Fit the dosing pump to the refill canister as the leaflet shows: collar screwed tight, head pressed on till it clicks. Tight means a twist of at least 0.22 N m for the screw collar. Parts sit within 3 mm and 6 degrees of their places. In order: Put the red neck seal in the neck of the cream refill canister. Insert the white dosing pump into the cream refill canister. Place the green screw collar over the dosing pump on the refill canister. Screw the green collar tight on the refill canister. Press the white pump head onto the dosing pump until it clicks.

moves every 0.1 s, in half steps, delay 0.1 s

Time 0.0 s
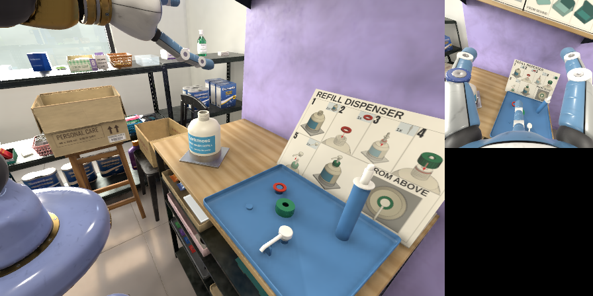C530 R491495352573508568565526428142t500418647i571541647m429541647e367473298

hold
B503499500
B511495500
B522489500
B532485500
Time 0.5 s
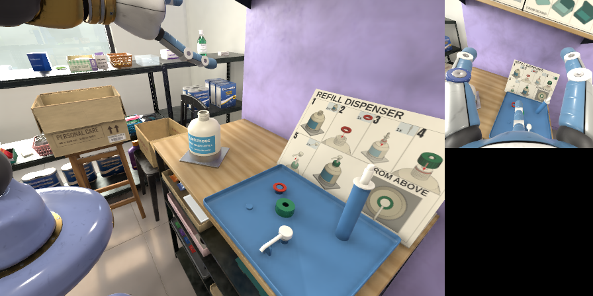C530 R495495352573508568565526428142t500418647i571541647m429541647e372473299

B539482500
B543480501
B544479501
B542480500
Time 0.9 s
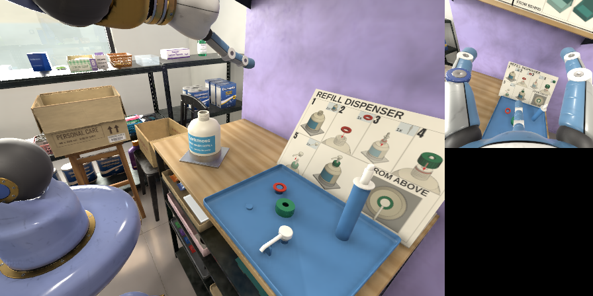C530 R515495355572508569565526428142t500418647i571541647m429541647e390473301

B537483500
B529487500
B518491500
hold
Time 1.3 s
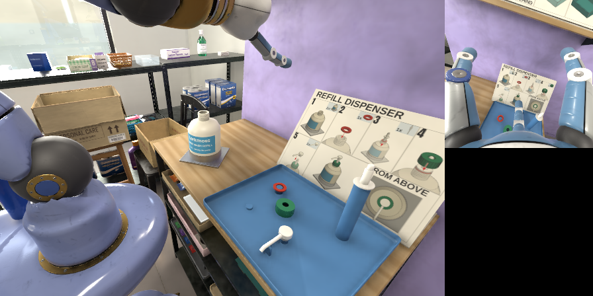C530 R528496356572508569565526428142t500418647i571541647m429541647e404473302

hold
hold
hold
hold
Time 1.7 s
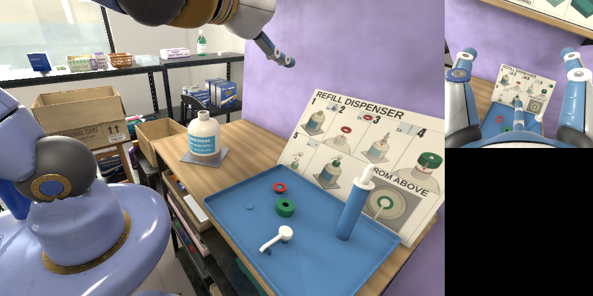C530 R528495356572508569565526428142t500418647i571541647m429541647e404473302

hold
hold
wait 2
R498504506499498502500
R495514516497496508500
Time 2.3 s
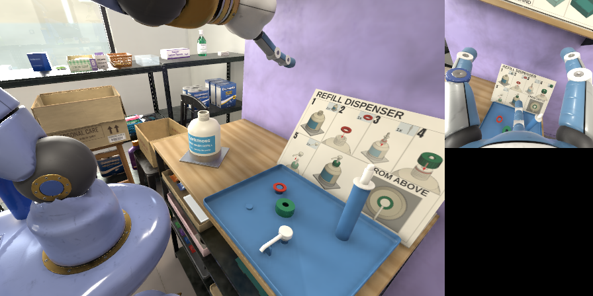C530 R528496356572508569565526429142t500418647i571541647m429541647e404473302

R490528530493492517500
R483540540489490525500
R479550546484490528500
R477558548482492531500e515494503
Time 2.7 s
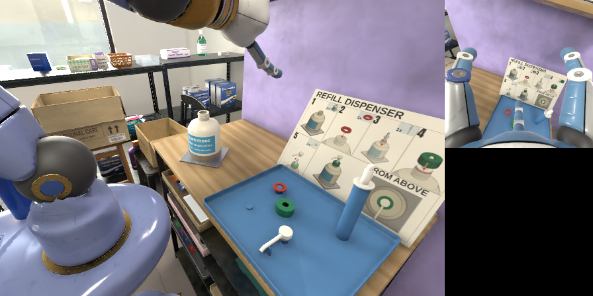C530 R525504364565524572565531431142t500418647i571541647m429541647e406473303

R479562546478494533500e519494501
R479562542476498532500e518494506
R482558534474504528500e517494510
R486548529473510523500e517492510
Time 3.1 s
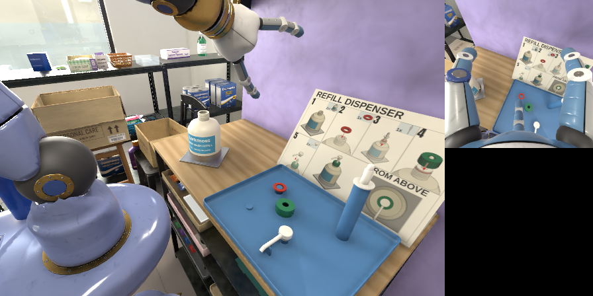C530 R520517373557548567559533426142t500418647i571541647m429541647e409471304

R494538525475514517500e517492510
R499524524480514510500e516494512
R504512525485514504500e515496511
R505502526488514499500e513496509
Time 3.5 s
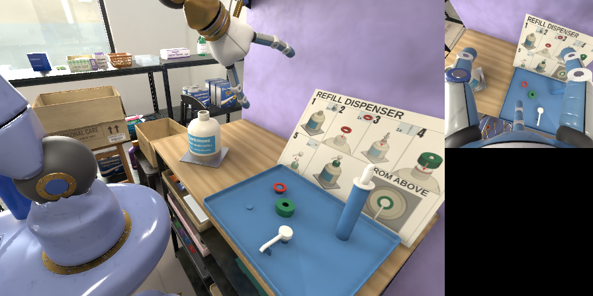C530 R520523377558562553549525417142t500418647i571541647m429541647e413470306

R504496528494512495500e511496508
R504492525498508493500e508496506
R502492521499506494500e506496505
R501494516e505498504
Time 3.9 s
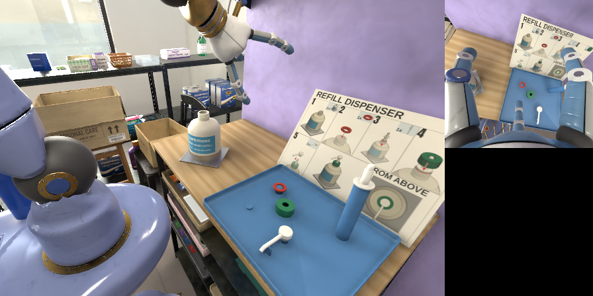C530 R521522383564561547544521413142t500418647i571541647m429541647e415469308

R500496507e502500501
R499498502501500498500
hold
R500500500
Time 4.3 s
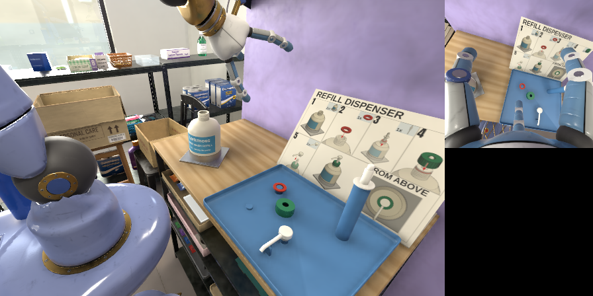C530 R521521384565560547544521413142t500418647i571541647m429541647e415469308

hold
R503504500497498500500t500504500i496498500m504498500
R507516498492496501500t500510500i491495500m509495500
R512534497485492504500t500512500i490494500m510494500
R522556494472486507500t500510500i491495500m509495500
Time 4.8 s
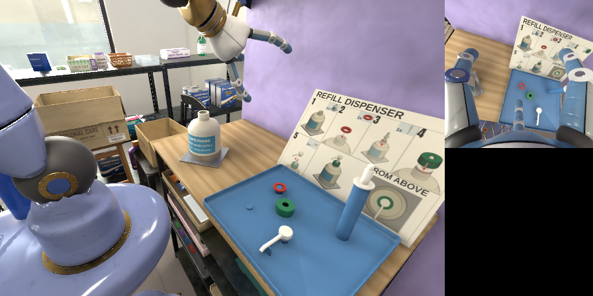C530 R522524383563562546546518413132t500425647i564537647m436537647e418469309

R529572491463476510500t500507500i491495500m509495500
R534586490455468514500t500505500i491495500m509495500
R534592490450462518500t500505500i491495500m509495500
R536594492447458521500t500506500i491495500m509495500
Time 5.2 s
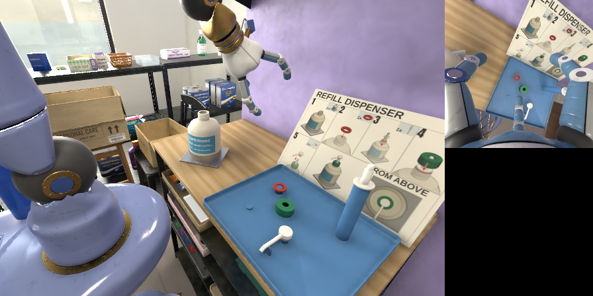C530 R527540381549579537561499421109t500435647i553531647m447531647e433467318

R536592492451454523500t500507500i491494500m509494500
R536592492455450524500t500508500i490494500m510494500
R536594492458448526500t500508500i490494500m510494500
R537596490463446527500t500508500i490495500m510495500
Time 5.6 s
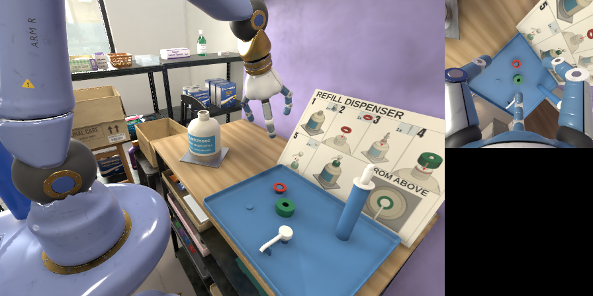C530 R534560379525595519585488449086t500444647i542524647m458524647e454471335

R537598490467446528500t500508500i495498500m505498500
R535600489473446523500t500508500i496498500m504498500
R532600491483450517500t500511500
R526594492491456508500t500505499i491494498m509494498
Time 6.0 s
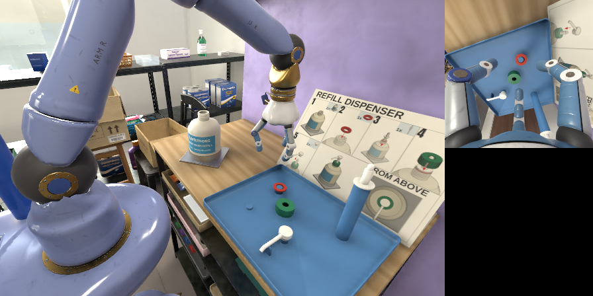C530 R541581376502600502599498487069t500454647i535521647m465521647e475484346

R522578491499466502500t500501500i499499500m501499500
R514554495501478498500t500502500
R508532496501488498500
Ri502501500m498501500
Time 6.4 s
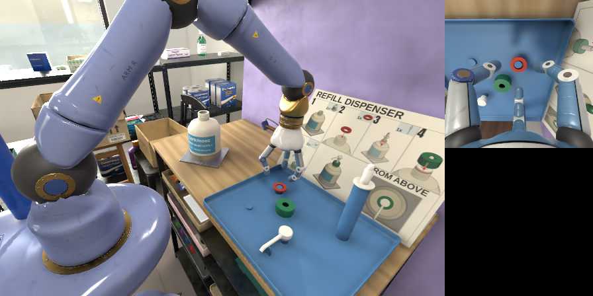C530 R545595375499600500600501509061t500459647i533519647m467519647e482490347

R501504498501498498500
hold
hold
hold
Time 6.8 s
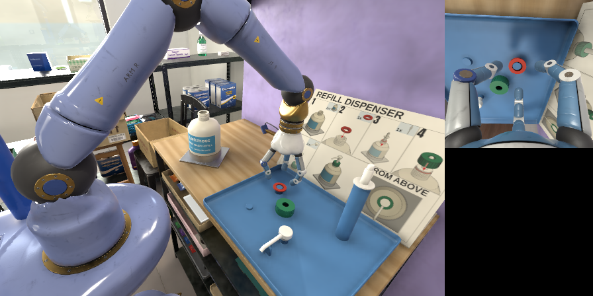C530 R545596375500600500599500511062t500460647i534519647m466519647e482490347

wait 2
R500512497
R498526496t500503500i497498500m503498500
R498536496t500506500i495497500m505497500
R500536497
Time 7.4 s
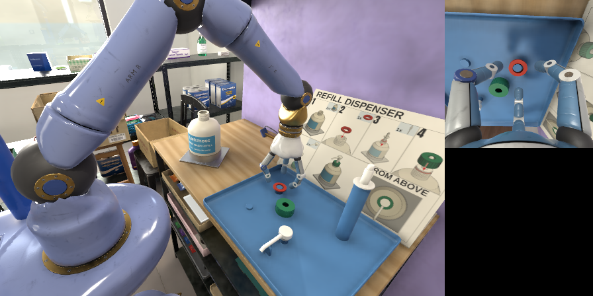C530 R545601374500600500599500511057t500463647i532518647m468518647e484491348

R500534497t500504499i495498499m505498499
R498528499t500501500i499499500m501499500
R498514499
R500504500
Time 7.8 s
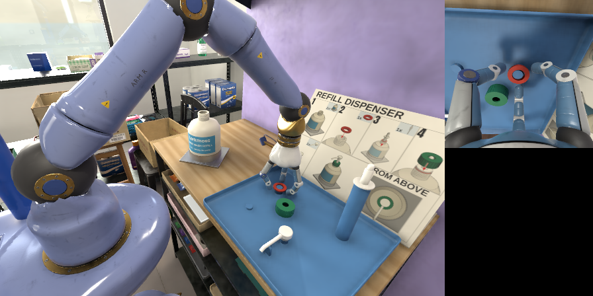C530 R545607374500600500599500511050t500467647i529516647m471516647e486493349

hold
Rt500503500i497499500m503499500
Rt500509500i492496500m508496500
Rt500502499i498499499m502499499
Rt500505498i493496498m507496498
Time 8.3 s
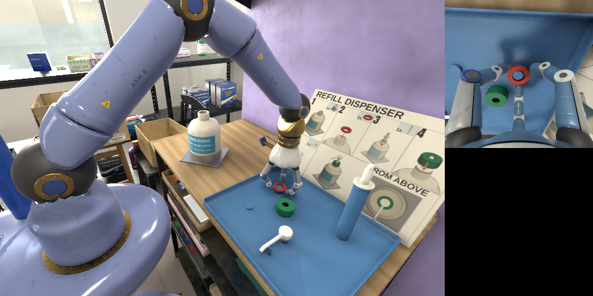C530 R545607374500600500599500511040t500472647i524514647m476514647e486494349

Rt500504500i497498500m503498500
Rt500503501
Rt500500499i499499500m502499500
Rt500503498i494497497m506496497
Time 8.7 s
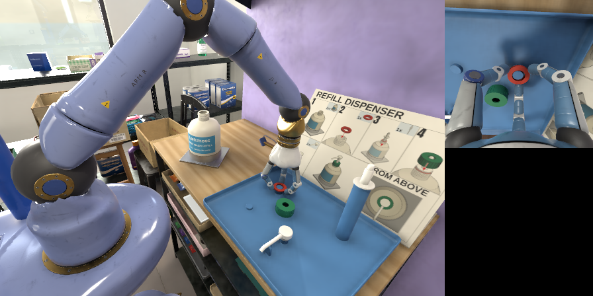C530 R545606374500600500599500511038t500473647i523513647m477513647e486493349

Rt500507497i490494495m510494495
hold
R500498500
R500490500i492495497m508496497
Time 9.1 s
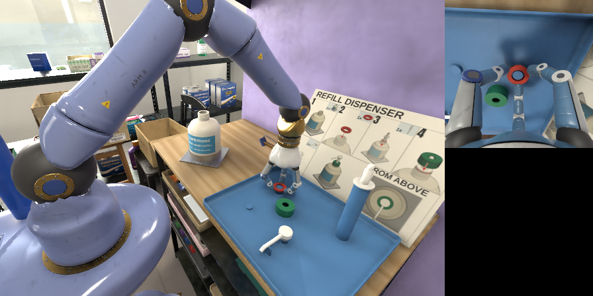C530 R545607374500600500599500511035t500473646i522513646m478512646e486493349

R500478500
R498464499
R500454500
R500460500
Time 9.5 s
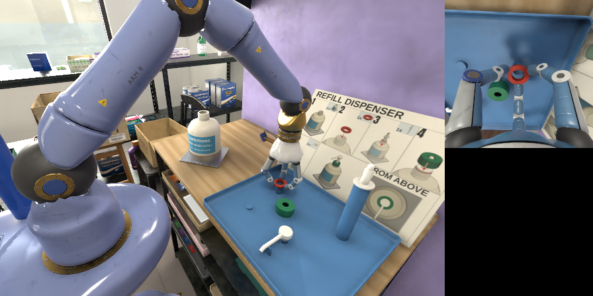C530 R545600374500600500599500511035t500473646i522513646m478512646e483491347

R500472500
R500486500
hold
hold
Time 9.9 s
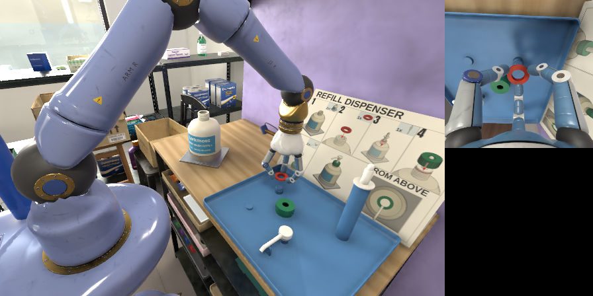C530 R545596374500600500599500511035t500473646i522513646m478512646e482489347

hold
R486488509504500491500
R471476523511500481500
R449458539517500473500
R435448552522500469500t500505499i494497498m506497498
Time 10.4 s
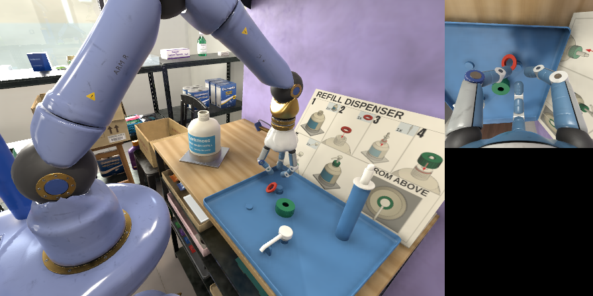C530 R539592379512599507599488510021t500479644i515508643m485509643e473482345

R426442557526500467500t500497503i504503504m495503504
R422440559529500467500t500496502i505503503m495503503
R423440560529500474500t500500501i500500501m500500501
R423440560527498483500t500500501i503501501m498501501
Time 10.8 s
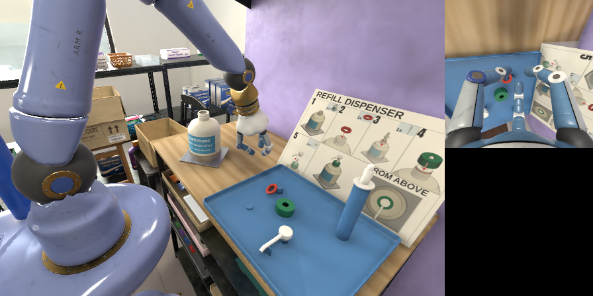C530 R526581390532592524594466506026t500477646i517510646m482510646e457473339

R427440563518496496500
R425438564507496510500
R426438567496496522500
R428438568490496527500
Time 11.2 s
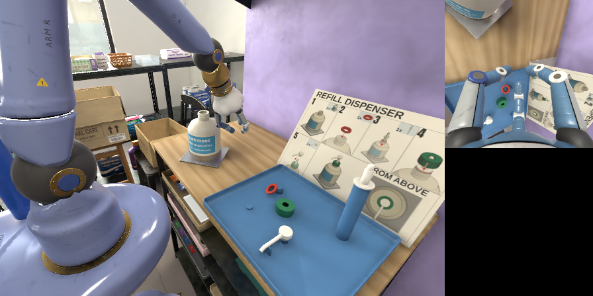C530 R509566405530590533594467505028t500478647i519510646m481511646e443469333

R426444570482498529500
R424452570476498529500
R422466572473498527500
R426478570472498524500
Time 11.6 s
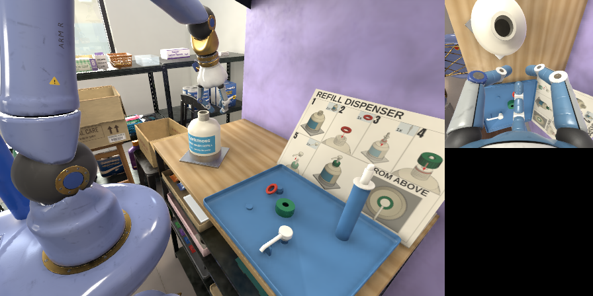C530 R493557419512597520599486509028t500478647i519511646m481511646e445471341

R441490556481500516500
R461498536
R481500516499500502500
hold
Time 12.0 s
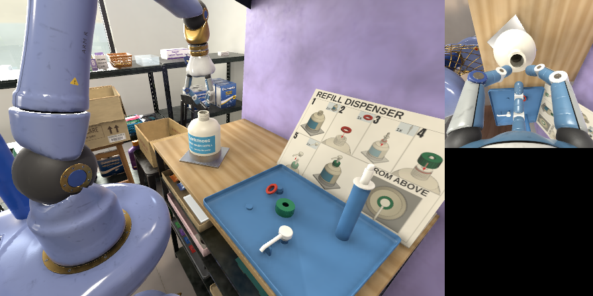C530 R484555427505599511599494510028t500478647i519511646m481511646e447474349

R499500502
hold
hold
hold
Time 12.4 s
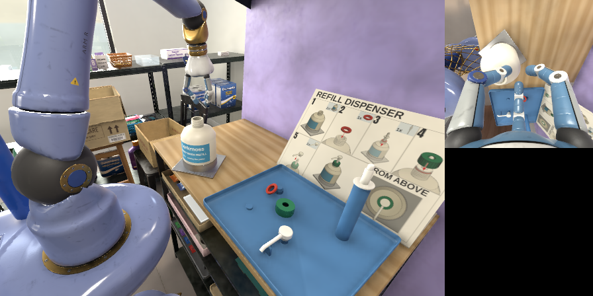C530 R483555428505599511599494510028t500478647i519511646m481511646e447474349

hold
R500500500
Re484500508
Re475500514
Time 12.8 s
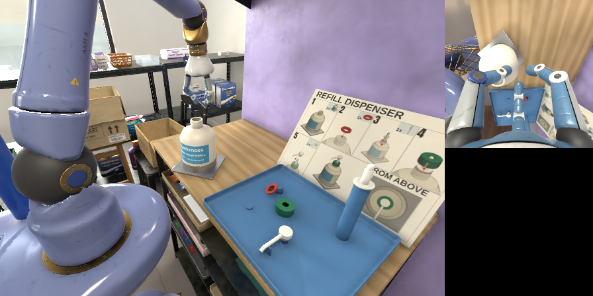C530 R483555428505599511599494510028t500478647i519511646m481511646e447474349

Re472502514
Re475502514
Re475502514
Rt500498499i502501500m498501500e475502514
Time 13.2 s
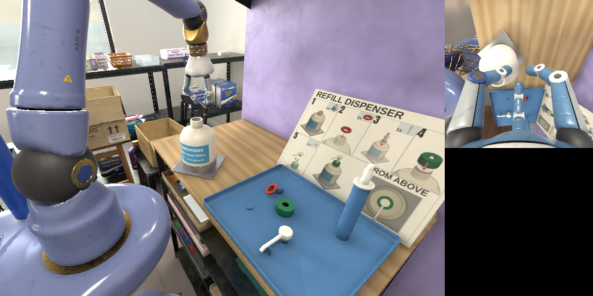C530 R483555428505599511599494510028t500478647i519511646m481511646e441474352

R510502490500502497500t500492499i507504500m493504500
R522504474502506494500t500487500i511507500m488507500
R538506451513512485500t500486500i513508500m487508500
R552506432526518475500
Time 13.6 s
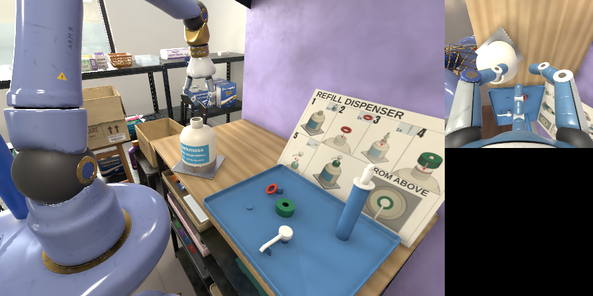C530 R488556423510598514599489505051t500466646i529517646m471517646e438472348

R562510419536524467500i505503500m495503500
R568512414542526466500
R569514412541528471500
R568514414538528476500
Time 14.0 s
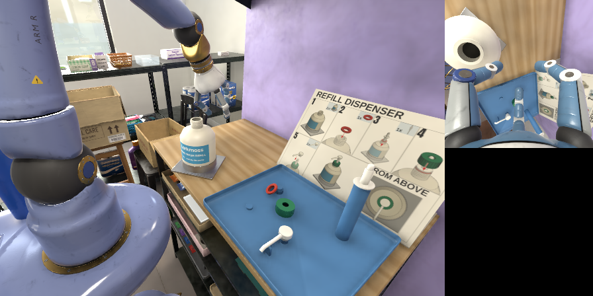C530 R502559406535586536593470482062t500461646i534519646m467520646e437467325

R566518417527528487500
R566526420517530497500
R566538424505534504500
R565548428494536505500
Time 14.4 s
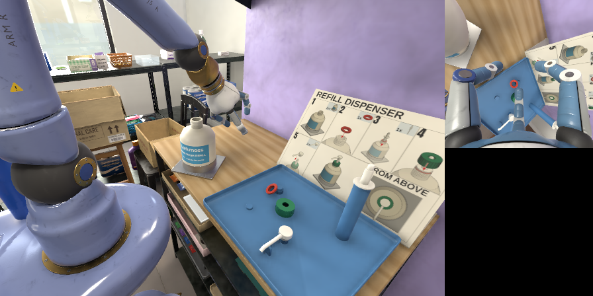C530 R514563391546579540587469461062t500461646i534519646m466520646e437467319

R558560438484540501500
R551570448478542493500e512516605
R545578456485538494500e511524624
R541584461501530498500
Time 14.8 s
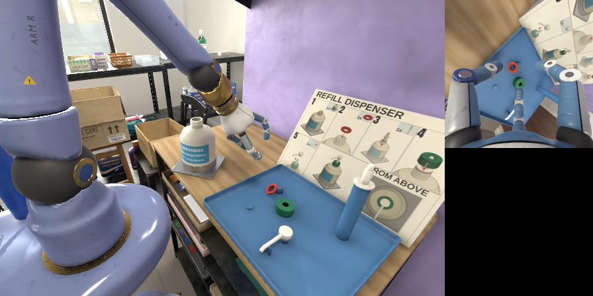C530 R526578377555582516572464440062t500461646i534519646m466520646e441470339

R534592463512524501500
R526592472512520501500
R516574482509514502500
R509552487506510502500
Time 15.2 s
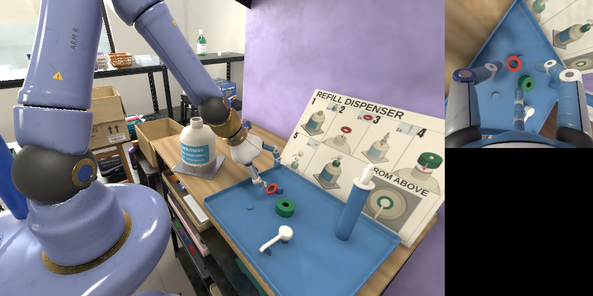C530 R531596371556582514562470428062t500461646i534519646m466520646e449479359

R504530491
hold
R500502500
hold
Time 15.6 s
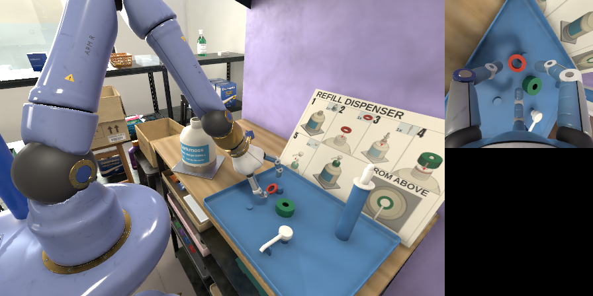C530 R532600370555582514561471426062t500461646i534519646m466520646e451481363

hold
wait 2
R499502504501508498500t500503500i497498500m503498500
R501506508501518498500t500504500i496498500m504498500
R501508513500530497500t500504500i496498500m504498500
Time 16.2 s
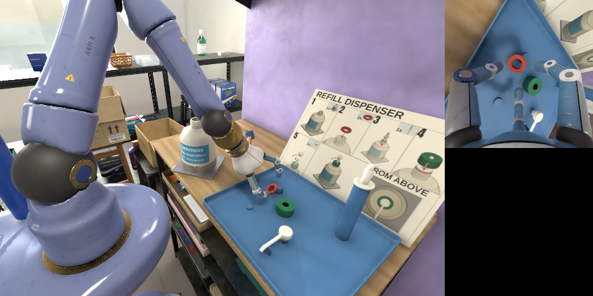C530 R532600371557582511556471423057t500463646i532518646m468518646e449483365

R502510514499536494500t500504500i496498500m504498500
R501510516500536493500t500501500i499499500m501499500
R503512512500530493500t500504499i494497498m506496498
R511520505499520494500t500499500i499500500m500499500
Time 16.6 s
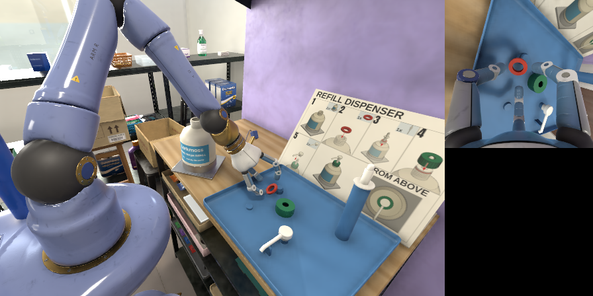C530 R533602373561579497535470411049t500467646i528516646m472516646e443490376

R518528503500510497500t500503500i496498499m504498499
R520528503t500500501i501500501m499501501
R516520499t500501500i498499500m502499500
R508512499t500505499i494496499m506496499
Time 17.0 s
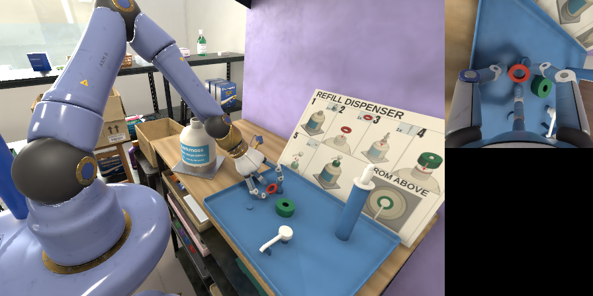C530 R536607374562579494531469410045t500470646i526515646m474515646e446496381

Rt500502501i498499501m502499501
Rt500501501i498499500m502499500
Rt500504500i494497498m506497498
Rt500507498i489494496m510494496
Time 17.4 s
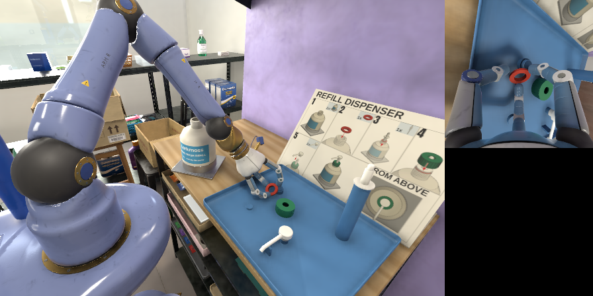C530 R536608374562579495531470410036t500474645i522513646m478513646e446496381

R501494496
R501478498t500504499i494496498m506497498
R500462500t500501500i498498499m503498499
R500452500t500502501i498498500m503499500
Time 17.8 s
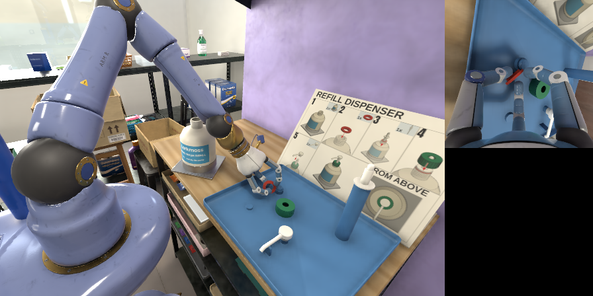C530 R537605373562579494531469410020t500480644i514509643m485509643e446495380

R500456500t500503500i497498500m503498500
R500470500t500498502i505503503m496502503
R500486500t500498501i502501502m498501502
R500494500t500497502i505503503m495503503
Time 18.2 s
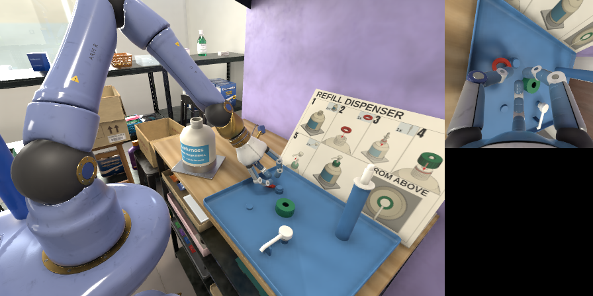C530 R537598374561579494531469410021t500480645i515509645m485509645e443489375

hold
hold
R502502501495494506500t500497500i504502500m497502500
R500504503492488514500t500492500i508505500m492505500
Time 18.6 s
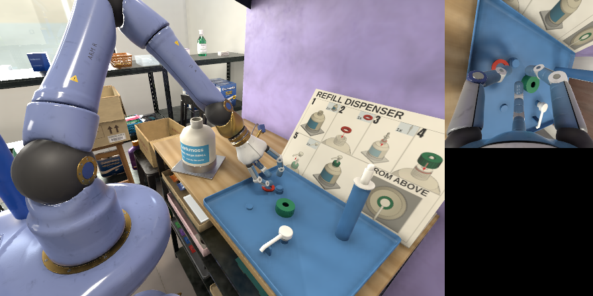C530 R537597374560579494533468411028t500477647i519511647m481511647e444488373

R502506504488478526500t500487500i512507500m488507500
R502504504484470535500t500486500i513508500m487507500
R505502506485460541500m491505500
R504502508485456544500i505503500
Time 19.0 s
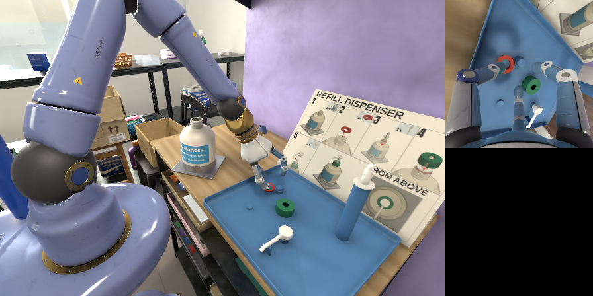C530 R537599375543590495556469423058t500462647i532519647m468518647e460482358

R504502508490454545500
R504502508494452545500
R504504508498454543500
R504506508500460540500
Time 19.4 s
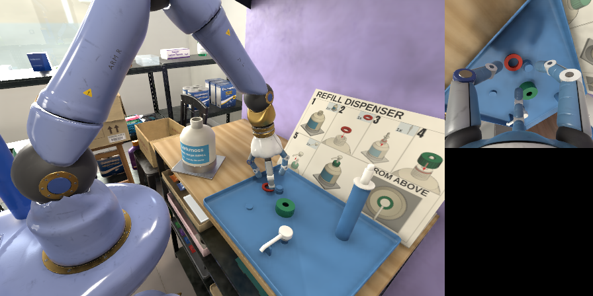C530 R537600376515599498585486449062t500461646i534520647m466519647e476484345

R502506507503470530500
R501504506503480520500
R499502502
R500502500500496503500
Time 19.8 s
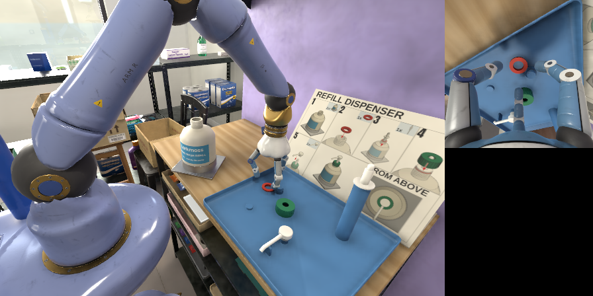C530 R537601377501600500593499462062t500461646i534520647m466519647e482487342

hold
hold
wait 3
R500516500t500505500i496497500m505498500
R500530500
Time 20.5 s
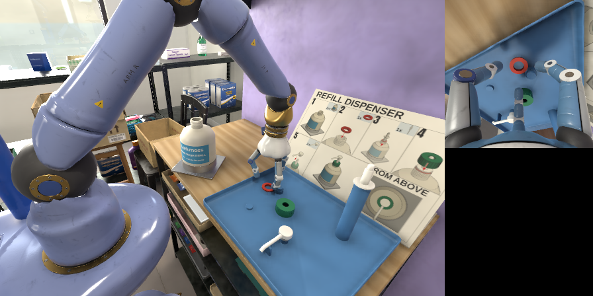C530 R537601377500600500593500463062t500461646i534520647m466519647e483488342

R500538500t500505500i496498500m504497500
R499534502t500504499i495497499m505497499
R500528500t500510497i487493496m513492496
R500520500t500500501i499500500m501500500
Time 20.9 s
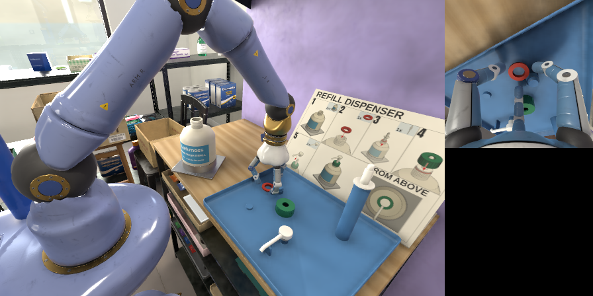C530 R536608377500600500593500463048t500468646i528516646m472516646e486492344

R500512500t500497501i503502501m497502501
Rm493504502
Rt500494502i506503502m493504502
Rt500494502i507504502m492505502
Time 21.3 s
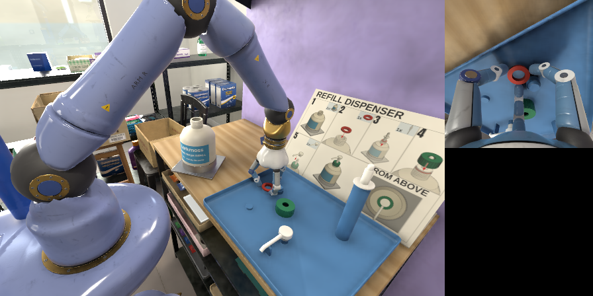C530 R537610377500600500593500463041t500471645i525515645m476514645e487492344

Rt500498502i502501502m498501502
Rt500505501i497498501m502499501
Rt500500501i498499501m502499501
R500502500t500503499i496497499m504498499
R500496500t500507498i491494497m509494497
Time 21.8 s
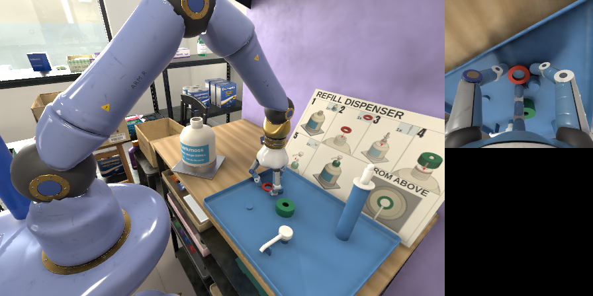C530 R537609377500600500593500463043t500471647i526515646m475515646e486492344

R497490500t500509497i488493496m511494496
R497480500
R497474500t500508498i491495497m509495497
R499468502t500504499i495497498
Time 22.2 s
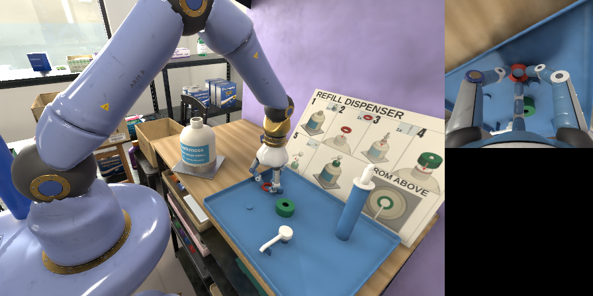C530 R536607378500600500593500463021t500479644i515509643m485509643e485490344

R500462500t500504499m503498499
R500460500t500494503i507504504m493504504
R500466500t500496502i504502503m496502503
R500476500t500496503i506503504m494503504
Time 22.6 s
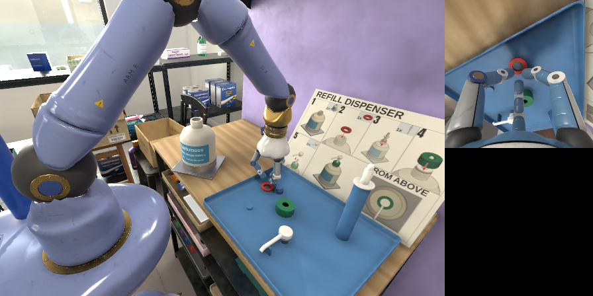C530 R536599378501600500593500463021t500480645i515509644m484509644e481487342

R500488500t500501500i499500500m500500501
Rt500505499i494497498m505497498
Rt500500501i501501501m499500501
Rt500498501m498501501
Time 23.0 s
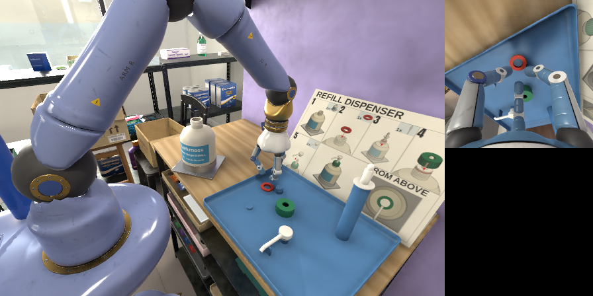C530 R536597378500600500593500463020t500481645i515509645m484509645e481486342

R500502500t500495501i507504502m494503502
R500512500t500491500i509505500m491505500
R498524499t500492500i508505500m492505500
R497538500t500494500
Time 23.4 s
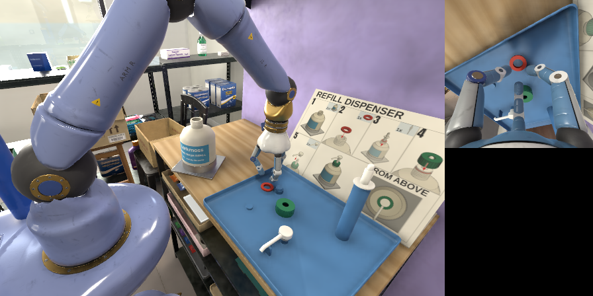C530 R536598378500600500593500463033t500475647i521512647m479512647e481487342

R497544500
R497538500
R500526500
R500520500
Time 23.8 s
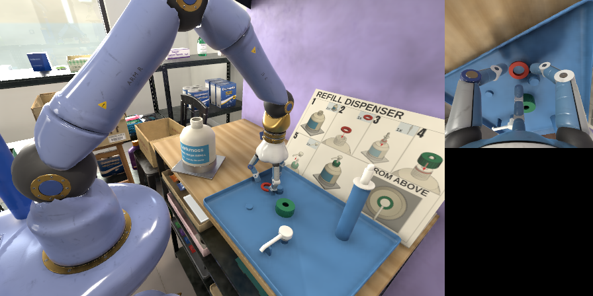C530 R536607378500600500593500463045t500469647i526516647m473515646e485490344

R500516500
R500510500
hold
Rt500503500i498498500m502499500
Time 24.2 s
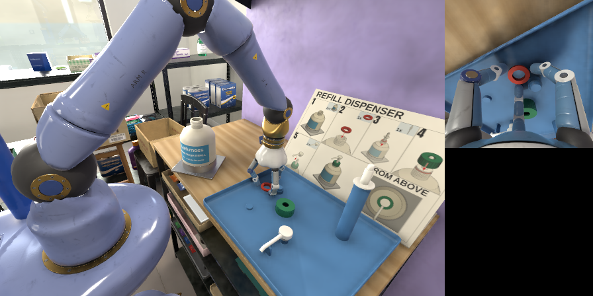C530 R536609378500600500593500463045t500469647i526515647m473515646e486491345

Rt500505500i496497500m504498500
Rt500505500
Rt500505500i496498500m504498500
Rt500504500i496498500m504498500
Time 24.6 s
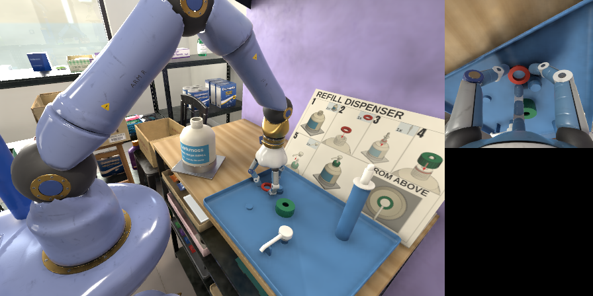C530 R536609378501600500593500463037t500475647i524513647m476514646e486491345

Rt500500499i495498500m504498500
Rt500503499i496498499m504498499
Ri495497498m504498498
R498500499t500504499
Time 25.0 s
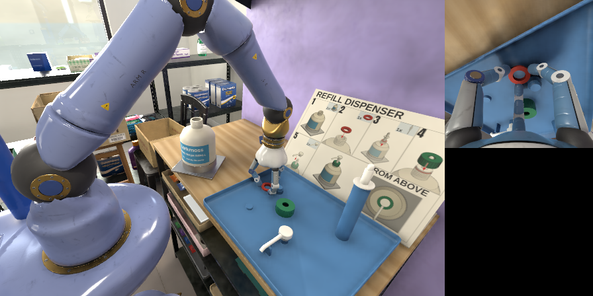C530 R536609378501600500593499463036t500475646i523513647m477513647e486491345

R498492499i496498498
R500482500
R503474500
R508470496
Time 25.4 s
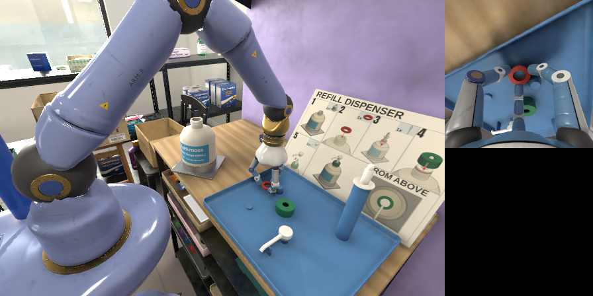C530 R536606378500600500593500463035t500476647i522513646m477513646e484490344

R519476491
R529486487
R535494486
R534498488
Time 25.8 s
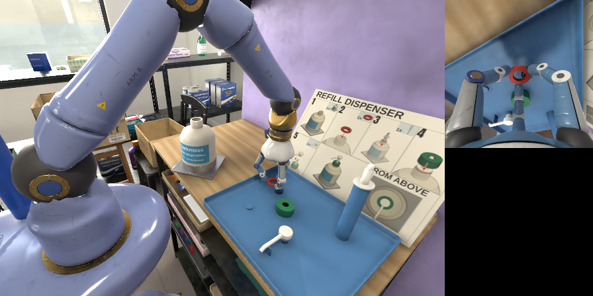C530 R541603375500600500593500463035t500476646i522513646m477513646e486490342

R522500491
R511502495
hold
hold
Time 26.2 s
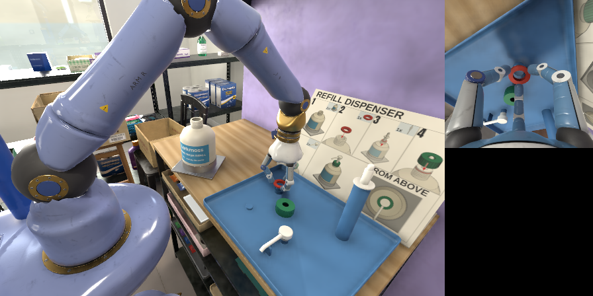C530 R544603374500600500593500463035t500476646i522513646m477513646e487492342

hold
R497504500
R497510500
R497512500
R498512499
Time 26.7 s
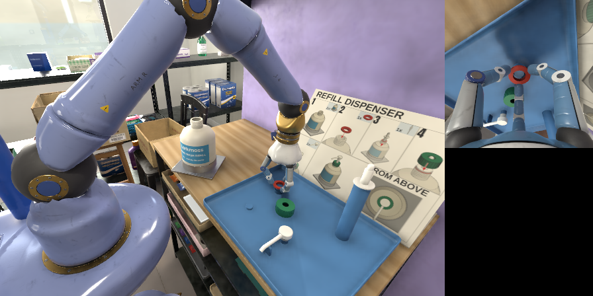C530 R544605374500600500593500463035t500476646i522513646m477513646e488492342

R500510500
R500506500t500502499i498498499m503498499
R500502500t500501500i499499500m501499500
Rt500499500i501500500m499500500
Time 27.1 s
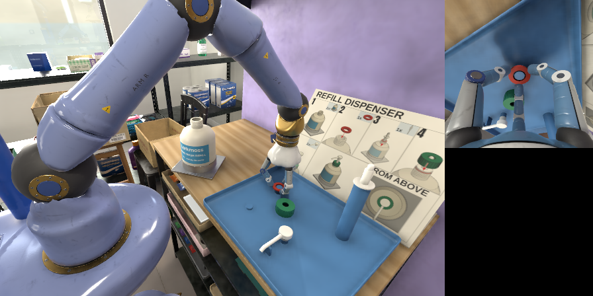C530 R544606374500600500593500463036t500475646i523513646m477513646e488493343

Rt500499500i501501500m499501500
R500500500t500498500i502501500m498501500
Rt500497500i502502500m498502500
Rt500494500i504503500m496503500
Ri503502500m497502500
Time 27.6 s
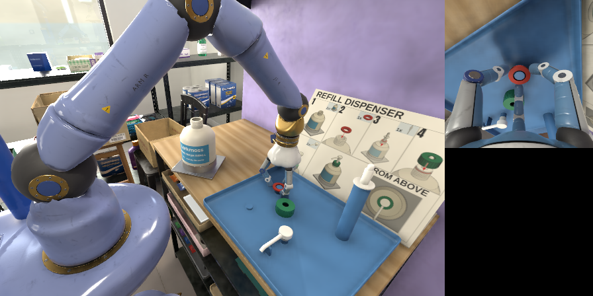C530 R544606374500600500593500463043t500471647i526515647m474515647e488493343

R500500500
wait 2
R503502500
R503506500
hold
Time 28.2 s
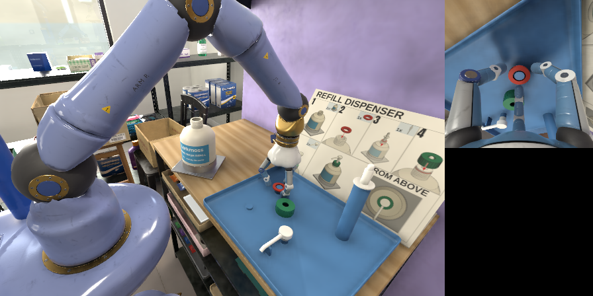C530 R544607374500600500593500463048t500468647i528516647m472517647e489493343

hold
R500500500t500503500i497498500m502498500
Rt500505500i495497500m507496500
Rt500505500m509495500
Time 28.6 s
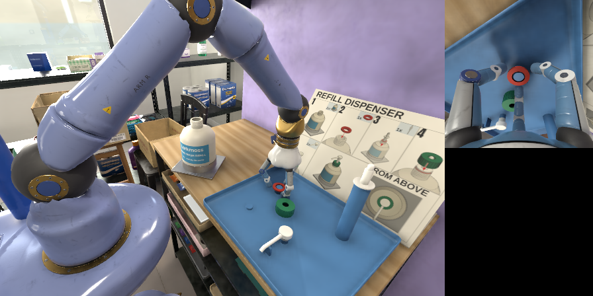C530 R544607374500600500593500463043t500471647i525515647m474515647e489494343

Rt500505500i495497500m504497500
Rt500505500i495497500m501499500
Rt500502499i497498499m504498499
R500498500t500503499i496497498m506497498
R500490500t500503498
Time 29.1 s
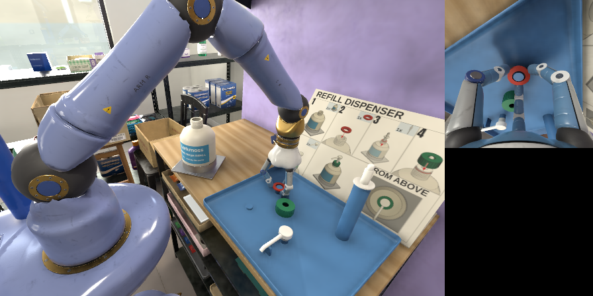C530 R544607374500600500593500463036t500474647i522513647m478513647e489493343

R500478500i496498498
R500462500
R500454500
R498460499
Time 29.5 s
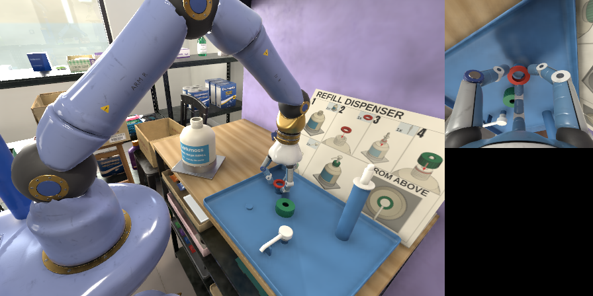C530 R544602374500600500593500463035t500474646i522513647m478513647e486490342

R498472499
R500486500
hold
hold
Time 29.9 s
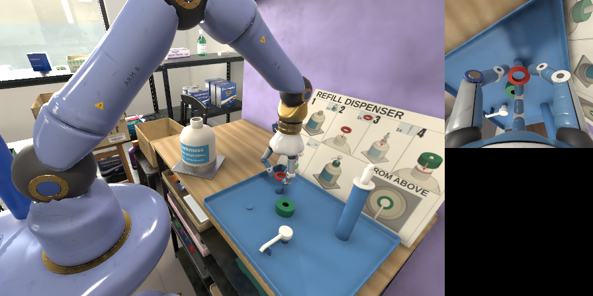C530 R544597374500600500593500463035t500474646i522513647m478513647e485489341

hold
R487490508503500492500
R471476516510500483500m505496497
R447458528517500473500
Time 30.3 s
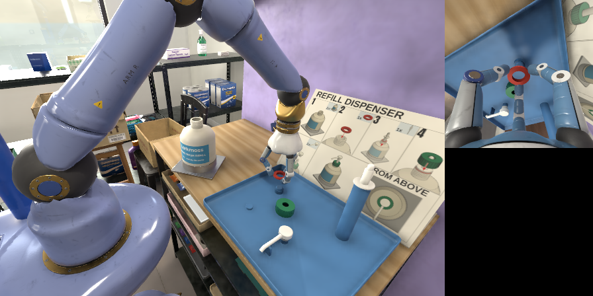C530 R542595376506600503593496463035t500474646i522513647m479513647e480485340

R432448539522500467500i495498498m505496498
R422440545526500465500
R420438545528500468500
R420438545528500476500
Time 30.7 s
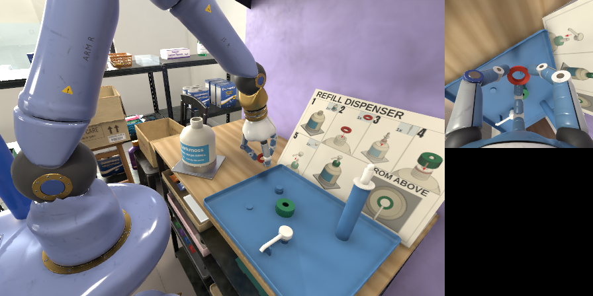C530 R527583385530593521590480461035t500473646i522513646m478512647e458472335

R421440546525498483500
R422440549516498495500t500504499i496497499m506497498
R423438550507498508500t500505498i495497498m507497497
R424436553496496519500t500506498i494496498m508496497
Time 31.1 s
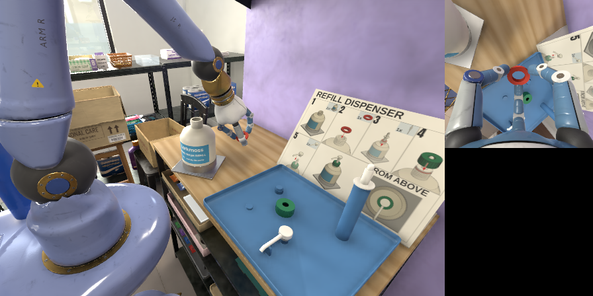C530 R511570396535588532589480459035t500474646i522513646m478512646e442468328

R424438553487496525500
R421444556480498527500
R420450558475500527500
R419464560471500526500
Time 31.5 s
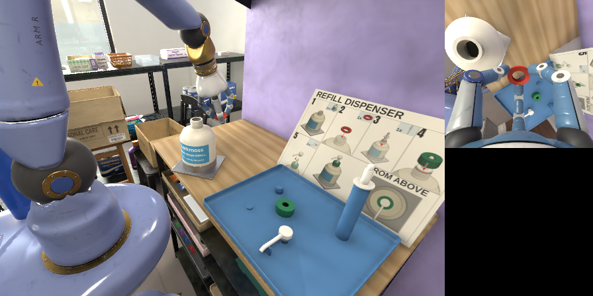C530 R494558407519596521592490462035t500474646i522513646m479512646e441468330

R421478556470500520500
R438490544481500513500
R457496528491500506500
R479500512t500504499i494497498m505497498
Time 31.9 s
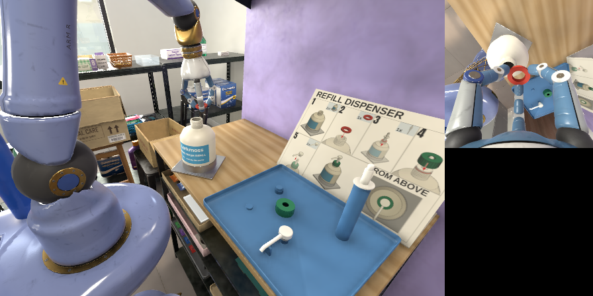C530 R481555415510599508592493463035t500474646i522513646m479512646e445470338

R494500505t500503499i495498498m504497498
hold
R500500500
Ri496497499
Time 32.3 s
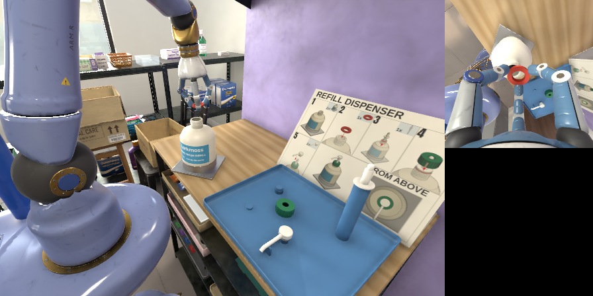C530 R480555416510599507593494463035t500473646i522513646m478512646e445470339

hold
hold
R497498488
R494500478
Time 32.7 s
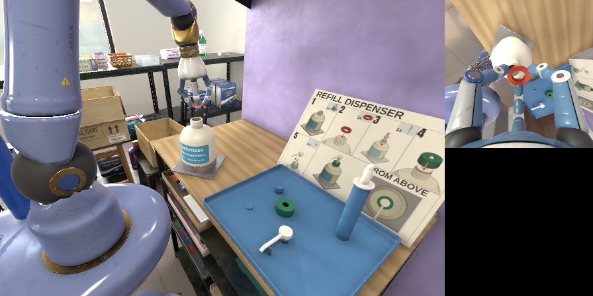C530 R480555415510599507593494463035t500473646i522513647m479512646e445470338

R492500477
R494500481
R497498488
hold
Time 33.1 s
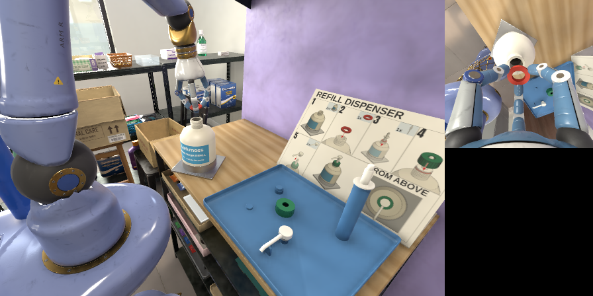C530 R479555411510599507593494463035t500473646i522513647m479512646e442469335

hold
Ri495497498m505498499
hold
hold
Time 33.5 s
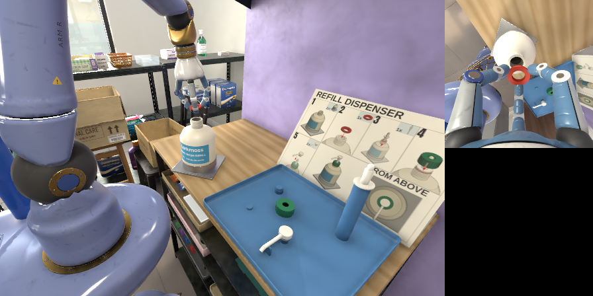C530 R479555411510599507593494463035t500473646i522513647m479512646e442469335

hold
R500516503
R501532506
R501540508
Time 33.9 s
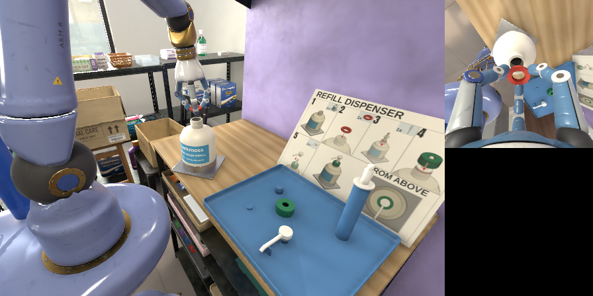C530 R479558412510599507593494463035t500473646i522513647m479512647e443469336

R501538508
R499528504
R500518500
R500508497499500502500
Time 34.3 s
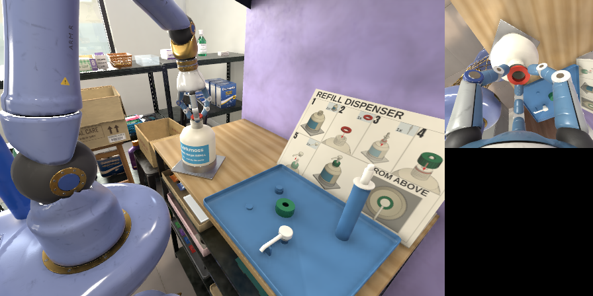C530 R479565413510599507593494463035t500473646i522513647m479512647e445470339

R497502498496500505500
R498502499492500511500e525508513
R502502501488500516500
R504502501491500513500
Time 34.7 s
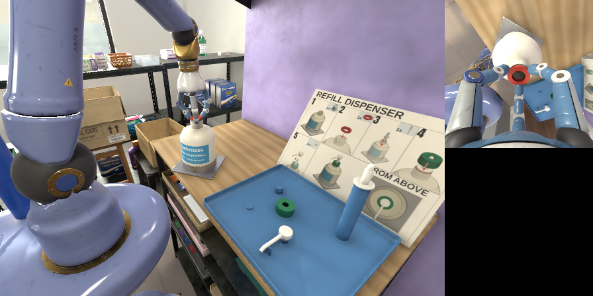C530 R478565413503600502593498463035t500473646i523513647m479512647e449472341

Ri496498499m503498499
R500500500499500502500t500501500i499499500m501499500
Rt500499500i501500500m499500500
Rt500498500i501501500m499501500
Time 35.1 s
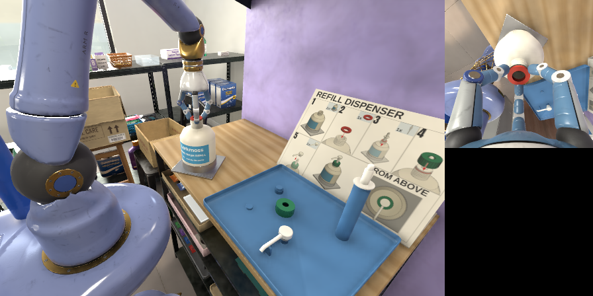C530 R479565413500600500593500463037t500473647i523513647m478513647e451472343

Rt500498500i502501500m498501500
Rt500498500i502501500m498502500
Rt500495500i505503500m494503500
Rt500496500
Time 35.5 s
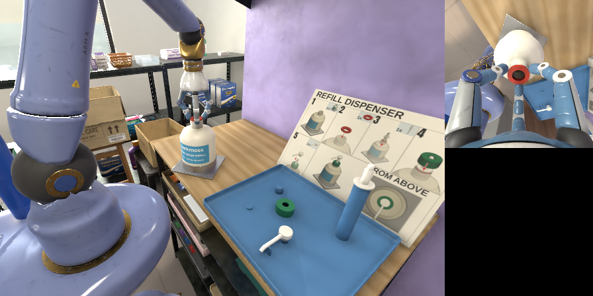C530 R479566413500600500593500463043t500470647i526515647m475515647e451472343

hold
hold
R500496500
R498480499
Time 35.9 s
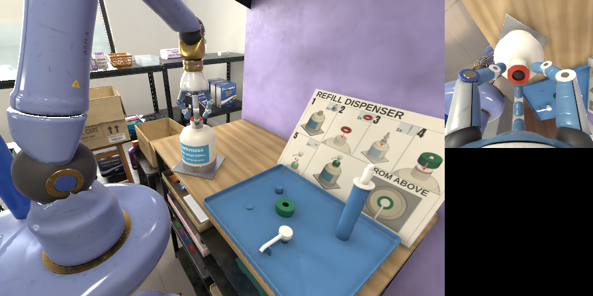C530 R479565413500600500593500463050t500467647i529516647m471516647e451472343

R498462499
R500454500
R500460500
R500476500
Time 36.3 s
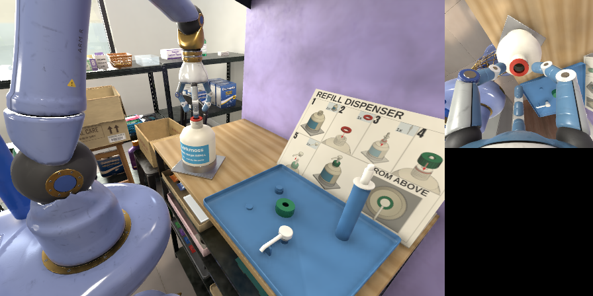C530 R478557413500600500593500463050t500467647i529516647m471516647e449471341

R500490500
hold
hold
hold
hold
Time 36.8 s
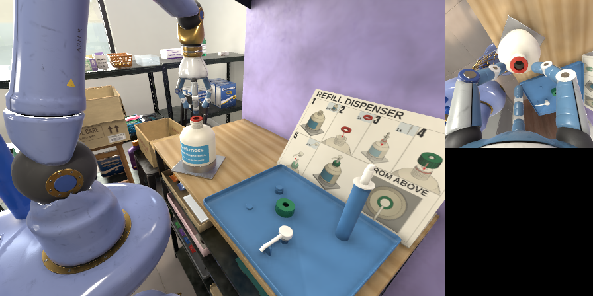C530 R478556413500600500593500463050t500467647i529516647m471516647e449471340

hold
R514498488508498496500t500502500i498499500m501500500
R530496472517496490500t500508498i489494497m511494497
R551492451526492482500t500502500i498499500m503499500
R568492438528488476500t500505499i493496498m507496498
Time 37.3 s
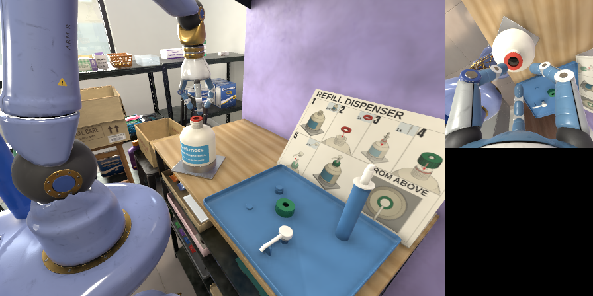C530 R484555408506599510594498466038t500472646i523513646m477513646e443469333

R579492429527486470500t500499501i502501501m498501501
R583492427523484465500
R583492427518484461500
R583492427514486458500
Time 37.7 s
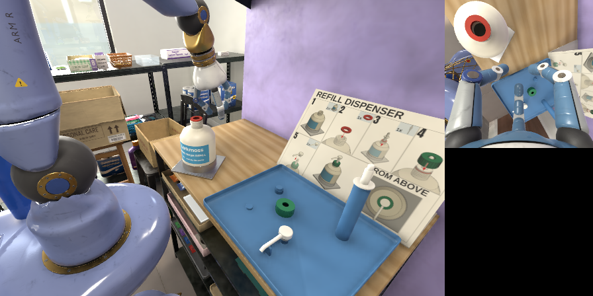C530 R502554393527592529595480475040t500471646i524514646m476514647e432467321

R583492427508488456500
R583492427500488456500
R584492430492488464500
R585490431482490474500
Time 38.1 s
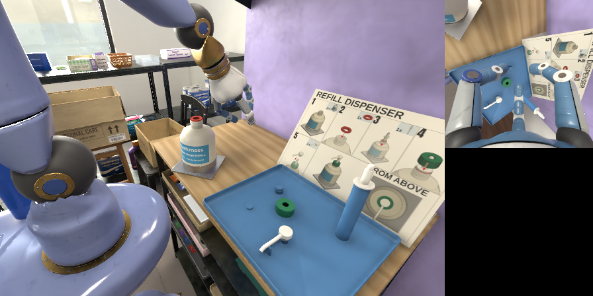C530 R519552379548581534587454483041t500471647i525514647m476514647e427467317

R588490431473490490500
R590490432465488504500
R591492433464486516500
R592492431465486524500
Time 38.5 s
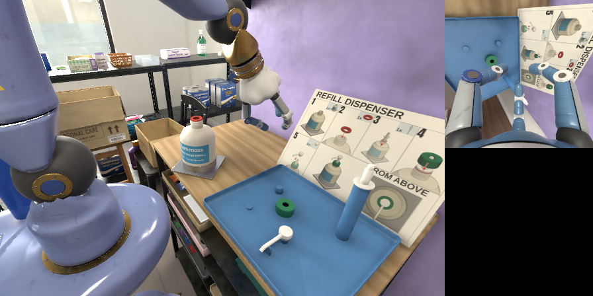C530 R538550364545587520588453502041t500471647i525514647m476514647e439467322

R590494432469484529500
R590500432474484533500
R590506432478484533500
R591510433482484534500
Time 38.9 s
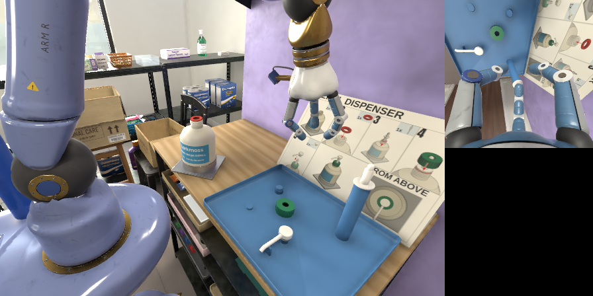C530 R555550349522597506595477520041t500471647i525514647m476514647e463473329

R587514435487484535500
R581518440491486533500
R559518454495490521500
R536514472498494506500
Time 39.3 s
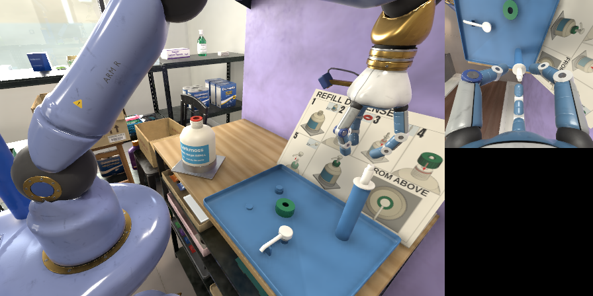C530 R571553336499600500595501530041t500471647i525514647m476514647e490490329

R517504487
hold
R503500500
hold
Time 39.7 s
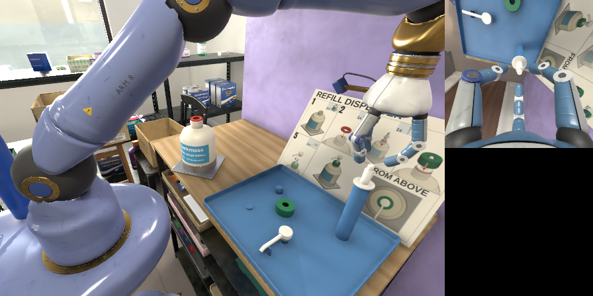C530 R573554334500600500595500531041t500471647i525514647m476514647e492492328

hold
hold
hold
R503516500
R505532496t500503500i498499500m502499500
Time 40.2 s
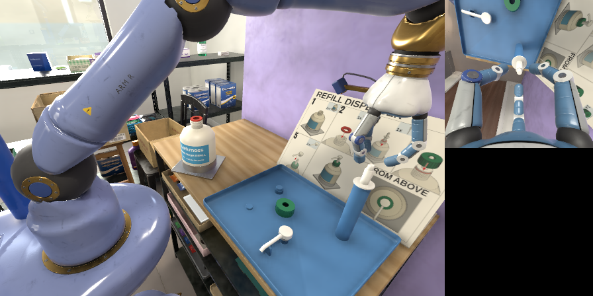C530 R573555334500600500595500531041t500471647i525514647m476514647e492493328

R506544495t500505500i496498500m504498500
R506546495t500505500i496498500
R504542498t500505500i496498500m504497500
R502532501t500503499i496498498m504497498
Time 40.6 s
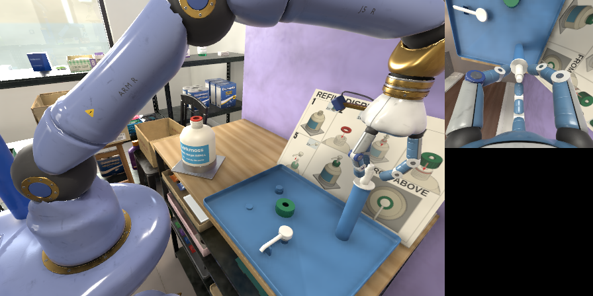C530 R574564333500600500595500531032t500477647i521512647m479512647e494494328

R499516502t500511495i485492493m515491493
Rt500502499i497498499m503499499
Rt500507497i491495496m509495496
Rt500512494i485491491m515492491
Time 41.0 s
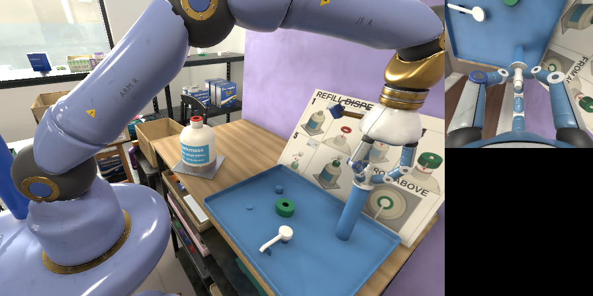C530 R574566334500600500595500531015t500483644i513508643m487507643e494494328

Rt500523487i474485480m527485480
Rt500522487i475485480m525485480
R500486500i476486481
R498470499m524486481
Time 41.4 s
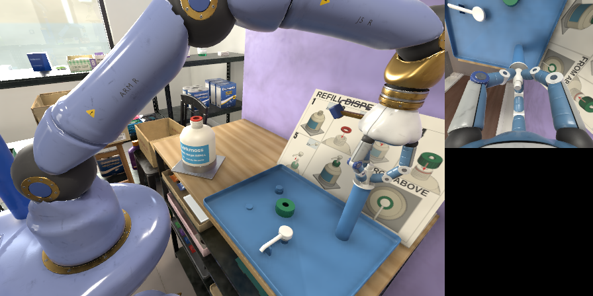C530 R574565334500600500595500531009t500486643i510506642m490506642e494494328

R498458499500500497500
R496452499499500494500i476485481
R493450500502500491500
R487450498503500490500
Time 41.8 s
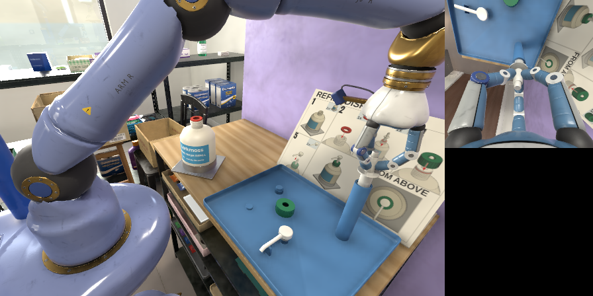C530 R574556334504600500595496531009t500486643i510507642m490506642e490491328

R481454496501500488500
R477454498501500488500
R478452499501500488500
R481446499500500490500
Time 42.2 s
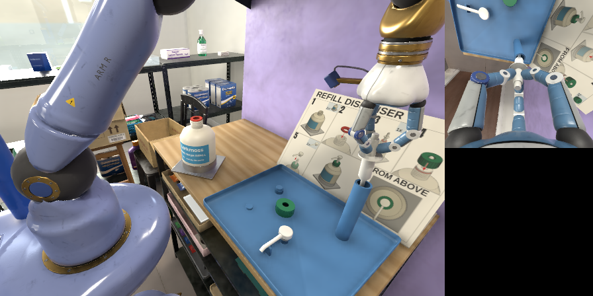C530 R570547333511599501594489531009t500486643i510507642m490506642e483484327

R484436498500500493500
R486426499502500494500
R487420498
R490422497
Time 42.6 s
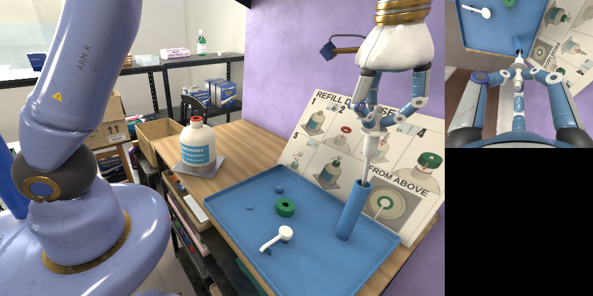C530 R567531333517598502594483531009t500486643i510506642m490506642e475479326

R496436499
R497454500
R499476502
R500492500
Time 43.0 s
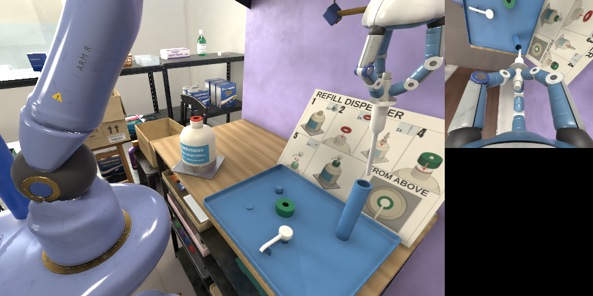C530 R566521333517599502594483531009t500486643i510506642m490506642e477480326

hold
hold
R487496511499500494500
R471494526501500488500
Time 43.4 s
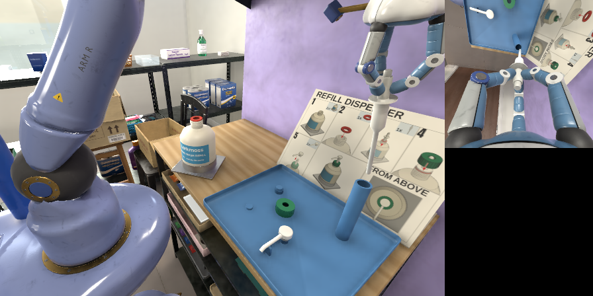C530 R566521333518598502593482531009t500486643i510506642m490506642e475479326

R445488544505500479500
R430486558508500472500
R420486565511500468500
R418490569514498468500
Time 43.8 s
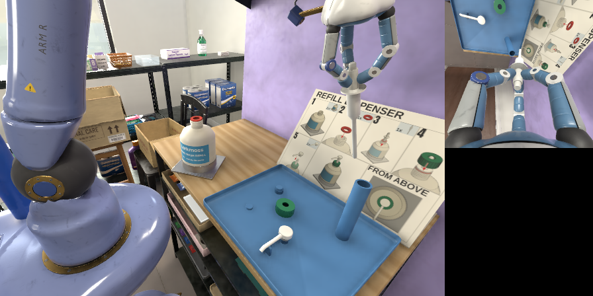C530 R555519343533594506589466530009t500486643i510506642m490506642e458471325

R418494569517498470500
R416496570522496474500
R416498570524496478500t500521487i477485482
R418498569525496483500
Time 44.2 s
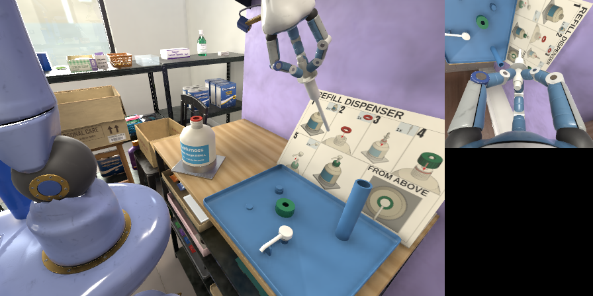C530 R536517360554582520578442525009t500486643i510506642m490506642e427467317

R419496570523494492500
R421496571518492503500
R422496572509492519500
R424496573499494532500
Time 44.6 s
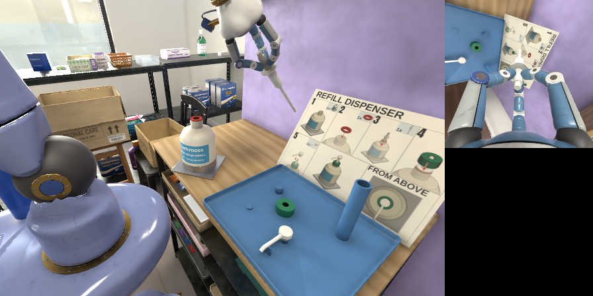C530 R522517373555577532576438520009t500486643i510506642m490506642e418468313

R426496574492494541500
R424494576485496544500
R424494576480496545500
R424496576476496542500
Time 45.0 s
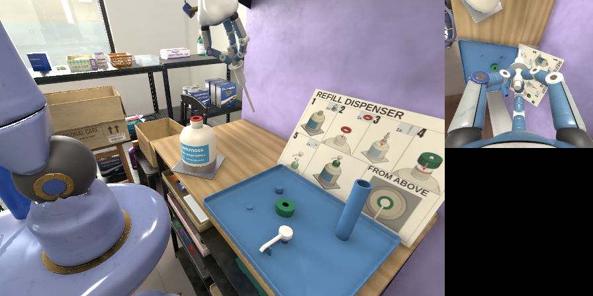C530 R503516390528593525590466526009t500486643i510506642m490506642e427467319

R427496576475498541500
R426496574473498537500
R427498573472498532500
R433498568474498525500
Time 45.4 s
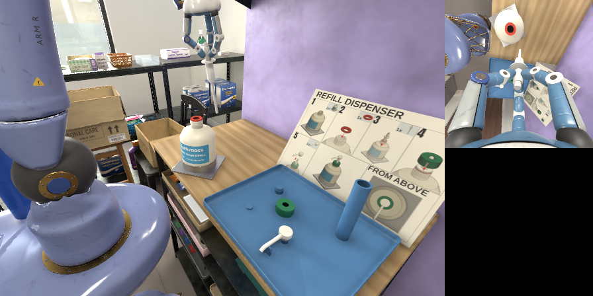C530 R487515405504600507595494531009t500486643i510506642m490506642e443468332

R451498551484500515500m523485482
R468500531494500508500
R482498514
hold
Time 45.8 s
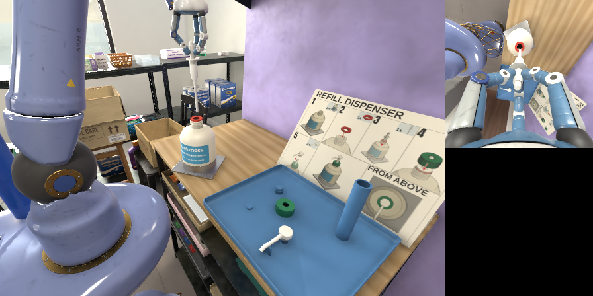C530 R479515413497600500595503531009t500486643i510506642m490506642e449471340

hold
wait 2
R500500500
hold
hold
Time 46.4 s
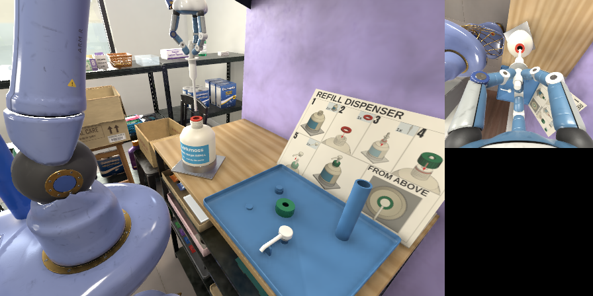C530 R479515413497600500595503531009t500486643i510506642m490506642e449471340

R501516498
R501538498
R501562498
R500580500
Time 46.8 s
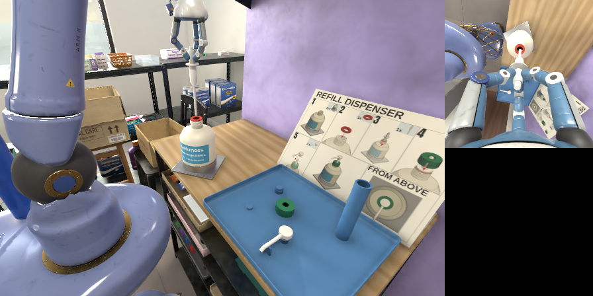C530 R479523413497600500595503531009t500486643i510506642m490506642e448471339

R500590500
R500588500
R500578500
R500564500
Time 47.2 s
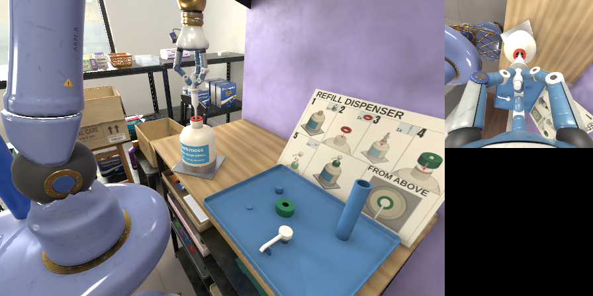C530 R479541413496600500595503531009t500486643i510506642m490506642e448471339

R500552500
R500544500t500522486i478484482m523486482
R500544500
R500546500
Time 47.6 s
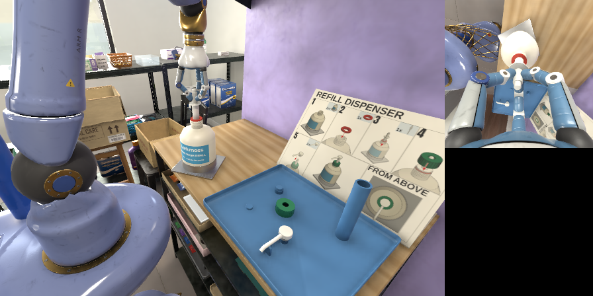C530 R479551413496600500595503531009t500486643i510506642m490506642e449471340

R500546500
R500544500
R500534500
R500524500
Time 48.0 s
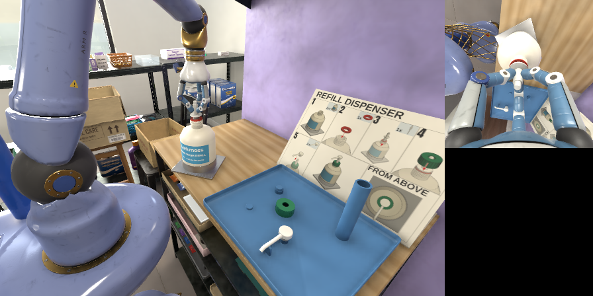C530 R479560413496600500595503531009t500486643i510506642m490506642e451472342

R500512497
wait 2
Rt500517490i482487487m518489488
Rt500506497i494495496m506496496
Rt500499500i500500501m500500501
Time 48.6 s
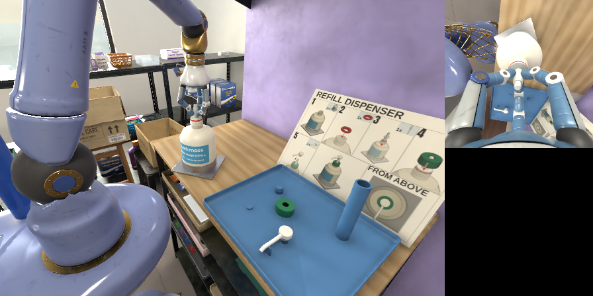C530 R479561413497600500595503532010t500485643i511506642m490506642e451472342

Rt500499500i501500500m499501500
R500500500i499500500m501500500
R499482502i500500499m500500499
R500460500501500498500t500497500i503502500m497501500
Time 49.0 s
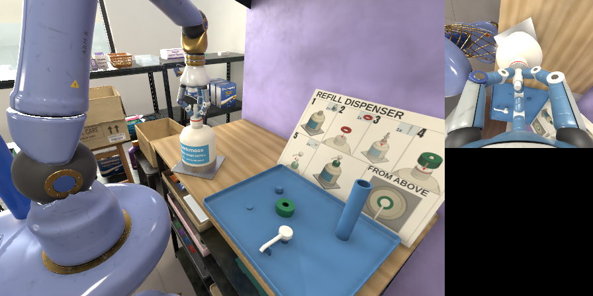C530 R479560413497600500595503531014t500483644i512507643m489507643e451472342

R506448492509500494500t500487502i512507502m487507502
R516450482519496487500t500477502i520511503m479512503
R534478463525488479500t500483502m482510503
R552510449529480474500
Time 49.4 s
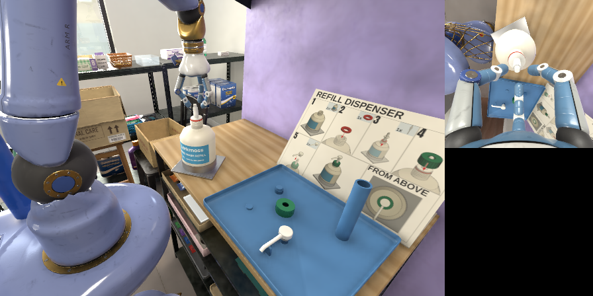C530 R482552410505599512593491535052t500464646i529516646m472516646e443468333

R567534435526476467500
R575542428521472461500i502501501
R577546425514470458500
R577546425506468458500
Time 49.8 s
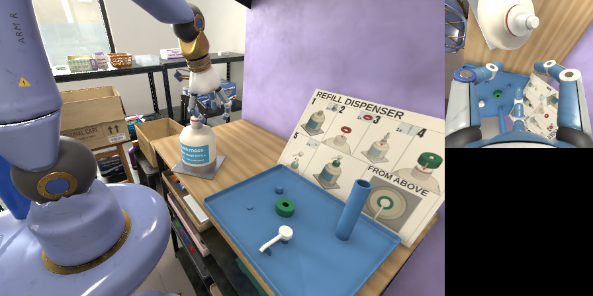C530 R496559398522593529582466547059t500462646i533519646m467518646e435467324

R579548426494468461500
R579546426482468470500
R580548428472468484500
R582546429462468497500
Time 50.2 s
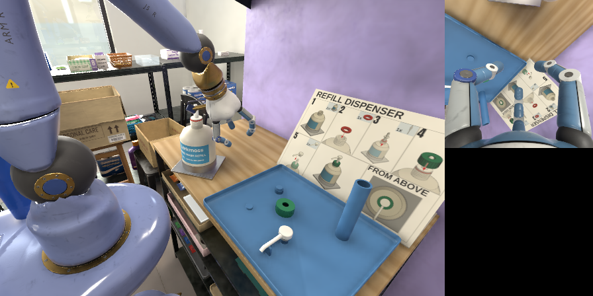C530 R514569381536589529556455569060t500462646i533519647m467519646e438467324

R584546430460466508500
R584548430460466518500
R581556433465466524500
R577564435470466528500
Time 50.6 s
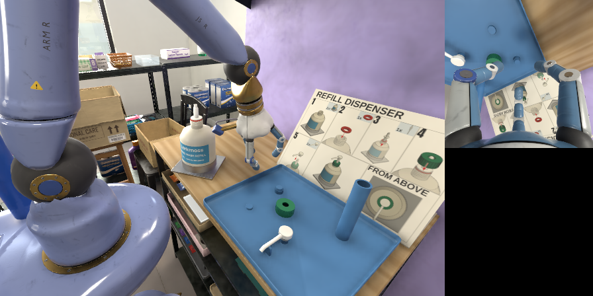C530 R530580366521597511539481590060t500462646i533519647m467519646e458472330

R569570444478468531500
R560570452483474530500
R543556465490482517500
R525538476495488506500
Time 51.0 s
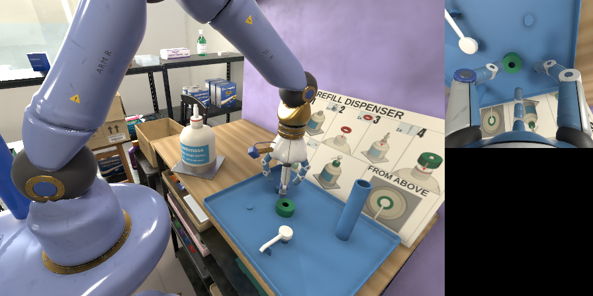C530 R542594356500600500523500597060t500462646i533519647m467519646e480483333

R509518487498494499500
hold
R502500501
hold
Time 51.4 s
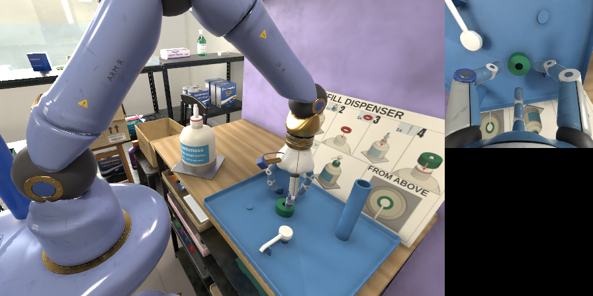C530 R544596354500600500520500598060t500462646i533519647m467519646e482485333

hold
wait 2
R500514500
R500530500t500501501i498499500m501500501
R500542500t500503499i494497498m505498499
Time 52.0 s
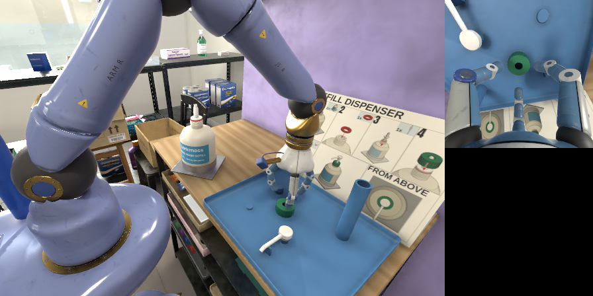C530 R544597354500600500520500598060t500462646i533519647m467519646e483485333

R500544500t500501500i499499500m501500500
R500538500
R498530499i502501501
R500516500
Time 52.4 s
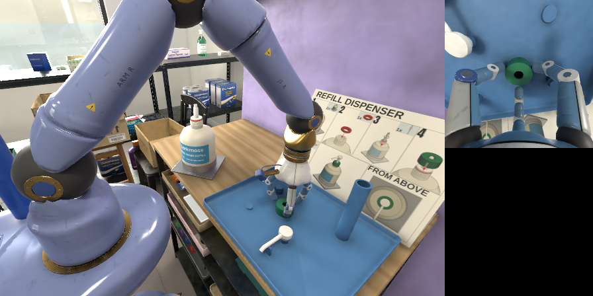C530 R544607354500600500520500598056t500464646i531518647m469518646e487489334

R500506500
hold
Rt500502500i497499500m502499500
Rt500508500i492496500m507496500
Rt500501500i498499499m502499500
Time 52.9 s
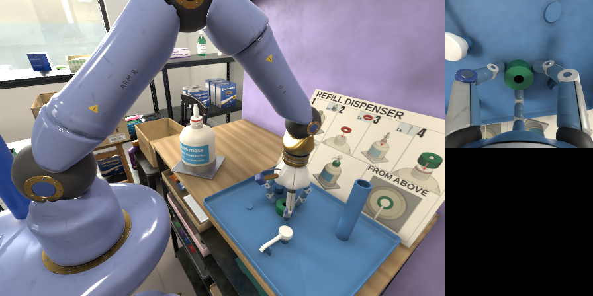C530 R544608354500600500520500598054t500465646i530517647m469518646e488490334

Rt500507498i491495497m509495497
Rt500513496i483490493m517490494
Rt500518493i478487490m522487490
R500498500t500517494m520488491
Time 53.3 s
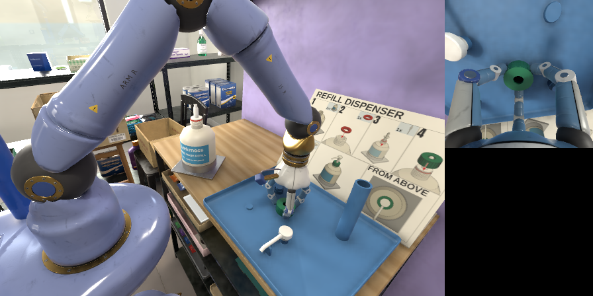C530 R544608354500600500520500598043t500470646i525515645m474515646e488490334

R500488500m520489491
R500476500i480488491
R498460499
R500450500
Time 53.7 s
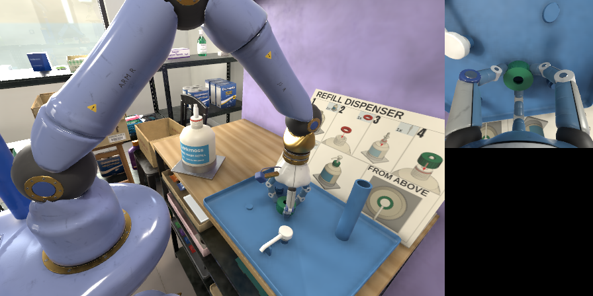C530 R544605354500600500520500598043t500470646i525515645m474515646e486487334

R500456500
R500470500
R500484500
hold
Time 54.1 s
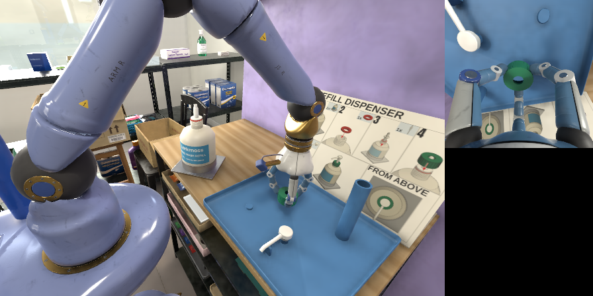C530 R544597354500600500520500598043t500470646i525514645m474515646e482485333

hold
hold
R490492507502494494500
R478482516505486486500
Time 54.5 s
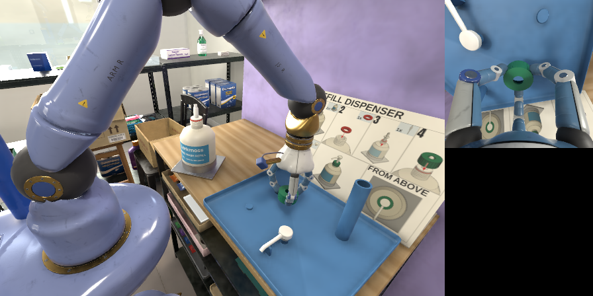C530 R544596354500600500520500598043t500470646i525514645m474515646e481484332

R463468530507474473500
R452458539510462465500
R440446548508452462500
R434442553507444460500
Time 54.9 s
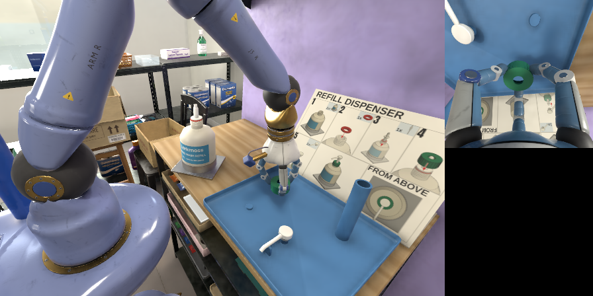C530 R536589361520598508498492600043t500470646i525514645m474515646e465474330

R430440558504438461500
R430440555501434461500
R431440556496432465500
R433440558492432470500
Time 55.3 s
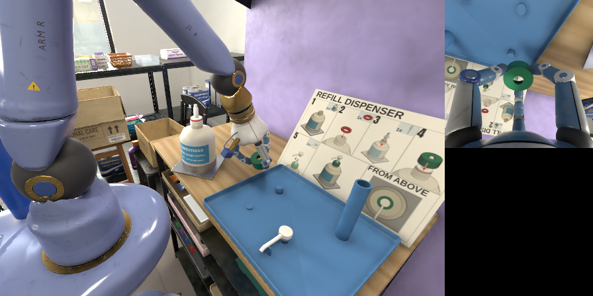C530 R522576373540589523452498588043t500470646i525514645m474515646e443468325

R435440559487432481500
R436440560479432492500
R437438563470430500500
R435438564464430508500
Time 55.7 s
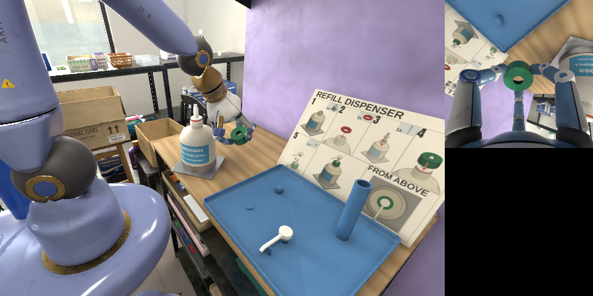C530 R509564385537587532417516554043t500470646i525514645m474515646e431467322

R435438564462430514500
R435442564463430517500
R433454568461432519500
R429466570463436520500
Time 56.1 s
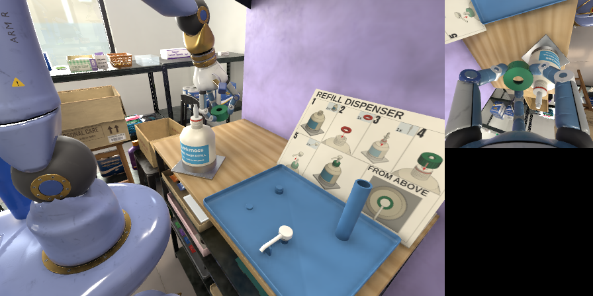C530 R494552398517597520401516503043t500470646i525514645m474515646e437467326

R434478566466446520500
R443488557473456517500
R458496541485470511500
R473500527494482505500
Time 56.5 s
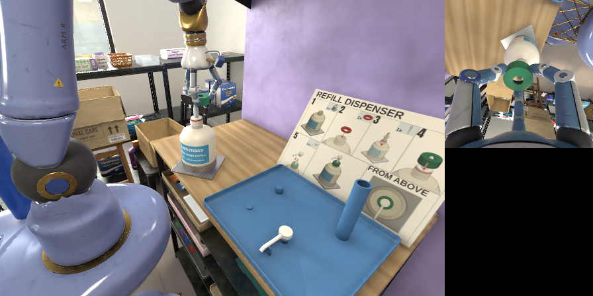C530 R482548409502600503405503468043t500470646i525514645m474515646e447470335

R486500512499492502500
hold
hold
R500498500
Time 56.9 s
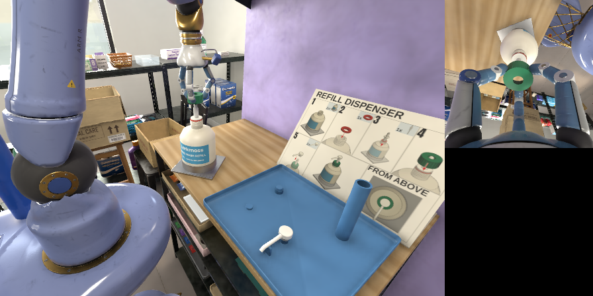C530 R479548413500600500408500460043t500470646i525514645m474515646e450471338

hold
hold
hold
R497516500
R496534502
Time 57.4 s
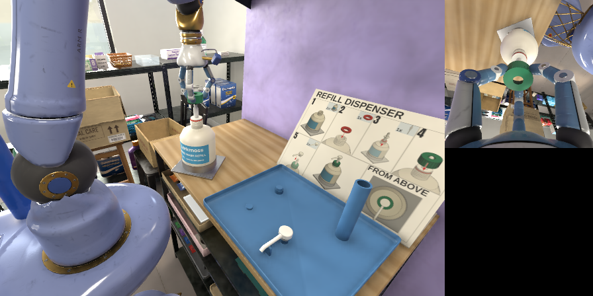C530 R479548413500600500408500460043t500470646i525514645m474515646e450471338

R499544502
R500546500
R500540500
R500534500
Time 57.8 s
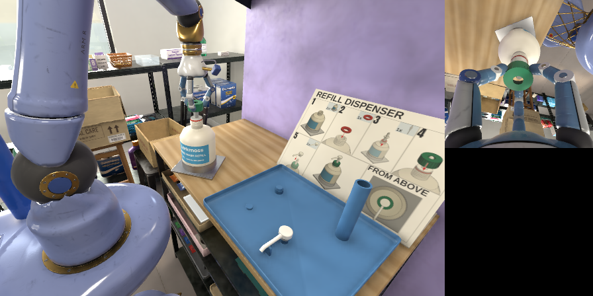C530 R478557413500600500408500460043t500470646i525514645m474515646e452472340

R500528500
R500536500
R502538501
R503524502
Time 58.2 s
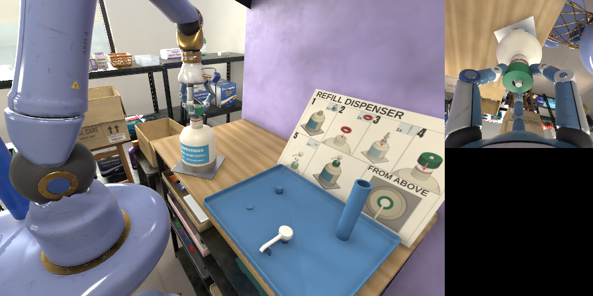C530 R478561413501600500408501460042t500470645i525513645m474515645e453472341

R500508503t500511497i486492494m514492494
R496500502t500506499i493496498m505497499
Rt500502500i498499501m500500502
R496502499t500500501i500500502m498501503
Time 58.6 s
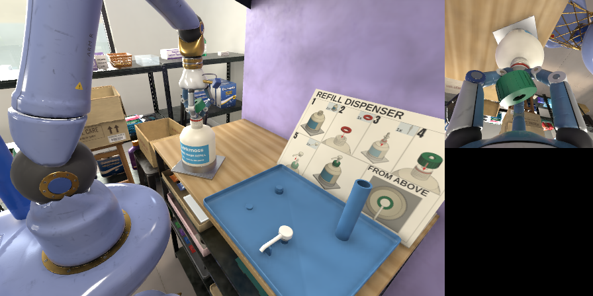C530 R478564414500600500408500460015t500481643i512507641m488507641e453472341

R497502498t500498501i503501502m496502502
R501504496t500497501i504501502m495503502
R502504497t500499502i503502503m496502503
R504504498t500498502i504503503m496503503
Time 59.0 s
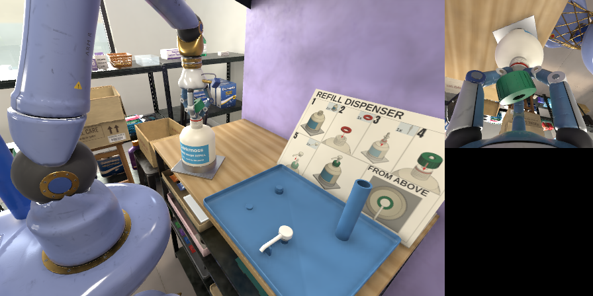C530 R478564413500600500408501460018t500480644i513507642m486508642e453472341

R502508501t500496502i506504503m495503503
R500512503i507504503m494503503
Rt500495502m494504503
Ri507504503m493504503
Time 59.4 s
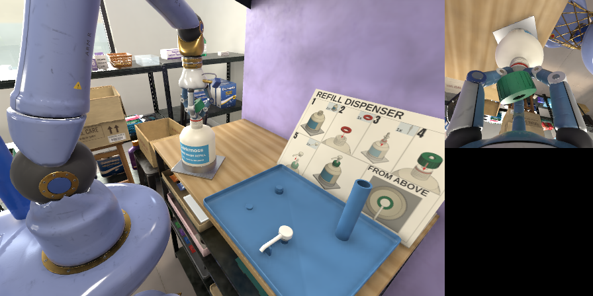C530 R478563413500600500408501460018t500480644i514508643m486508643e453472341

R500512500
Rt500501500i504502503m494502503
Rt500501500
hold
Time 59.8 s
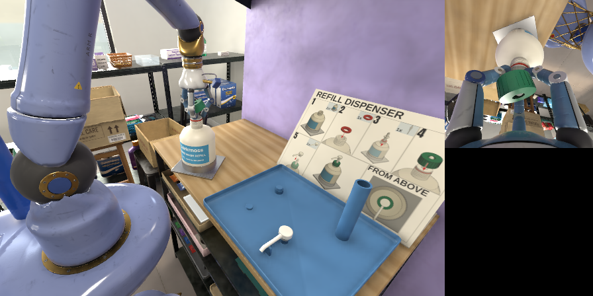C530 R478564413500600500408500460021t500476646i514508642m486509642e453472341

hold
R503508502i505503504
R505506504
R502506504
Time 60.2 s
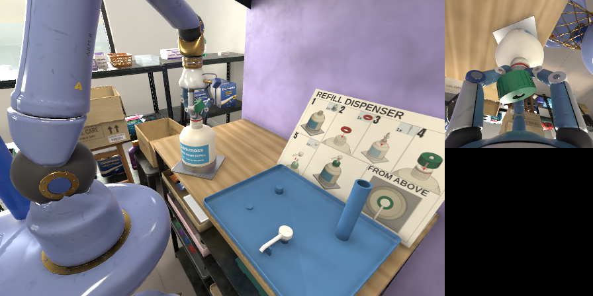C530 R478563413500600500408500460022t500477646i514509643m486509643e453472341

R499506504t500498500i508503503m493503503
R496506505
R496508502
R494508498
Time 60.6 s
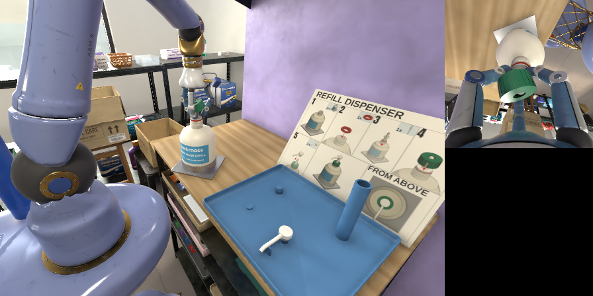C530 R478563414500600500408500460025t500475646i516509643m484509643e454473342

R495508496
R496506495
R498506493i505504503
R500506493
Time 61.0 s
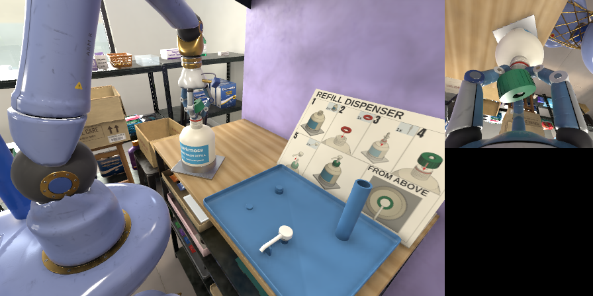C530 R478563413500600500408500460025t500475646i516509643m483508643e453472341

R504508495
R505508496
R507508498
R507508500
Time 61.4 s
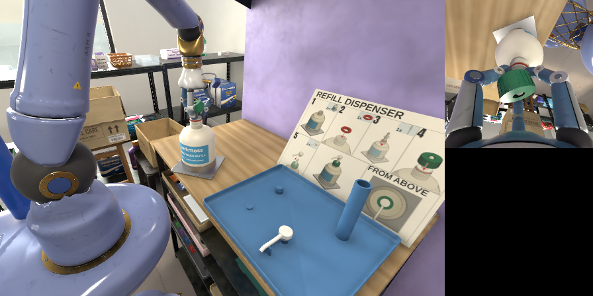C530 R478563413500600500408500460027t500475646i516510644m482510644e453472341

R506508502
R500510503t500501500i504501502m498501502
R498514503t500502500i503500502m498500502
Rm499500502
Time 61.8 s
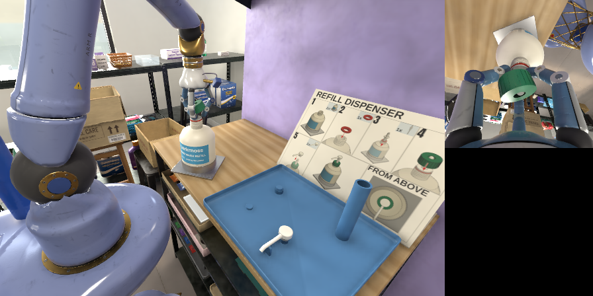C530 R478563413500600500408500460027t500475646i517511644m483510644e453472341

Rm498501502
Ri503501502m497502502
Rt500498501i504502503m495503503
Rt500498500
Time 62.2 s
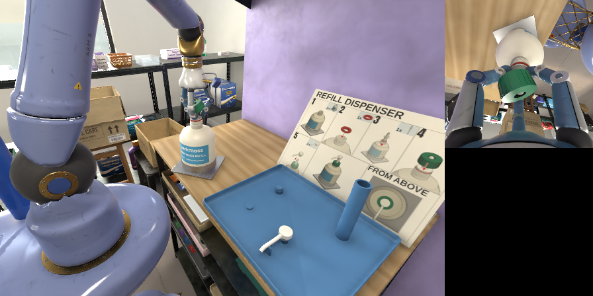C530 R478563413500600500408500460026t500476646i518510644m483509644e453472341

hold
R500512500
R500508500
R500504500
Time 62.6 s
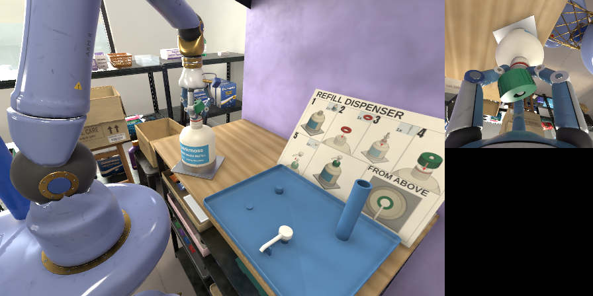C530 R478563413500600500408500460027t500475646i517510644m483509644e453472341

R500500500t500501500m496503502
R500496500i504502502
Rt500499500i505502502m495503502
R500498500t500496500i506503501m495503501
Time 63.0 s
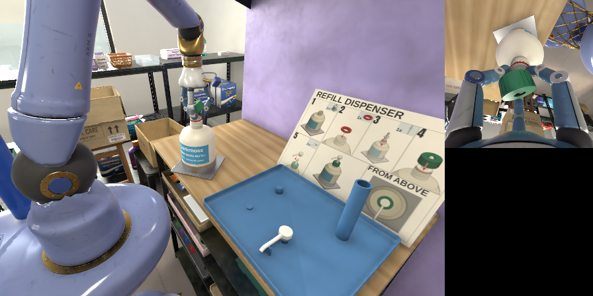C530 R478563413500600500408500460032t500475646i520511646m479512646e453472341

Rt500495500i506504501m495503501
Rm496502500
hold
Rt500497500i503501500m497501500
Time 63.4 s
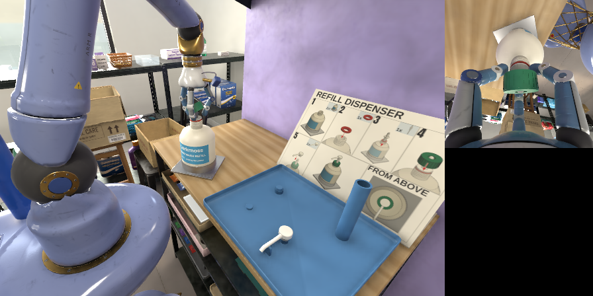C530 R478563413500600500408500460043t500470646i525515647m475515646e453472341

Rt500492500i507504500m493504500
Rt500491500i508504500m492505500
hold
Ri503502500m497502500
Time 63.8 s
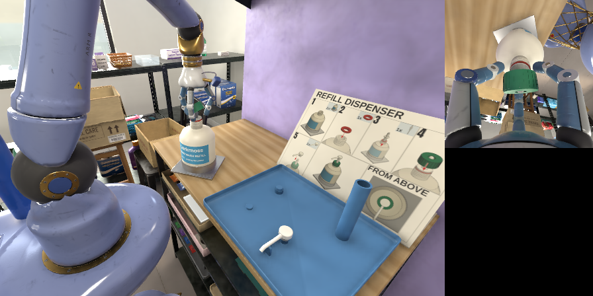C530 R478563413500600500408500460060t500462646i533519647m467519646e453472341

hold
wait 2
R497496500493500490500t500498500i502501500m498501500
R496492499487500478500
R492488501480500463500
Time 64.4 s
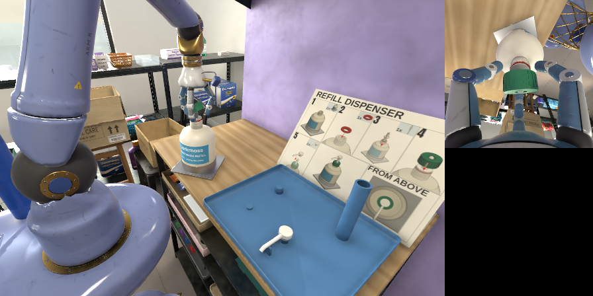C530 R478562413505600497408503460063t500460646i534520647m466520646e452472342

R492486501474500454500
R493484502472500447500
R495486504472500447500
R494488501476500458500
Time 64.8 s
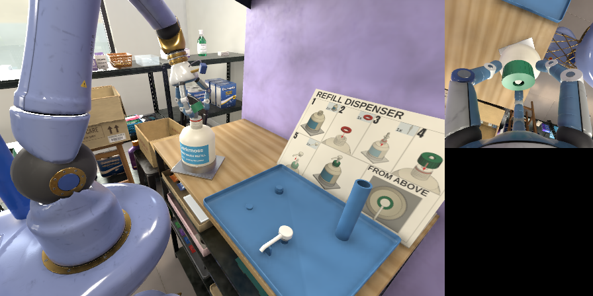C530 R477559413532593482412522458066t500459646i535520647m465520646e449474348

R494492501482500470500t500502500i498499500m502499500
R498496499t500501500i497499500
R500498500496498495500t500507499i490494498m510494498
Rt500503500i497498500m503498500
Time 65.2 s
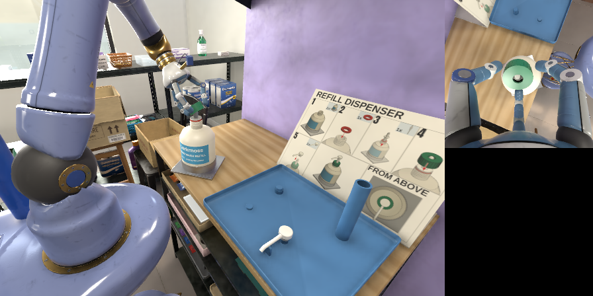C530 R477557413551581472418536455062t500460646i533520647m466520646e447476355

Rt500506499i493495498m508496498
Rt500500501i503501501m498501501
Rt500501501i499500501m500500501
Rt500505501i497499501m502499501
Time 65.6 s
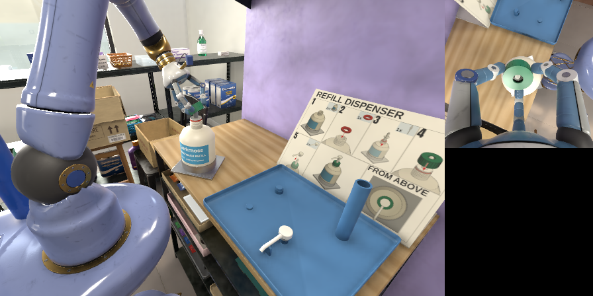C530 R477557413552581471419536454051t500465646i529516646m471517646e447476355

Rt500505500i496498500
Rt500505500i496497500m504498500
Rt500501500i499500500m500499500
R497496500t500507498i491495497m508495497
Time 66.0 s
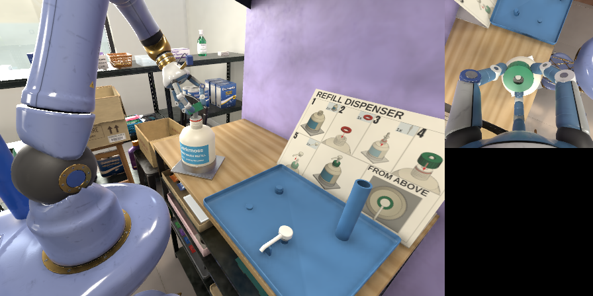C530 R477557413552581471419536454046t500469647i527515647m473516647e447476355

R496492502502502501500t500514495i483490493m516490493
R500490500510502517500t500519492i478487489m522487489
R504492498518500533500t500518493m521488490
R508494496524500542500i480487490
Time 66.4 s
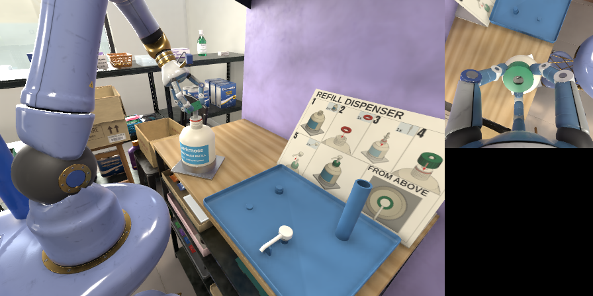C530 R477556413545586475416531456043t500471646i525515646m474515646e448475351

R508494496525500543500
R508494496525500543500
R508496496524500542500
R507500498520500537500
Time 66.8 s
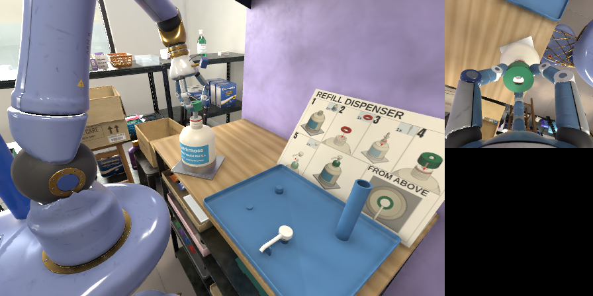C530 R477555413517598490409512460043t500471646i525515646m474515646e449472342

R506502499516500529500
R503504500510500517500
R501506498
R500506500
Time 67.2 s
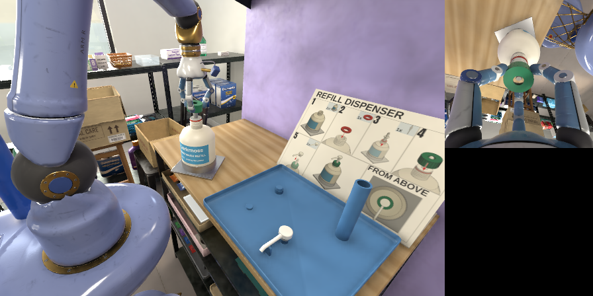C530 R478556413500600500408500460043t500471646i525515646m474515646e451471339

hold
hold
hold
hold
R498506499494500488500
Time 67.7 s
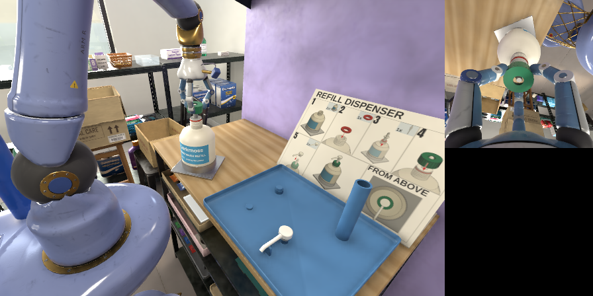C530 R478557413500600500408500460043t500471646i525515646m474515646e451471340

R498510499489500477500
R497510500491500481500m522489491
R498510499
R501508498500500497500
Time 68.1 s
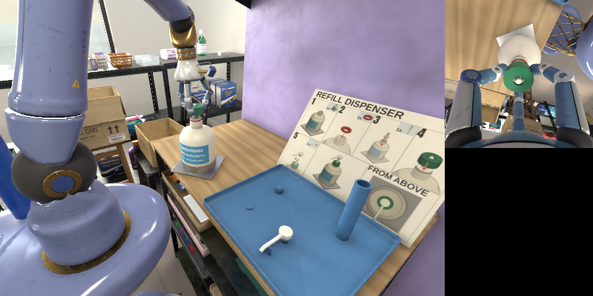C530 R478558413511599495409508460042t500471646i525515646m475515646e450472341

R503506500
R502502501
R500500503
R499500502
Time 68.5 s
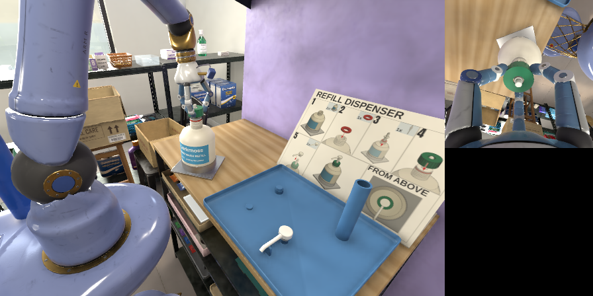C530 R478560413511599495409508460042t500471646i525515646m475515646e450472342

R496500499
hold
R500498497
R501500498
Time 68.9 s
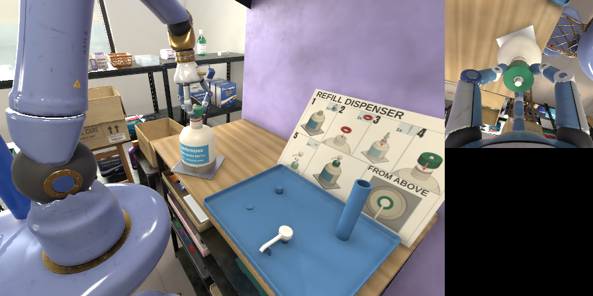C530 R477560413511599495409508460042t500471646i525515646m475515646e450472341

R503504500
R502506501
R500506500
hold
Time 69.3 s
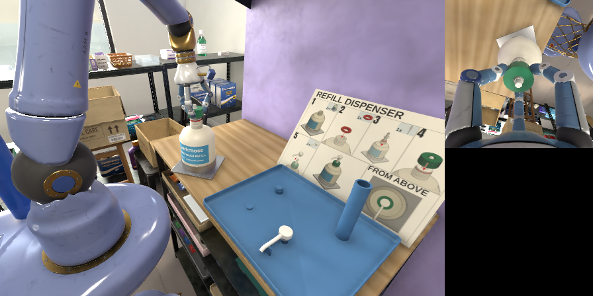C530 R478560413511599495409508460042t500471646i525515646m475515646e450472342

hold
hold
R500506500
R500512500
R500516500
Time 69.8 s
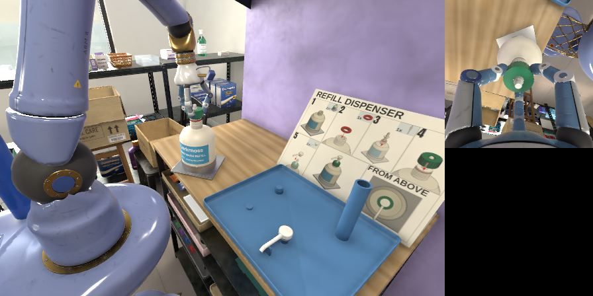C530 R478561413511599495409508460042t500471646i525515646m475515646e450472342

R500514500
R502512501
R502508501
hold
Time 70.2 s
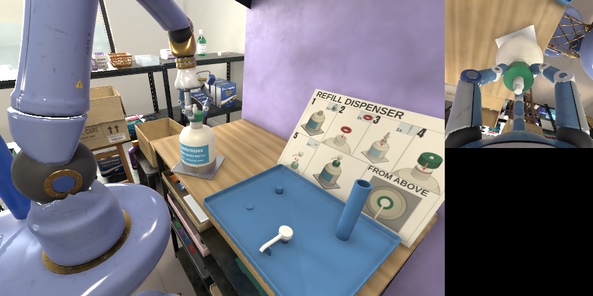C530 R478565413511599495409508460042t500471646i526515646m475515646e451472343

R498502503t500516494m520488491
R496502502
R496500499
R497500498
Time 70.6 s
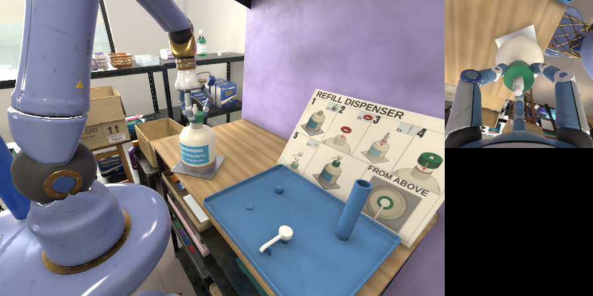C530 R478565413511599495409508460042t500470646i526514646m476515646e451472343

R498502496
R500502497
R501502498
R501504498t500518493i478489490m519488491
R500508500
hold
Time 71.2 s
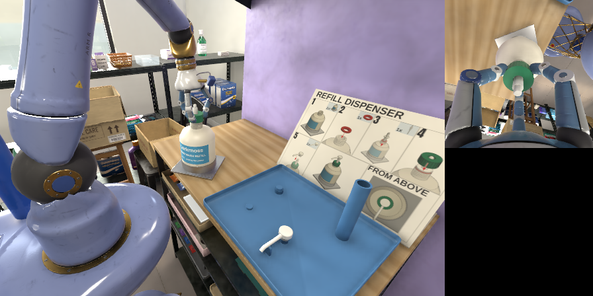C530 R478565413511599495409509460042t500470646i526514646m475515645e451472343

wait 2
R500504500
R500502500t500513496i483492493m514491494
Rt500504499i494497499m505497499
Rt500499500i501500500m500500501
Rt500499500i501500500m499500500
Rt500498500i501501500m499501500
Rt500498500i501501500m498501500
Rt500495500i504503500m496502500
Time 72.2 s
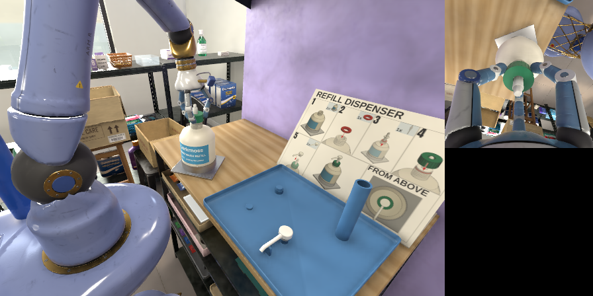C530 R478565413511599495409508460048t500467646i528515646m473516646e451472343

Rt500496500i504503500m495503500
Rm496502500
hold
R500498500500500503500
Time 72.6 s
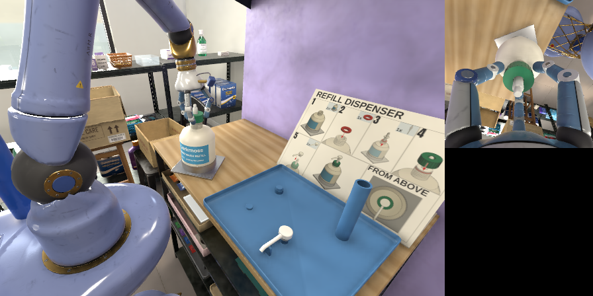C530 R478565413511599495409508460057t500463646i532518647m469518646e451472343

R501494498505500514500
R501492498511500523500
R504494498510500517500
hold
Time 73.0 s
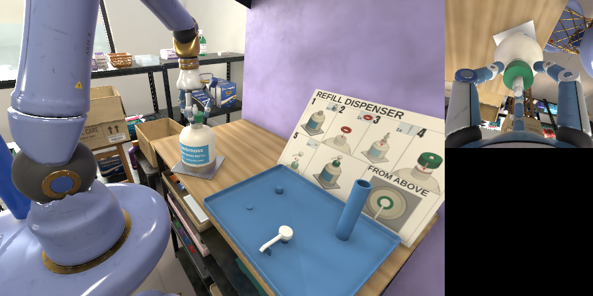C530 R478564412503600498408502460057t500463646i532518647m468519646e452472341

hold
hold
Rt500505500i495498500m504497500
Rt500511500i490495500m509495500
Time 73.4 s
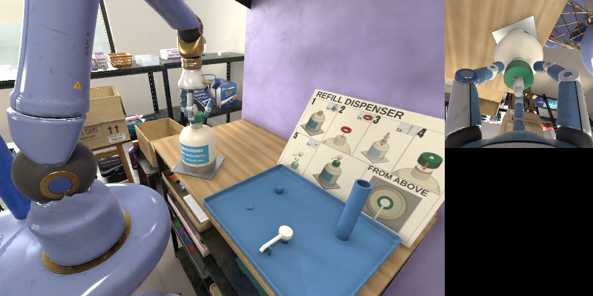C530 R478564412500600500408500460057t500463646i532518647m468519646e453472341

Rt500503499i496498499m503498499
Rt500507498i490494497m510494497
Rt500513495i483490492m516491493
Rt500517494i479488491m520489492
Rm518489492
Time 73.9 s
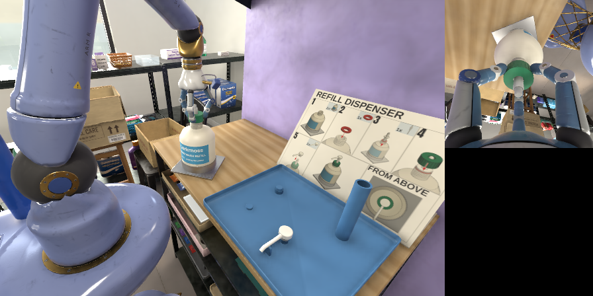C530 R478564412500600500408500460043t500470646i525515646m475514645e453472341

R500502500
R500504500
Ri481488491
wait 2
R499502502499532502500
R499500502499566502500
R499500502500592500500
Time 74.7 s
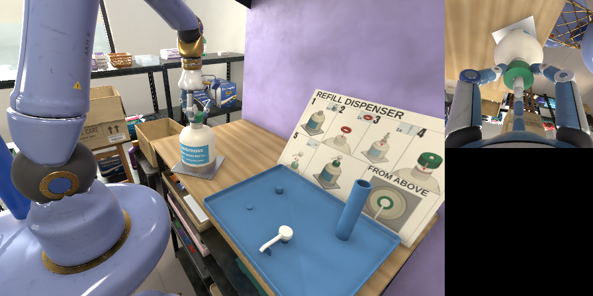C530 R478564413500600500404500474043t500470646i526514646m476514645e452472341

R499502502500604500500
R500502500500610500500
R500500500499612502500
R499502502499614502500
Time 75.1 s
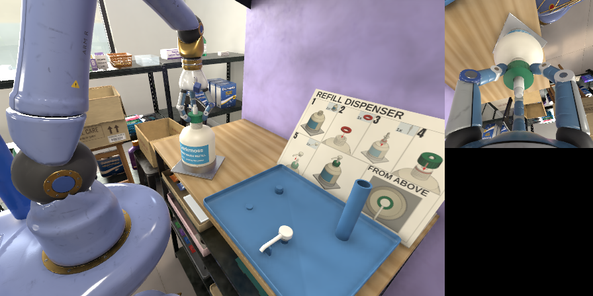C530 R478564413500600500407500537043t500470646i526514646m476514645e451472342

R499502502499614502500
R497500500500612500500
R497500500500612500500
R500502500500612500500
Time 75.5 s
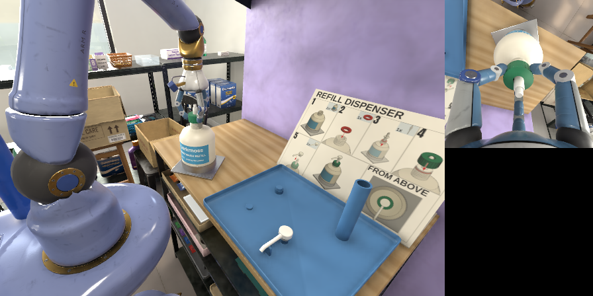C530 R478564413500600500473500596042t500470646i525514646m475514645e449472343

R499502502499612502500
R497500500499612502500
R497500500500614500500
R497502500500614500500
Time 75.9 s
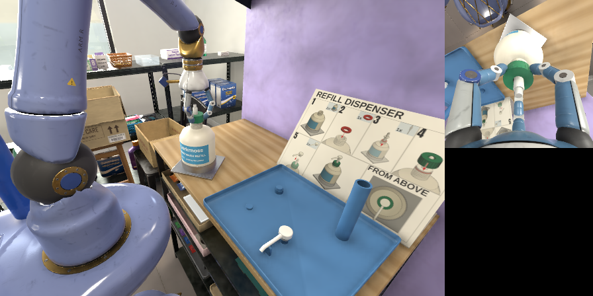C530 R478565413500600500542500591042t500470646i525514646m475514645e448472344

R497502500500612500500
R499500502500612500500
R499500502500612500500
R497502500500612500500
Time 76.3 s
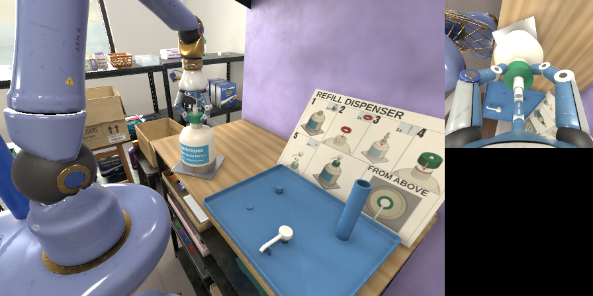C530 R478565412500600500595500532043t500470646i525515646m475514645e446472344

R497502500500612500500
R499500502500614500500
R499500502500612500500
R499502502500612500500
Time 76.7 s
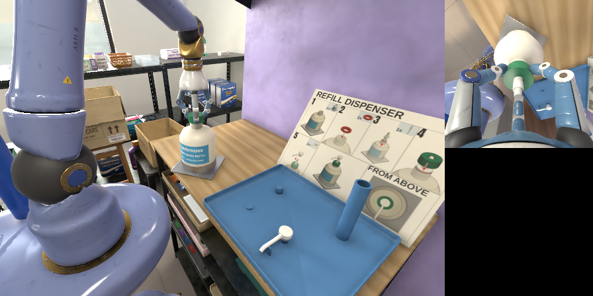C530 R478565412500600500583500445042t500470646i525515646m475515645e444472345

R499502502500610500500t500511496i486490494m514491494
R499500502500600500500t500504499i495497499m505497499
R499500502500582500500t500499500i500501500m499500500
R499502502500548500500i500501500m499500500
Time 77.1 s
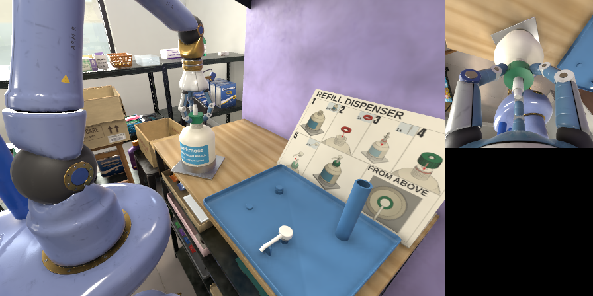C530 R478565412500600500524500403044t500470646i526515646m475515646e443472346

R499502502500518500500t500498500i501501500m498500500
Rt500497500i501500500m498500500
Rt500496500i502501500m497501500
Ri502501500
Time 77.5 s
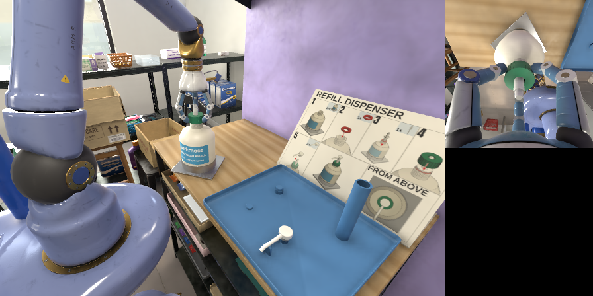C530 R478565413500600500509500400049t500468646i528517646m473516646e443472346

R500500500500490500500t500499500i502501499
R501498498500462500500t500499500i502501500m498501500
R501498498500432500500i502501500m498501500
R500498500502408501500t500498500
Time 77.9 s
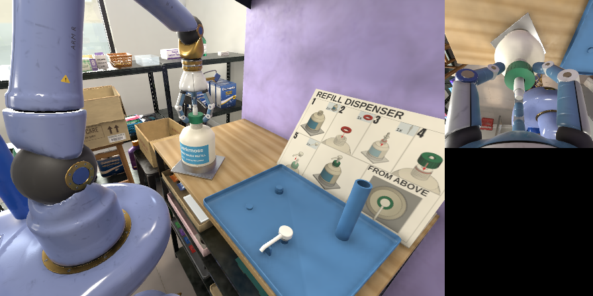C530 R478565412500600500527500404054t500465646i530518646m470517646e443472346

R500500500502394501500
R500500500501388498500t500499501m499501501
R500500500501388498500
R500498500500388500500
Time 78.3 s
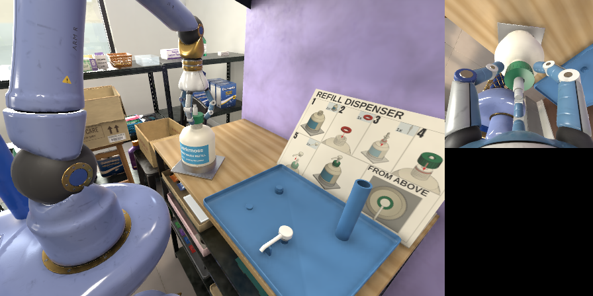C530 R478565413501600500586500449057t500463646i531518646m468518647e445472345

R500500500500386500500
R502500501500386500500
R500500500500388500500
R500500500500388500500
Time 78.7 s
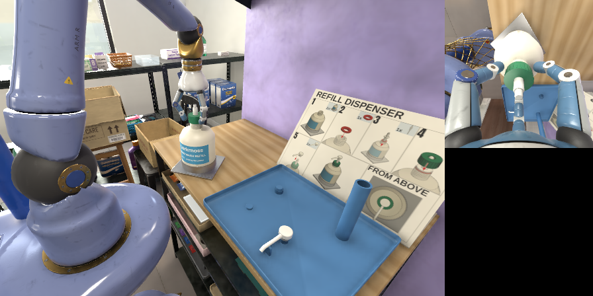C530 R478565413501600500596499527058t500463647i531518646m468519647e446472344

R500500500502388501500
R500498500500388500500
R500500500500388500500
R500500500500388500500
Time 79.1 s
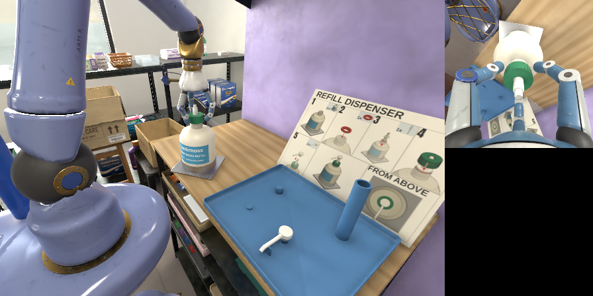C530 R478565413500600500547500588058t500463647i531518646m468519647e448472343

R500500500500388500500
R500498500500388500500
R498500499500388500500
R498500499500388500500
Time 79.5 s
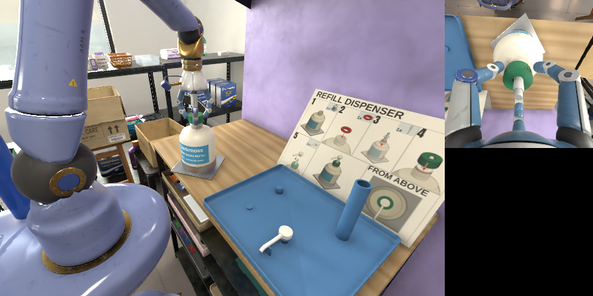C530 R478565413500600500468500595058t500463647i531518646m468519647e450472343

R500500500500388500500
R500498500500388500500
R500500500500388500500
R498500499502386501500
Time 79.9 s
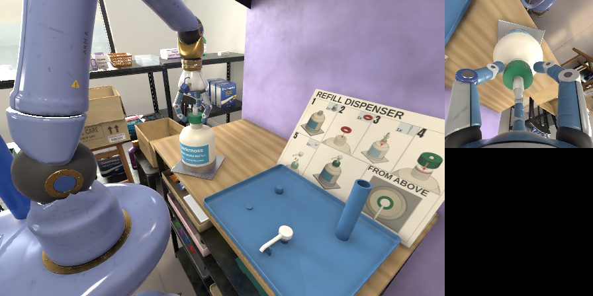C530 R478565413500600500409500542058t500463647i531518646m468519647e452472342

R498500499502392501500t500505500i497498501m504498500
R501500498501404498500t500510500i493495501m509495500
R501500498501424498500t500503499i498499500m503498499
R500500500500458500500t500507498i491495497m510494497
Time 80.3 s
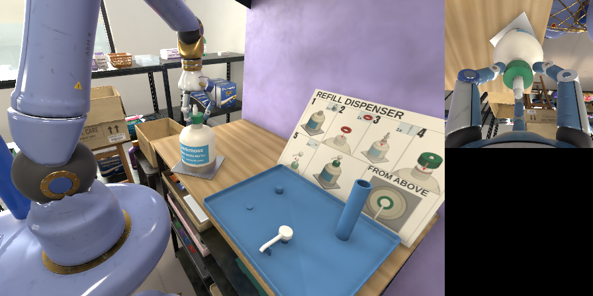C530 R478565413500600500404500471047t500469647i528516647m473516647e453472341

Rt500514495i484491493m516490493
Rt500520492i477486489m523487489
hold
R498498499500510500500
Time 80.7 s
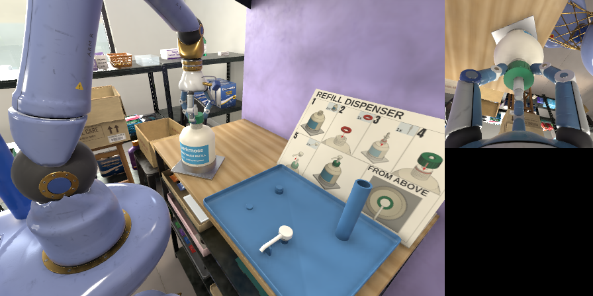C530 R478565413500600500408500460043t500470646i526515646m475514646e454472341

R498498499500538500500
R498500499500568500500
R500500500500592500500
R500500500500606500500
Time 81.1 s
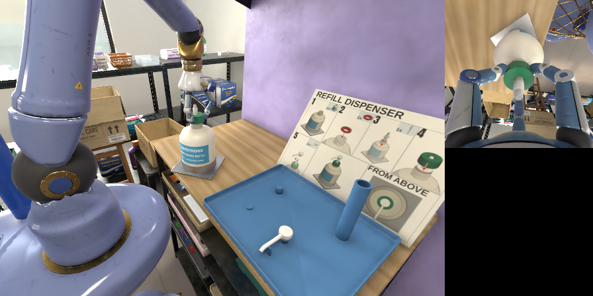C530 R478565413500600500400500492043t500470646i526514646m476515646e452472341

R497500500500612500500
R497500500499614502500
R497498500499614502500
R500498500500612500500
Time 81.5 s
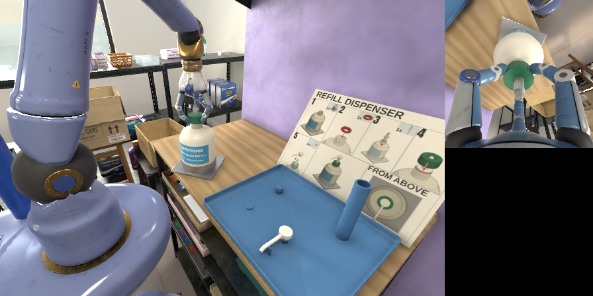C530 R478565413500600500425500567043t500470646i526514646m475514646e451472342

R498500499500612500500
R497500500500612500500
R497500500499614502500
R497498500499612502500
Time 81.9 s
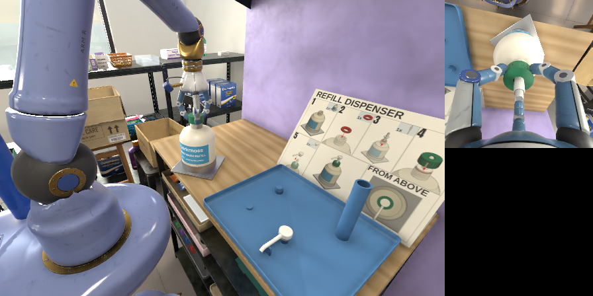C530 R478566413500600500497500600043t500470646i525514646m475514646e449472343

R499500502500612500500
R497500500500612500500
R497498500500614500500
R499500502499612502500
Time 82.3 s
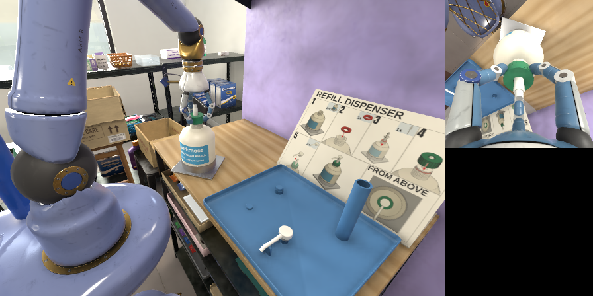C530 R478566412500600500570500571043t500470646i525515646m475515646e447472344

R499500502500612500500
R499498502500612500500m520487490
R499498502500612500500
R499500502500612500500
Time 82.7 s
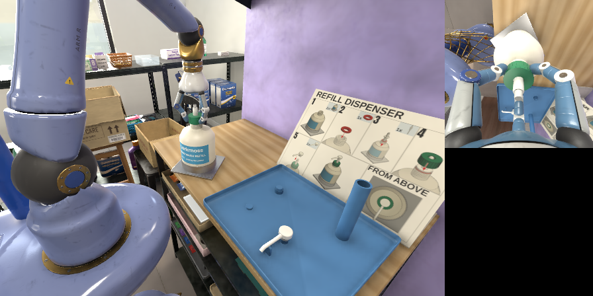C530 R478566412500600500600500498043t500470646i525515646m475514646e446472345

R499500502500614500500
R499498502500614500500
R499498502500612500500
R499500502500608500500t500512496i486491494m514491494
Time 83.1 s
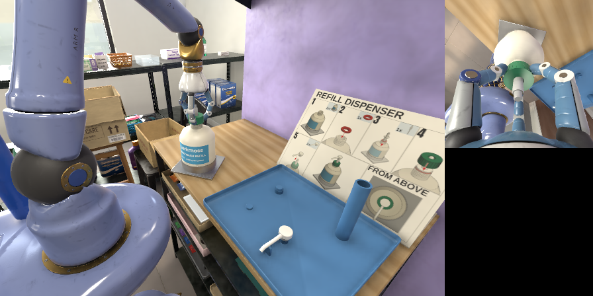C530 R478566412500600500567500426043t500470646i525515646m475515646e444472345

R499500502500596500500t500503499i496498499m503498499
R499498502500576500500t500499500i500501500m499500500
R499498502500542500500t500498500i501500500m499500500
Rt500498500i501500500m498500500
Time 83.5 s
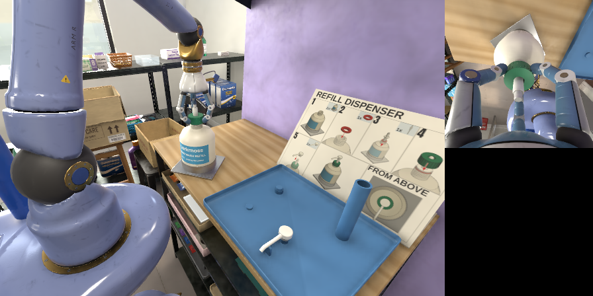C530 R478566412500600500512500401046t500469646i527516646m474516646e443472346

R500500500t500497500i501501500m498500500
Rt500497500i502502500m497501500
Ri502502500
R500500500500486500500i502501500m497502500
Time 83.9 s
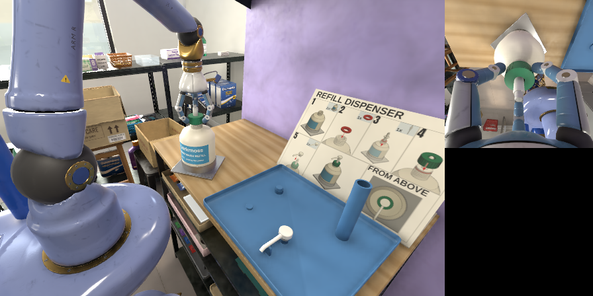C530 R478566413500600500510500400052t500465646i530517646m471517646e443472346

R500498500500456500500t500498500i502501500
R500498500500426500500m498501500
R501498498500404500500
R501500498502392501500i501500500
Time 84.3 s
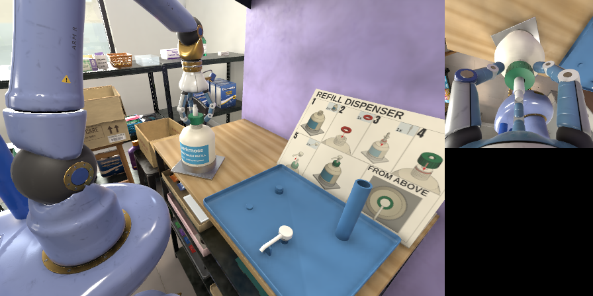C530 R478566413500600500554500416056t500464646i531518646m469518646e444472346

R500500500502388501500
R500500500500388500500
R502500501500388500500
R502500501500388500500
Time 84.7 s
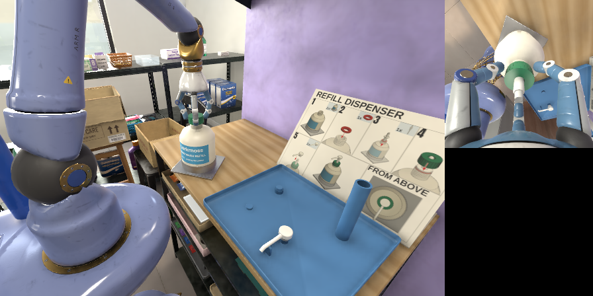C530 R478566413500600500598500481057t500464646i532518646m468518646e446472345

R500500500500388500500
R498500499500388500500
R500500500502388501500
R500498500502388501500
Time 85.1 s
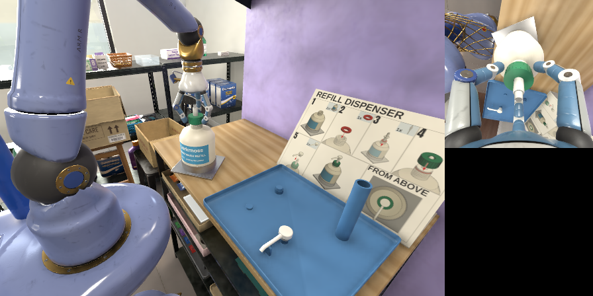C530 R478566413500600500587500549057t500464646i532518646m468518646e447472344

R500498500500388500500
R500500500500388500500
R500500500500388500500
R500500500500388500500
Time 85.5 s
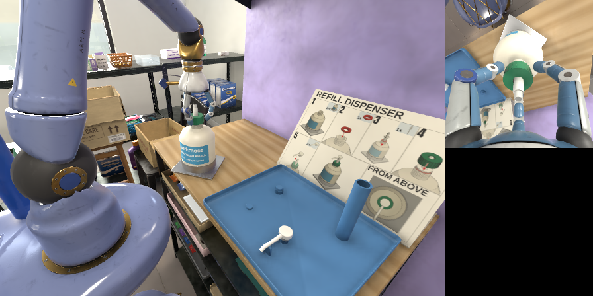C530 R478566413500600500515500599057t500464646i532518646m468518646e449472343

R498500499500388500500
R500500500502388501500
R500500500502388501500
R500500500500386500500
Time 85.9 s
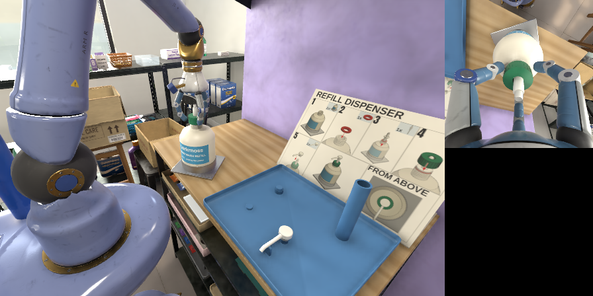C530 R478566413500600500438500579057t500464646i532518646m468518646e451472342

R498500499501386498500
R498500499501388498500
R498498499500388500500
R500498500500394500500t500504500i496498500m504498500
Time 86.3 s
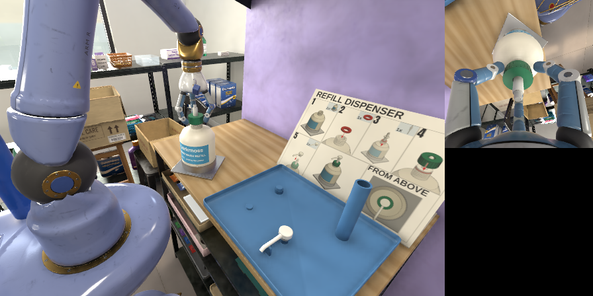C530 R478566413500600500402500519057t500464646i532518646m468518646e452472342

R503500500500406500500t500509500i491495500m509495500
R501500498500432500500t500501500i497498500m502499500
R500500500500466500500t500506498i491495497m509495497
Rt500513495i483490492m516491493
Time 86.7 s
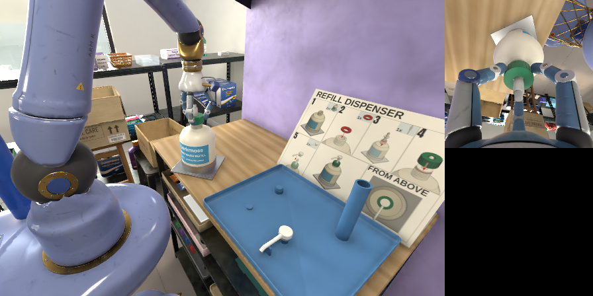C530 R478566412500600500408500461048t500467646i527516647m473516646e454473341

Rt500518494i478486489m522488490
Rt500517494m520489491
hold
hold
R501496498
Ri479486490m518488491
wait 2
R502498501500530500500
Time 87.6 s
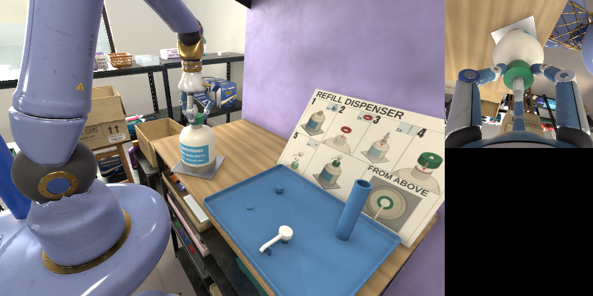C530 R478566412500600500408500460043t500469645i526516646m475514645e454473341

R502498501500564500500
R500498500500592500500
R500498500500606500500i480485490
R500498500500612500500
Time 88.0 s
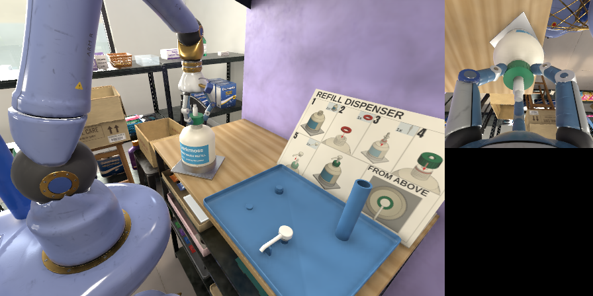C530 R478566413500600500400500508043t500469646i526516646m475514645e452472342

R500498500500612500500
R500498500499612502500
R500498500499612502500
R500498500500612500500
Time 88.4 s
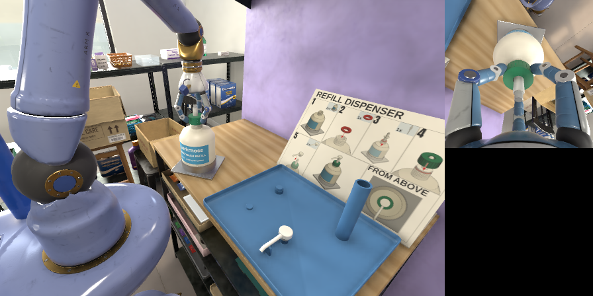C530 R478566413500600500429500571043t500469646i526515646m475514645e451472342

R498498499500612500500
R498498499500614500500
R498498499500614500500
R498498499500612500500
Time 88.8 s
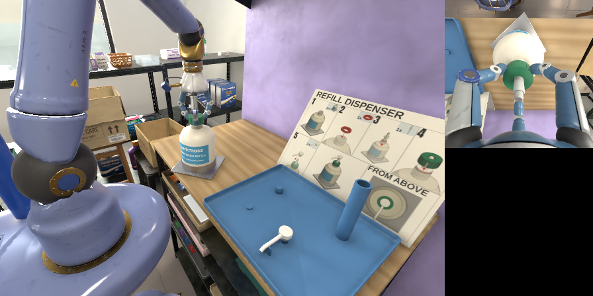C530 R478566413500600500503500600043t500469646i526515646m475514645e449472343

R498498499500612500500
R498498499500612500500i481485490
R497498500500612500500
R497498500500612500500
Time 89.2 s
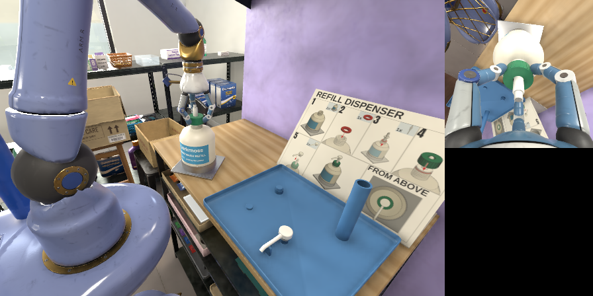C530 R478566412500600500581500559043t500469646i525515646m475514645e447472344

R497498500500612500500
R497498500500612500500
R499498502500614500500
R498498503500614500500i482484490
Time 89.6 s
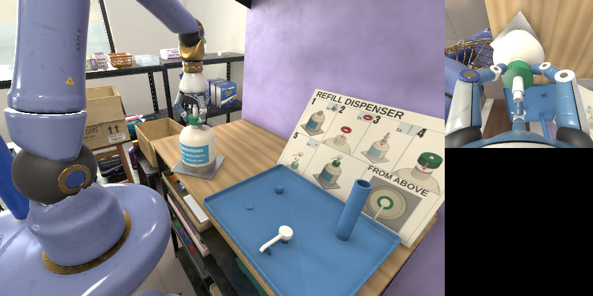C530 R478567412500600500598500483043t500469646i526515646m475514645e446472345

R498498503500612500500
R498498503500612500500
R498498503500610500500t500513495i486488493m514491494
R498498503500600500500t500504498i495496498m505497498
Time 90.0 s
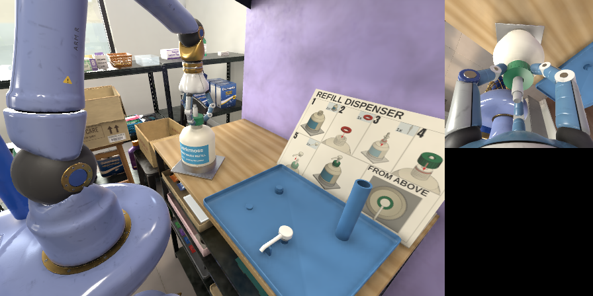C530 R478567412500600499555500416044t500469646i526515646m475514645e444472346

R500498503500582500500t500499500i500501500m499500500
R500498503501548498500t500498500i501500500
R500498503501518498500t500498500i501500500m498500500
Rt500498500i502500500m498500500
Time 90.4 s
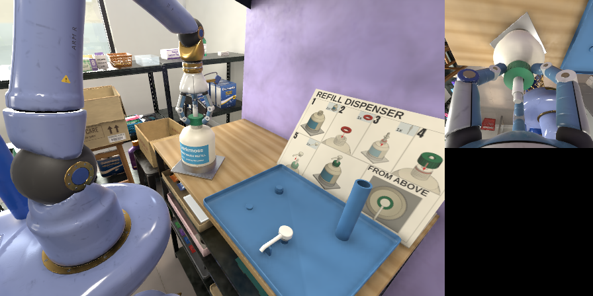C530 R478567412500600500510500400048t500467645i528517646m473517646e443472346

Rt500498500i502501500m498500500
R500500500500494500500t500499500
R501500498500468500500
R501500498500438500500m499500500
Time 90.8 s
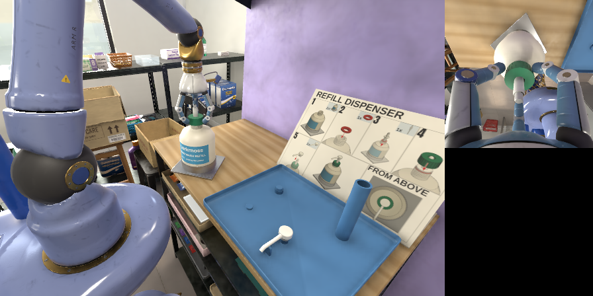C530 R478567413500600500513500401052t500465645i530517646m471517646e443472346

R500498500500412500500t500499500i502501500m498501500
R500498500500396500500t500498501m497501501
R500500500500390500500m497501501
R501500498500388500500
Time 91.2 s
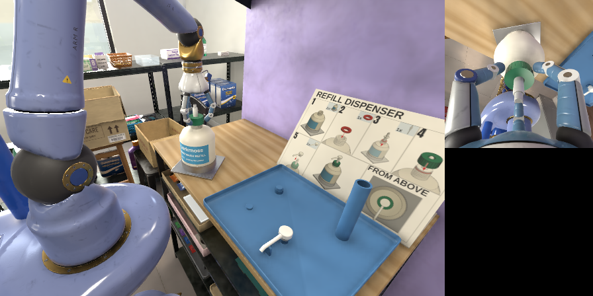C530 R478566413500600500571500429056t500464646i531518646m469517646e445472345

R502500501500388500500m499501500
R500498500500390500500
R500500500500390500500
R500500500502388501500
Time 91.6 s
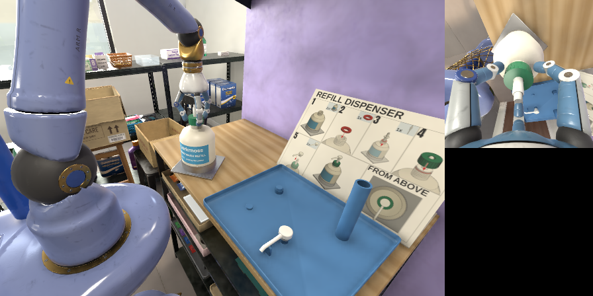C530 R478566413500600500600500492057t500463646i531519646m468518647e446472345

R500500500502388501500
R500500500500388500500
R500500500500388500500
R500500500500388500500
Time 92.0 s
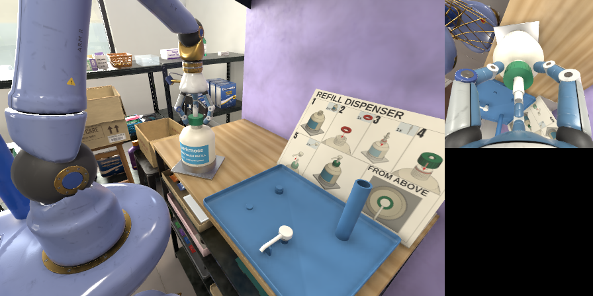C530 R478566413500600500568500573057t500463646i532519646m468518647e448472344

R500498500500388500500
R498498499500390500500
R500500500500390500500
R500500500500388500500
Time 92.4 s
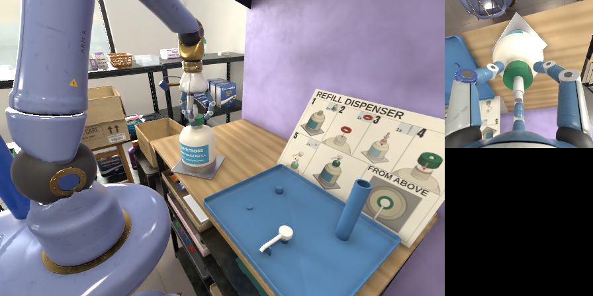C530 R478566413500600500494500600057t500463646i532519646m468518647e450472343

R500500500500388500500
R498500499500388500500
R498500499500388500500
R500500500502390501500
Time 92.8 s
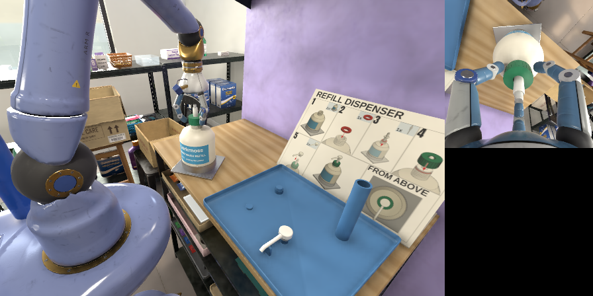C530 R478566413500600500424500565057t500463646i532519646m468518647e452472342

R500500500502390501500
R501500498501390498500t500502500i499499500m502499500
R501500498501402498500t500508500i494496500m507496500
R500498500500420500500t500503500i499499500m502499500
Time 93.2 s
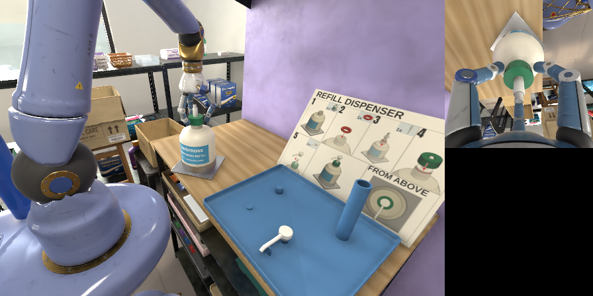C530 R478567413500600500400500491056t500465646i531518646m469518647e454473341

R500498500500452500500t500506499i493496499m508496498
Rt500511496i485492495m515491494
Rt500519493i476486490m524486489
Rt500519492i477487489
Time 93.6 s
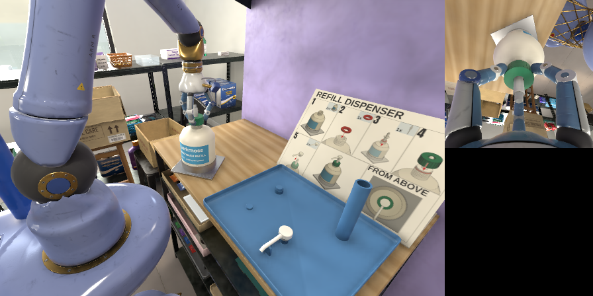C530 R478566413500600500407500463043t500470646i526515646m475514645e455473341

R500500500500504500500t500519493
R500500500500530500500
R500500500500560500500t500518493
R500500500500584500500
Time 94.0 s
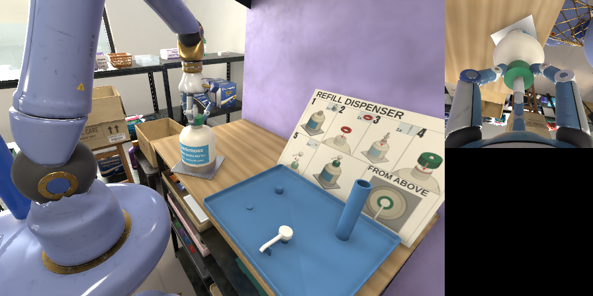C530 R478567413500600500403500477042t500471646i526515646m475514645e454473341

R500500500500598500500
R500500500500606500500
R499500502500608500500
R499500502499608502500
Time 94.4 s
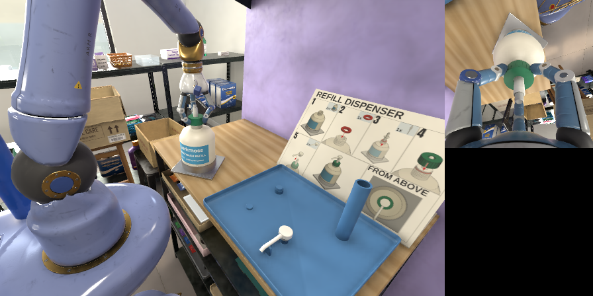C530 R478567413500600500411500546042t500470646i526515646m475514645e452472342

R499500502499606502500
R499500502500606500500
R499500502500606500500
R499500502500608500500
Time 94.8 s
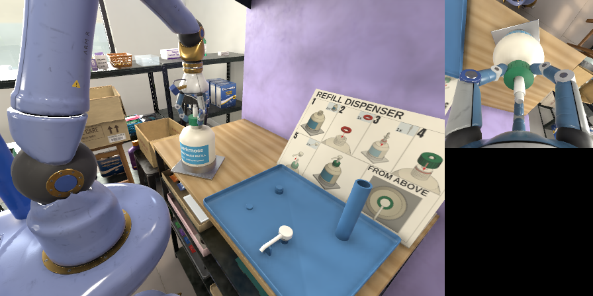C530 R478567413500600500468500595042t500470646i525514646m475514645e450472343

R499500502500608500500
R499500502500606500500
R499500502500606500500
R499500502500606500500
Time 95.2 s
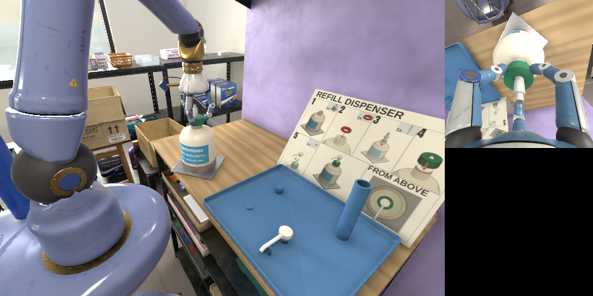C530 R478567413500600500534500594042t500470646i525515645m475514645e449472344

R499500502500606500500
R499500502500608500500
R499500502500608500500i479487490
R499500502500606500500
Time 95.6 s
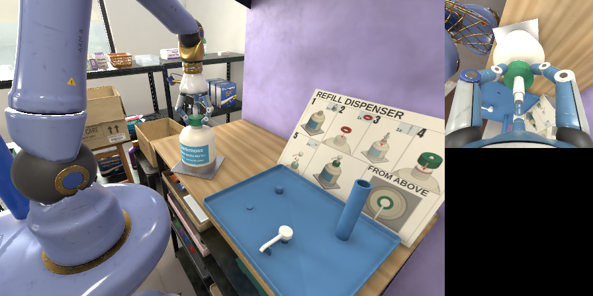C530 R478567412500600500590500544042t500470646i525515645m475514645e447472345

R499500502500606500500
R499500502500606500500
R499500502500606500500
R499500502500606500500
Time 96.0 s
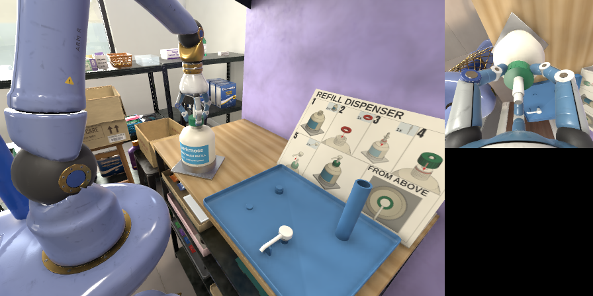C530 R478567412500600500592500460042t500471646i525515645m475514645e445472346

R500500500500606500500
R500500500500592500500
R500500503500578500500i478487489m520486490
R500500503500570500500i476489489m518484490
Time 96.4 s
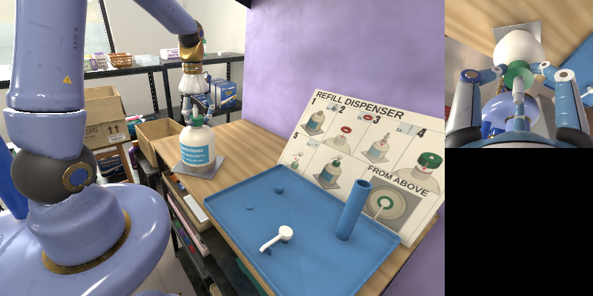C530 R478567412500600500545500411042t500471646i528512646m478517645e444472346

R502500501500564500500i474492489m515480490
R502500501500542500500i472495489m513477490
R500500500500518500500i472498489m512474490
Ri473502490m512472489
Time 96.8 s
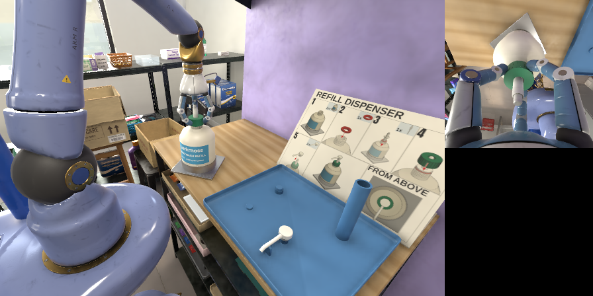C530 R478567412500600500512500401042t500471646i528506645m480522645e444472346

Ri472503490m511471489
R499498502500504500500i472504490m511470489
Ri472505491m510469489
Ri472506491m510468489
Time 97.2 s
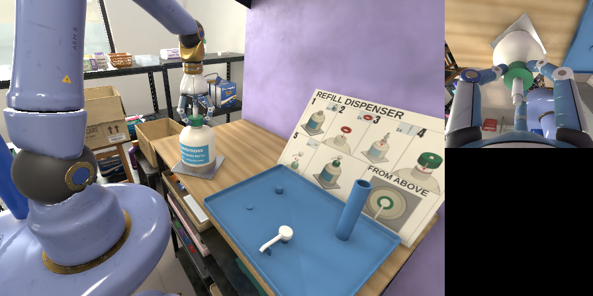C530 R478567412500600500511500401042t500471646i527507645m479522645e444472347

Ri472507491
Ri472508490m511468488
hold
hold
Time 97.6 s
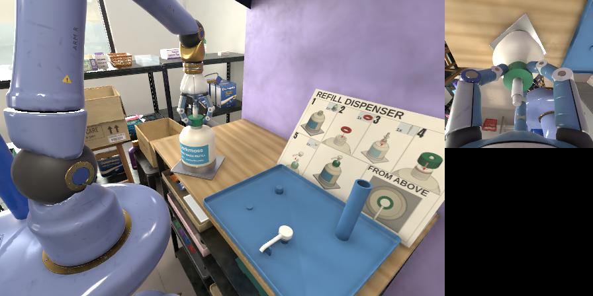C530 R479567412500600500511500401042t500471646i526509645m477521646e444472347

Rt500512496i482504495m513481493
Rt500503499i496500499m503495499
Rt500499500i501499500m501500500
R497500500t500498500i502500500m499500500
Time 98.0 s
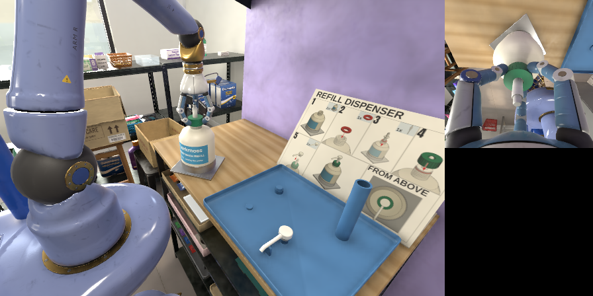C530 R478567412500600500510500401045t500470646i527509645m477523646e444472347

Rt500498500m498499500
Rt500497500i501501500m497500500
Rt500494500i505506500m494500500
Ri506508500m492498500
Rt500496501i504509501m494497501
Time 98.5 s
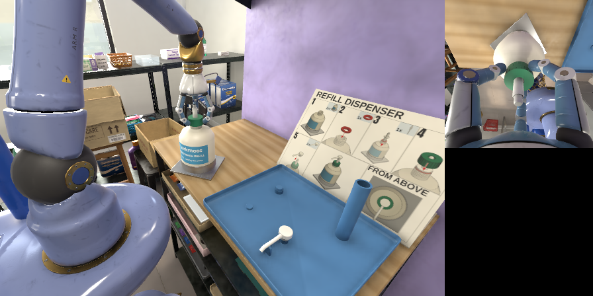C530 R478567413500600500509500400054t500465646i531512646m472523646e443472346

Ri501505501
R500494500
R500478500m499499500
R500456497503500500500m499499500
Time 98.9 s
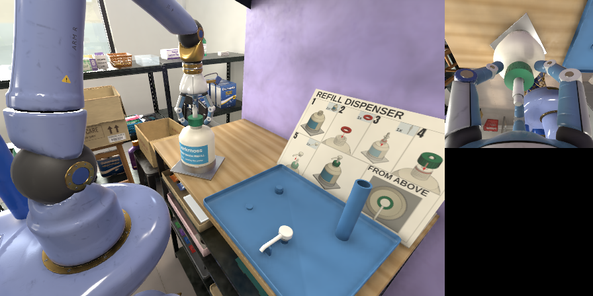C530 R478567413500600500509500400060t500462647i534519646m468520647e443472346

R502430494508500496500
R508420486516498492500t500504500i497499500m504497500
R518434471523494485500t500505500i496498500
R531462451528488478500t500505500i496498500m505497500
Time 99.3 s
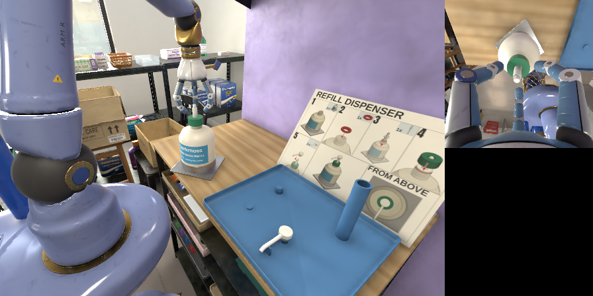C530 R479552411504600508511508401057t500464647i532518646m469518647e439468334

R544498433529482474500t500501500i498499500m501499500
R554524420525478469500t500508498i491495498m509494497
R559536417519478464500t500501500i498499500m501499500
R559540417511478461500
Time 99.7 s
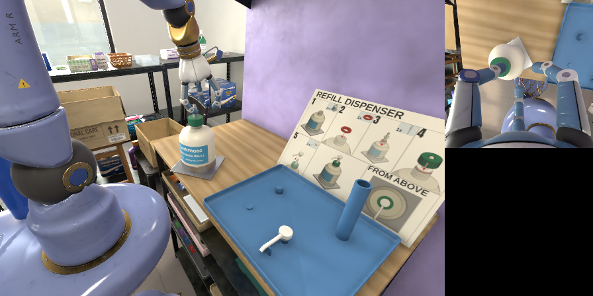C530 R489553397521593529527523406043t500471646i526515646m475514646e432467314

R557542415503478462500e482506447
R558542418492478467500e492506467
R559542419482478474500
R562542419474478481500
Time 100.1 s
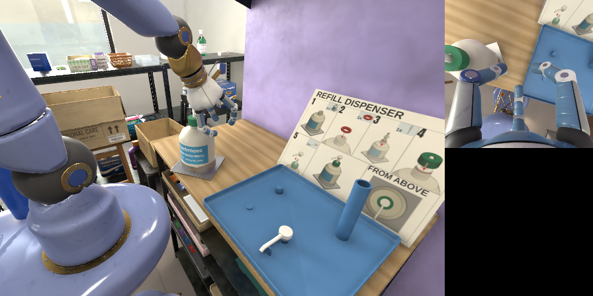C530 R500560382536586535545517412047t500469647i527516646m473515647e429468307

R562542419469478488500
R562540419466476492500
R564540420466476500500
R565540418464476508500
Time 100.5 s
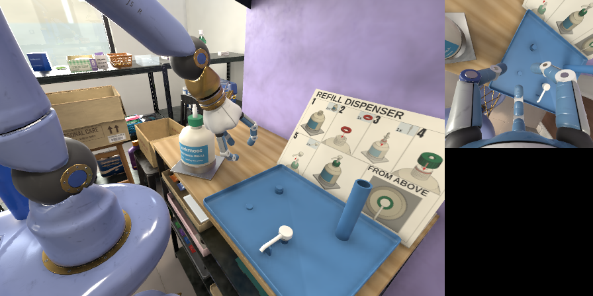C530 R512569365539589525560495420047t500468647i527516646m473516647e433467311

R566542420465476517500
R565544421469474522500
R564548426474474528500
R562554429479474532500
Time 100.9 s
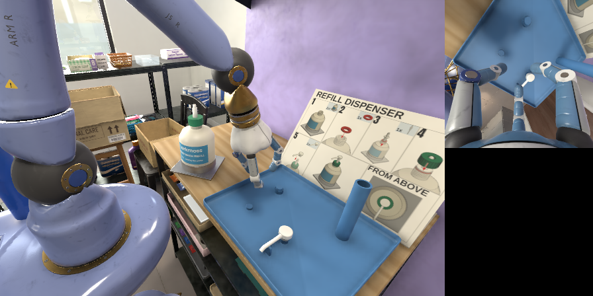C530 R526579346524597508576486437047t500468647i527516646m473516647e450470335

R556558434485476534500
R545554442490480530500
R532540456495486516500
R520526473499492504500
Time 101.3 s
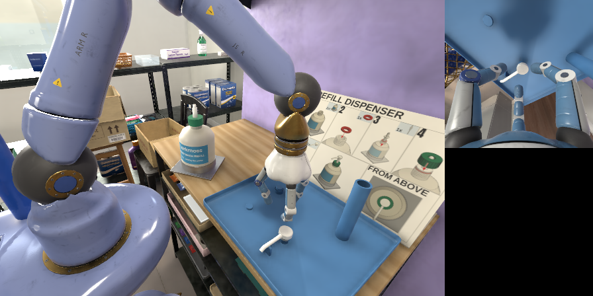C530 R536590333500600500587500450047t500468647i527516646m473516647e472481344

hold
R502502497
R500500500
hold
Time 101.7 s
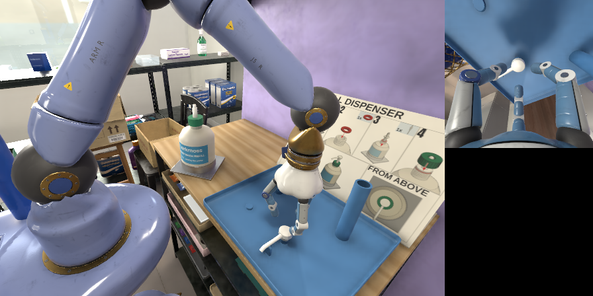C530 R538593330500600500588500452047t500468647i527516646m473516647e474482343

hold
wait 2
R500514500
R498528499t500503500i498499500m503499500
R498538499t500504499i496498499m504498499
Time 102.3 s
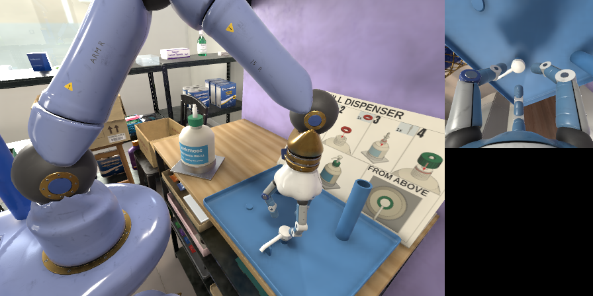C530 R538596330500600500588500452046t500469647i527515646m473515647e475483344

R498540499t500511496i487492495m514492494
R498538499t500502500i499499500m502499500
R498530499t500507498i492496497m508495497
R500516500t500495502i505503503m494503503
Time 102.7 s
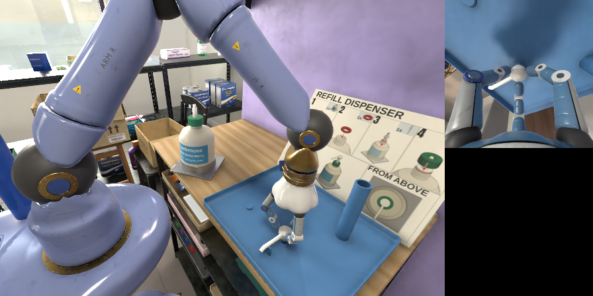C530 R537603330500600500588500452031t500476645i520511645m481511645e479486345

Rm495503502
Ri506503503m493504503
Rt500501501i499500501m501500501
Rt500509500i493496500m508495500
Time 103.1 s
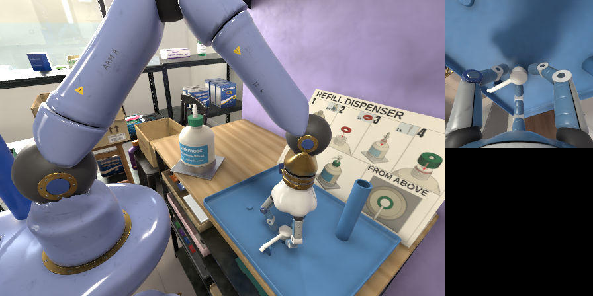C530 R537604330500600500588500452040t500472647i524514647m476514647e479486345

Rt500512500i489494500m511493500
Rt500507500i494497500m505497500
Rt500507496i490494494m511494494
Rt500518489i476486484m524486483
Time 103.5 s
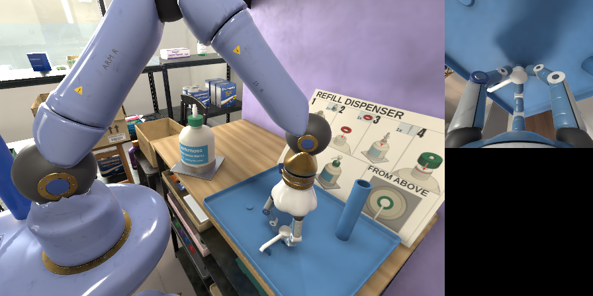C530 R537604330500600500588500452027t500479647i518511648m481511648e479486345

Rt500524485i470483477m531482476
R500500500t500519490i476486485m525486484
R500498500m524486485
R500490500
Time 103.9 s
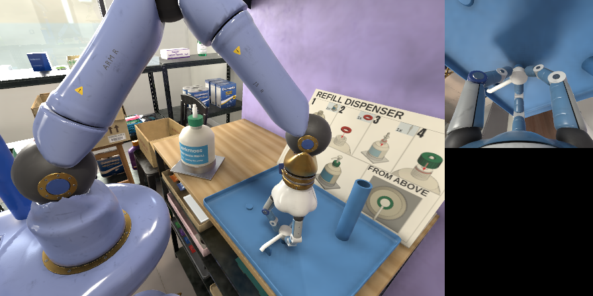C530 R537604330500600500588500452024t500479646i517510646m483510646e479486345

R500478500
R500462500
R500454500
R500460500
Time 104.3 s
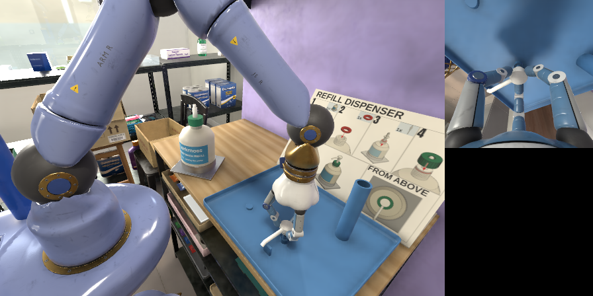C530 R538598330500600500588500452024t500479646i517510646m483510646e477484344

R500474500
R500486500
Ri476487485m523485485
hold
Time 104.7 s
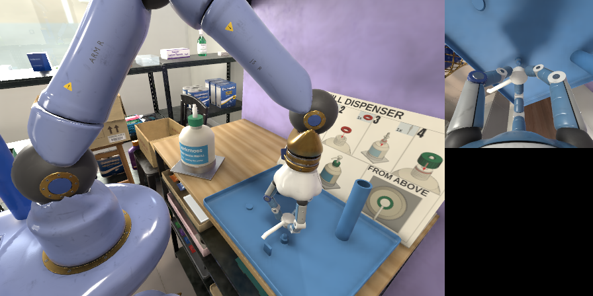C530 R537593330500600500588500452024t500479646i517510646m483510646e474482343

hold
hold
R489490512502498491500
R477478528503494480500
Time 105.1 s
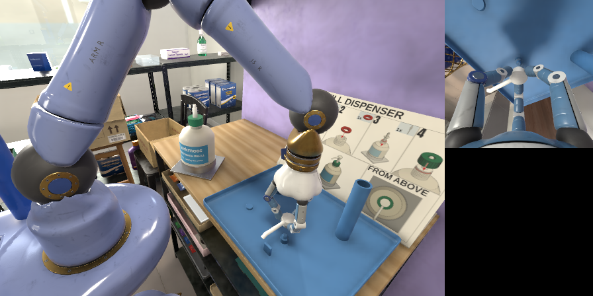C530 R537593331502600501588498453024t500479646i517510646m482510646e472481343

R459462549504490471500
R448452564508486466500
R441444573509484464500
R438442574510482465500t500520489i475485483m525484483
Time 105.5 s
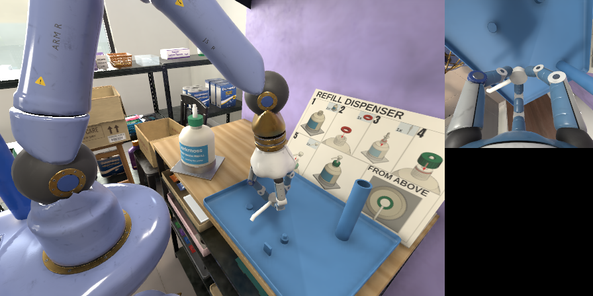C530 R528584344525597506589479460024t500479646i517510646m482510646e450470334

R439444577512482469500t500519490i477486484m524485484
R440444575515480476500t500520489i476485483m525484483
R442442576514478481500t500523488i473484481m528483480
R442442576512478487500t500526485i470482477m531481476
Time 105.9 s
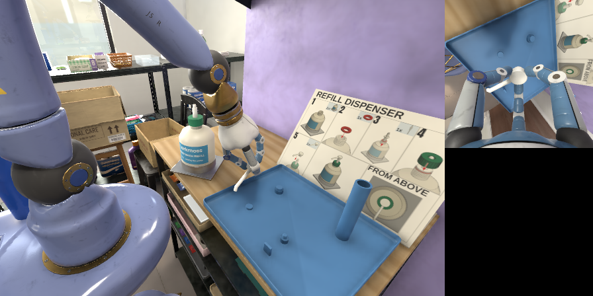C530 R516571360542589520589465471024t500479646i517510646m482510646e435467313

R442442576508478496500t500527484i469482476m532480475
R443442577502476504500
R445440579496476512500
R445440581489478522500
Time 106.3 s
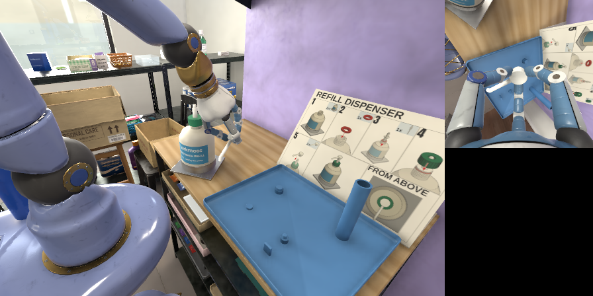C530 R504559376538588529593465485024t500479645i517510645m482510646e431468305

R444442583482478529500
R445446586476478532500
R442456589475478531500
R437466593472478529500
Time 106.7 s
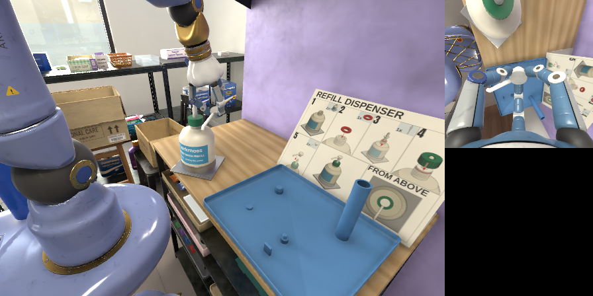C530 R492548393516597518599483503024t500480645i517510645m482510646e435467318

R437478593470480528500
R441488588471484523500
R456496567481488516500
R469500542492492507500
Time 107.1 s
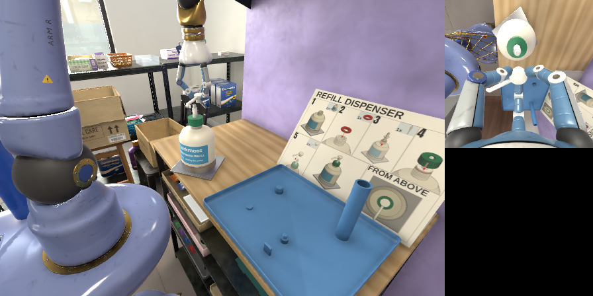C530 R480545410501600500599499516024t500480645i516510645m482509646e439470340

R486500519i470480477e495504521
R494500508t500522489i476483483m527483481
Rt500519491i479485487m523485485
Ri479485486
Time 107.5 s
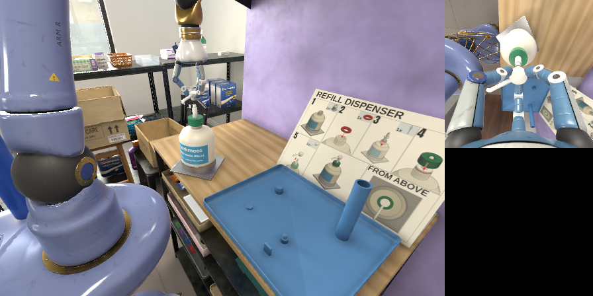C530 R478545412500600500599500517024t500479646i517510646m482509646e438470343

hold
hold
hold
R501508498
R500516497
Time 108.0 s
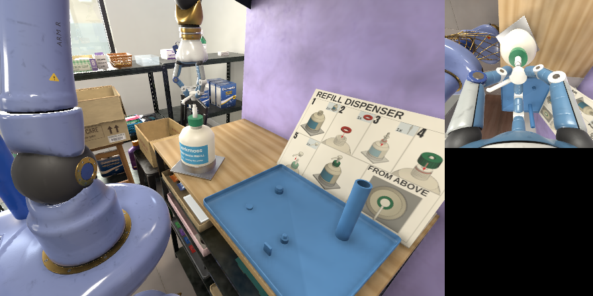C530 R478545412500600500599500517024t500479646i517509646m482509646e438470343

R500520497500502500500
R501518498
R502512501
R503508502
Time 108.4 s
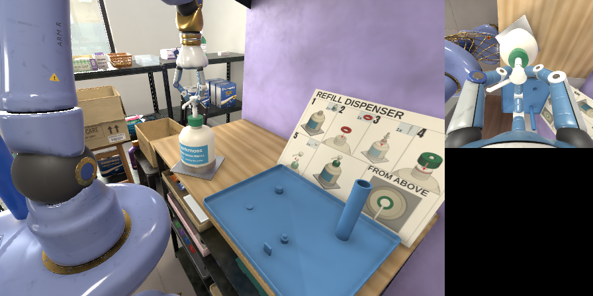C530 R478549412500600500599500516024t500479646i517509646m482509646e438470343

R500504503
R498504503t500523488i476484484m526484482
R497504500t500525486i473482480m529482478
R497504498t500528484i470481477m532481475
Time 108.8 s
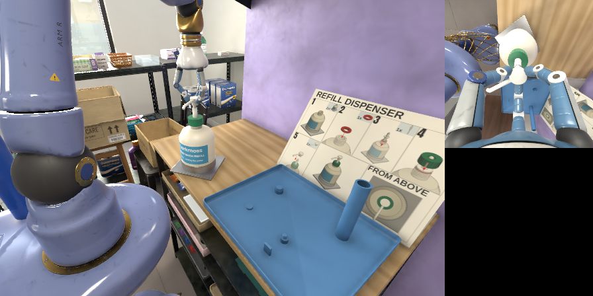C530 R478549412500600500599500516024t500479646i517509646m482509646e438471343

hold
R500504497i470480477
R502504497m531480475
R504504498
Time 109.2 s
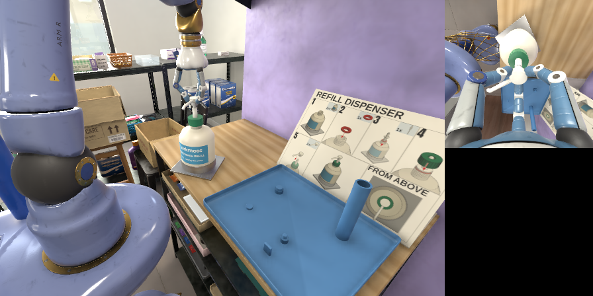C530 R478549412500600500599500516024t500479646i517509645m483510646e438470343

R503508500
R499512502
R499512502
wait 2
R503506502
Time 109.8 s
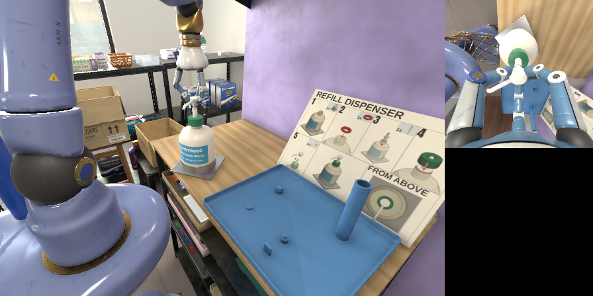C530 R478549412500600500599500516024t500479646i517509645m483509645e438470343

R505502504
R504502505
R499502504
R495502504
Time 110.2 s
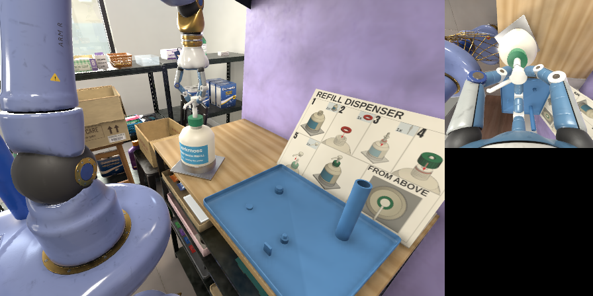C530 R479549412500600500599500516024t500479646i517509645m483509645e439471344

R493502502
R494502498
R495502496
R496502495
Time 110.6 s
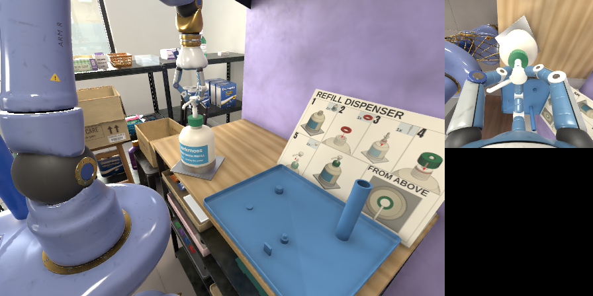C530 R478549412500600500599500516024t500479646i517509645m483509645e438471343

R499502494t500525486i472482480m528481479
R502502494t500521489i477485485m523483484
R503500492t500524487i474483482m526481481
R505500494t500527485i471481479m529480478
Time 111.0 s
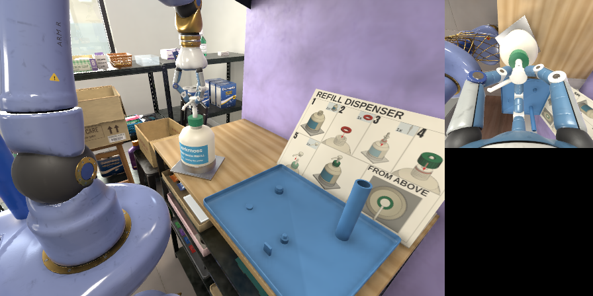C530 R478549412500600501599500516024t500479646i518509646m483509646e438470343

R506500495t500528483i469481477m530479476
R508500496
R508502499t500528484
R504506498m529480477
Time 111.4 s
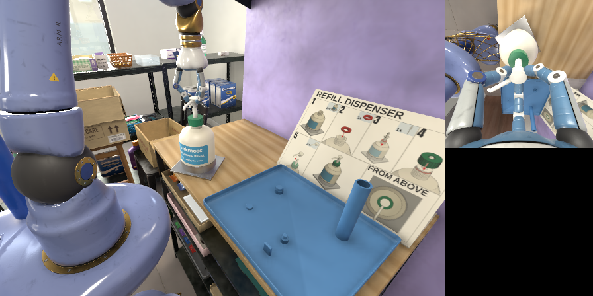C530 R478549412500600500599500517024t500478646i518508645m484509645e438470343

R501508498
R501508498
hold
hold
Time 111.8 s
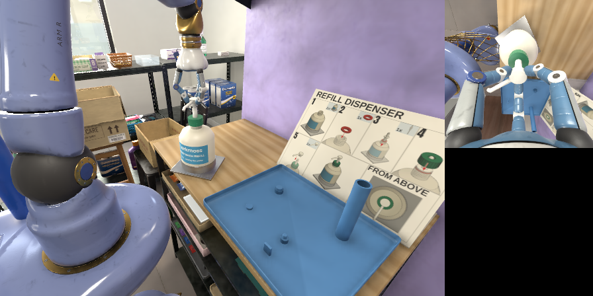C530 R478550412500600500599500516024t500478646i518508645m483509645e438471343

hold
R503504500498502499500
R502504501498504499500
R502508501500504500500
R502510501
R502514501
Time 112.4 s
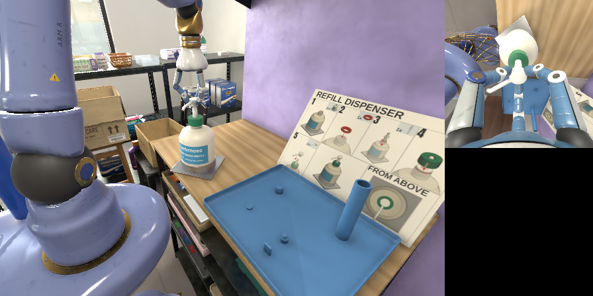C530 R478550412500600500599500514024t500478646i518508645m483509645e438471344

R502518501m529479477
R502520501
R502518501
R502516501
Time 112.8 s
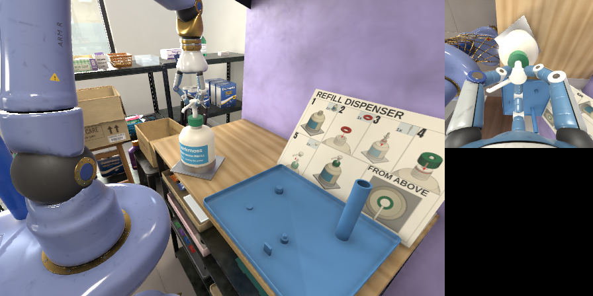C530 R478552412500600501599500514024t500478646i517508645m483509645e439471344

Ri468483476m532483476
hold
R502516501
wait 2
R502510501
R502504501
R502500501
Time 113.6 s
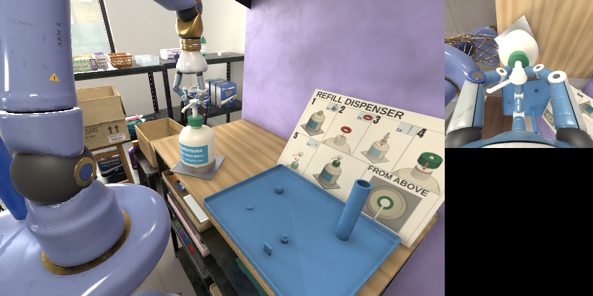C530 R478552412500600501599500514024t500479645i517509645m483509645e438471344

R502498501
R502496501
R502494501
R502492501
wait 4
R503496500
R503500500t500521489i475486483m526485483
Rt500507497i491495496m509495496
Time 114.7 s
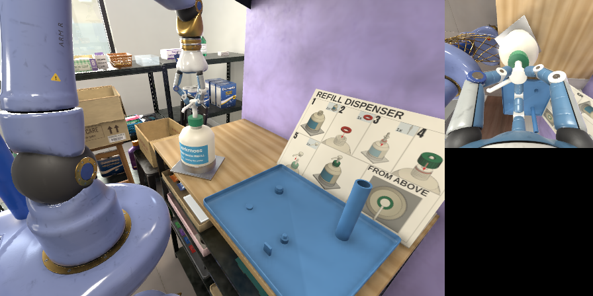C530 R478552412500600500599500514024t500478645i517509645m483509646e439471344

Rt500499500i500500501m499500500
Rt500499500i501501500m499501500
Rt500499500m499501500
Rt500499499i501501499m499501499
R500500500t500495500i505504500m494504500
Rt500493500i507505500m494504500
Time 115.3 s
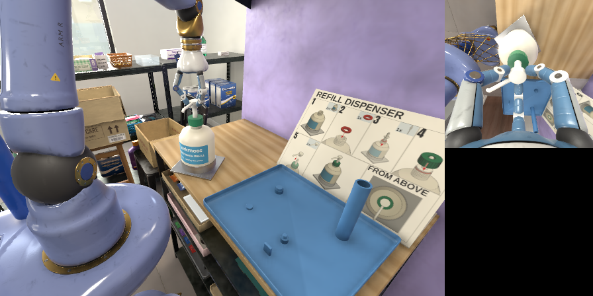C530 R478552412500600500599500514032t500474646i520511645m480511646e439471344

Ri506504501m494504501
Rt500499501
R500498500t500498501i504503501m496503501
R498482499504500498500t500492500i508505500m492505500
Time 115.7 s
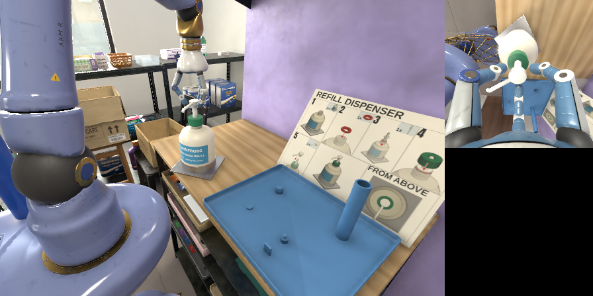C530 R478551412500600500599500514045t500469647i526515646m474515646e439471344

R498462496512500494500t500486500i512507500m488507500
R494440488521500488500t500483500i515509500m485509500
R491428481531500485500t500486500i513508500m487508500
R491434476541500481500m491505500
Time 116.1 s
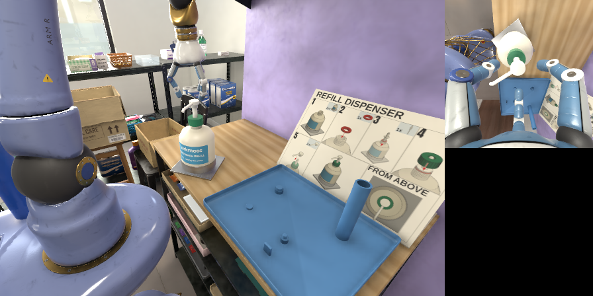C530 R477541411507599514599491514080t500451647i541524647m459524647e436468330

R489452475549502477500i504502500
R487464473552502473500
R487468473552500473500
R488468472552500473500e480532369
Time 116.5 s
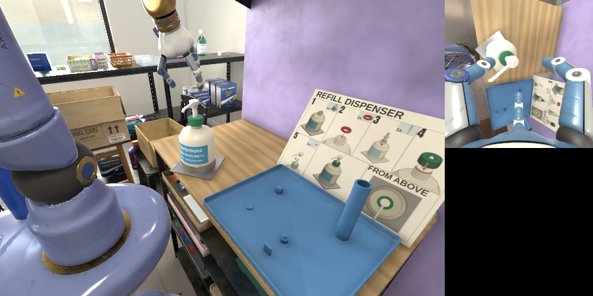C530 R475532407524584548595469506088t500448647i545526647m455526647e433469301

R488470472549500477500e470536386
R489476477539500481500e468532419
R492482484527500487500
hold
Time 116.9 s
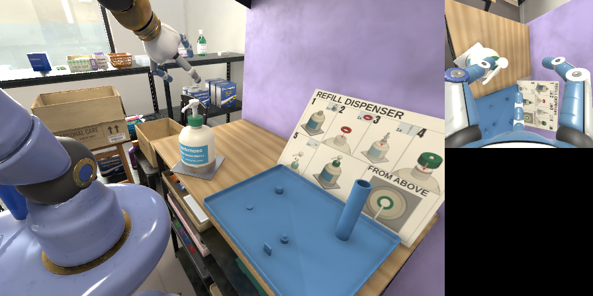C530 R473526403535563570590456495088t500448647i545526647m455526647e427475283

R500498497504500498500
hold
hold
hold
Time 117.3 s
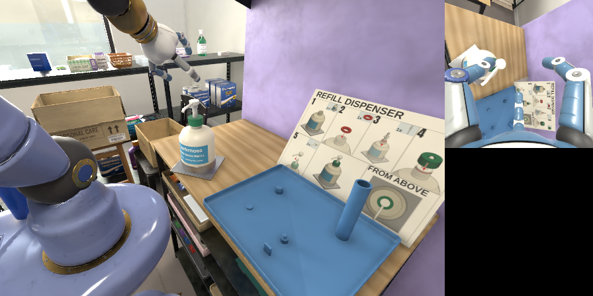C530 R473525403535561571589455494088t500448647i545526647m455526647e426476282

hold
hold
hold
hold
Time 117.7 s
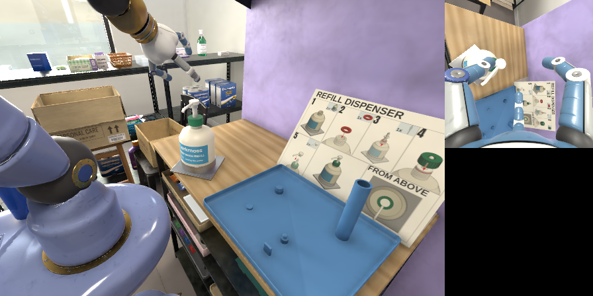C530 R473525402535561571589455494088t500448647i545526647m455526647e426476282

hold
hold
hold
hold
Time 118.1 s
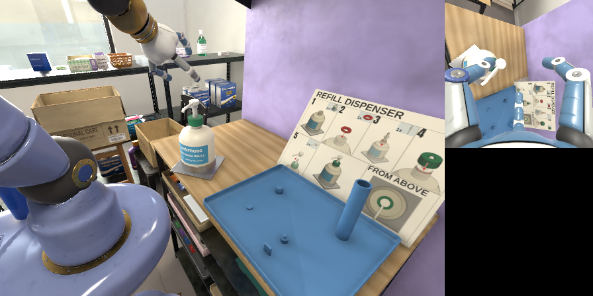C530 R473525402535561571589455495088t500448647i545526647m455526647e426476282

done
